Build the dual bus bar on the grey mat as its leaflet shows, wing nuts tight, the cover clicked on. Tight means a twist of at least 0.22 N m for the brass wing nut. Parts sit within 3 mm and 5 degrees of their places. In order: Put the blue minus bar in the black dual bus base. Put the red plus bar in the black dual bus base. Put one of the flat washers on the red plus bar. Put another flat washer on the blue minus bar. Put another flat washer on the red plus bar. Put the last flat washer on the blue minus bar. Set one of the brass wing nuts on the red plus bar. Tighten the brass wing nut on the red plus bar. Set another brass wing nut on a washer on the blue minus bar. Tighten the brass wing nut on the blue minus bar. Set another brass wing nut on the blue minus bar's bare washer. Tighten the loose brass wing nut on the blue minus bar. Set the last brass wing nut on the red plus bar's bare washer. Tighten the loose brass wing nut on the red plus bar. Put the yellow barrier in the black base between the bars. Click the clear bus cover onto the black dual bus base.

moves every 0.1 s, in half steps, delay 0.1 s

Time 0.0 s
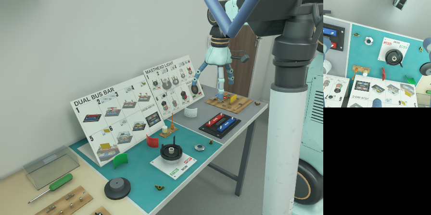C528 R549580445500600501414501448142t500418647i571541647m429541647e592516369

hold
B500499501
B502496502
B504492504
B506488506
B507484508
B509481510
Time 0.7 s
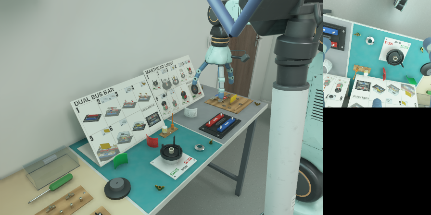C528 R549580448500600501415501447142t500418647i571541647m429541647e594516372

B511478511
B512474513
B513471515
B515469516
B516467517
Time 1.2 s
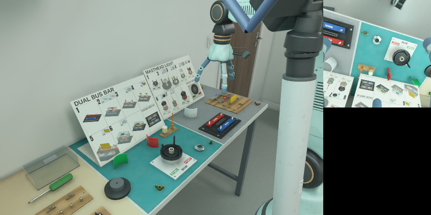C528 R554581458500600501418501443142t500418647i571541647m429541647e602516384

B517465518
B517463519
B518463519
B518463519
B518462520
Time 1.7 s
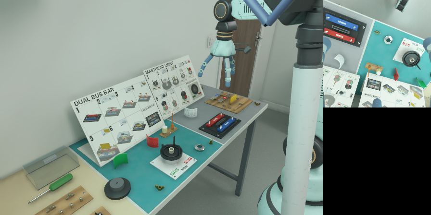C528 R560580473500600501422501438142t500418647i571541647m429541647e612516403

B518462520
B518463519
B517464518
B517465518
B516467517
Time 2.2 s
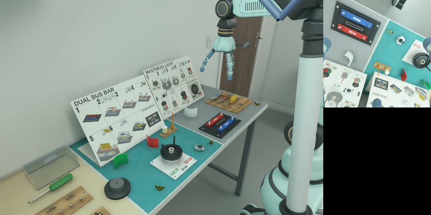C528 R564581489500600501426501432142t500418647i571541647m429541647e622516423

B515469516
B513472514
B512475513
B510478512
B509481510
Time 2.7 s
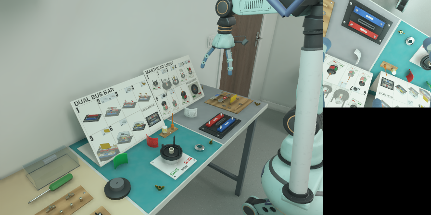C528 R567581503500600501430501428142t500418647i571541647m429541647e628516440

B507484508
B506488506
B504492504
B502496502
hold
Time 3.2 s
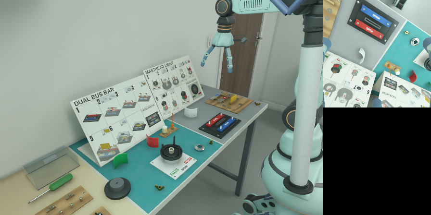C528 R568581509500600501432501426142t500418647i571541647m429541647e631516448

hold
R504510514500508500500t500507500i494497500m506497500
R508524531500516500500t500512500i490494500m510494500
R509536545500522500500t500511500i490494500m510494500
R512542555500528500500t500509499i491495499m509495499
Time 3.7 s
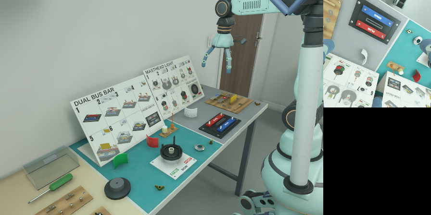C528 R568582511500600501430500429138t500423647i567539647m433539647e630516450

R515548563500532500500t500506500i491495500m509495500
R516550567500532500500t500505500i490495500m510495500
R516550567502532500500t500505500i490494500m510494500
R515550565502534500500t500507500i490494500m510494500
R515550565502534500500t500508500i490494500m510494500
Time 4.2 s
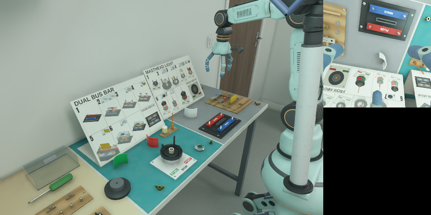C528 R573596529500600500412500453102t500437647i550529647m450529647e622518459

R516550567502534500500t500508500i490494500m510494500
R516552567500534500500t500508500i490494500m510494500
R515552565500532500500t500509500i490494500m510494500
R516552567502532500500t500508500i489494500m511494500
R516552567502534500500t500511500i495497500m505497500
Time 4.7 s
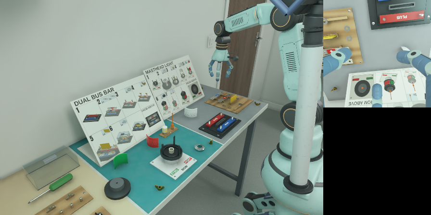C528 R577610547500600500401500483071t500450647i535520647m465520647e616523472

R515550565502534500500t500512500i495497500m505497500
R515550565502534500500t500512500i497498500m503498500
R516550567500534500500t500504499i493496498m507496498
R516550567500532500500t500517494i477487489m523487489
R516552567502532500500t500506499i493496498m507496498
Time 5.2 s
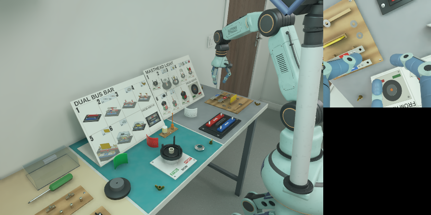C528 R582624565500600500401500515046t500466647i526515646m474515646e612531489

R516552567502534500500t500517495i484491492m516491492
R515550565500534500500t500495503i513507505m487507505
R515550565500534500500
R518552566502532500500
R515550565502532500500
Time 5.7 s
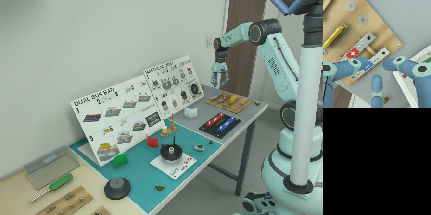C528 R586638583500600499411501546032t500473646i520511645m480511645e611544505

R515544557502530500500
R512538549502526500500
R508528535502518500500
R505520524500512500500
R503508512
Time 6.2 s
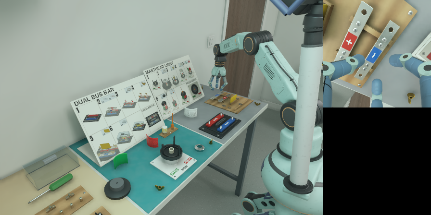C528 R590648596501600500424501565043t500470647i526515646m474515646e611558517

hold
hold
hold
R498516498
R497534494
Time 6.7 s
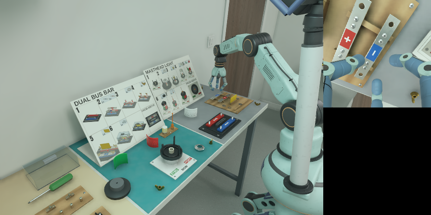C528 R590650598500600500427501568043t500470647i526515646m474515646e611560519

R499542494
R500540496
R500534498
R500524500
R500512500
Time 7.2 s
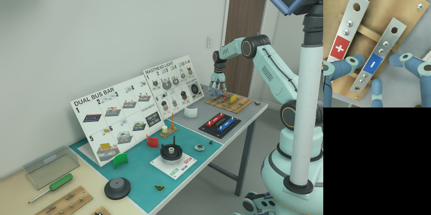C528 R590659597500600500427501568043t500470647i526515646m474515646e610562520

R500504500
hold
hold
Rt500512500i490495500m510495500
hold
Rt500511500i490494500m510494500
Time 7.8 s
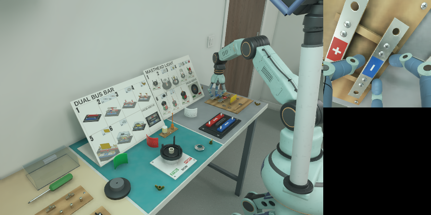C528 R590661597500600500427501568039t500473647i524514646m476514646e610563520

Rt500501499i500499499m500499499
Rt500504496i497496496m503496496
Rt500508495i494494495m506494495
Rt500508496i495494496m505494496
Rt500509497i493495497m507495497
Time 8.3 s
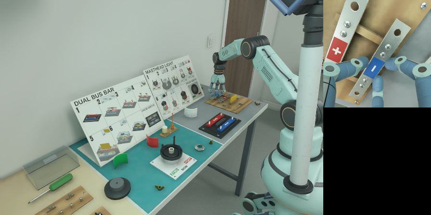C528 R590662597500600500427501568026t500477646i517511645m483511645e610563520

hold
hold
hold
R500486500
R500468500
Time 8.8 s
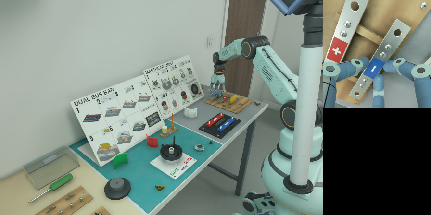C528 R590662597500600500427501568022t500478647i514511644m486511644e610563520

R500448500
R499434492
R498434462
R496446426
R493466402498500498500
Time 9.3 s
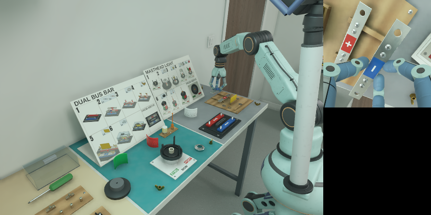C528 R590648594500600500427500568022t500478647i513511644m487511644e611555515

R492486394
R491498390
R491500388496500498500
R491500388
R491500390496500498500
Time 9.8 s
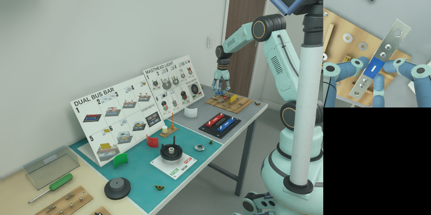C528 R587644566501600499426502568022t500478647i513511644m487511644e611536496

R493498390
R493498390498500496500
R491500390
R492500392496500498500
R494502394
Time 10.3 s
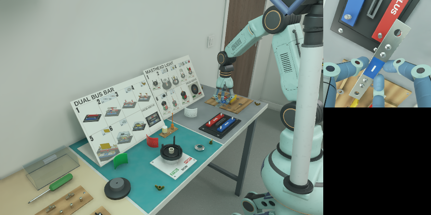C528 R585644535503600498426504568022t500478647i513511644m487511644e613525477

R492506398496500498500
R493518408
R494532426
R497538458
R498536484
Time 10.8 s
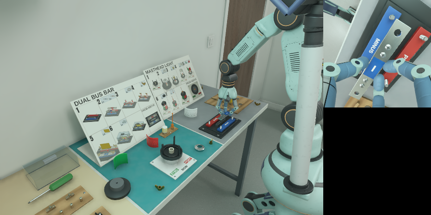C528 R583648510504600496426505568022t500478647i513511644m487511644e617521465

R500522496
hold
hold
hold
hold
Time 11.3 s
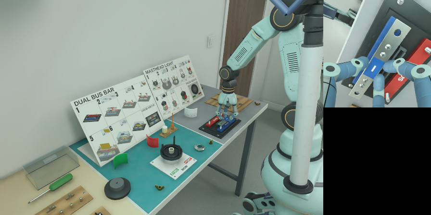C528 R583653507504600496426506567022t500478647i513511644m487511644e614522468

R498498502
hold
hold
hold
R502502498498500496500
R504504496495500494500
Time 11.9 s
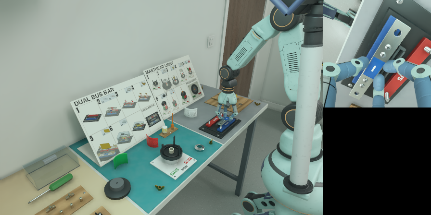C528 R583653507504600495426506567022t500478647i513511644m487511644e614522468

R502504498498500496500
hold
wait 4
R500500498
hold
hold
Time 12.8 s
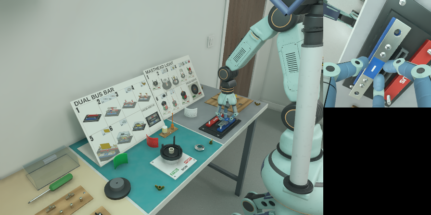C528 R583654507506600494427509567022t500478647i513511644m487511644e613522469

hold
R500502500
R500504500502498500500
R500506500
R500510500
R500512500
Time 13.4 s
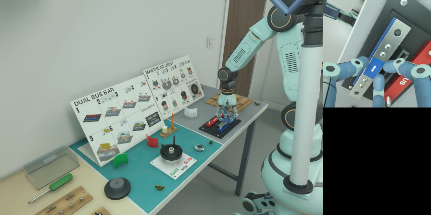C528 R583655507507600495426509567022t500478647i513511644m487511644e613523469

R500512500
R500512500
R500512500
hold
R500502500
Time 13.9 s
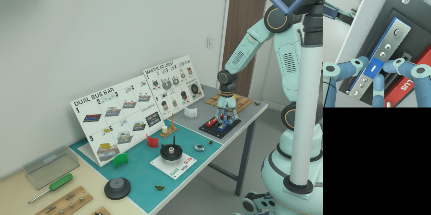C528 R583658507507600495426508567022t500477647i513511644m487511644e611524471

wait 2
Rt500508497i499496499m501496499
Rt500502498i504499501m496499501
Rt500496500i510502503m490503503
Rt500494500i512504503m488504503
Rt500495500i513504503m487504503
Ri512505503m488504503
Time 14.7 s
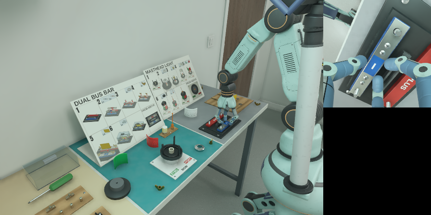C528 R583658507506600495426508567029t500473647i517511644m483511644e611524471

Rt500499500i510504503m490504503
Ri510505503m497502501
Ri510505504m501501500
Ri511505504m502501500
Rt500501500i502502501m502501500
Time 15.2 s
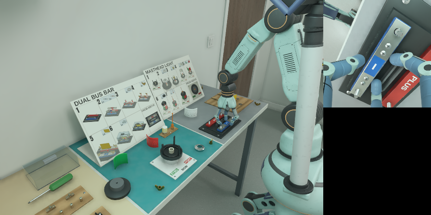C528 R584658507506600495426508567046t500470647i528514647m473514647e611524471

Ri500502500m502501500
Ri499502500m502501500
R498490500t500499500m501502500
R498470500i499503500
R501454512i499502500m500501500
R507446529500500502500i498499499m499499500
R512454555
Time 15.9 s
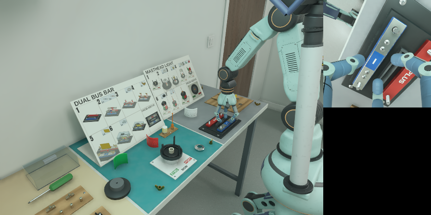C528 R583652508506600495426508567045t500470647i527517647m475516647e614522468

R517474581
R519492598502500502500
R520498602
R522498602504500502500
R522500600
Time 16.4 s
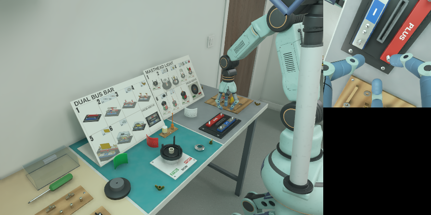C528 R588646529505600495426507567044t500470647i526515646m474515647e614524475

R520500600504502502500
R520500600504502504500
R520500600
R520500602502500502500
R520502600504500502500
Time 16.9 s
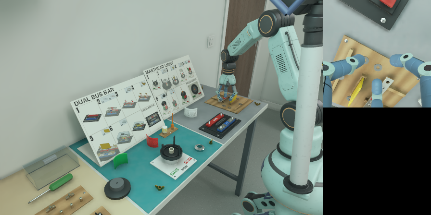C528 R594646557502600497427504568044t500470647i526515646m474515647e613532491

R521502598504500502500
R521504592504500502500
R518512585
R512518565502500502500
R507524540502500502500
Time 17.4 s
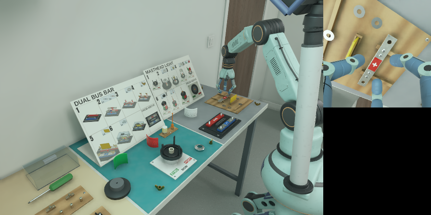C528 R599647582501600499426502568044t500470647i526515646m474515647e615544507

R504522516
hold
hold
hold
R498516500
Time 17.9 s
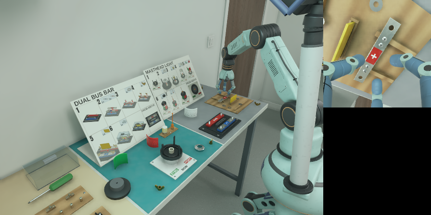C528 R600651588500600500427501568044t500470647i526515646m474515647e615549511

R498530502
R500538502
R500538500
R500530498
R500520500
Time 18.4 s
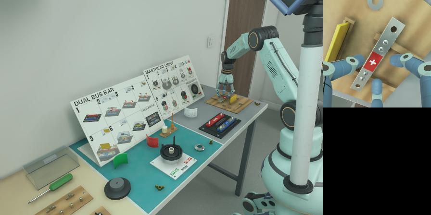C528 R600659588500600500426501568044t500470647i526515646m474515647e615552514

hold
R500504500
hold
hold
Rt500506500i495497500m506497500
Rt500512500i490494500m511494500
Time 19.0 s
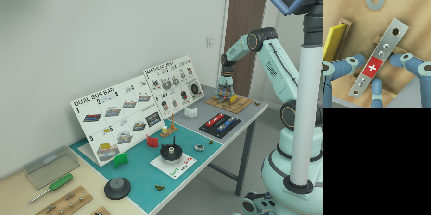C528 R600661588500600500426500568043t500470647i526515646m474515647e614553515

Rt500512500i490494500m511494500
Rt500501499i499499499m501499499
Rt500502497i498497497m502497496
Rt500506496i495495496m506494495
hold
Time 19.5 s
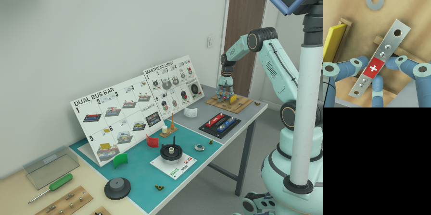C528 R600661588500600500426500568029t500476647i519512646m482512646e614553515

Rt500509497i495495498
Rm504495498
Ri497495498
Rm503494498
R500496500
R500486500
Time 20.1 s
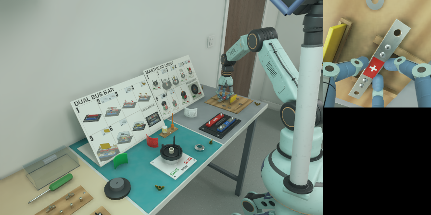C528 R600661588500600500426500568025t500477646i516511645m484511645e614553515

R500472500i498494498m502493498
R500456498
R497442492
R486446463500498500500
R472460431
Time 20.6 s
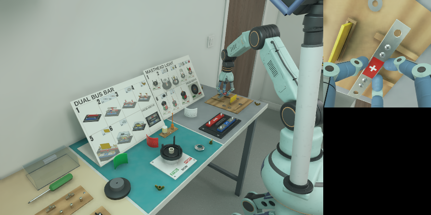C528 R600654588500600500427500568025t500477647i516510645m484510645e615549511

R461476410498500498500
R459490404i499494499m501494499
R461498404
R461500404
R461498402498500498500
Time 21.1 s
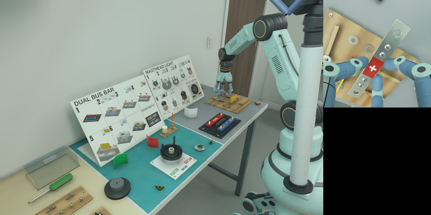C528 R590647565501600500426501567025t500477647i517510645m484510645e612536495

R459498402496500498500
R459500404
R461500406
R461500408498500498500t500510496i500493499
R461504410
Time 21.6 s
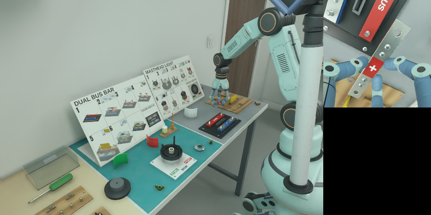C528 R580647541502600499426502567025t500477647i517510645m484510645e610528481

R466512417
R472520431
R483526458t500509497i493496497m507496497
R492528481498498500500
R498518496
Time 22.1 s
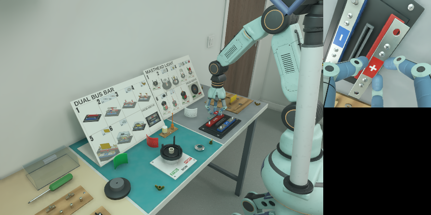C528 R571651518503600498426503567025t500477647i517510645m484510645e609525473

R500504500498500500500i497495497m503494497
R500498500
hold
R500500500i497496498m504495498
R500504502498502496500
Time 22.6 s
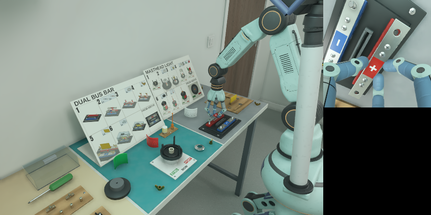C528 R571653518503600497426504567022t500477647i514510644m487510644e608526475

R498508504495502493500
R498510504
R500512502
R500512500
R500512500
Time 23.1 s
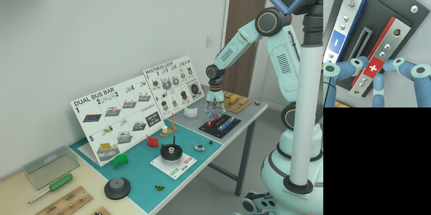C528 R570655518506600495426508567022t500477647i514511644m487510644e605528477

R500512500
R500512500
R500508500
hold
hold
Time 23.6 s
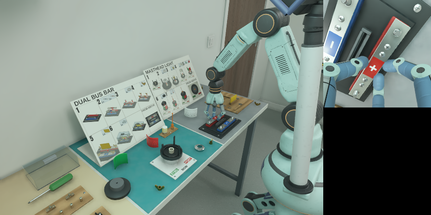C528 R570658518506600495426507567022t500477647i514510644m488510644e604529479

Rt500507497i499497499m501496499
Rt500502498i504500501m495500501
Rt500497499i509503502m489503502
Rt500495500i511504503m487504503
Rt500496500i512505504m487505504
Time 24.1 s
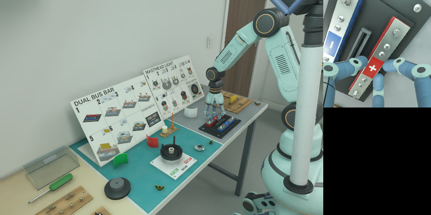C528 R570658518506600495426507567025t500475646i515510643m486510643e604529479

Ri510504503m488505503
Ri503501501m488506504
Rm498501501
Ri499500500m502499500
hold
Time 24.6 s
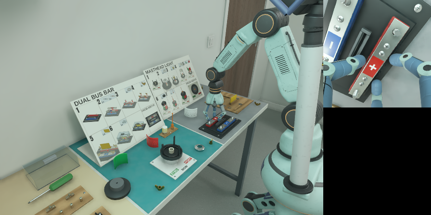C528 R570659518506600495426507567045t500471646i526515647m471516647e604529479

Rm502499499
hold
hold
R500482500t500499501
R502464504
R512452521
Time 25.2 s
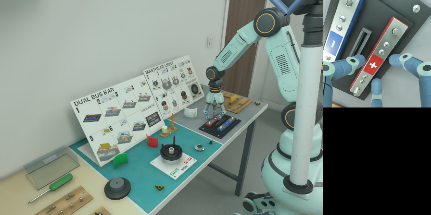C528 R570656518506600495426507567043t500471647i526515647m475514646e605529478

R523448540
R526450547t500501499
R526454547
R520466538
R513478525
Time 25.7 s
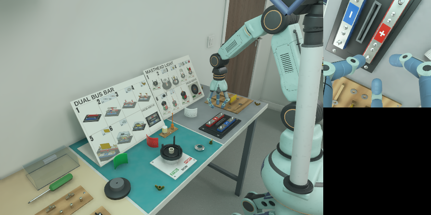C528 R576643529506600495426507567042t500471646i526515647m475514646e610526476

R505490511
R502498504
hold
R500500500
Rt500499501
Rt500492503i506504502m494504503
Rt500475505i521512504m479513505
Rt500462502i535520502m465521502
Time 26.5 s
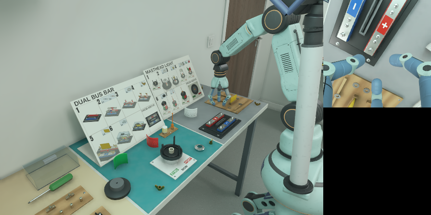C528 R578641531506600495426508567046t500469648i527516648m473515647e611525476

Rt500458497i537521497m463522497
Rt500471495i526515495m474515495
hold
hold
hold
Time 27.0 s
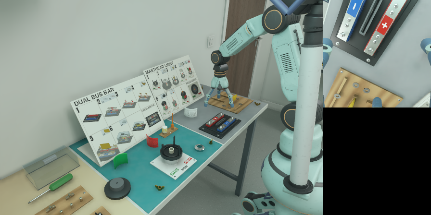C528 R578641531506600495426508567142t500419647i570540647m431540647e611525476

hold
R505504509500496500500t500506500i495497500m505497500
R510508521500490502500t500514500i489494500m510494500
R516510530500484502500i490494500m510494500
R520512538500480502500t500509500i491495500m509495500
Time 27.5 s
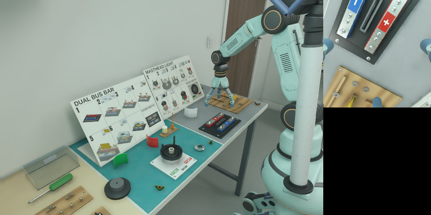C528 R579642534505600495424507565134t500425647i565538647m435538647e611526477

R525516543500476504500t500506500i490494500m509495500
R528518549502474504500t500505500i490494500m509495500
R528520551502474504500t500505500i490494500m509495500
R526520551502472504500t500506500i490494500m509495500
R528518553502472504500t500508500i490494500m509494500
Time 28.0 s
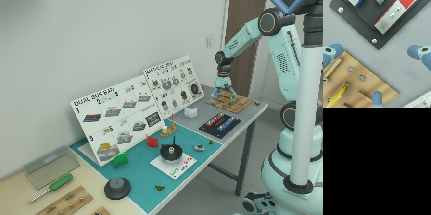C528 R585646545503600497412504546103t500437647i550529647m449529647e611529485

R530518551502472502500t500508500i490494498m509494500
R526518547502474502500t500509500i490494493m510494496
R523516546502476504500t500508500i490494489m510494492
R520514538502482502500t500508500i489494488m511494487
R518510530502484502500t500511494i490495493m510495490
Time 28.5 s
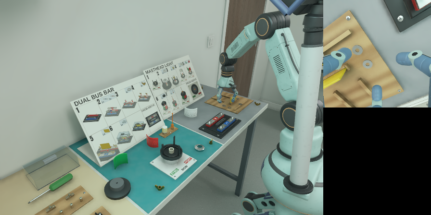C528 R593651559501600499403501523070t500450647i533519640m465520643e612535494

R512508521502488502500t500512491i491495497m510495494
R508506515502492500500t500512488m508495498
Rt500512491
Rt500509495
Rt500506498
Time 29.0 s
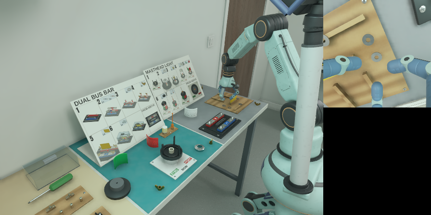C528 R596653564500600500401500513037t500469634i521512633m479512633e613537498

Rt500504500
Rt500495502i495497498m505498498
Rt500495501i499500500m501500500
Rt500503499
hold
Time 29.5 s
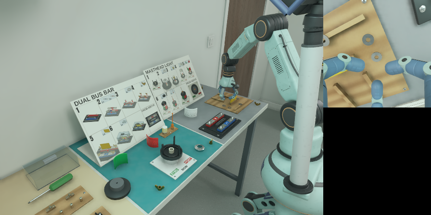C528 R596653564501600500401501513032t500470634i518511632m482511632e613537498

Ri501500500m499501500
Rt500502500
hold
hold
R500518502
R500536504
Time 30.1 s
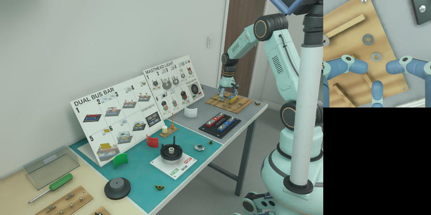C528 R596653564501600500401501513030t500477633i519511633m480512632e613537498

R500546504
R500546502
R500538500
R500528498
R500514500
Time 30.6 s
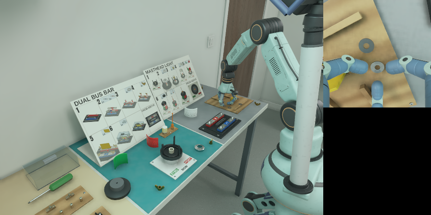C528 R596664565501600500401501513030t500477633i520511633m480512632e612542503

hold
hold
hold
Rt500505500i496497500m504497500
hold
Rt500505500i496498500m504497500
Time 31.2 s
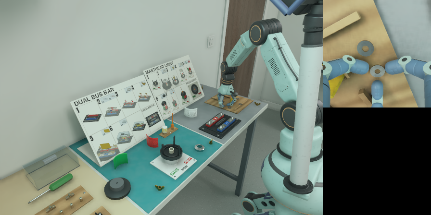C528 R596666565501600500401501513025t500479633i518510633m482510633e611543504

Rt500504500i495498500m504497500
Rt500504500i495498500m504498500
Rt500504500i495497500m504498500
Rt500500499i499499499m501500499
Rt500502498i496498497m504498497
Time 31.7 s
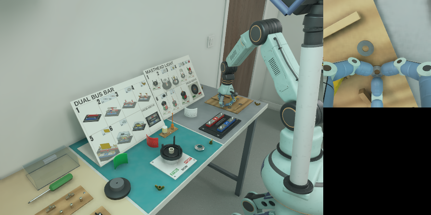C528 R596666565500600500401500513015t500484634i513508634m486508633e611543504

Rt500503497i495497495m505497496
Ri495497496
Rt500503498
hold
hold
R500494500
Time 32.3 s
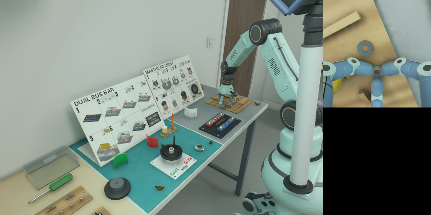C528 R596666565501600500401501513015t500484633i513507633m486508633e611543504

R500486500
R500478500
R500472498
R495456491
R487444477
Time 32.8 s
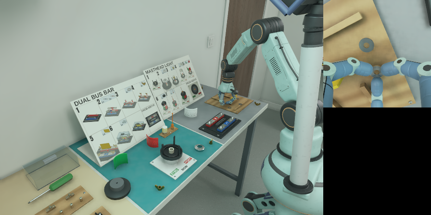C528 R596661565500600500401500513015t500484633i513507633m486508633e612540502

R472454451
R457474426
R450488413
R450496411
R450500413
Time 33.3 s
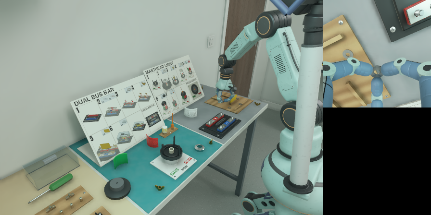C528 R587652550501600500401501513015t500484633i513507633m486508633e611532488

R450502413
R450502411
R451500411
R452500413
R452502415
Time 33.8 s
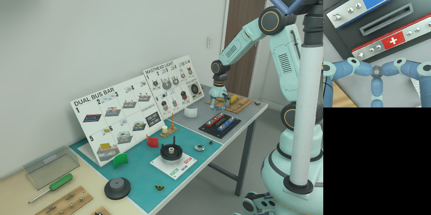C528 R573652526501600501401500513015t500484633i513507633m486508633e609526476

R455506421
R460510432
R472516453
R485520474
R493514489
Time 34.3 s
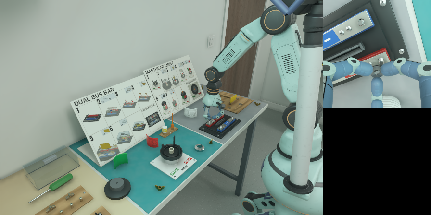C528 R562654507500600501401500513015t500484633i513507633m486508633e606525470

hold
hold
hold
R500500502
R500500504500498500500
hold
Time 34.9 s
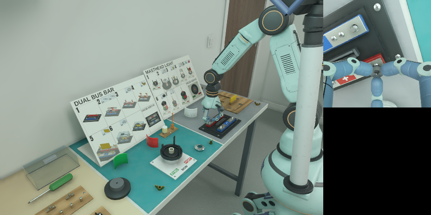C528 R561656505500600500401500513015t500484633i513507633m486508633e605526471

hold
hold
R502502498
R502506498
R500508500
R500510500
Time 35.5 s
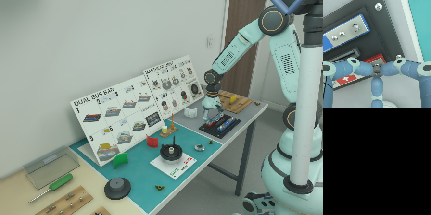C528 R561656505500600500401500512015t500484633i513507633m486508633e605526471

R500514500i494498496m504496496
R500516500
R500512500
Rt500502498i496498497m504497497
Rt500502499i496499498m504497498
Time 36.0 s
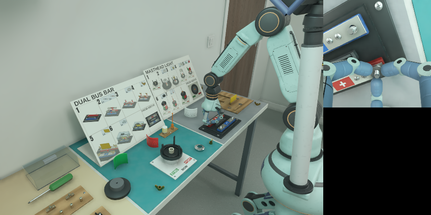C528 R561660505500600500401500512015t500484633i513508632m486507632e603527473

hold
R500500500500502500500t500501499i497499498m503498498
Rt500500499i499500499m501499499
Rt500499500i501500500m499501500
Rt500497500i503502500m497502500
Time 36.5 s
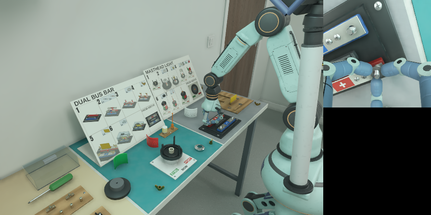C528 R561660505500600500401500513016t500483633i513508632m486507633e603527473

Rt500494500i505503500m495503500
Ri506503500m495503500
hold
hold
hold
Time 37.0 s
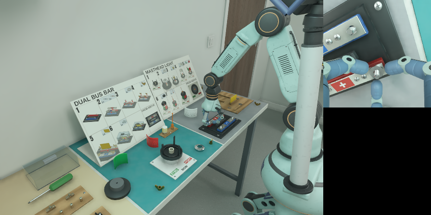C528 R561660505500600500401500513028t500478632i519511632m481510632e603527473

Rm500501500
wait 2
R500476500
R505456506500498500500
R524462530500490500500
R545478557500480500500
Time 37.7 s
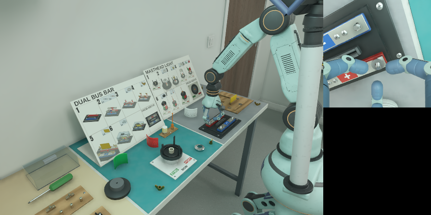C528 R562654506500600500401500512029t500477632i520511632m480512633e606525470

R557490574500476500500
R561498579500474500500
R561502577500474500500
R561502579502472500500
R561502579502472500500
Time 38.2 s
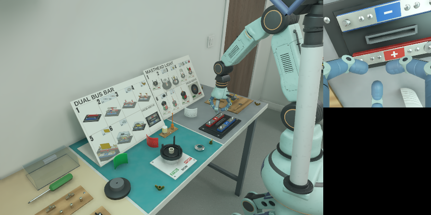C528 R578652526499600499401499489029t500477632i520511632m480512633e610526476

R561502579502474498500
R561500579502474498500
R561500579502474500500
R557502574502474500500
R552502565502478500500
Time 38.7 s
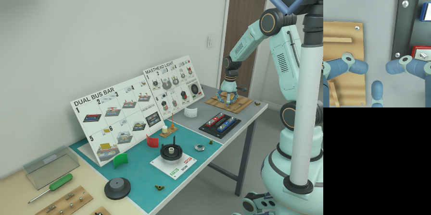C528 R593652546500600500406500467029t500477632i520511632m480512633e614529486

R538500550502484500500
R524500533500490498500
R512500515500494498500
hold
R500500500
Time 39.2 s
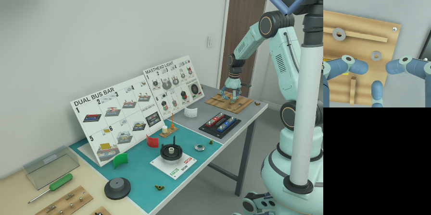C528 R603653558500600500411500454029t500477632i520511632m480512633e616533493

hold
R500504500
R500518500
R500536502
R500546502
R500548502
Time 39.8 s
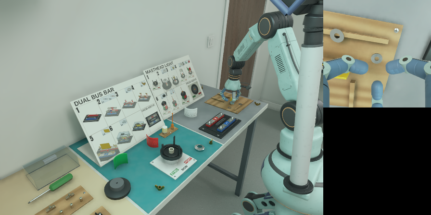C528 R603655558500600500411500454029t500477632i520511632m480512633e616534495

R500540500
R500530500
R500514500
hold
R500500500
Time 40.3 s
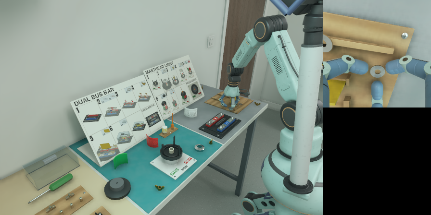C528 R603666558500600500411500454029t500477632i520511632m480511632e614539500

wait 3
Rt500505500i496498500m504498500
hold
Rt500504500i496498500m504497500
Rt500503500i496498500m504497500
Rt500503500i496498500m504497500
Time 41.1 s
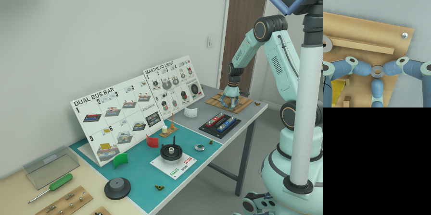C528 R603666558500600500411500454020t500482632i516509633m484509632e614539500

Rt500503500i496498500m504498500
Rt500504500i496497500m504498500
Rt500501499i497498498m503499498
Rt500502497i495497496m505497496
hold
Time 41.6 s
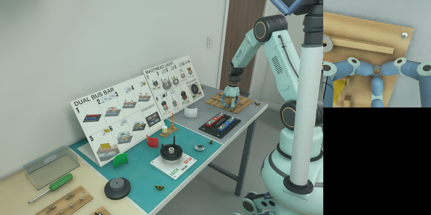C528 R603666558500600500411500454015t500484633i513508634m487508634e614538500

hold
Rm505498497
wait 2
R500494500
R500486500
R500478500
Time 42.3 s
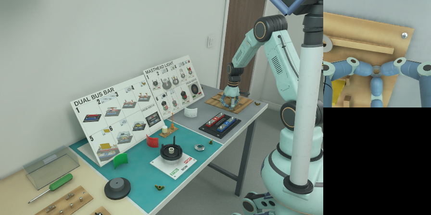C528 R603665558500600500411500454016t500483632i513507633m486507633e614538500

R500470498
R495454489
R489444473
R476456446
R465476420
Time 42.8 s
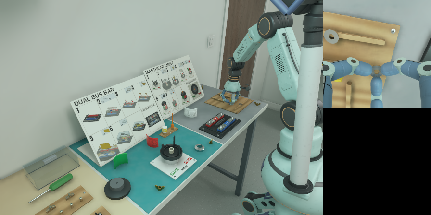C528 R602655555500600500411500454016t500483632i513507633m486507633e615533493

R459490408
R459498406
R457500406
R457500406
R459500406
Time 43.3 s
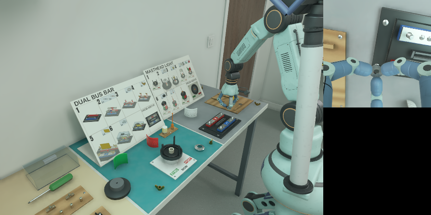C528 R591652532500600501411501454016t500483632i513507633m486507633e614525477

R459502406
R459502408
R459502410
R460504414
R465508423
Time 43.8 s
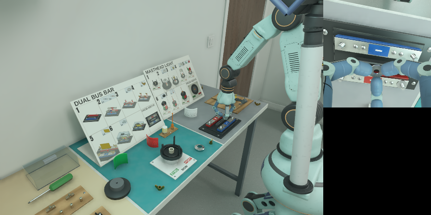C528 R581652509500600501411501454015t500483632i513507633m486507633e615521465

R476516446
R484520470
R495514489
R498504496500500500500
R500500500
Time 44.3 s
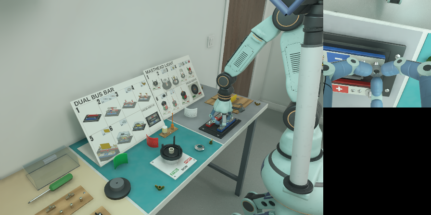C528 R573656494500600500411500454015t500483632i513507633m486507633e613521464

hold
hold
hold
hold
R502502502498502500500
hold
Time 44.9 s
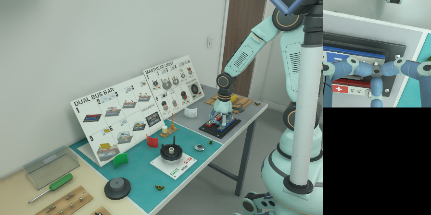C528 R573656494500600500411500454015t500483632i513507633m486507633e613521464

R500500502500500500500t500502499
R500500500
hold
hold
R500502498
R500504498
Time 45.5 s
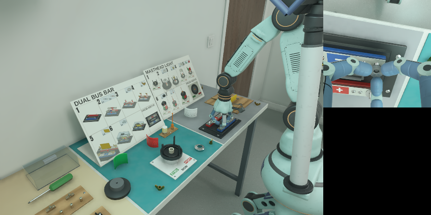C528 R574656494500600500411500454016t500483632i514507633m487507633e613521464

R500506500
R500510500
R500514500
R500516500
R500512500
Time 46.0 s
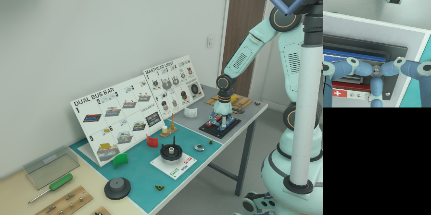C528 R574658494500600500411500454016t500483632i513507633m486507633e611522465

hold
hold
hold
Rt500501500i497499498m503499498
Rt500500499i499500500m501500500
Rt500498500i502501500m498501500
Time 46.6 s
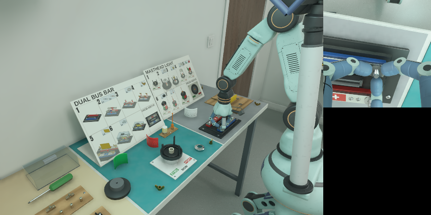C528 R574660494500600500411500454016t500483632i513507633m486507633e610523466

Rt500495500i504502500m496502500
Rt500495501i507504500m493504500
Rt500496500
Rt500497500i503502500
Rm499501500
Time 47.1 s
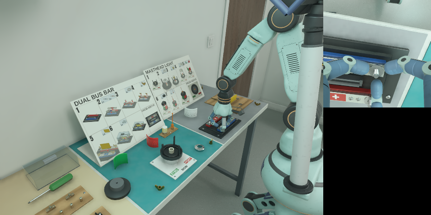C528 R574660494500600500411500454026t500479632i518510633m482510633e610523466

hold
Rt500500501
Rt500500501
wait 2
R500474500
R503450506
R518448534500498500500
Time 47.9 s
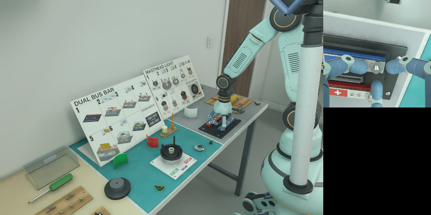C528 R574656494500600500411500454030t500477633i520511633m480511633e612522465

R536462566
R544478588500498500500
R549492595
R552500599502498500500
R552502599502496498500
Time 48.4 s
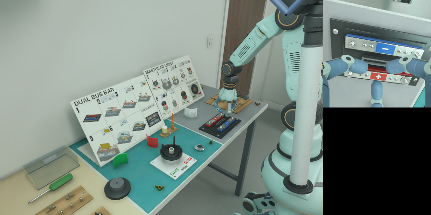C528 R584648514499600500412499453030t500477633i520511633m480511633e617520465

R552500601
R552500601502498500500
R554502600502498500500
R554502600502496500500
R552500601
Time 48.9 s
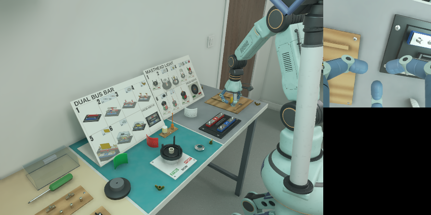C528 R599649541500600500413500450030t500477633i520511633m480511633e617525478

R552500599502498498500
R552500599500498498500
R552500599500496500500
R552502599
R551502597502498500500
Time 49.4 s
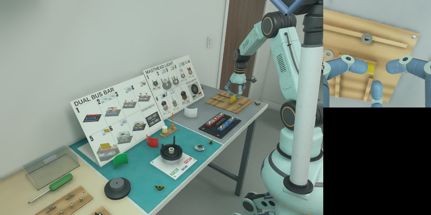C528 R613649568500600499415499448030t500477633i520511633m480511633e620534496

R547504589502498500500
R543510580502498500500
R531518557
R516522532
R506514513
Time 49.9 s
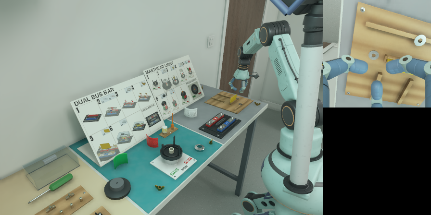C528 R624652588500600499415499447030t500477633i520511633m480511633e625546511

hold
R500500500
hold
R500504500
R500520500
R500538500
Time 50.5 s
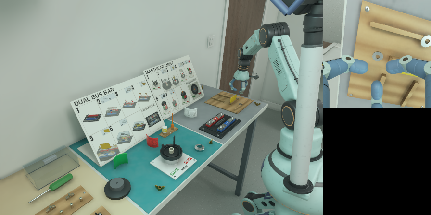C528 R624653589500600500415500447030t500477633i520511633m480511633e625547513

R500548502
R500548502500498500500
R500540500
R500530500
R500516500
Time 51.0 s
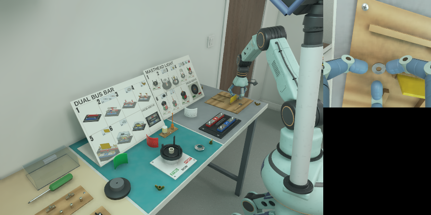C528 R625664589500600500416500446030t500477633i520511633m480511633e625552517

R500506500
hold
Rm500501500
Rt500505500i496498500m505498500
hold
Ri496498500
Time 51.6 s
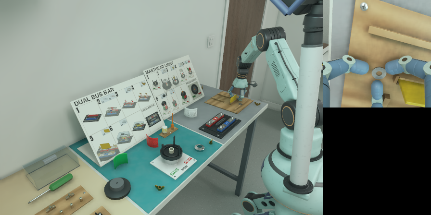C528 R625666589500600500416500446025t500479632i518510632m482510633e625553518

Rt500503500i496498500m504497500
Rt500503500i496498500m504497500
Rt500503500i496498500m504498500
Rt500504500i496498500m504498500
Rt500500499i498499498m502499498
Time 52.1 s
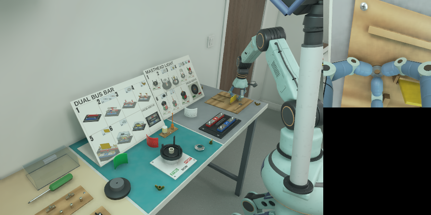C528 R625666589500600500416500446016t500483632i514508633m487507633e625553518

Rt500502497i495497496m505497496
hold
Ri496498497m505498497
Rt500503499
hold
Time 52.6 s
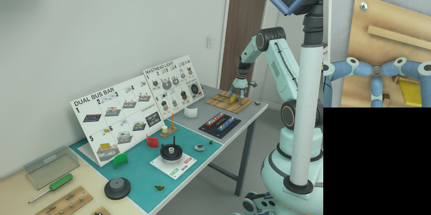C528 R624666589500600500416500446016t500483632i514508632m487507632e625553518

hold
R500494500
R500486500
R500478500
R500470500
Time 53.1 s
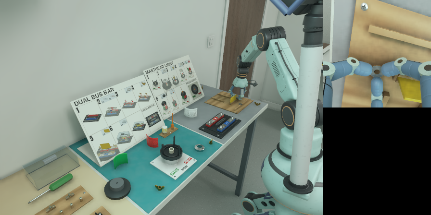C528 R625665589500600500416500446016t500483632i514508632m487507632e625553517

R500448500
R495432494
R478440468
R461462440
R449482423
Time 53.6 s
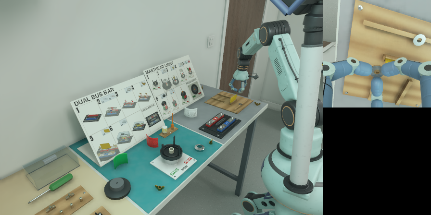C528 R623652586500600500416500446016t500483632i514508632m487507632e624545510

R444494418
R440500414
R442500414
R442500416
R442500416
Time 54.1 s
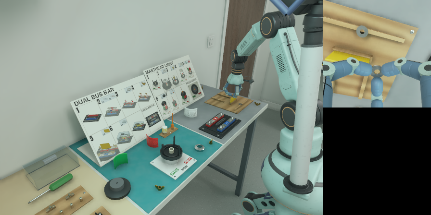C528 R606649562500600501416500446016t500483632i514508632m487507632e618534495

R442502418
R444502416
R444500416
R444500418
R449510425
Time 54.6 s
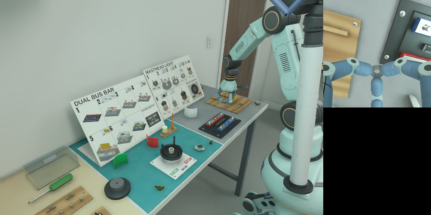C528 R590649539500600501416500446016t500483632i514508632m487507632e614527481

R457518439
R474526463
R490528487
R498520498
hold
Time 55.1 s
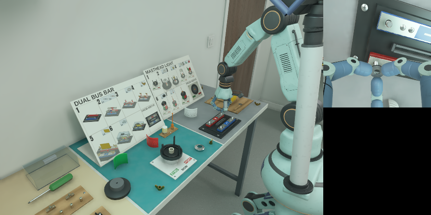C528 R582655528500600500416500446016t500483632i514508632m487507632e611526478

hold
hold
R500502502500502498500
R502504504
hold
hold
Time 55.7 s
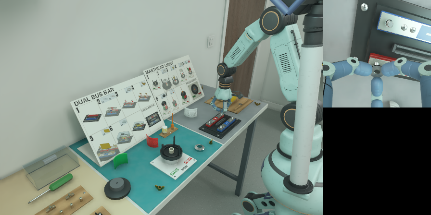C528 R582656528500600500416500446016t500483632i514508632m487507632e610527479

hold
R500502500
R500506500
R500508500500498500500
R500512500
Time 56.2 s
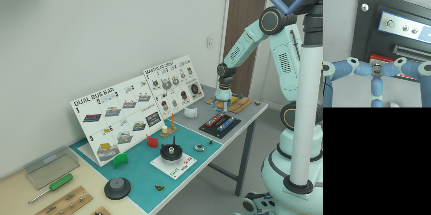C528 R582656529500600500416500446016t500483632i514508632m487507632e610527479

R500516500
R500518500
hold
hold
R500500500
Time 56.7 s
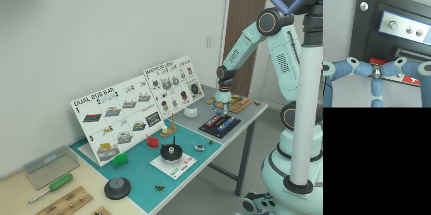C528 R582660529500600500416500446016t500483632i514508632m487507632e609529481

hold
Ri497499499m504498498
Rt500501500i499500500m501499500
Rt500499500i501501500m499501500
Rt500496500i503502500m497502500
Rt500494500i505503500m495503500
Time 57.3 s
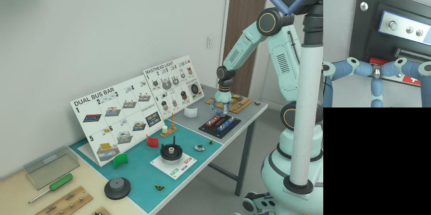C528 R582660529500600500416500446017t500483632i514508632m486508633e609529481

Rt500495500i505503500m494503500
hold
hold
Rm499501500
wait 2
R500478500
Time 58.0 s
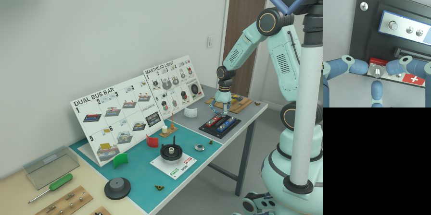C528 R582660529500600500416500446030t500477632i519511632m480511633e609529481

R504460504
R527460523500490500500
R550476547500480500500
R564488563500476500500
R568496567500474500500
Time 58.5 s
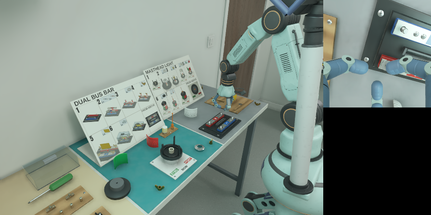C528 R586653532500600500419500442030t500477632i520511632m480511633e613526479

R570498566500472500500
R572500566500472500500
R570500568502472500500
R568500567502474500500
R565500561502476500500
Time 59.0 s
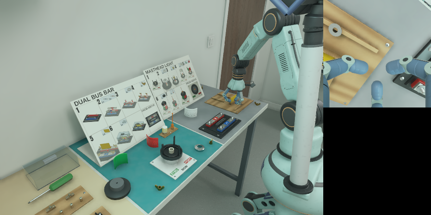C528 R607652552500600500438499422030t500477632i520511632m480511633e618530489

R559500554502478500500
R543500541502482498500
R529502527500488498500
R514500513
R502500504
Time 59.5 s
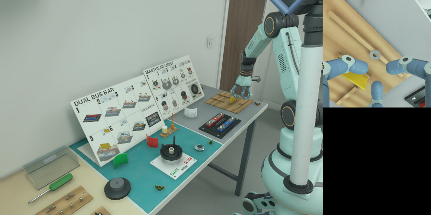C528 R620652564500600500452500412030t500477632i520511632m480511633e623534497

R500500500502500500500
hold
hold
R500518500
R500534500
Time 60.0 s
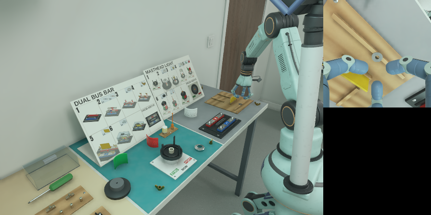C528 R621652565500600500454500411030t500477632i520511632m480511633e623534497

R498542500
R498544500
R500536500
R502526500
R500512500
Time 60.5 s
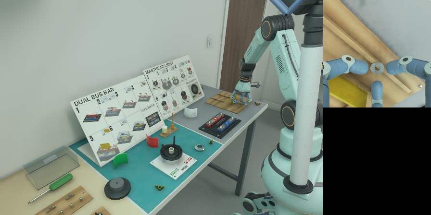C528 R621662565500600500454500411030t500477632i520511632m480511633e622538503

hold
hold
hold
Rt500505500i496498500m504498500
hold
Rt500505500i496498500m504498500
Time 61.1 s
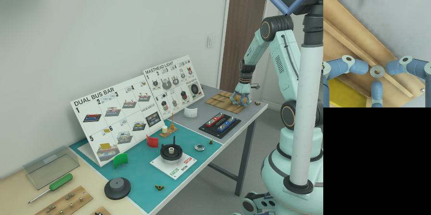C528 R621664565500600500454500411028t500478632i519511632m481511633e622539503

Rt500503500i496497500m504498500
Rt500503500i496497500m504497500
Rt500503500i496497500m504497500
Rt500504500i496498500m504497500
Rt500501499i498499498m503499498
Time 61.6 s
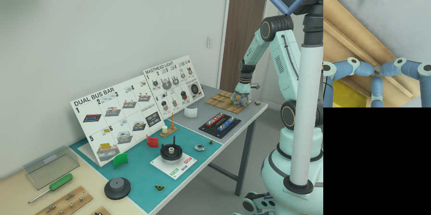C528 R621664565500600500454500411016t500484633i513508633m486508633e622539503

Rt500502497i495497496m505497495
hold
Ri495498497
Rm505498497
hold
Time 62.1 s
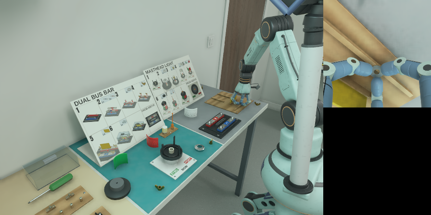C528 R621664565500600500454500411016t500484632i514507633m486508632e622539503

hold
R500494500
R500484500
R500476500
R498470496
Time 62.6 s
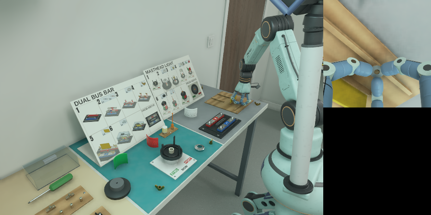C528 R621662565500600500454500411016t500484632i514507633m487508632e622538502

R487462477
R476460452
R464472430
R454488415
R449496407t500503499i494499496m504497498
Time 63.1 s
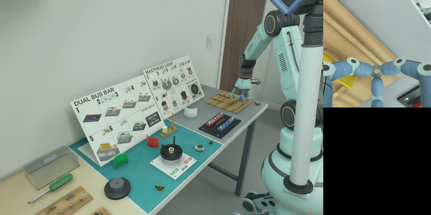C528 R618654558500600501453501411016t500484632i514507633m487508632e621531492

R449500407
R449502405498500500500
R449502407
R451502411
R457506420
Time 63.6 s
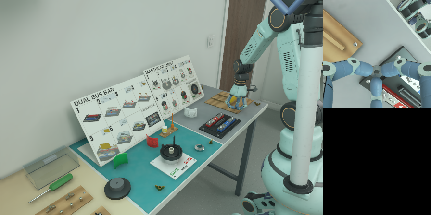C528 R604653533500600501454501411016t500484632i513508632m485507633e618524476

R469512443
R482516464
R492510483i496497497m506498496
hold
R500500500
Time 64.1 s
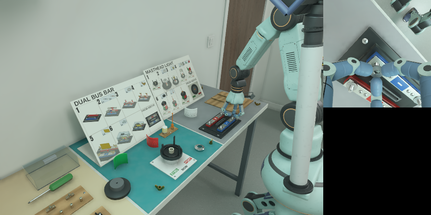C528 R595656517500600500454500411016t500484632i513508632m485507633e617522470

hold
hold
R500502502
hold
hold
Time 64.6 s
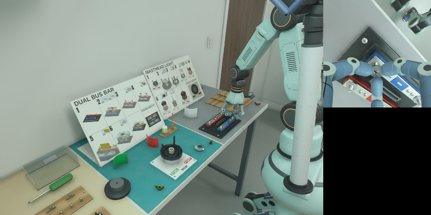C528 R595656517500600500454500411016t500484633i514507632m486508633e617522471

R500500502
R500500502500498498500
R500500500
R500500500500500500500
hold
R500500500
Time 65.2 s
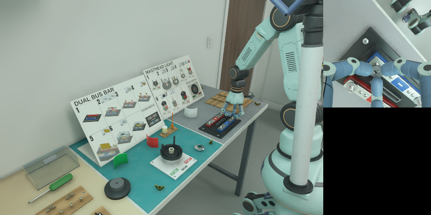C528 R595656517501600500454500411016t500484633i514507632m486508633e616522471

hold
R500502498
R500504498
R498508500
R498512500
R500514500
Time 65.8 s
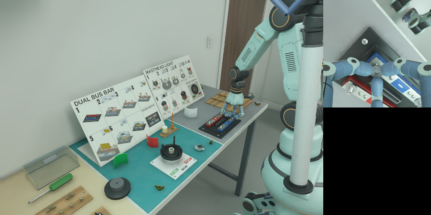C528 R595657517500600500454500411015t500484633i514507632m486508633e616523472

R500516500
R500512500
hold
hold
Rt500502498i496499497m503498498
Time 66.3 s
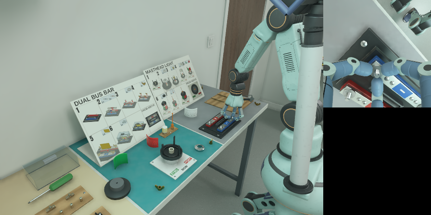C528 R595660517500600500454500411015t500484633i514507632m487508632e615524474

Rt500501499i499499499m501499499
Rt500499500i501501500m499501500
Rt500497500i503502500m497502500
Rt500494500i505503500m495503500
Ri505503500m495503500
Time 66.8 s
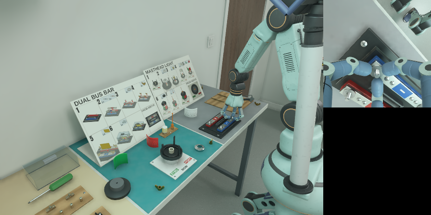C528 R595660517500600500454500411020t500482633i515508632m485509632e615524474

Rm496502500
hold
Rt500499500
Ri501501500
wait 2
R500474500t500499500m499501500
R498448496500498500500
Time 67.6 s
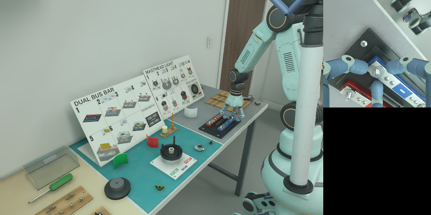C528 R595660517500600500454500411030t500477632i520511632m480511632e615524474

R483438476500482500500
R465442456500464500500
R449462437500448500500
R441484426498438500500
R439498421498434500500
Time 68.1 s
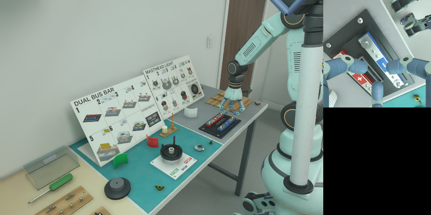C528 R588646509500600501477501403031t500476632i520511632m479512632e621519460

R435500421498432500500
R437500421498432502500
R434502419498432502500
R437506421498436500500
R439512423498436500500
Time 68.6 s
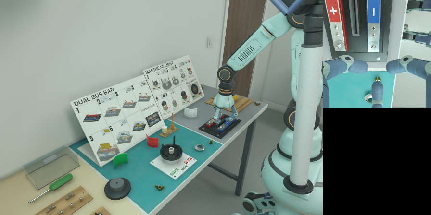C528 R570646487500600501539501408031t500476632i520511632m479512632e621518457

R446526434498444502500
R456538447498456502500
R474542469498474500500
R489538489498490500500
R498522498
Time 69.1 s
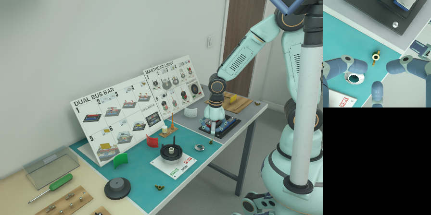C528 R558653471501600501575500434031t500476632i520511632m479512632e610521459

hold
hold
hold
R500518500500498500500
R502534500500496500500
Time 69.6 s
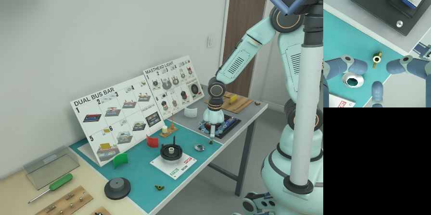C528 R557655471500600500575500434031t500476632i520511632m479512633e607522460

R500542502
R500540502500498500500
R500532500
R500524500
R500512500
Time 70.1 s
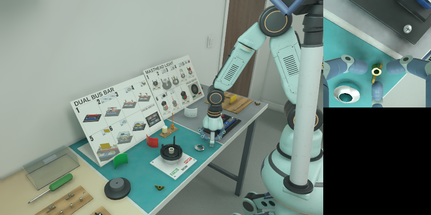C528 R558665471500600500577500436031t500476632i520511632m479512632e599526463

hold
hold
Rt500505500i496498500m504497500
hold
Rt500505500i496498500m504497500
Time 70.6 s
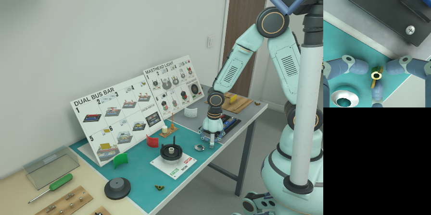C528 R558667471500600500577500436027t500479632i519511632m481511633e598527463

Rt500503500i496498500m504497500
Rt500503500i496498500m504498500
Rt500503500i496498500m504498500
Rt500504500i496498500m505498500
Rt500504500i496497500m504497500
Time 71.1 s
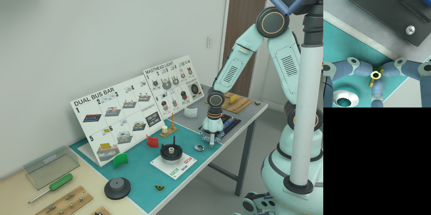C528 R558667471500600500577500436015t500484633i513508632m487508633e598527463

Rt500500499i500499499m501499499
Rt500501498i498498498m503497497
Rt500504497i495497496m505496495
Rt500505497i494497496m506496495
hold
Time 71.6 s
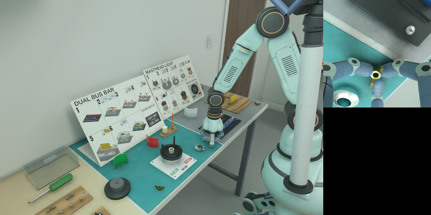C528 R558667471500600500577500436011t500485632i511507632m489507632e598527463

Rt500505497i495496496m506495496
Ri495496497
hold
hold
R500492500
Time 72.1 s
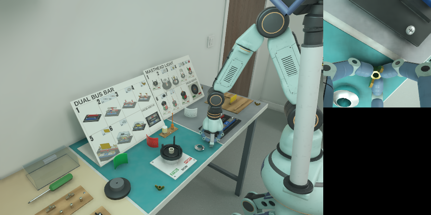C528 R558667471500600500577500436011t500485632i510507632m489507632e598527463

R500482500
R500464500
R500448500500502500500
R501438506500514500500
R502438514500528500500
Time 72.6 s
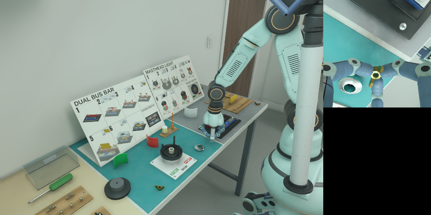C528 R558658471500600500576500435011t500485632i510507632m489507632e604524461

R503454522500546500500
R503472528500558500500
R502484532500562500500
R502490532500564498500
R504494532500562498500i496495497
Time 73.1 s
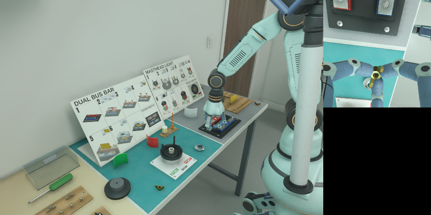C528 R558649478499600500542500409011t500485632i510507632m489507632e613520459

R504496532500562500500
R502498532502562500500
R502500534502564500500
R502500534500564500500
R504500532500562500500
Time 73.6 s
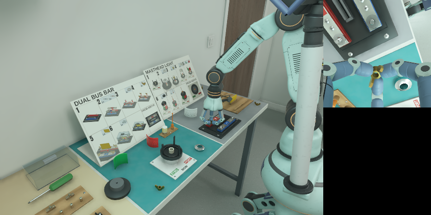C528 R559648487500600500478500402011t500485632i510506632m489507632e613521461

R504500532502564498500t500506497m505494496
R504500532502564498500
R502502532500564500500
R501504530500562500500
R504506532500562500500
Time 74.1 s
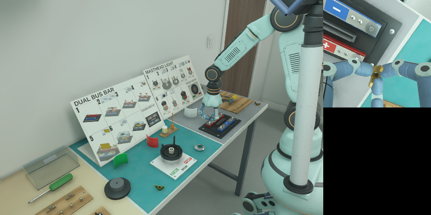C528 R560648496500600500426500432011t500485632i510506632m489506632e611522464

R504510532502562500500
R502516532502564500500
R501522530500560500500
R503528522500540500500
R501530512502520500500
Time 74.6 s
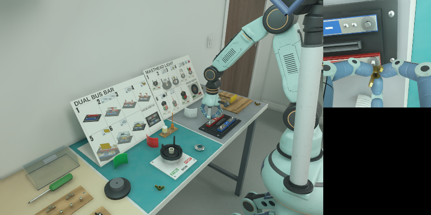C528 R561651504500600500402500479011t500485632i510506632m489506632e607524468

R500520502502508500500
hold
hold
hold
R500500502498500502500
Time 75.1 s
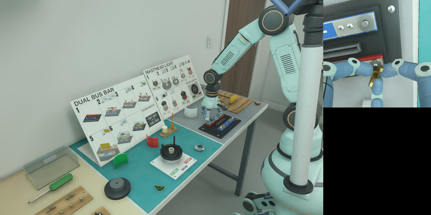C528 R561656505500600501401501488011t500485632i510506632m489506632e605526471

hold
R500500502
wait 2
R500502500i497495497m504494496
R500504500
R500506500
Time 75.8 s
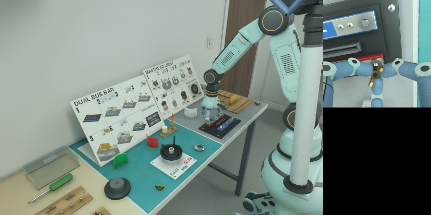C528 R561656505500600500401500488011t500485632i510506632m489506632e605526471

R500508500
R500510500
R500508500
R500506500
R500504500500504500500
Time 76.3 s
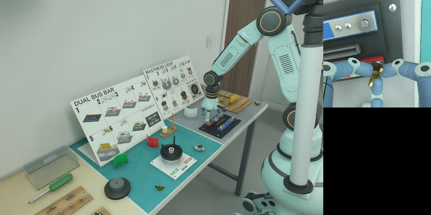C528 R561658505500600500401500488011t500485632i510506632m489506633e604527472

R500504500500512498500
R500502500500520498500
R500502500500526500500
R500502500500526500500
R500502500500516500500
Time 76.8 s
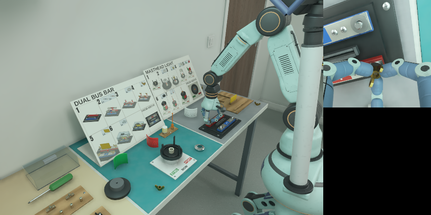C528 R561658505500600500400500501011t500485632i511506632m489506632e603527472

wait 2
Rt500503498i499497499m502497498
Rt500499500i499500500m501500500
Rt500498500i502501500m498501500
R500502500t500496500i504502500m496502500
Rt500489501i511506500m489506500
Rt500483503i520512506m477513505
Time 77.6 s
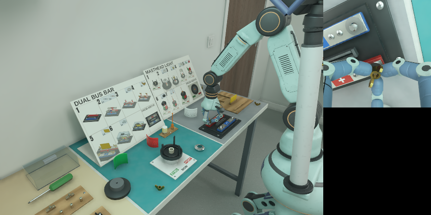C528 R561658505500600500400500508013t500483632i512507632m488507632e603527472

Rt500481511i522513514m477513514
Rt500484513i517510513
hold
Rt500495504
Rt500495501
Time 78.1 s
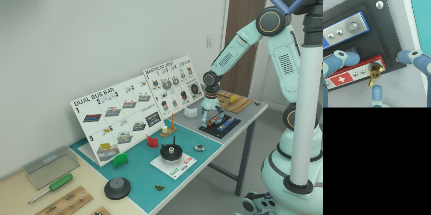C528 R561658506500600500400500508068t500462644i538522646m462522646e603527472

Rt500493500
Rt500491500
Rt500490501
Rt500489502
Rt500488502
R504494500t500487502
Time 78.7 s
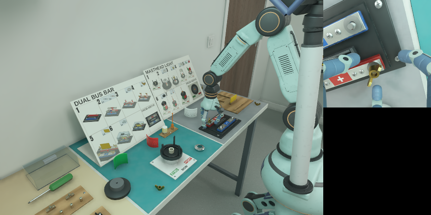C528 R560658506500600500400500508068t500463644i538522647m462522646e603527472

R506480499t500486503
R506470499
R502466500t500502501
R496468498500490500500t500506500
R493474495500472500500
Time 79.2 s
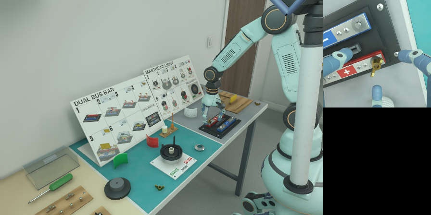C528 R561652506500600500400500508076t500450647i538522647m462522646e607525469

R491484489500454500500
R488492487500442500500
R486498487500436500500t500501500
R486500487500436500500
R486502487500436500500
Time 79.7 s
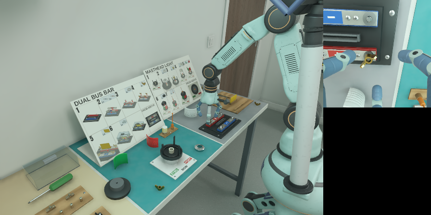C528 R558648503500600500409500460073t500456647i538522647m462522646e608524467

R488500487498436500500
R488500487498434502500
R488500487500434502500
R488500487500442500500
R491500491500456500500
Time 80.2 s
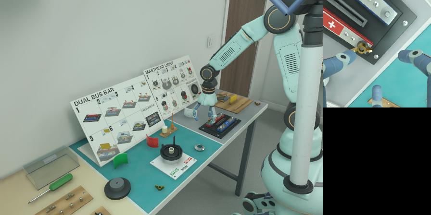C528 R555649500500600500443500417072t500456647i538522647m462522646e607524466

R495500494500472500500
R498500498500488500500
hold
R500500500500500500500
hold
R500506500
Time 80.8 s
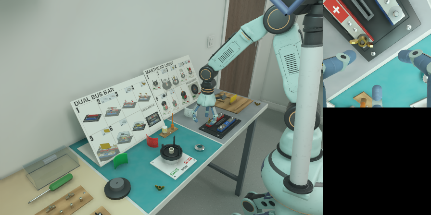C528 R554649498500600500464500407072t500456647i538522647m462522646e606524466

R502518500
R502526500
R500524502
R509516505
R525506511
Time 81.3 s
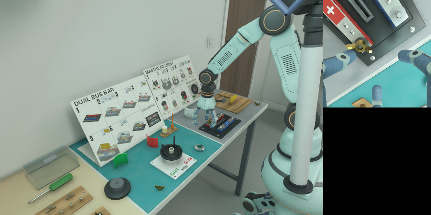C528 R554653498500600500464500407072t500456647i538522647m462522646e604525468

R537502506
R541500489
R529500471t500498500
R511500458
R487500461
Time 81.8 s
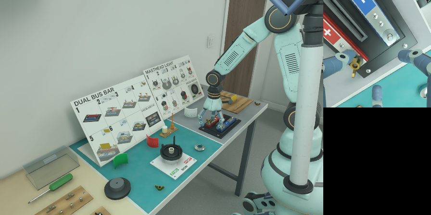C528 R562654496500600500464500407074t500454647i538522647m462522646e608523466

R469500471t500503500
R461502490t500505500
R459502513
R465500532t500504499
R487500542
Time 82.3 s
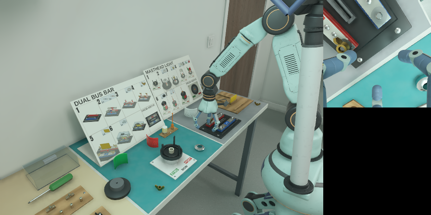C528 R554654493500600500463500407071t500458647i538522647m462522646e604525466

R511500541
R532500531t500496501
R540502512t500495501
R541502487t500494501
R529500469t500495501
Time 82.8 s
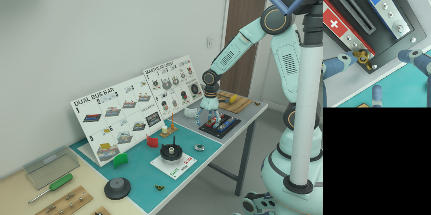C528 R559654499500600500464500407071t500457646i538522647m462522646e605525468

R511500458
R489500461
R471502471t500503500
R461502490t500505499
R459500515t500506499
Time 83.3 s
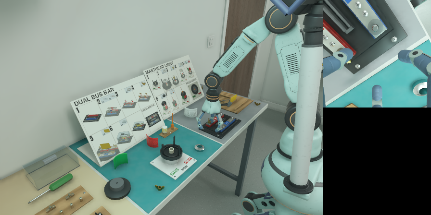C528 R559654491500600500464500407076t500451647i538522647m462522646e607523465

R466500534t500505499
R487500544
R509500541t500499500
R529500529t500496501
R541502509t500495501
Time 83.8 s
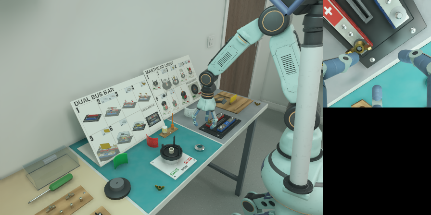C528 R554654498500600500464500407069t500461645i538522647m462522646e603526468

R541502489t500494501
R529500471t500495501
R511500458
R489500461
R471502473t500503500
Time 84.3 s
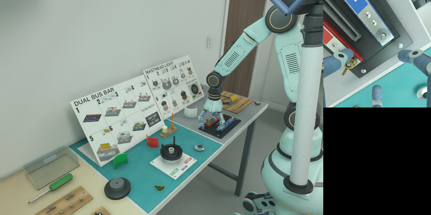C528 R562654494500600500464500407075t500452647i538522647m462522646e608523466

R459502493t500505499
R457500513t500506499
R466500534t500505500
R487502544t500502500
R511500541
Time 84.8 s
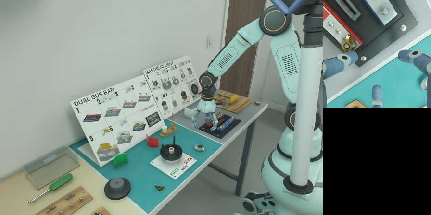C528 R553655495501600500463500407070t500460646i538522647m462522646e603525467

R531500529t500496500
R539500510t500495501
R541502489t500495501
R531502470t500496500
R511500458t500498500
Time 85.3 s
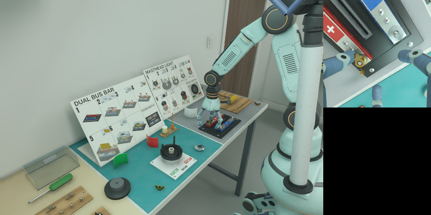C528 R561655498500600500464500407073t500455647i538522647m462522646e606524468

R487500461
R471500473t500503500
R461500492t500505500
R457500513t500506499
R464500534t500505499
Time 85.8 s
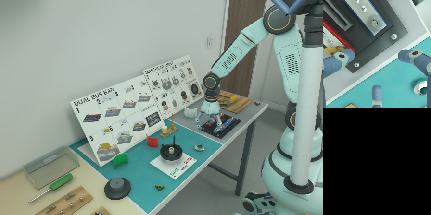C528 R556655491501600500463500407074t500454647i538522647m462522646e605524466

R487502544
R507500541500506502500
R518500530500524502500t500496501
R518500518500536500500t500494501
R513502509500538500500t500493501
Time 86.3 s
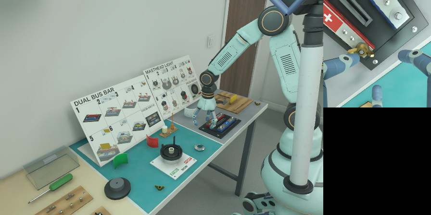C528 R555655499500600500456500410068t500462645i538522647m462522646e603526469

R509502505500540500500t500493501
R506500501500542498500t500493501
R508502497500542498500t500492501
R508502497500540500500t500492501
R507502495498542500500t500492501
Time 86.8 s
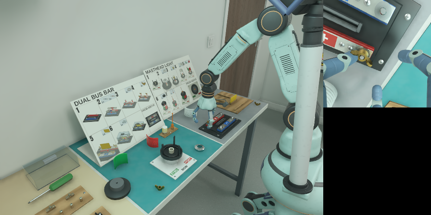C528 R555655502500600501425500433071t500458646i538522647m462522646e603526469

R509502495498544498500t500492501
R509502495498544498500
R509502493498544498500t500492501
R513502488498538498500
hold
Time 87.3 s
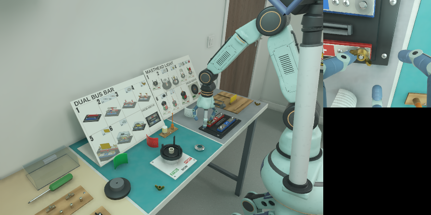C528 R554655504499600501409499460072t500457647i538522647m462522646e603526470

hold
Rt500493500
hold
R515494486t500505494i490494486m511494486
R515480494t500510489
R525472503t500512487i491495489m509495489
R538472518500502498500t500513491i492495496m508495496
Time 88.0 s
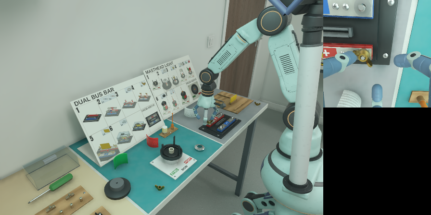C528 R555653504499600500406499466056t500459642i529517636m471517636e604526470

R555482540500492498500t500509499i492496498m507496498
R575494556500486500500t500514495i481489487m519489487
R588498562500484500500t500496501i498499500m502499500
R592500564500482498500t500496500i496498500m503498500
R590500564502482498500t500499500i507504506m493504506
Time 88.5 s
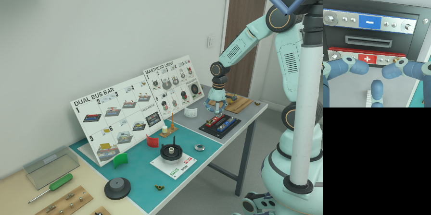C528 R572649515499600500409499458020t500477632i514508627m486508626e612523469

R590500566502482500500
R590500564502480500500
R592500564502480498500
R592500566500482498500
R592500568500482500500
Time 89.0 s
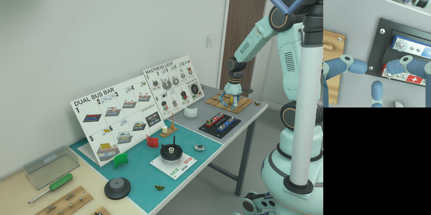C528 R597649532500600500418500443031t500476632i520512633m480512632e617523475

R592500566502480500500
R592500564502480498500
R592500566502480498500
R592500568502480498500
R592500566502482498500
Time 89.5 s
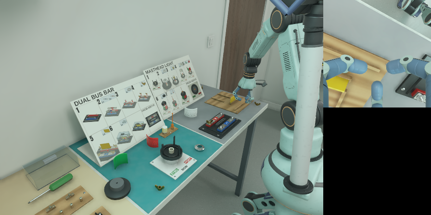C528 R622649549499600500429499429031t500476632i520512633m480512632e623527485

R588502562502482500500
R581508559502484500500
R575516554502484498500
R557526540502488498500
R531532521
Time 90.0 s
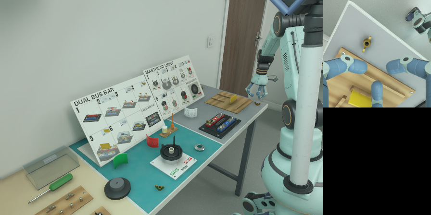C528 R645651566499600500442500419031t500476632i520512633m480512632e632534498

R511526509
R502512502
R500502500500500500500
hold
hold
R498516500500486500500
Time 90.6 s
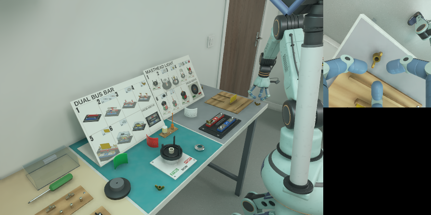C528 R649656568500600500444500417031t500476632i520512633m480512632e634537503

R498534500500476500500
R498544500500482500500
R500542500
R500534500
R500526500
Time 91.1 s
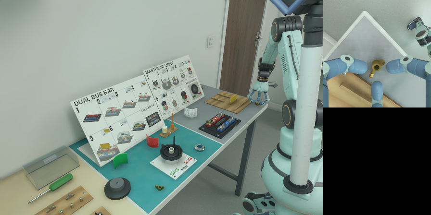C528 R649663568500600500454500411031t500476632i520512633m480512632e635541507

R500514500
hold
hold
Rt500506500i496498500m504498500
hold
Ri496498500m504498500
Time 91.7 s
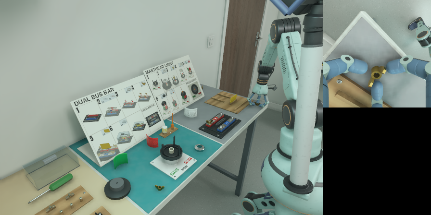C528 R649667568500600500454500411029t500477632i520511633m480511632e635542509

Rt500503500i496497500m504498500
Rt500503500i496497500m504498500
Rt500503500i496497500m504497500
Rt500504500i496498500m504497500
Rt500499500i495498500m504497500
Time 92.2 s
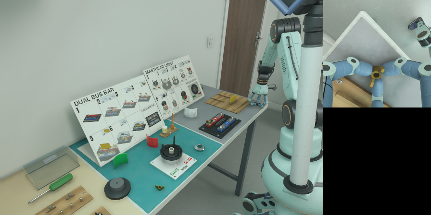C528 R649667568500600500454500411016t500484632i514508633m487508633e635542509

Rt500500499i499499499m501499499
Rt500502498i497498497m503498497
Rt500506497i495496495m505497495
Ri494496496m506497496
Rt500506497
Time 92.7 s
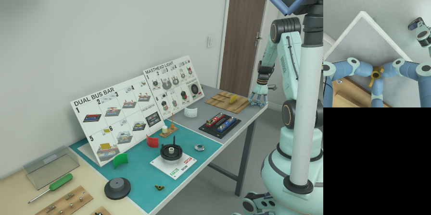C528 R649667568500600500454500411011t500484632i511507632m489506632e635542509

Rt500505497
Ri494495496
Rm505496496
hold
R500496500
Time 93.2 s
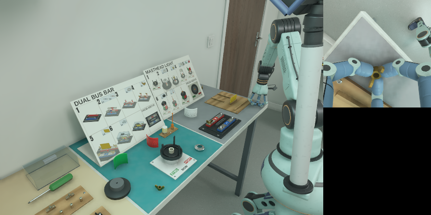C528 R649667568500600500454500411011t500485632i511507632m489506632e635542509

R500488500
R500474500
R500456500
R489444489500504500500
R469438471500512500500
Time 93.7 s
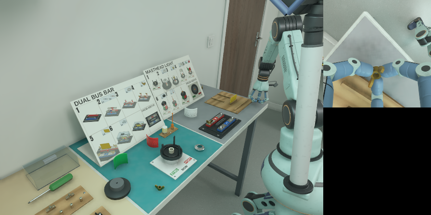C528 R649660568500600500454500411011t500485632i511507632m489506632e635540506

R448450452500520500500
R434472437500526500500
R427490430498530500500
R425498426498530500500i495494496m505496497
R425500428498530500500
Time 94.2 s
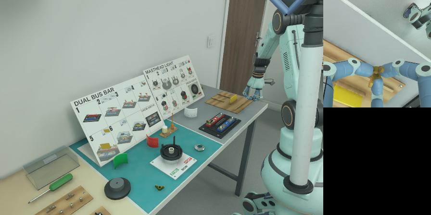C528 R633651553500600501435501424011t500485632i511507632m489506632e627529491

R425500428498530500500
R425500428498530500500
R423502428498530500500
R425502428498530502500
R427502428498530502500
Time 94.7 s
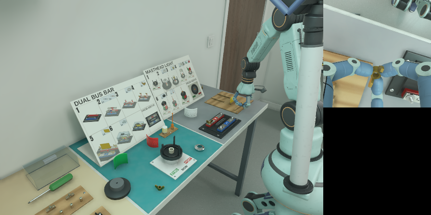C528 R612651534501600501417501444011t500485632i511506632m489506632e621524477

R430504432498530500500
R435508439500528500500
R448514452498520502500
R468522469498512502500
R486520485498506500500
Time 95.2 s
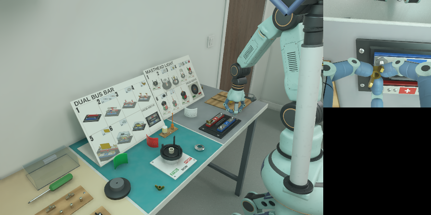C528 R596654518500600500406500465011t500485632i511506632m489506632e618521469

R494510497
hold
R500500500500500502500
hold
hold
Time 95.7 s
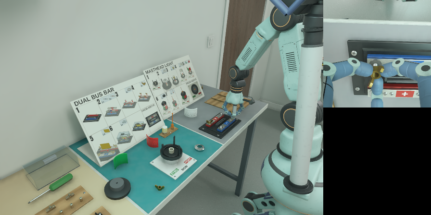C528 R594656517500600500406500467011t500485632i511506632m489506632e616522471

R502500502500502500500
R502502504500504500500
hold
Rt500506496i496494496m504496497
hold
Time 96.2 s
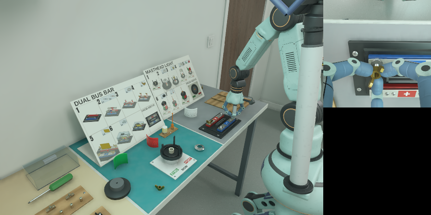C528 R595656517500600500405500468011t500485632i511506632m489506632e616522471

hold
R500500498
hold
R500504498500498498500
R500508500
R500510502500500500500
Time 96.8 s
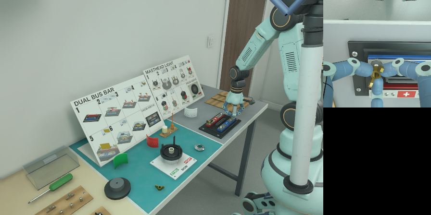C528 R595656517500600500405500468011t500484632i512506632m489506632e616522471

R500508500
R500506500
R500504500500502500500
R500502500500512500500
R500500500500520500500
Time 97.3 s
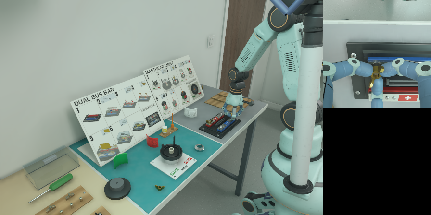C528 R595658517500600500405500469011t500485632i512506632m489506632e615523473

R500500500500524500500
R500502500500524500500t500504498i497497498m500496499
R500500500500516500500
Rm501496498
Rt500505497
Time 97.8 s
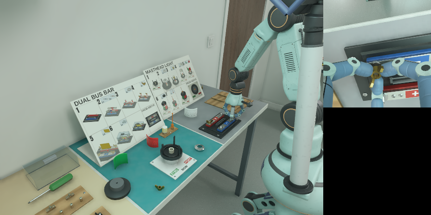C528 R594658517500600500401501487011t500484632i512506632m489506632e615523473

hold
Rt500504498i498498498m501497499
Rt500501499i499499499m500499499
Rt500499500i501500500m499501500
Rt500497500i503501500m497501500
Rt500495500i505502500m495502500
Rt500483501i516510500m483509500
Rt500482507i524515513m473515513
Rt500480514i519512514m480512514
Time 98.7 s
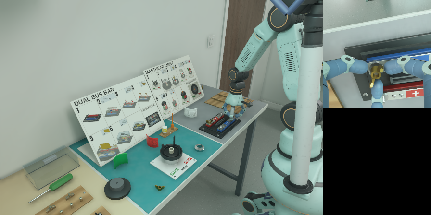C528 R594658517500600500401500487036t500472633i522512633m479512633e615523473

Ri512507510m488507510
Ri511507507
R500508498i513508506
Ri515510506
Ri517511506
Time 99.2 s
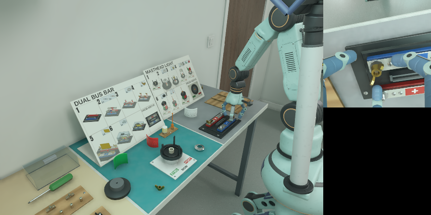C528 R595657517500600500401500487064t500457647i529516643m462522646e616523472

Ri519512506
Ri521514505
Ri523515505
R500510498i524515504
R500500498i523514503
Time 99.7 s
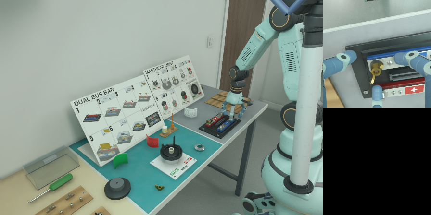C528 R594656517499600499401499487068t500456647i533520646m462522646e616523472

R502486496i522513502
R500476498
R500468500502498500500i492495499
R498468496502484500500i484490498
R495474493500468500500i485491498
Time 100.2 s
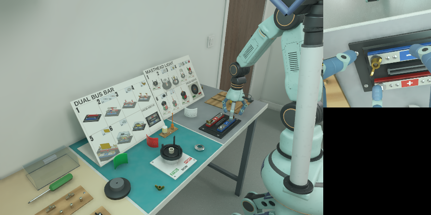C528 R594652517500600500401500487084t500456647i553532649m462522646e618521468

R492486487500452500500
R490496485500440500500
R488500485500434500500i499499500
R488500485500436500500
R490500483500436500500
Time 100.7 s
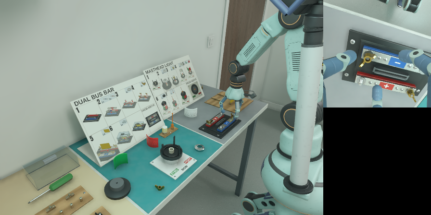C528 R592648513500600500421500439072t500456647i539523647m462522646e620520463

R492500483500436500500
R490502485500436500500
R490502485500438502500
R490500487498450502500
R493498491500462500500
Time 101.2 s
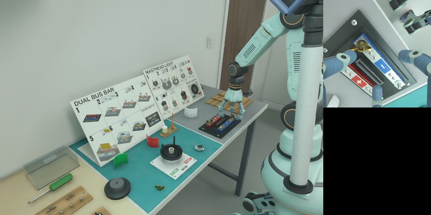C528 R589648509500600500468500405072t500456647i538522647m462522646e620519462

R498500496500480500500
hold
R500500500
hold
R500502500
R500512502
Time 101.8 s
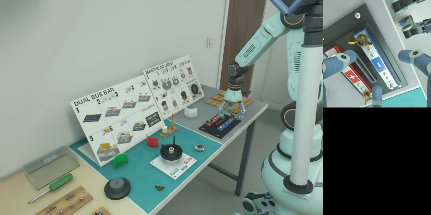C528 R589648508500600500481500402072t500456647i538522647m462522646e620519461

R498524502
R498526502
R502522504
R517512512
R530504519
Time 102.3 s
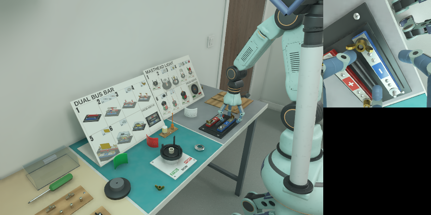C528 R589654509500600500481500402072t500456647i538522647m462522646e618520465

R539500506
R539500485t500498500
R527500469
R509502459
R485502461
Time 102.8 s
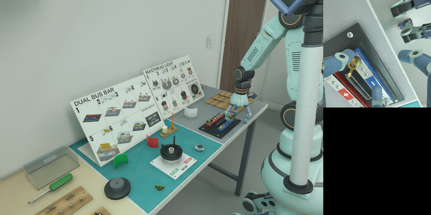C528 R597654507499600500481500402074t500453647i538522647m462522646e620519463

R469500471t500504500
R461500492
R457500515t500505499
R470500534t500503499
R489500544
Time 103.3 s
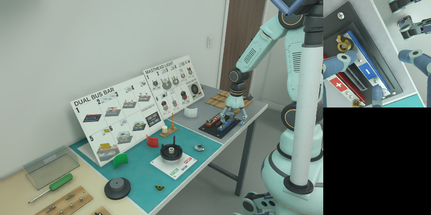C528 R589654504500600500480500402071t500459646i538522647m462522646e619520463

R513500541
R530500531t500496501
R539502508t500494501
R541502485t500494501
R527500469t500496501
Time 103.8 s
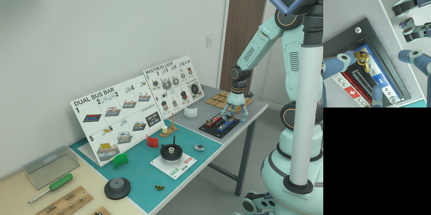C528 R595654510499600500481500402072t500456646i538522647m462522646e618520466

R507500459
R485502461
R469502471t500504500
R461500492t500506500
R456500517t500506499
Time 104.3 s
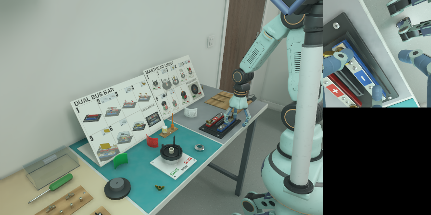C528 R593654502500600500480500402075t500453647i538522647m462522646e620519461

R470500536
R491500543
R515500539
R531500529t500496501
R539502508t500494501
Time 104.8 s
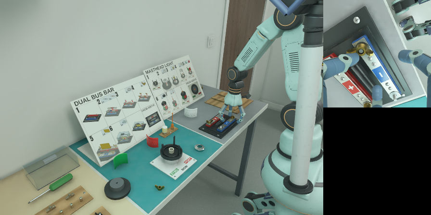C528 R590654509500600500480500402069t500461646i538522647m462522646e617521466

R539502485
R524500467t500496500
R507500459t500499500
R486500463t500502500
R469500473t500504500
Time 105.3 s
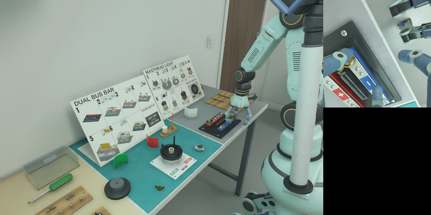C528 R596654504500600500481500402076t500450647i538522647m462522646e620519462

R459500495t500506500
R456500517t500506500
R470502536t500504499
R491502543
R515500541t500498500
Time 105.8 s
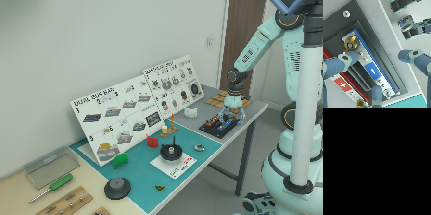C528 R589655506500600500480500402070t500460646i538522647m462522646e618520464

R531500529t500496501
R539500506t500495501
R538500484t500495501
R526500467t500496500
R507502459t500499500
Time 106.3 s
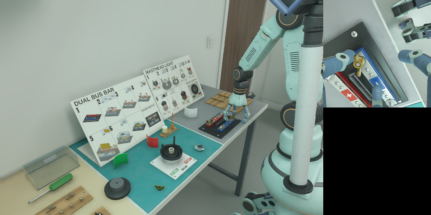C528 R597655509499600500481500402074t500454647i538522647m462522646e619520465

R484502462
R469502473t500504500
R459500495t500506500
R456500519t500506500
R472500535
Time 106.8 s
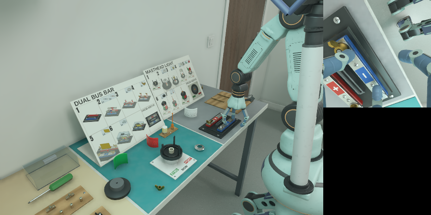C528 R591655502500600500480500402073t500456647i538522647m462522646e619519462

R491500543500500500500
R505500540500514500500t500498500
R511500529500530500500t500496500
R512500517500538500500t500495500
R509500509500540500500t500493500
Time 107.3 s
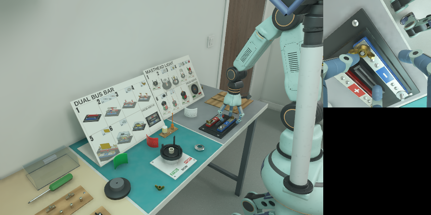C528 R590655511500600500466500406069t500461646i538522647m462522646e617521467

R506500503500542500500t500493501
R506500501500542500500t500492501
R506500499500542500500t500491501
R506500497500542500500
R508500497500544498500t500491501
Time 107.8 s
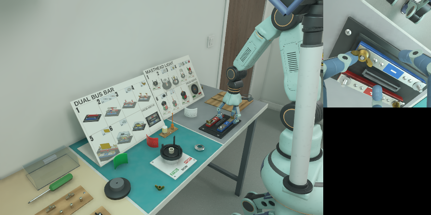C528 R589655512500600501438500421070t500459646i538522647m462522646e617521468

R509502495498544498500t500491501
R509502493498544498500
R511500493498542498500t500491500
R515502490498530498500t500491500
R517502486t500490500
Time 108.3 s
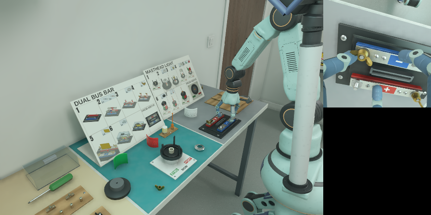C528 R588655514499600501414500449071t500458646i538522647m462522646e616522469

hold
Rt500489501
R516498484t500498496i495497493m506497493
R515484488t500506492i490494486m511494486
R513466494t500510488i490494488m510494488
R509442493t500513490i491495493m509494493
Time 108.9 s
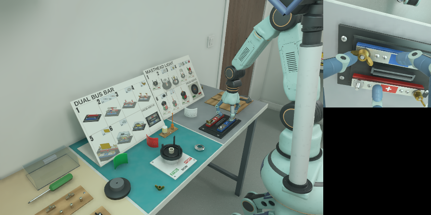C528 R588654515499600501414500450060t500459643i532519640m468519639e616522468

R504424496t500509494i492495498m505497498
R496410496t500505498i497498499m505497499
R489402491500500500500t500503499i497498499
R472414465500492500500t500500501i496498498m504498498
R453438439498486500500t500505498i484491491m514492492
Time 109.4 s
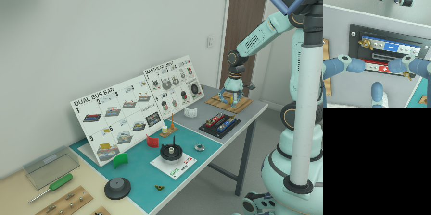C528 R588633513500600501412500452036t500473633i523513633m478513632e626517454

R437466425498482500500t500503500i499500501m500500501
R428486418498480500500
R428498414498480500500i507504504
R430502413498480500500
R427502412498478500500
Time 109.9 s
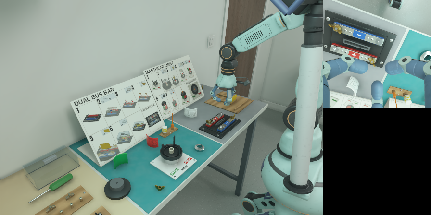C528 R572624493500600501421501439030t500476633i519511632m480512633e632516449

R427502412498478500500
R427502412498478500500
R428502414498480502500
R425502412498480502500
R427504412498478500500
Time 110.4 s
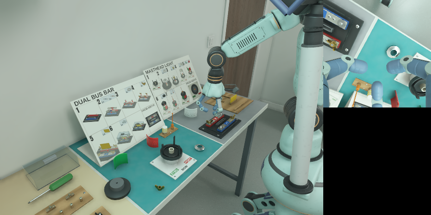C528 R553624470501600501434501425032t500476633i520512633m479512633e626517454

R428504414496478500500
R425502412496480502500
R427502412498480502500
R428504414498478500500
R428504414498478500500
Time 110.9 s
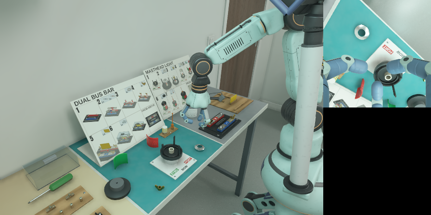C528 R533624447500600501449501414032t500476633i520512633m479512633e610520453

R425502412498480502500
R430502413498480502500
R429502411498478500500
R428502414498480500500
R428506416498480502500
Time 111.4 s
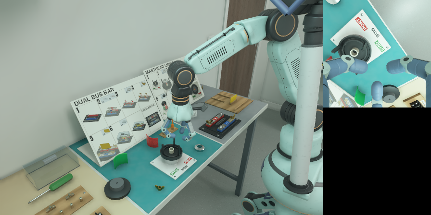C528 R516624426500600501465501406032t500476633i520512633m479512633e591528445

R437520423498482502500
R446536434498484500500
R458554450498488500500
R472568467500492502500
R486570483
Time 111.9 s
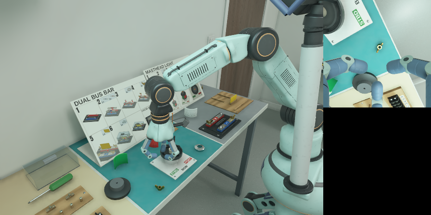C528 R498631404501600500483500402032t500476633i520512633m479512633e574540434

R493568493
R498570498
R500568500
R500556502
R500544502
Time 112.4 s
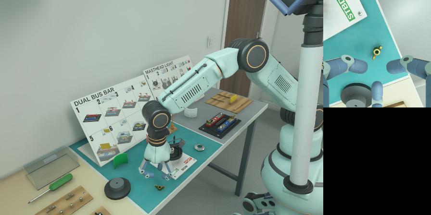C528 R496648402500600501484501401032t500476633i520512633m479512633e568548431

R500524502
hold
hold
hold
R500516498
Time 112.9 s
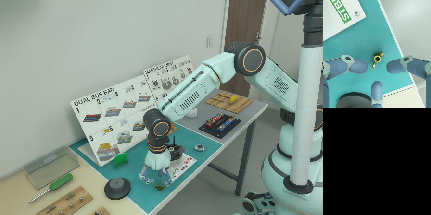C528 R496656402500600500484500401032t500476633i520512633m479512633e566550431

R502532498500502500500
R502540498500504500500
R502538500
R502532500
R500522500
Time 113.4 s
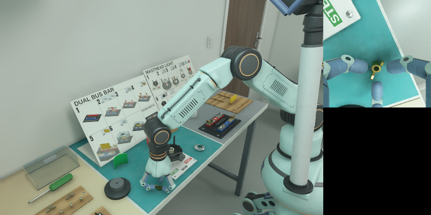C528 R496664402500600500482500402032t500476633i520512633m479512633e563553430

R500512500
R500504500
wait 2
Rt500506500i496497500m505497500
hold
Rt500505500i496497500m505497500
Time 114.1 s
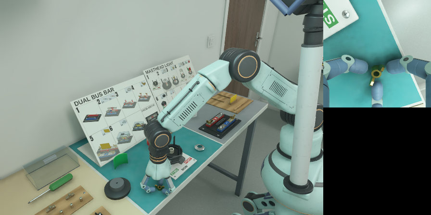C528 R496667402500600500482500402029t500478633i520511633m480512633e562554429

Rt500504500i495498500m505497500
Rt500504500i495498500m505497500
Rt500504500i495498500m505497500
Rt500502500i495497500m505497500
Rt500501499i499499499m502499499
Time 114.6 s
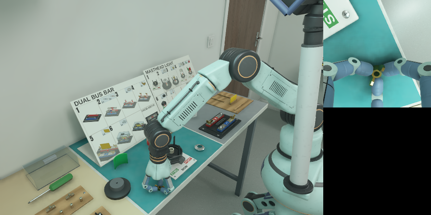C528 R496667402500600500482500402014t500485633i513508633m488507633e562554429

Rt500503497i497497497m503498496
Rt500505496i495496495m505496495
Rt500506496i494495495m506496495
hold
Rm506495496
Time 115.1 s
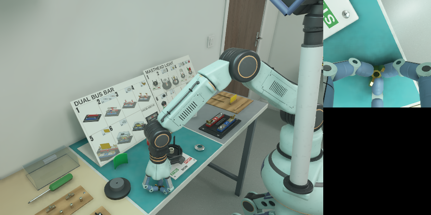C528 R496667402500600500482500402011t500485632i511507632m490507632e562554429

hold
hold
R500492500
R500480500
R500458500
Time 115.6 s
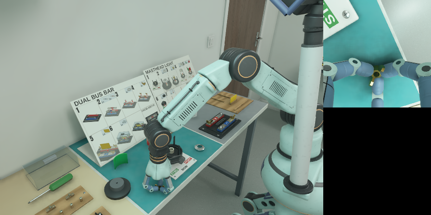C528 R496666402500600500482500402011t500485633i511507632m490507632e563554430

R500438500
R502414500
R502398502
R509394511500504500500
R521400524500508498500i495494496m505494496
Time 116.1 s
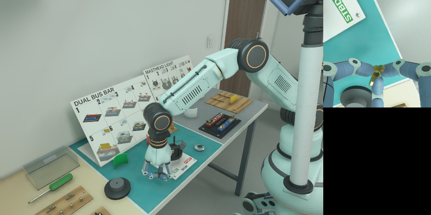C528 R496647402500600500482500402011t500485633i511507632m490507632e569546431

R539422546500516498500
R556446568500522500500
R565472579500526500500
R570490585500528498500
R570500585502530498500
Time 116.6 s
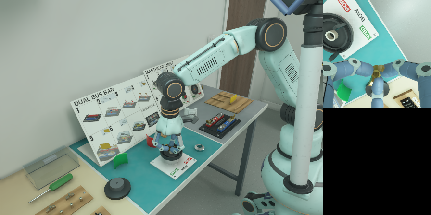C528 R506629413499600500469500405010t500485633i511507632m490506632e585532441

R570500585502530498500
R570500585500528500500
R570500585500528500500
R570500587502530498500
R568500587502528498500m504494496
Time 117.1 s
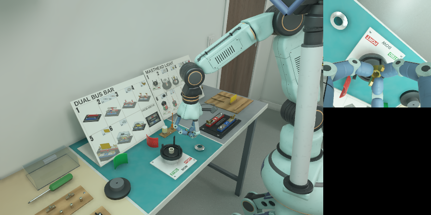C528 R527629439499600499442499418010t500485633i511507632m490506632e603523451

R570500587502528498500
R570500585502528498500
R570500585502528498500
R570500587502530500500
R568500585502530500500
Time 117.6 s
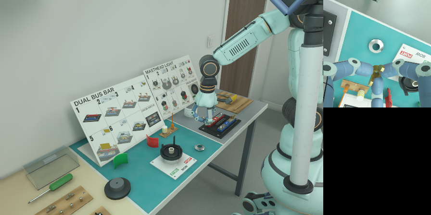C528 R547629462500600500422500437010t500485633i511507632m490506632e620518455

R570500585502528498500
R568504583502528498500
R566510581502528498500
R557528572502524500500
R545546561502518500500
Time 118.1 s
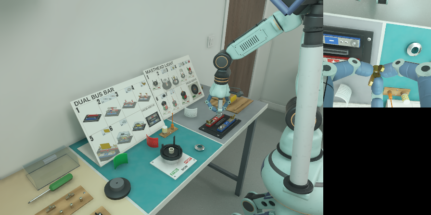C528 R566630484500600500408500460010t500485633i511507632m490506632e629516452

R529560541502512498500
R515568524502508498500i496494496m503494496
R507572511
R502568504
R500556500
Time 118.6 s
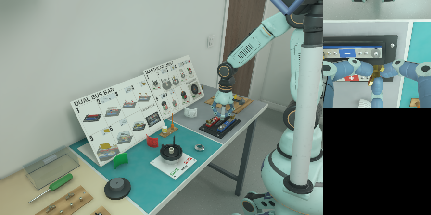C528 R574646494500600500405500470010t500485633i511507632m490506632e620519458

R498542500
R500524500
hold
hold
hold
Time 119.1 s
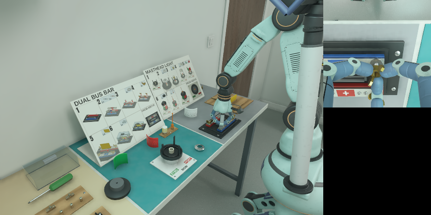C528 R574655494500600500405500470010t500485633i511507632m490506632e613521464

R500502500500498500500
R498502500500496500500
R498504500500496502500
R500508500
R502510500
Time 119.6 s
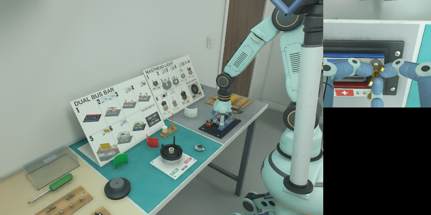C528 R573656494500600500405500468010t500485633i511507632m490506632e613521464

R500508502
R500506502
R500502500500502500500
R500502500500512500500
R500502500500520498500
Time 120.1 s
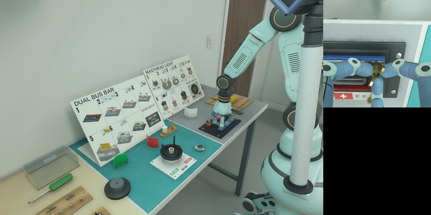C528 R573658494499600500405500468011t500485633i511507632m490506632e612522465

R500502500500526500500
R500502500500526500500
R500502500500516500500
hold
hold
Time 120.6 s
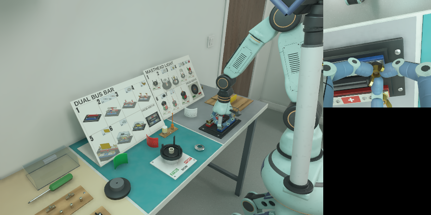C528 R573658494500600500401500487011t500485633i511506632m490506632e612522465

Rt500505497i497495497m502496498
Rt500502499i499498499m501499499
Rt500499500i501501500m499501500
Rt500497500i503502500m497502500
R500500500t500495500i505503500m495503500
Rt500483500i516509500m483509500
Rt500483506i524513513m476514513
Rt500481513i521512514m480511514
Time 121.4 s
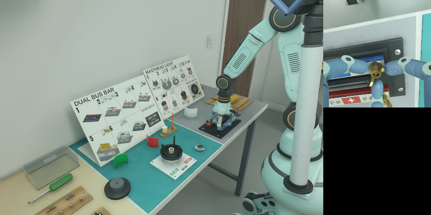C528 R573658494500600500401500487035t500472633i521513633m479512633e611522465

Rt500487512i512507510m487507510
Rm488506506
Rm489506503
Rm488507503
Rm487507502
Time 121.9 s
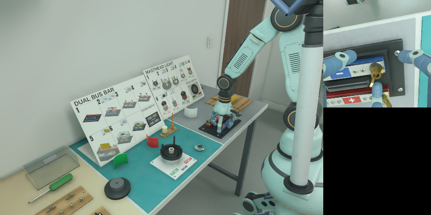C528 R574657494500600501401500487067t500456647i538522646m467519647e612522465

Rm487507501
Rm487507500
Rm487507499
R497500506m486508499
R495488507m485508498
R495476507
R494466505m484507498
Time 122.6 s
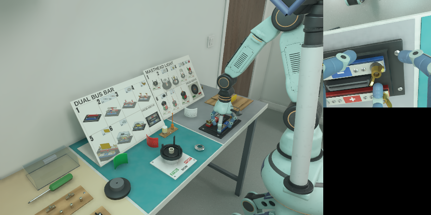C528 R574656494500600501401500487070t500456646i538522646m464522647e613521464

R498466502498498500500m488505499
R498472496498484500500m492502499
R495478493500468500500m504497500
R491486489500452500500m510495501
R488496485500442500500m510495501
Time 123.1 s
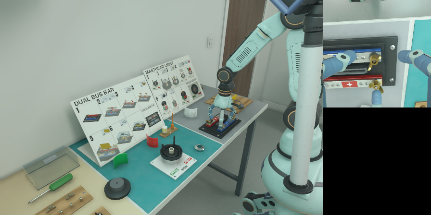C528 R573648493499600500405500470078t500456646i538522646m453526646e618519460

R488500485500440500500
R488500485500438500500
R488500485500438500500m502499500
R490500485500438500500
R490500485500438500500
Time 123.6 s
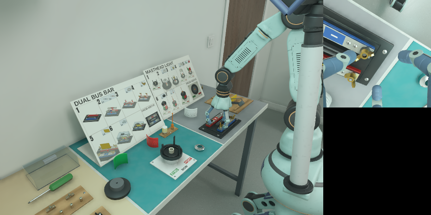C528 R570648489500600500432500427072t500456646i538522646m461522647e618519459

R490500485500440500500
R490500487500452500500
R493500491500466500500
R498500496500482500500
hold
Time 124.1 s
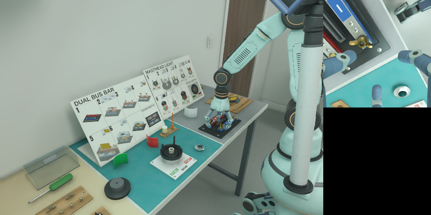C528 R567648486500600501476501403072t500456646i538522646m462522647e617519459

R500500500
hold
R500502500
R498512500
R498524502
R498526502
R502520502
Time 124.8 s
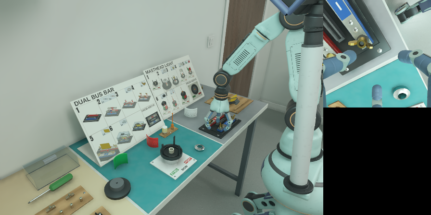C528 R567651486500600500476500403072t500456646i538522646m462522647e615520460

R517512508
R532504516
R539500504
R538502484
R526502467t500498500
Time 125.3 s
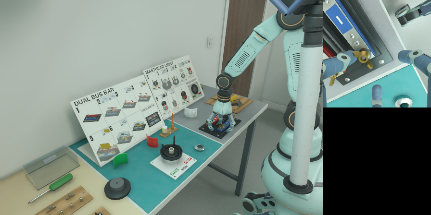C528 R571654488500600500476500403071t500458646i538522646m462522647e616520461

R507500459
R484500462t500502500
R467500474t500504500
R459500497t500506500
R456500517
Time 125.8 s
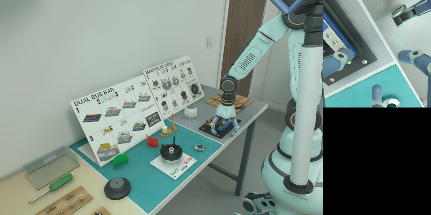C528 R573654480500600501476501403075t500452647i538522646m462522647e617519458

R470500536t500504500
R491500543
R516502538
R535502524t500496500
R541500503t500495500
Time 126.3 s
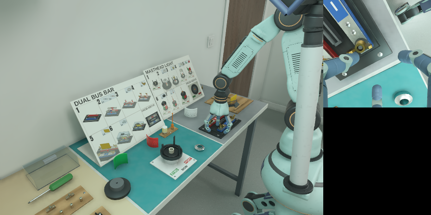C528 R567654486500600500476500403068t500461646i538522646m462522647e613521462

R538500484t500494500
R526502465
R507502457t500499500
R484500464
R465500476t500504500
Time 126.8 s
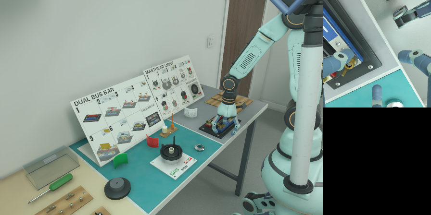C528 R575654482500600501476501403075t500452647i538522646m462522647e618519458

R457500497t500505500
R456500519t500506500
R472500535
R493500543
R516500536
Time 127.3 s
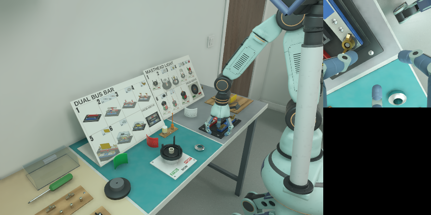C528 R567654483500600501476501403069t500460646i538522646m462522647e613521461

R533502524t500496501
R541502503t500495501
R538502484t500494500
R524500465
R507500457
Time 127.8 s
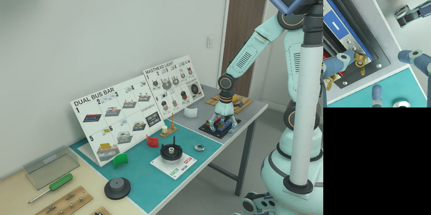C528 R574654486500600500476500403073t500455647i538522646m462522647e616520460

R484500464
R465500476t500504500
R457500497t500506500
R456500519t500506500
R472502535
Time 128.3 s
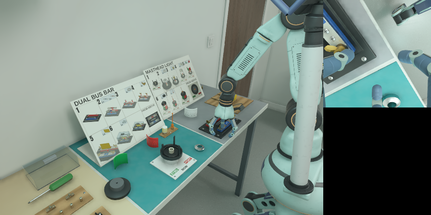C528 R570654479500600501475501403074t500453647i538522646m462522647e615520459

R493502543
R516500538
R535500524t500496500
R540502501t500495500
R538502484
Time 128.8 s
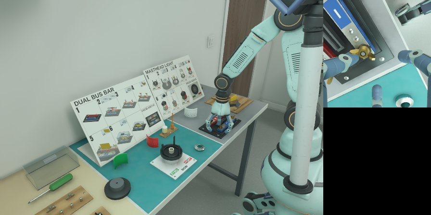C528 R570655488500600500476500403069t500460646i538522646m462522647e614521462

R524500467t500497501
R505500457
R484502462
R467500476t500504500
R460500499t500506499
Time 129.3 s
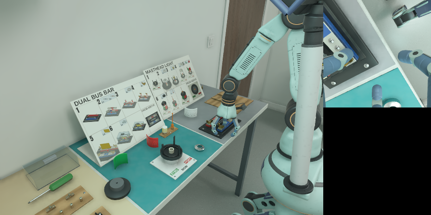C528 R574655480500600501476501403075t500451647i538522646m462522647e617519459

R456500519t500506499
R470500536
R491500543498500502500
R508500537500514502500t500497500
R515502524500530500500
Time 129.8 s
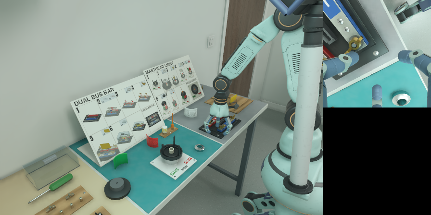C528 R567655485500600500475500403069t500461646i538522646m462522647e612521462

R514502513500538500500t500495501
R509500507500540500500t500494501
R506500503500540498500t500494501
R506500499500540498500t500493501
R506500497500540500500t500493501
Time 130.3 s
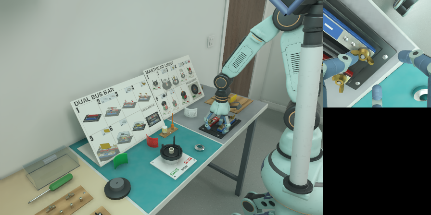C528 R569655489500600500446500416069t500460646i538522646m462522647e612521463

R508500497500540500500t500492501
R508502497500542498500
R507502495498544498500t500492500
R509502493498544498500
R513502492498542498500
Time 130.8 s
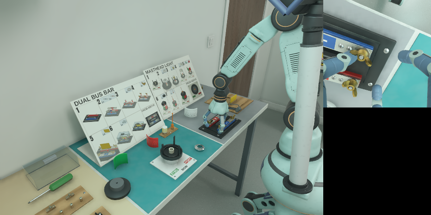C528 R567655490499600501422500437071t500457647i538522646m462522647e612521463

R515502490498530496500
hold
Rt500493501
hold
R514498484t500500496i495497493m505497493
R515488490t500508492i489494487m510494486
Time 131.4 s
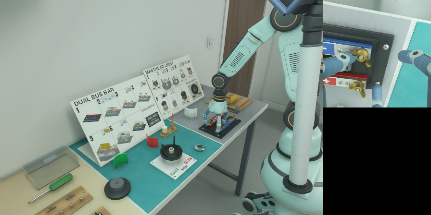C528 R567655492499600501411499454071t500457646i538522646m462522647e612522463

R516472498t500511487i490494488m510495488
R513456507500508498500t500513489i491495493m509495493
R502446520t500510494i493496498m508496498
R495438545t500505498m504498499
R493432563t500504500m503498500
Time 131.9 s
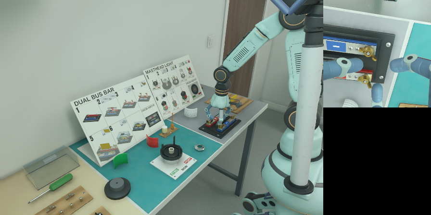C528 R569646494500600500410500457040t500471633i524514633m476514633e617519460

R493432565500500500500t500500501i496498498m504497498
R495438559t500505498i486491491m515491491
R495452545t500503499i501500500m501500500
R495470531m496503503
R498486516i507504504m493504504
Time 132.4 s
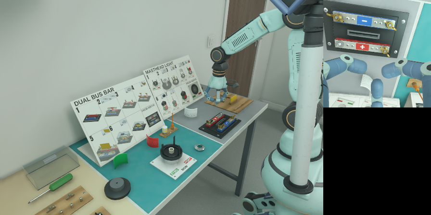C528 R567630509500600500410500457021t500476632i514508628m487508628e620519459

hold
hold
hold
B501498500
B503493500
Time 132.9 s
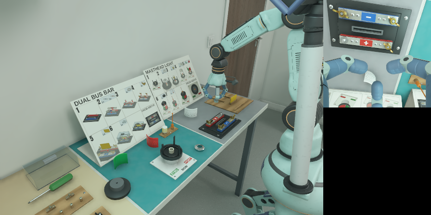C528 R567628511500600500410500457031t500476632i520512632m480512632e620519460

B506487500
B508480500
B510474500
B512470500
B514467501
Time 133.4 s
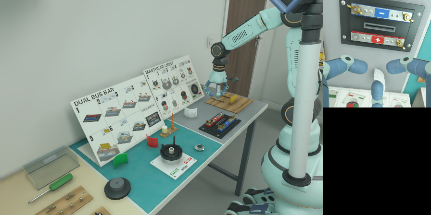C528 R570628521500600500410500457031t500476632i520512632m480512632e623519468

B514466501
B514467500
B513469500
R500500498 B511473500
B509478500
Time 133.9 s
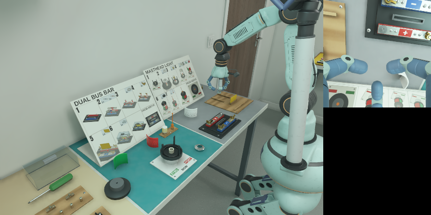C528 R577628539500600500410500457031t500476632i520512632m480512632e629519486

B507484500
B504491500
hold
hold
hold
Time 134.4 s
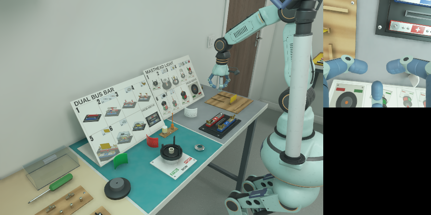C528 R579628545500600500410500457031t500476632i520512632m480512632e632519494

hold
hold
R505502524500506500500
R508504549500514500500
R511504577500522500500
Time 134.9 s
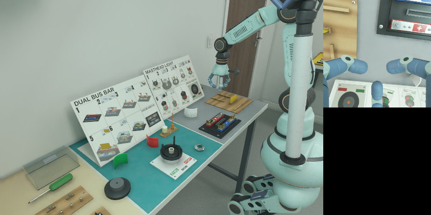C528 R580628548500600500408500460031t500476632i520512632m480512632e631519494

R515506595500528500500
R516506603500530500500
R516506603502530500500
R516508603502530500500
R518508601502530500500
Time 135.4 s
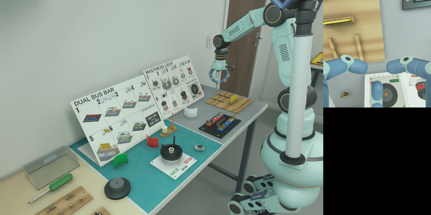C528 R583630571500600500402500482031t500476632i520512632m480512632e625524508

R516506601502530500500
R516506603502530500500
R512506603502528500500
R510506606502528500500
R504506604500528500500
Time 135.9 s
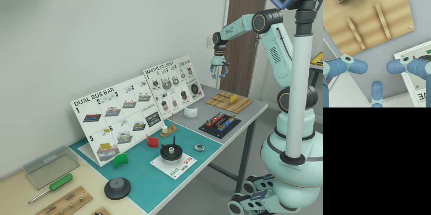C528 R588632602500600500401500513031t500476632i520512632m480512633e621535526

R498506601500526500500
R483506601502522500500
R467508594502516502500
R452520576
R444536555502502500500
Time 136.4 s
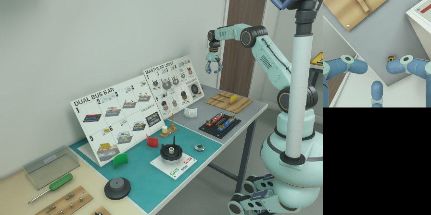C528 R585633626500600499405500532031t500476632i520512632m480512633e617556547

R448552536
R460562523
R473562513
R479560508
R485550506
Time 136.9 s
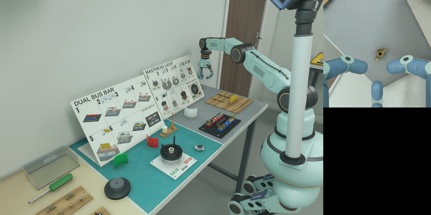C528 R573649636500600499405501533031t500476632i520512632m480512633e610580557

R490538503
R496520502
hold
hold
hold
R500518500500508500500
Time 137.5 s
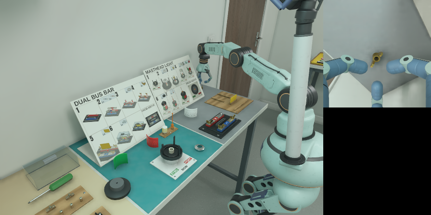C528 R572656637500600500405500533031t500476632i520512632m480512633e609585559

R500534500500514500500
R500544500500514500500
R498542502500510500500
R500536500
R500526500
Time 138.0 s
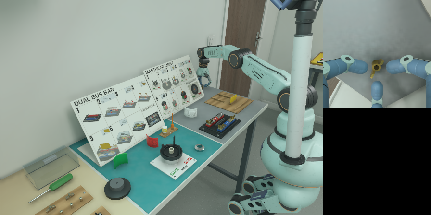C528 R571664637500600500409500541031t500476632i520512632m480512633e609589559

R500512500
hold
hold
Rt500506500i496498500m504498500
hold
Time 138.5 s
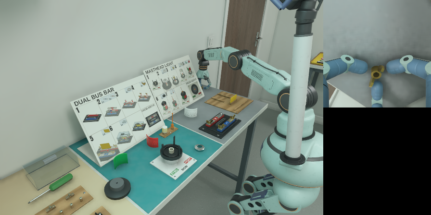C528 R572668637500600500409500541031t500476632i520512632m480512632e609590560

Rt500505500i496498500m504498500
Rt500503500i496498500m504497500
Rt500503500i496498500m504497500
Rt500503500i496498500m504497500
Rt500504500i496498500m504498500
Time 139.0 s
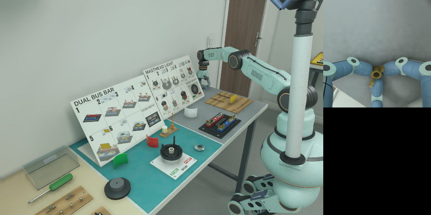C528 R572668637500600500409500541016t500484633i514508632m486508633e609590560

Rt500499500i496497500m505498500
Rt500500499i498498500m501500500
Rt500502498i498498497m502498497
Rt500506497i496497496m504497496
Rt500506497i494496495m506495495
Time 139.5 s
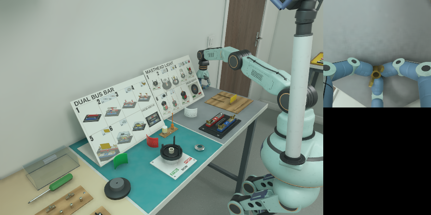C528 R572668637500600500409500541012t500484632i512507633m489507633e609590560

hold
hold
R500492500
R500478500t500506497
R500456500
R500436500
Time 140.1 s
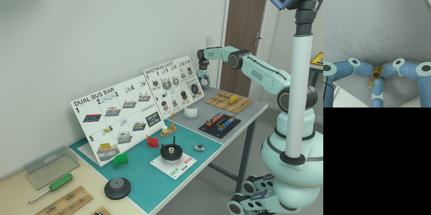C528 R571666637500600500409500541011t500485632i511507632m489507632e609589559

R504416496
R505398489
R508390479
R510398469
R512422444
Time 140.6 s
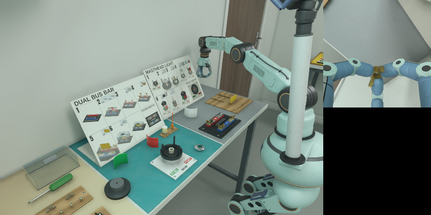C528 R572642635500600500409500541011t500485632i511507632m489507632e610577556

R511450418
R510474398
R510492390
R511500386m505494496
R511502386
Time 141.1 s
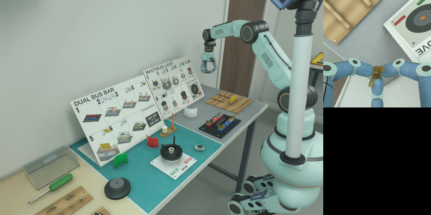C528 R575629613500600501409499541011t500485632i511507632m489507632e614546537

R511502388
R509502386
R509500388
R511500388498498498500
R511502390
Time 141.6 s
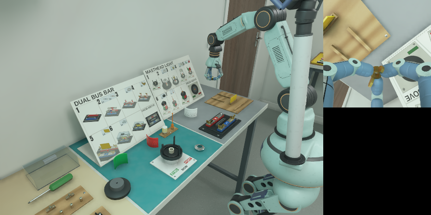C528 R577629582500600501409499541011t500485632i511507632m489506632e620529515

R510502390
R509500388
R511500388
R511500388
R510504390
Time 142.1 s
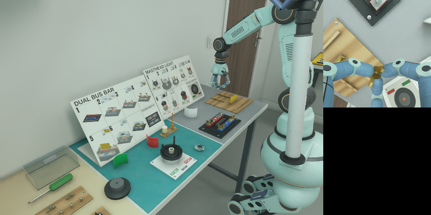C528 R580630551500600501409500540011t500485632i511507632m489506632e630520496

R508522409
R506544429
R501560460i496495496m505494496
R500568484
R500568498
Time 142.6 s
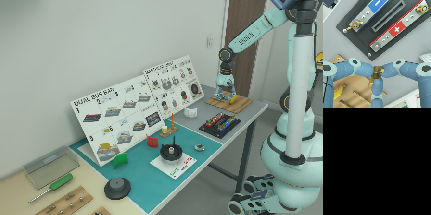C528 R582638529500600500408500540011t500485632i511507632m489506632e635518490

R500566500
R500556502
R500546500
R500526500
hold
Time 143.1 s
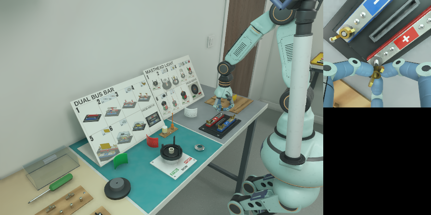C528 R582654529500600499408500540011t500485632i511507632m489506632e624522498

R500500500
hold
hold
R500500500499498494500
R500502498498498486500
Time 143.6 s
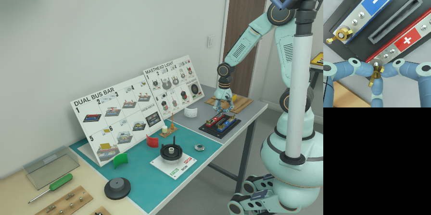C528 R582655529500600500408501540011t500485632i511507632m489506632e623522499

R498502498499498488500
hold
hold
Rt500506496i496496497m504494496
hold
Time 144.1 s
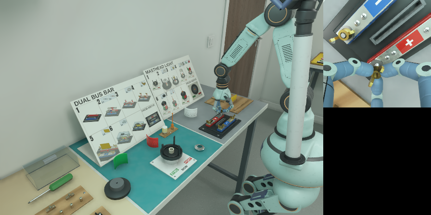C528 R582656529507600499408507539011t500485632i511507632m489506632e621523500

R500502500
R502504500500500502500
R502506500
R500506502
R500508500
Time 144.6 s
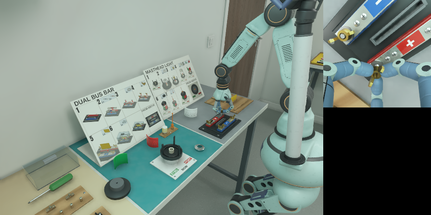C528 R582656528506600499408506539011t500485632i511507632m489506632e621523500

R500508500
R500506500
R500504500500502500500
R500502500502510500500t500507495i496495497
R500502500502520500500
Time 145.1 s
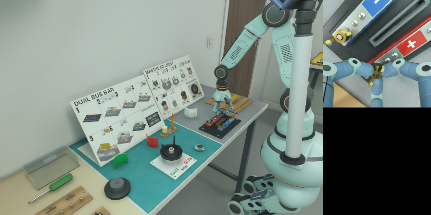C528 R582658529506600499409506540011t500485632i511507632m489506632e620524501

R500502500502526500500
R500502500502526500500
R500502500500516500500
R500502500500506500500
hold
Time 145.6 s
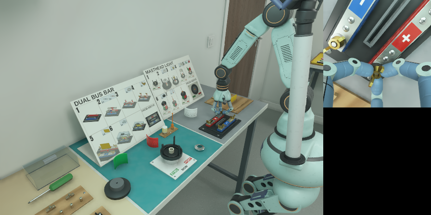C528 R582658529506600499417505556011t500485632i511507632m489506632e620524501

hold
Rt500505497i497496498m503495498
Rt500502499i499499499m501498499
Rt500499500i501500500m499500500
Rt500497500i503502500m497502500
Rt500495500i505503500m495502500
Rt500485501i515508501m484509500
Rt500483505i523513512m476514511
Rt500481513i520512515m480512514
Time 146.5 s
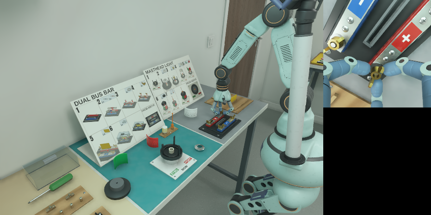C528 R582658529506600499417505556026t500477633i518510632m483509632e619524501

Rt500487512m488508511
Ri514509509
R500508500i517510507
Ri520512507
Ri522513507
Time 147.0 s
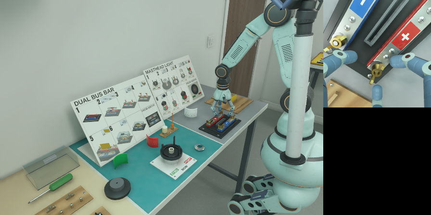C528 R582657529505600499417505556061t500458646i526515642m462522646e621523500

Rt500498500i525515506
Ri527516505
Ri528517504
R498512498i528518503
R498502498i527517503
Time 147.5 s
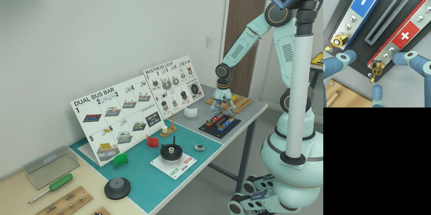C528 R582656529504600499417504556067t500456647i532517645m462522647e621523500

R498490498i524516502
R500476498i500501500
R500466500i485491499
R496468498500486500500i483490499
R490474497498468500500
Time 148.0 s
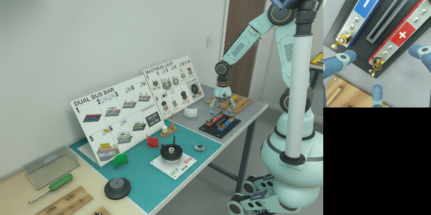C528 R582652529506600499417505556080t500456647i549529648m462522647e624522498

R488486497498452502500i495497499
R484496498496442504500
R481500496496438504500
R481500494498438504500
R481500496498436504500
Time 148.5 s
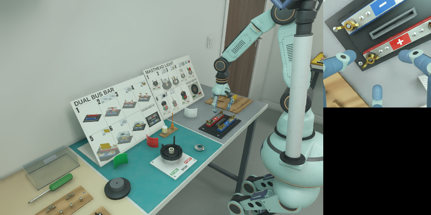C528 R579648528504600499401504515072t500456647i538522647m462522647e625521496

R481500496498434504500
R483500496498436502500
R483500496500438502500
R485500496500448504500
R490500497500462504500
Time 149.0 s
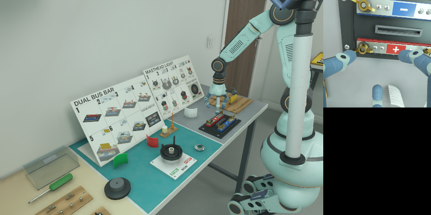C528 R574648527502600500408501462072t500456647i538522647m462522647e624521497

R494500499500480502500
hold
hold
R500500500500500500500
R502502500
R500512502
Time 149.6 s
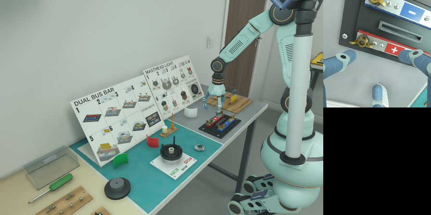C528 R572648526500600500419500441072t500456647i538522647m462522647e624521497

R500524502
R500526502
R502522500
R518514496
R535504492
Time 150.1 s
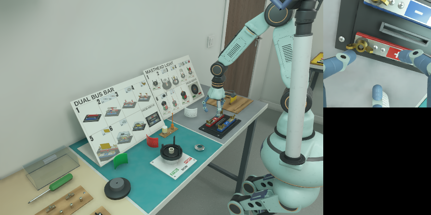C528 R573654526500600500419500441072t500456647i538522647m462522647e620523499

R534500480
R522500463
R497500458
R478500464
R466502482
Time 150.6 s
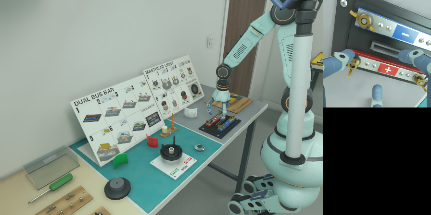C528 R577654519500600500420500441074t500453647i538522647m462522647e624521496

R458502501t500504500
R464500522t500505499
R475500541t500505499
R499500544
R520500538
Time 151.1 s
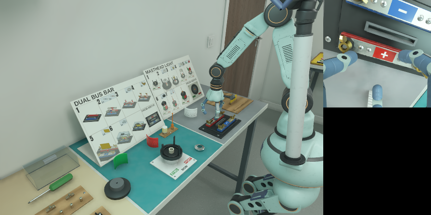C528 R569654523500600500419500441070t500459646i538522647m462522647e619523498

R536500518t500497501
R542502499t500495501
R536502478t500494501
R522502463t500495501
R499500460t500497501
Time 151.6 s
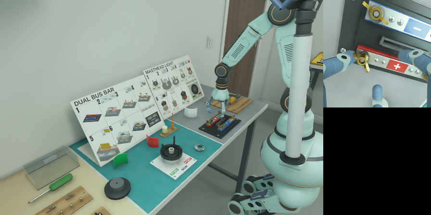C528 R578654523499600500420500441072t500456646i538522647m462522647e623522497

R480500464
R465500480
R458500499t500504499
R464500522t500505499
R475500541t500506499
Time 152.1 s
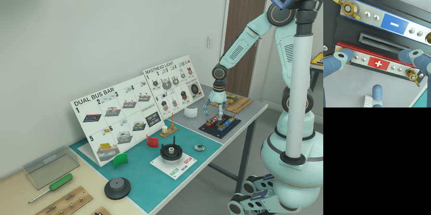C528 R572654518500600500419500441074t500453647i538522647m462522647e621522496

R499502546
R521502540
R537500520t500497501
R542500497
R536502478t500495501
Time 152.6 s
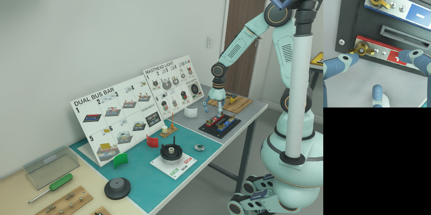C528 R574654526500600500419500441070t500460646i538522647m462522647e620523499

R520502463t500495500
R499500460
R480500464
R463500480
R458500501t500504500
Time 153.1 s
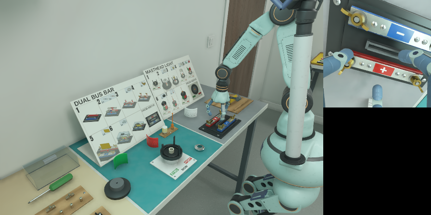C528 R575655518500600500420500441075t500451647i538522647m462522647e623522496

R465500524t500506500
R475500541t500506500
R499502546
R520502538
R536500518t500497500
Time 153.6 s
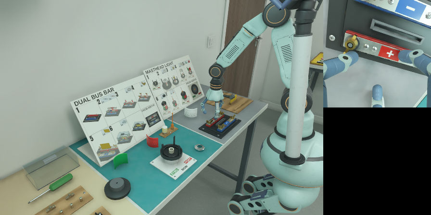C528 R570655525500600500419500441069t500460646i538522647m462522647e618524499

R542500499t500496500
R536502478t500495500
R522502463t500495501
R499500460
R480500464t500499500
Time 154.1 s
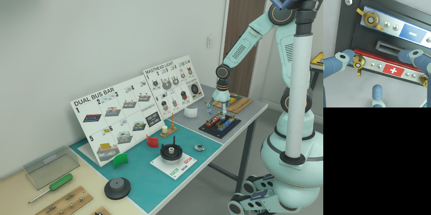C528 R578655521499600500420500441074t500454647i538522647m462522647e623522497

R463500480
R458500501t500504500
R464500522t500506500
R475500541t500506499
R499502546
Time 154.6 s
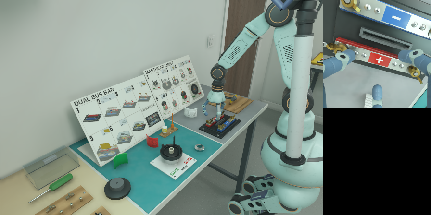C528 R571655519500600500419500442073t500455647i538522647m462522647e619523497

R519502540500500500500
R529500525500514500500
R529500511500528500500t500496501
R523500503500536500500t500495501
R512500499500540500500
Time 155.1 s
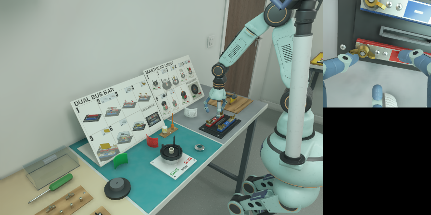C528 R574655527500600500413500450069t500460646i538522647m462522647e620523499

R508502497500540500500t500493501
R507502495500542498500t500492501
R506500495500542498500
R505502493500542500500t500492501
R505502493500542500500
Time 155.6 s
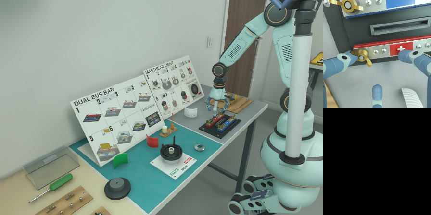C528 R575655529500600500401500487071t500458646i538522647m462522647e621523499

R505500491498544498500t500493501
R505502491498546498500t500493501
R507502489498544498500
R506502485498532498500
hold
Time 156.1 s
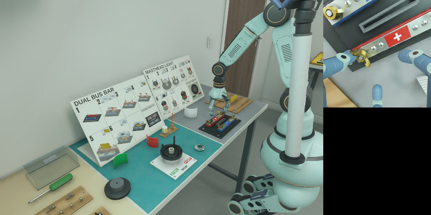C528 R575655531500600500402499520072t500457647i538522647m462522647e620523500

hold
R506488485t500499497i496497495m504497495
R513472490t500507492i490494486m510494486
R516456500500512500500t500511487i490494487m509494487
R518450516500514500500t500513489i491495492m509495492
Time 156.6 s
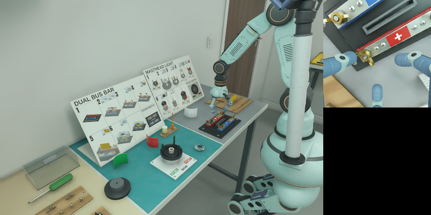C528 R577651530500600500403500523056t500461641i530517638m470517637e623522499

R534466550500518500500t500509494i491495498m509495498
R553484576500524500500i494497499m505497499
R564496585500526500500t500503499i495497499m505497499
R566500587500526500500t500505500i496498500m503498500
R564500587500526498500t500506500
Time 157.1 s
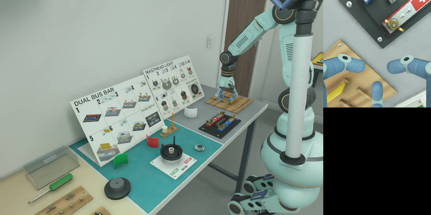C528 R590645547499600500409499541033t500473633i520512633m480512632e629520498

R564500587502526498500t500505498i497498498m503498498
R564502587502526498500t500511494i487492491m513493491
R562504583502524500500t500502499i495497498m505497498
R557514576502522500500t500506497i491495495m509495495
R548524565502520498500t500495504i507504505m493504505
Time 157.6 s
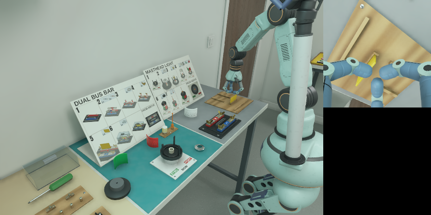C528 R607645569499600500421500562013t500483630i511506628m489507628e629523508

R529530543502512498500t500496503
R512530519502504500500
R504520504
hold
hold
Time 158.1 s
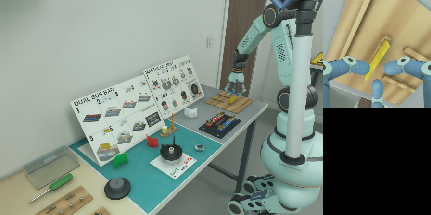C528 R613652577500600500426500568025t500479633i517510633m482510632e629527517

hold
hold
R498520500
R496538498
R498542500
R500532500
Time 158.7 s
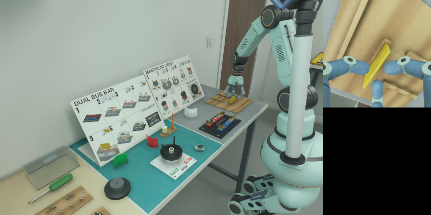C528 R612656577500600500426500568025t500479633i517510633m482511633e628529520

R500518500
hold
hold
hold
Rt500506500i496497500m504497500
hold
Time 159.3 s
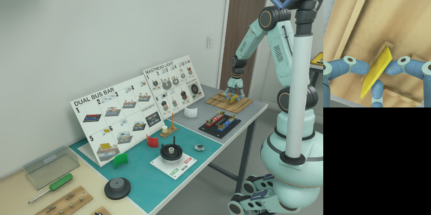C528 R612660577500600500426499567025t500479633i517510633m482511633e627531522

Rt500505500i495497500m504497500
Rt500504500i495498500m505498500
Rt500504500i495498500m505498500
Rt500504500i495497500m505498500
Rt500504500i495497500m504497500
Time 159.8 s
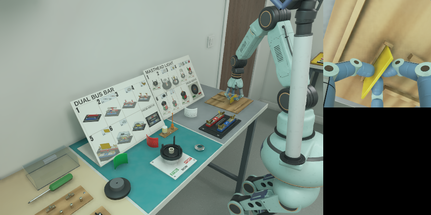C528 R612660577500600500426499568009t500488633i510506633m489507633e627531522

Rt500499500i500499500m504497500
Ri501500499m505497499
Rm505497499
Rt500504498i495497498m502498498
Rt500507497i493496497m502498497
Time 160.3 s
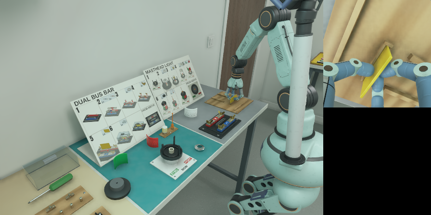C528 R612660577500600500426499568005t500487633i509505633m494504633e627531522

Rt500506497
Rm503497497
Rt500504498
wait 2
R500486500
R500472500i496496496
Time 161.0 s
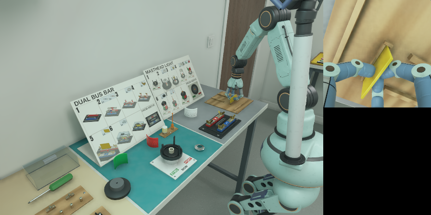C528 R612660577500600500426499567003t500489633i507505633m493505633e627531522

R500456498
R499446492
R492448463
R482460430502500498500
R475476408
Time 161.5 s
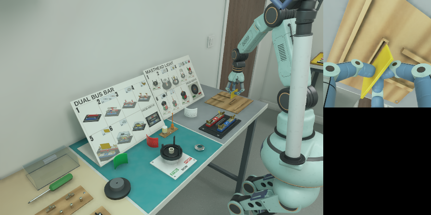C528 R612649574500600501426499568002t500489633i507505632m493505633e629525513

R472490401502500498500
R468500401502500500500
R465502403502500500500i497495497m502496497
R459500404502500500500
R453500407502500498500
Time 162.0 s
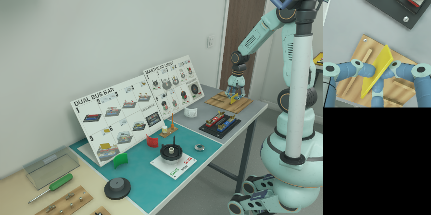C528 R603646548501600504426498568002t500489633i507505632m493505633e633519495

R448500413
R442502416502498500500
R436502419
R435504425502500500500
R438514435
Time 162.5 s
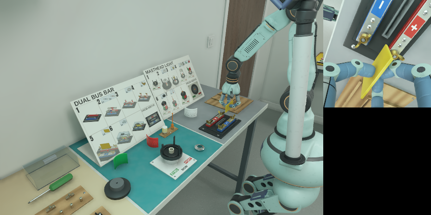C528 R589646524502600507426497567002t500489633i507505632m493504633e636518489

R447522446500500500500
R466528466
R484528486
R496518496
hold
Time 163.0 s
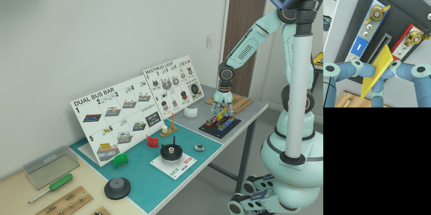C528 R578651512503600508426497567002t500489633i507505632m493504633e627520492

hold
hold
R500504500502498502500
R500508498504496504500
R500510498
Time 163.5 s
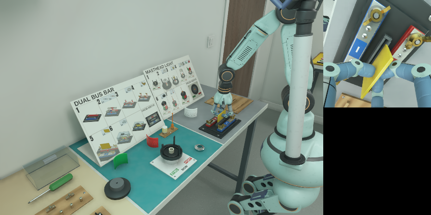C528 R577653512502600509425495566002t500489633i507505632m493504633e626520492

R500510500
R498510500
R500508500
R500506498
R498502498
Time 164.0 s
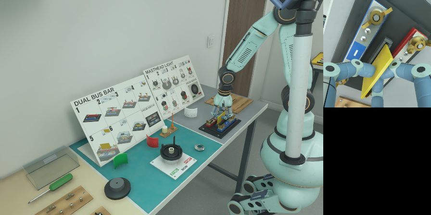C528 R577655512501600510425494565002t500489633i507505632m493504633e624521493

R496500496
R498502496
R500506500494500505500
R502510502491500507500
R502512504491500509500
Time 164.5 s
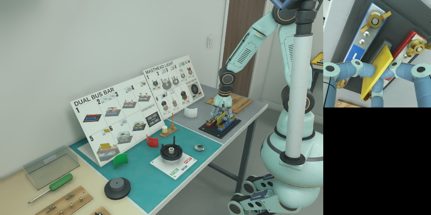C528 R577656511500600508425494565002t500489633i507505632m493504633e624521493

R502512504495500507500
R502508502
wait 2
Rt500502499i499497499m501498499
Rt500500501i499500500m501500500
Rt500498500i502501500m498501500
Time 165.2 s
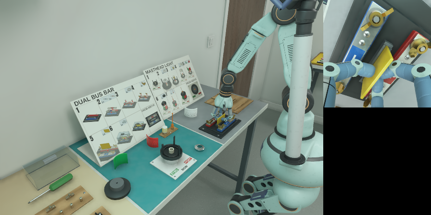C528 R577658512495600504425494566003t500488633i507505633m493505633e623521494

Rt500496500i504502500m496502500
Rt500490500i511505500m489506500
Rt500491499i510505500m490505500
Rt500496499i506503500m494503500
Rt500501500
Rt500502500
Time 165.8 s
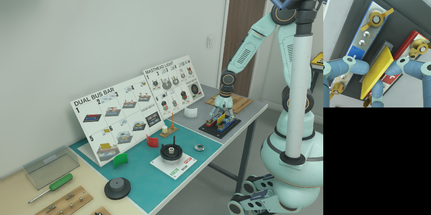C528 R577658512495600504425494566024t500478633i516510632m484510633e623521494

hold
hold
hold
hold
hold
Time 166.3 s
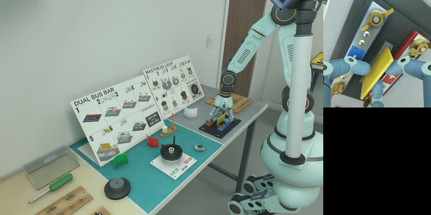C528 R577658512495600504425494566024t500480633i517510632m483510633e623521494

R500482500t500495500i505502500m495502500
R500460498
R499442492i504502500
R496436482
R487444455498500500500m500501500
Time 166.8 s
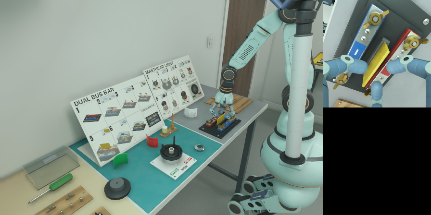C528 R577651511495600504425494566033t500476633i521512633m479512633e630519491

R478456428
R478466412
R481472408
R487474407
R491474408
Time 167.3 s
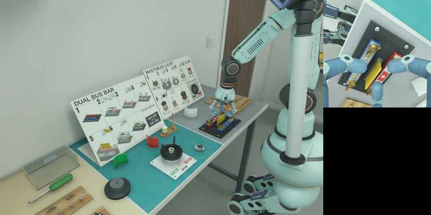C528 R572639493495600504425494566034t500475633i522512633m479513633e639517487

R496474412
R499478418
R499484440
R499490460
R500496480
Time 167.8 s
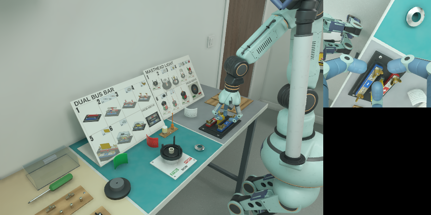C528 R571632471495600504425493566034t500475633i522512633m479513633e641517488

hold
R500500500500500500500
hold
hold
hold
B500502500
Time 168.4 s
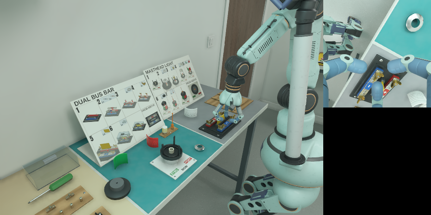C528 R571632468495600504425494566034t500475633i522512633m479513633e640517488

B500503500
B500505500
B500508500
B499510500
B499512500
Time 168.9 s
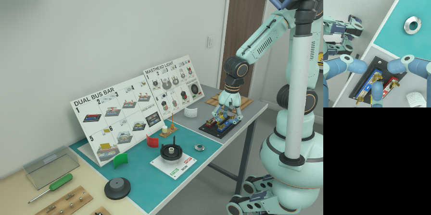C528 R569632466495600504425494566034t500475633i522512633m479513633e639517487

B500514500
B500516500
B499518500
B499520500
B499522500
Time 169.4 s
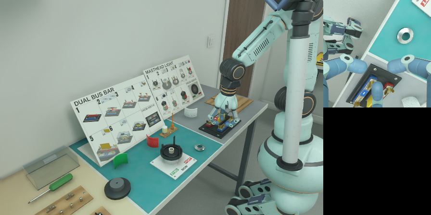C528 R564632461495600504425494566034t500475633i522512633m479513633e634517481

B500524500
B500526500
B499527500
B499529500
B499530500
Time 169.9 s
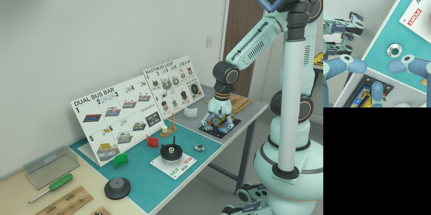C528 R555632449495600504425494566034t500475633i522512633m479513633e625517471

B499532500
B499534500
B499534500
B499535500
B499536500
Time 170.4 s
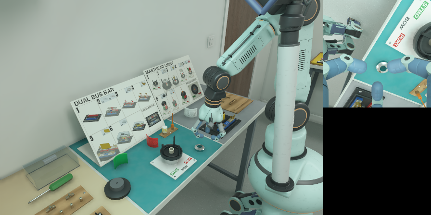C528 R544632437495600504425494566034t500475633i522512633m479513633e614517457

B499538500
B499539500
B499539500
B499539500
B499539499
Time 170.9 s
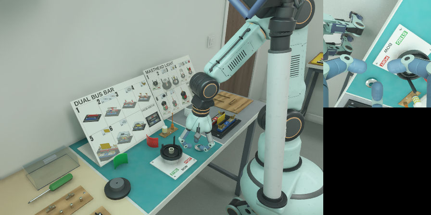C528 R529632420495600504425494566034t500475633i522512633m479513633e600517442

B499540499
B498541500
B498541500
B499540500
B499540500
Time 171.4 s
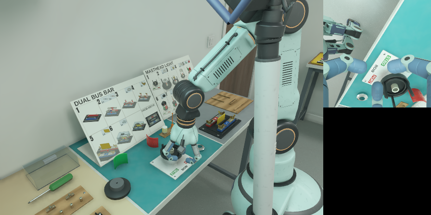C528 R515632403495600504425494566034t500475633i522512633m479513633e586517425

B499540500
B499540500
B499539500
B499538500
B499537500
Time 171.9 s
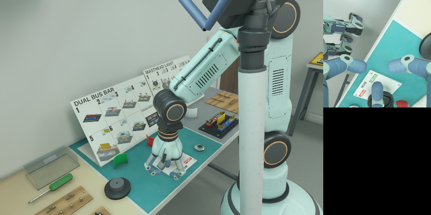C528 R501632387495600504425494566034t500475633i522512633m479513633e572517408

B499537500
B499536500
B499535500
B499534500
B499533500
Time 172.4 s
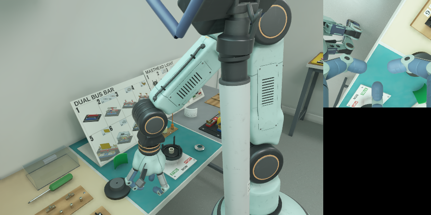C528 R488632372495600504425494566034t500475633i522512633m479513633e559517394

B499531500
B499529500
B499528500
B499527500
B499525500
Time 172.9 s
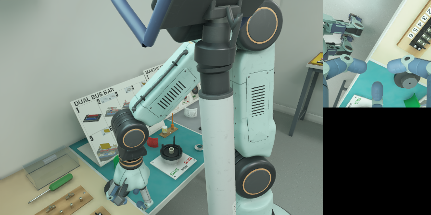C528 R477632360495600504425494566034t500475633i522512633m479513633e548517381

B499522500
B500521500
B500519500
B500517500
B499514500
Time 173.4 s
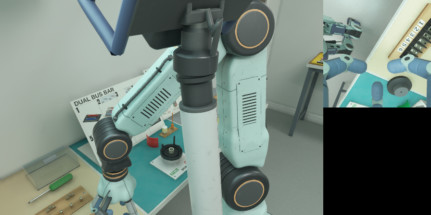C528 R469632351495600504425494566034t500475633i522512633m479513633e540517372

B499512500
B500511500
B500509500
B500506500
B500504500
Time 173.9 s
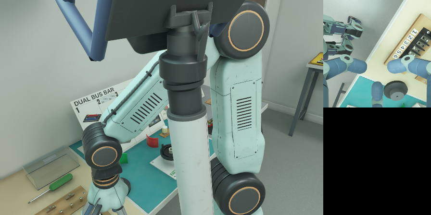C528 R466632346495600504425494566034t500475633i522512633m479513633e535517367

hold
hold
hold
R484500518500490500500
R464500538500480498500
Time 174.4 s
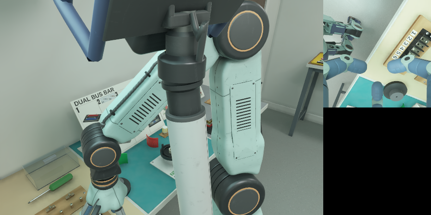C528 R465632346495600504425494566034t500475633i522512633m479513633e535517366

R446500557500470498500
R435502568502464498500
R430502574502460498500
R428502577502460498500
R429500579502458500500
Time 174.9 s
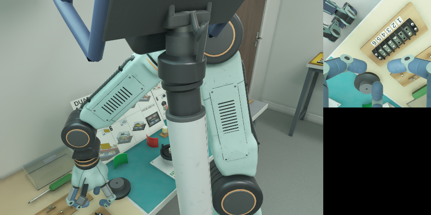C528 R449632363497600502408496539034t500475633i522512633m479513633e524518365

R429500579502458500500
R428502577502458498500
R428502577502460498500
R428500577500460500500
R428500575500458500500
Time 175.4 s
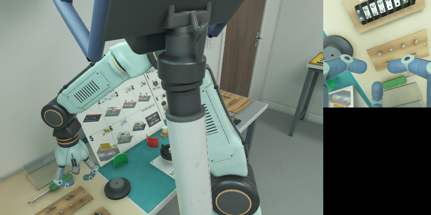C528 R430632385498600502400498502034t500475633i522512633m479513633e507525370

R430502574502458500500
R428502577502458500500
R428502577500460500500
R428502577500460500500
R428502577500460500500
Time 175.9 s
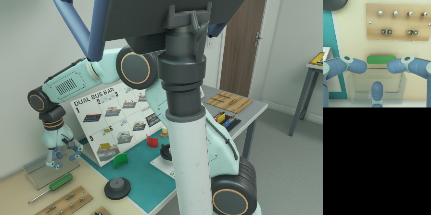C528 R411633406499600500407499463034t500475633i522512633m479513633e490536379

R430502574500460500500
R432504572500460500500
R435510568502462502500
R444526559502468502500
R455538547500476502500
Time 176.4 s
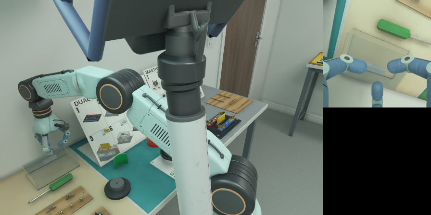C528 R393635425500600500426500433034t500475633i522512633m479513633e473558390

R473542527500486502500
R489536511
R498518502
hold
R500500500500500500500
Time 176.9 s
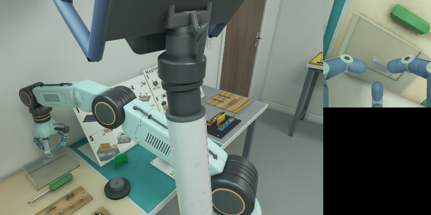C528 R388643430500600500432500426034t500475633i522512633m479513633e467573394

hold
hold
R494514501
R490530501500498500500
R490540503
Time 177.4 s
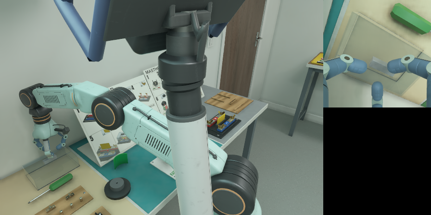C528 R388644431500600500432500426034t500475633i522512633m479513633e466574394

R492540503
R496532500
R500522500
R500510500
hold
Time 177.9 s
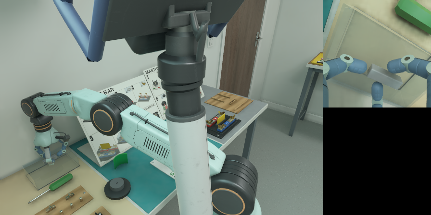C528 R386654431500600500433500426034t500475633i522512633m479513633e464579395

R500500500
hold
Rt500505500i496498500m505497500
hold
Rt500505500i496498500m505497500
Rt500503500i496498500m505497500
Rt500498500i496498500m505497500
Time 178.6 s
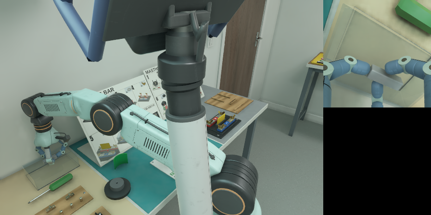C528 R386654431500600500433500426024t500480633i518510633m484510633e464579395

Ri496498500m505497500
Ri496497500m500499499
Rt500503499i497499498m503498497
Rt500506497i494497495m507496494
Rt500508496i491495493m511494493
Ri490495493m511494492
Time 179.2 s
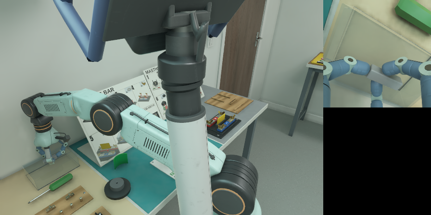C528 R386654431500600500433500426020t500480632i515508633m486507633e464579395

hold
Rm511495493
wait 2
R500482500
R500462500
R502436498
R504414498
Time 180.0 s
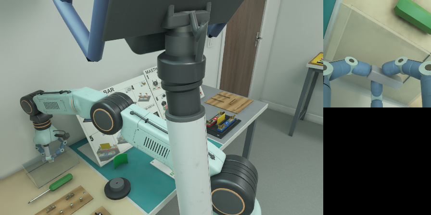C528 R386650431500600500433500426018t500481631i515508632m486507633e465578395

R511400495
R521398490
R534404478
R548416464t500505498i489496493m512495492
R565438448
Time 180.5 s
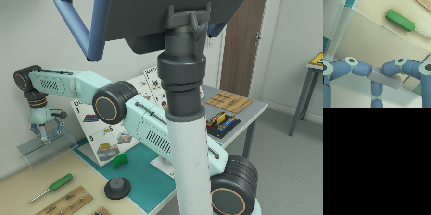C528 R389627429500600500433500426018t500481631i515508632m486507633e470566392

R576464439
R586484440
R593496447
R599500470
R604500498
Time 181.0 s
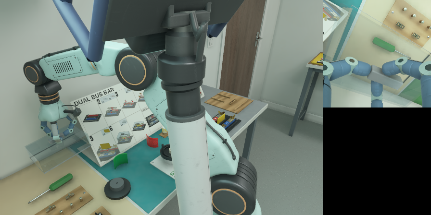C528 R411616414499600500433500426018t500482631i515508633m486508633e491537382

R605500522
R601500537
R596500547
R595498554i489497493m513495491
R591498558
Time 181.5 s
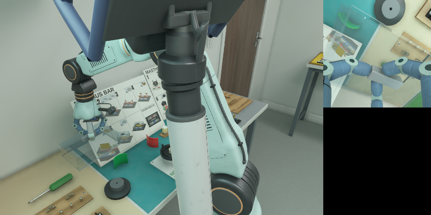C528 R439616419499600500433499426018t500482631i515508633m486508633e511525378

R589498558
R589500560
R587500560
R588498562
R590498562
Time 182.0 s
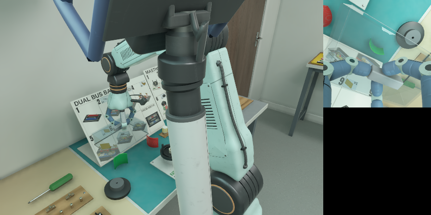C528 R463616435500600499433499426018t500482631i515508633m486508633e521521377

R589500560500502500500
R590500562
R588498562
R588498562t500504499i488497493
R588500562
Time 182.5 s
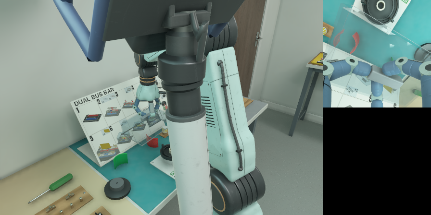C528 R488616452499600499433499426018t500482631i515508633m486508633e525521380

R590500562
R589498560i488497492m514495490
R590498562
R587500560
R590500562
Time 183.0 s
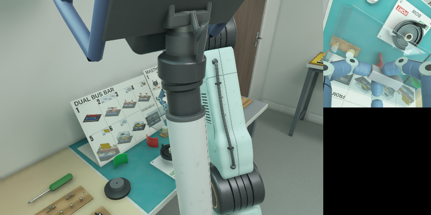C528 R513616468499600499433499426018t500482632i515508633m486508633e528523388

R590500562
R590500562
R587500560
R587498560
R590498562
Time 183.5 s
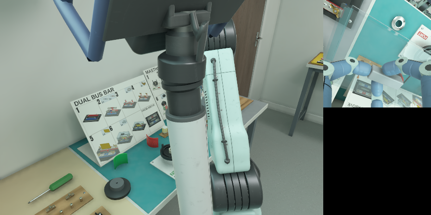C528 R537616485500600498433499426018t500482632i515508633m486508633e534529402

R590500562t500503498i488498492m514496490
R589500560
R587500560
R585504559t500502499i488498493
R583512555
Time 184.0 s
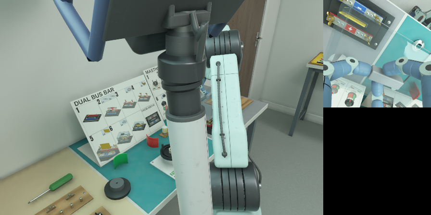C528 R562616501500600498432499426018t500482631i515509633m486508633e545540417

R572528550
R557546540
R535558526i487498493
R520562514
R507554505
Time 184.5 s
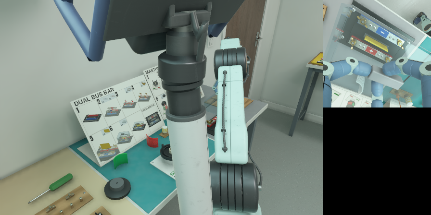C528 R579625513500600498432499426018t500482631i515509633m486508633e556555430

R500542500t500502500
R498520500
R500506500
hold
hold
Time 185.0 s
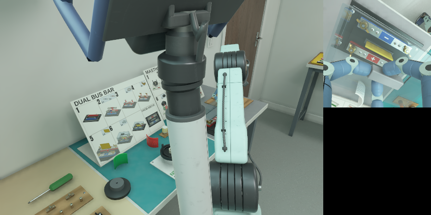C528 R580635513500600499432499426018t500482632i515509633m486508633e556557432

R500504504498502502500
R501512508494502505500
R503526508
R500536504
R500542500
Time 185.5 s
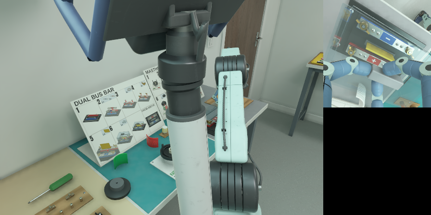C528 R580638515498600496432496427018t500482632i515509633m486508633e558561434

R500542498
R500540500
R500538500
R500528500
R500518500
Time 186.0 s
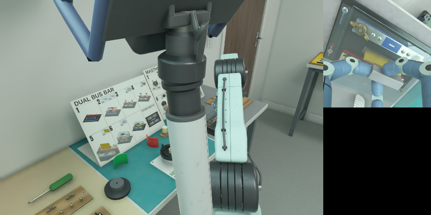C528 R580650515498600496432496427018t500482632i515509633m486508633e558564436

R500508500
hold
hold
R500506500
R500514500
R500520500i488499493
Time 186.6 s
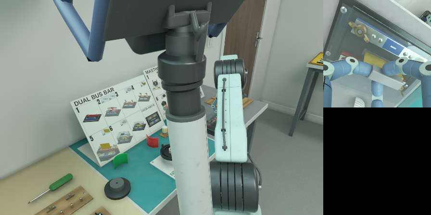C528 R580652515498600496432496427018t500482632i515509633m486508633e558565436

R500526500
R500532500
R500536500t500505498i490494495m511494494
R500528500t500504498i490494495
R500520500
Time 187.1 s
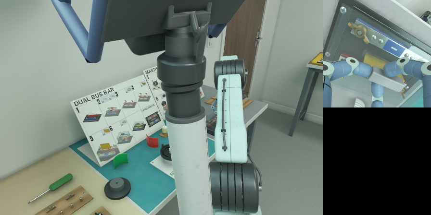C528 R580653515498600498432497427019t500483630i516509631m486509631e558566437

R500512500
R500504500
R500496500
R500492500
R502492500
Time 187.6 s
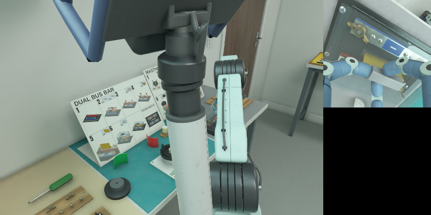C528 R580652515498600496432496427018t500482631i516508632m486508632e558565436

Ri490495493
Rm511494492
R500494500
Rt500504498i492497495m509496494
Rt500501499i497499498m503499498
Rt500499500i501501500m499501500
R500496500t500497500i503502500m497502500
Rt500495500i505503500m495503500
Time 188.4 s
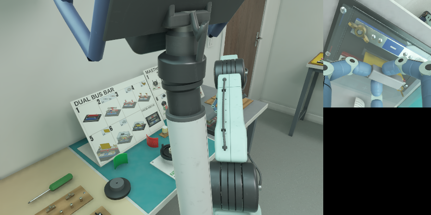C528 R580652515498600496432496427018t500482631i515508632m486507633e558565436

Rt500493501i506504500m492505500
hold
hold
Ri501501500
Ri500501500
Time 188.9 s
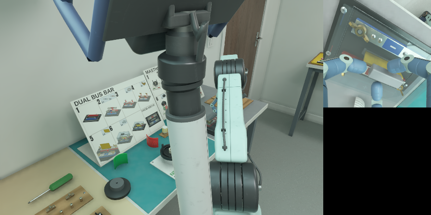C528 R580651515498600496432496427036t500474632i522512633m477513633e558565436

Ri500501500
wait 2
R502478498
R506456495
R516434484
R529424474
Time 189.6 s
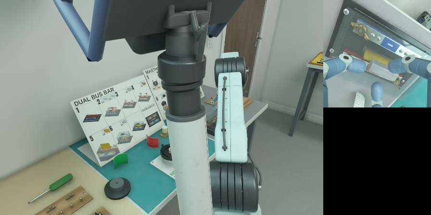C528 R581645514498600496432496427036t500474632i522513633m477513633e558563435

R535420470
R533426470
R524444477
R516462484
R507482493
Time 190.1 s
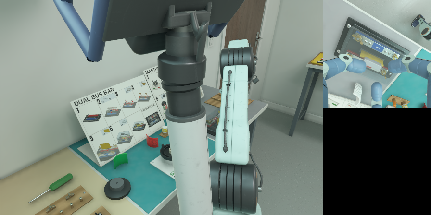C528 R589627507498600497432496427036t500474632i522513633m477513633e560553428

hold
hold
hold
hold
hold
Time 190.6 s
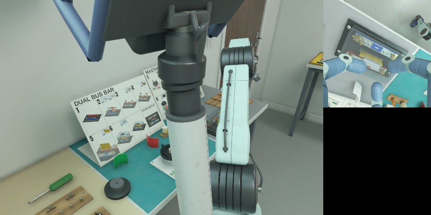C528 R590625506498600496432496427036t500474632i522513633m477513633e561552427

hold
hold
hold
hold
hold
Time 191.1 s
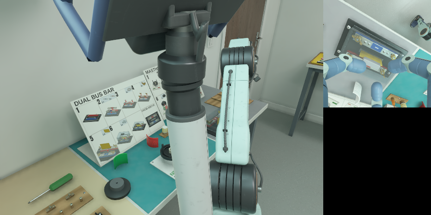C528 R590625506498600496432496427036t500474632i522513633m477513633e561552427

done
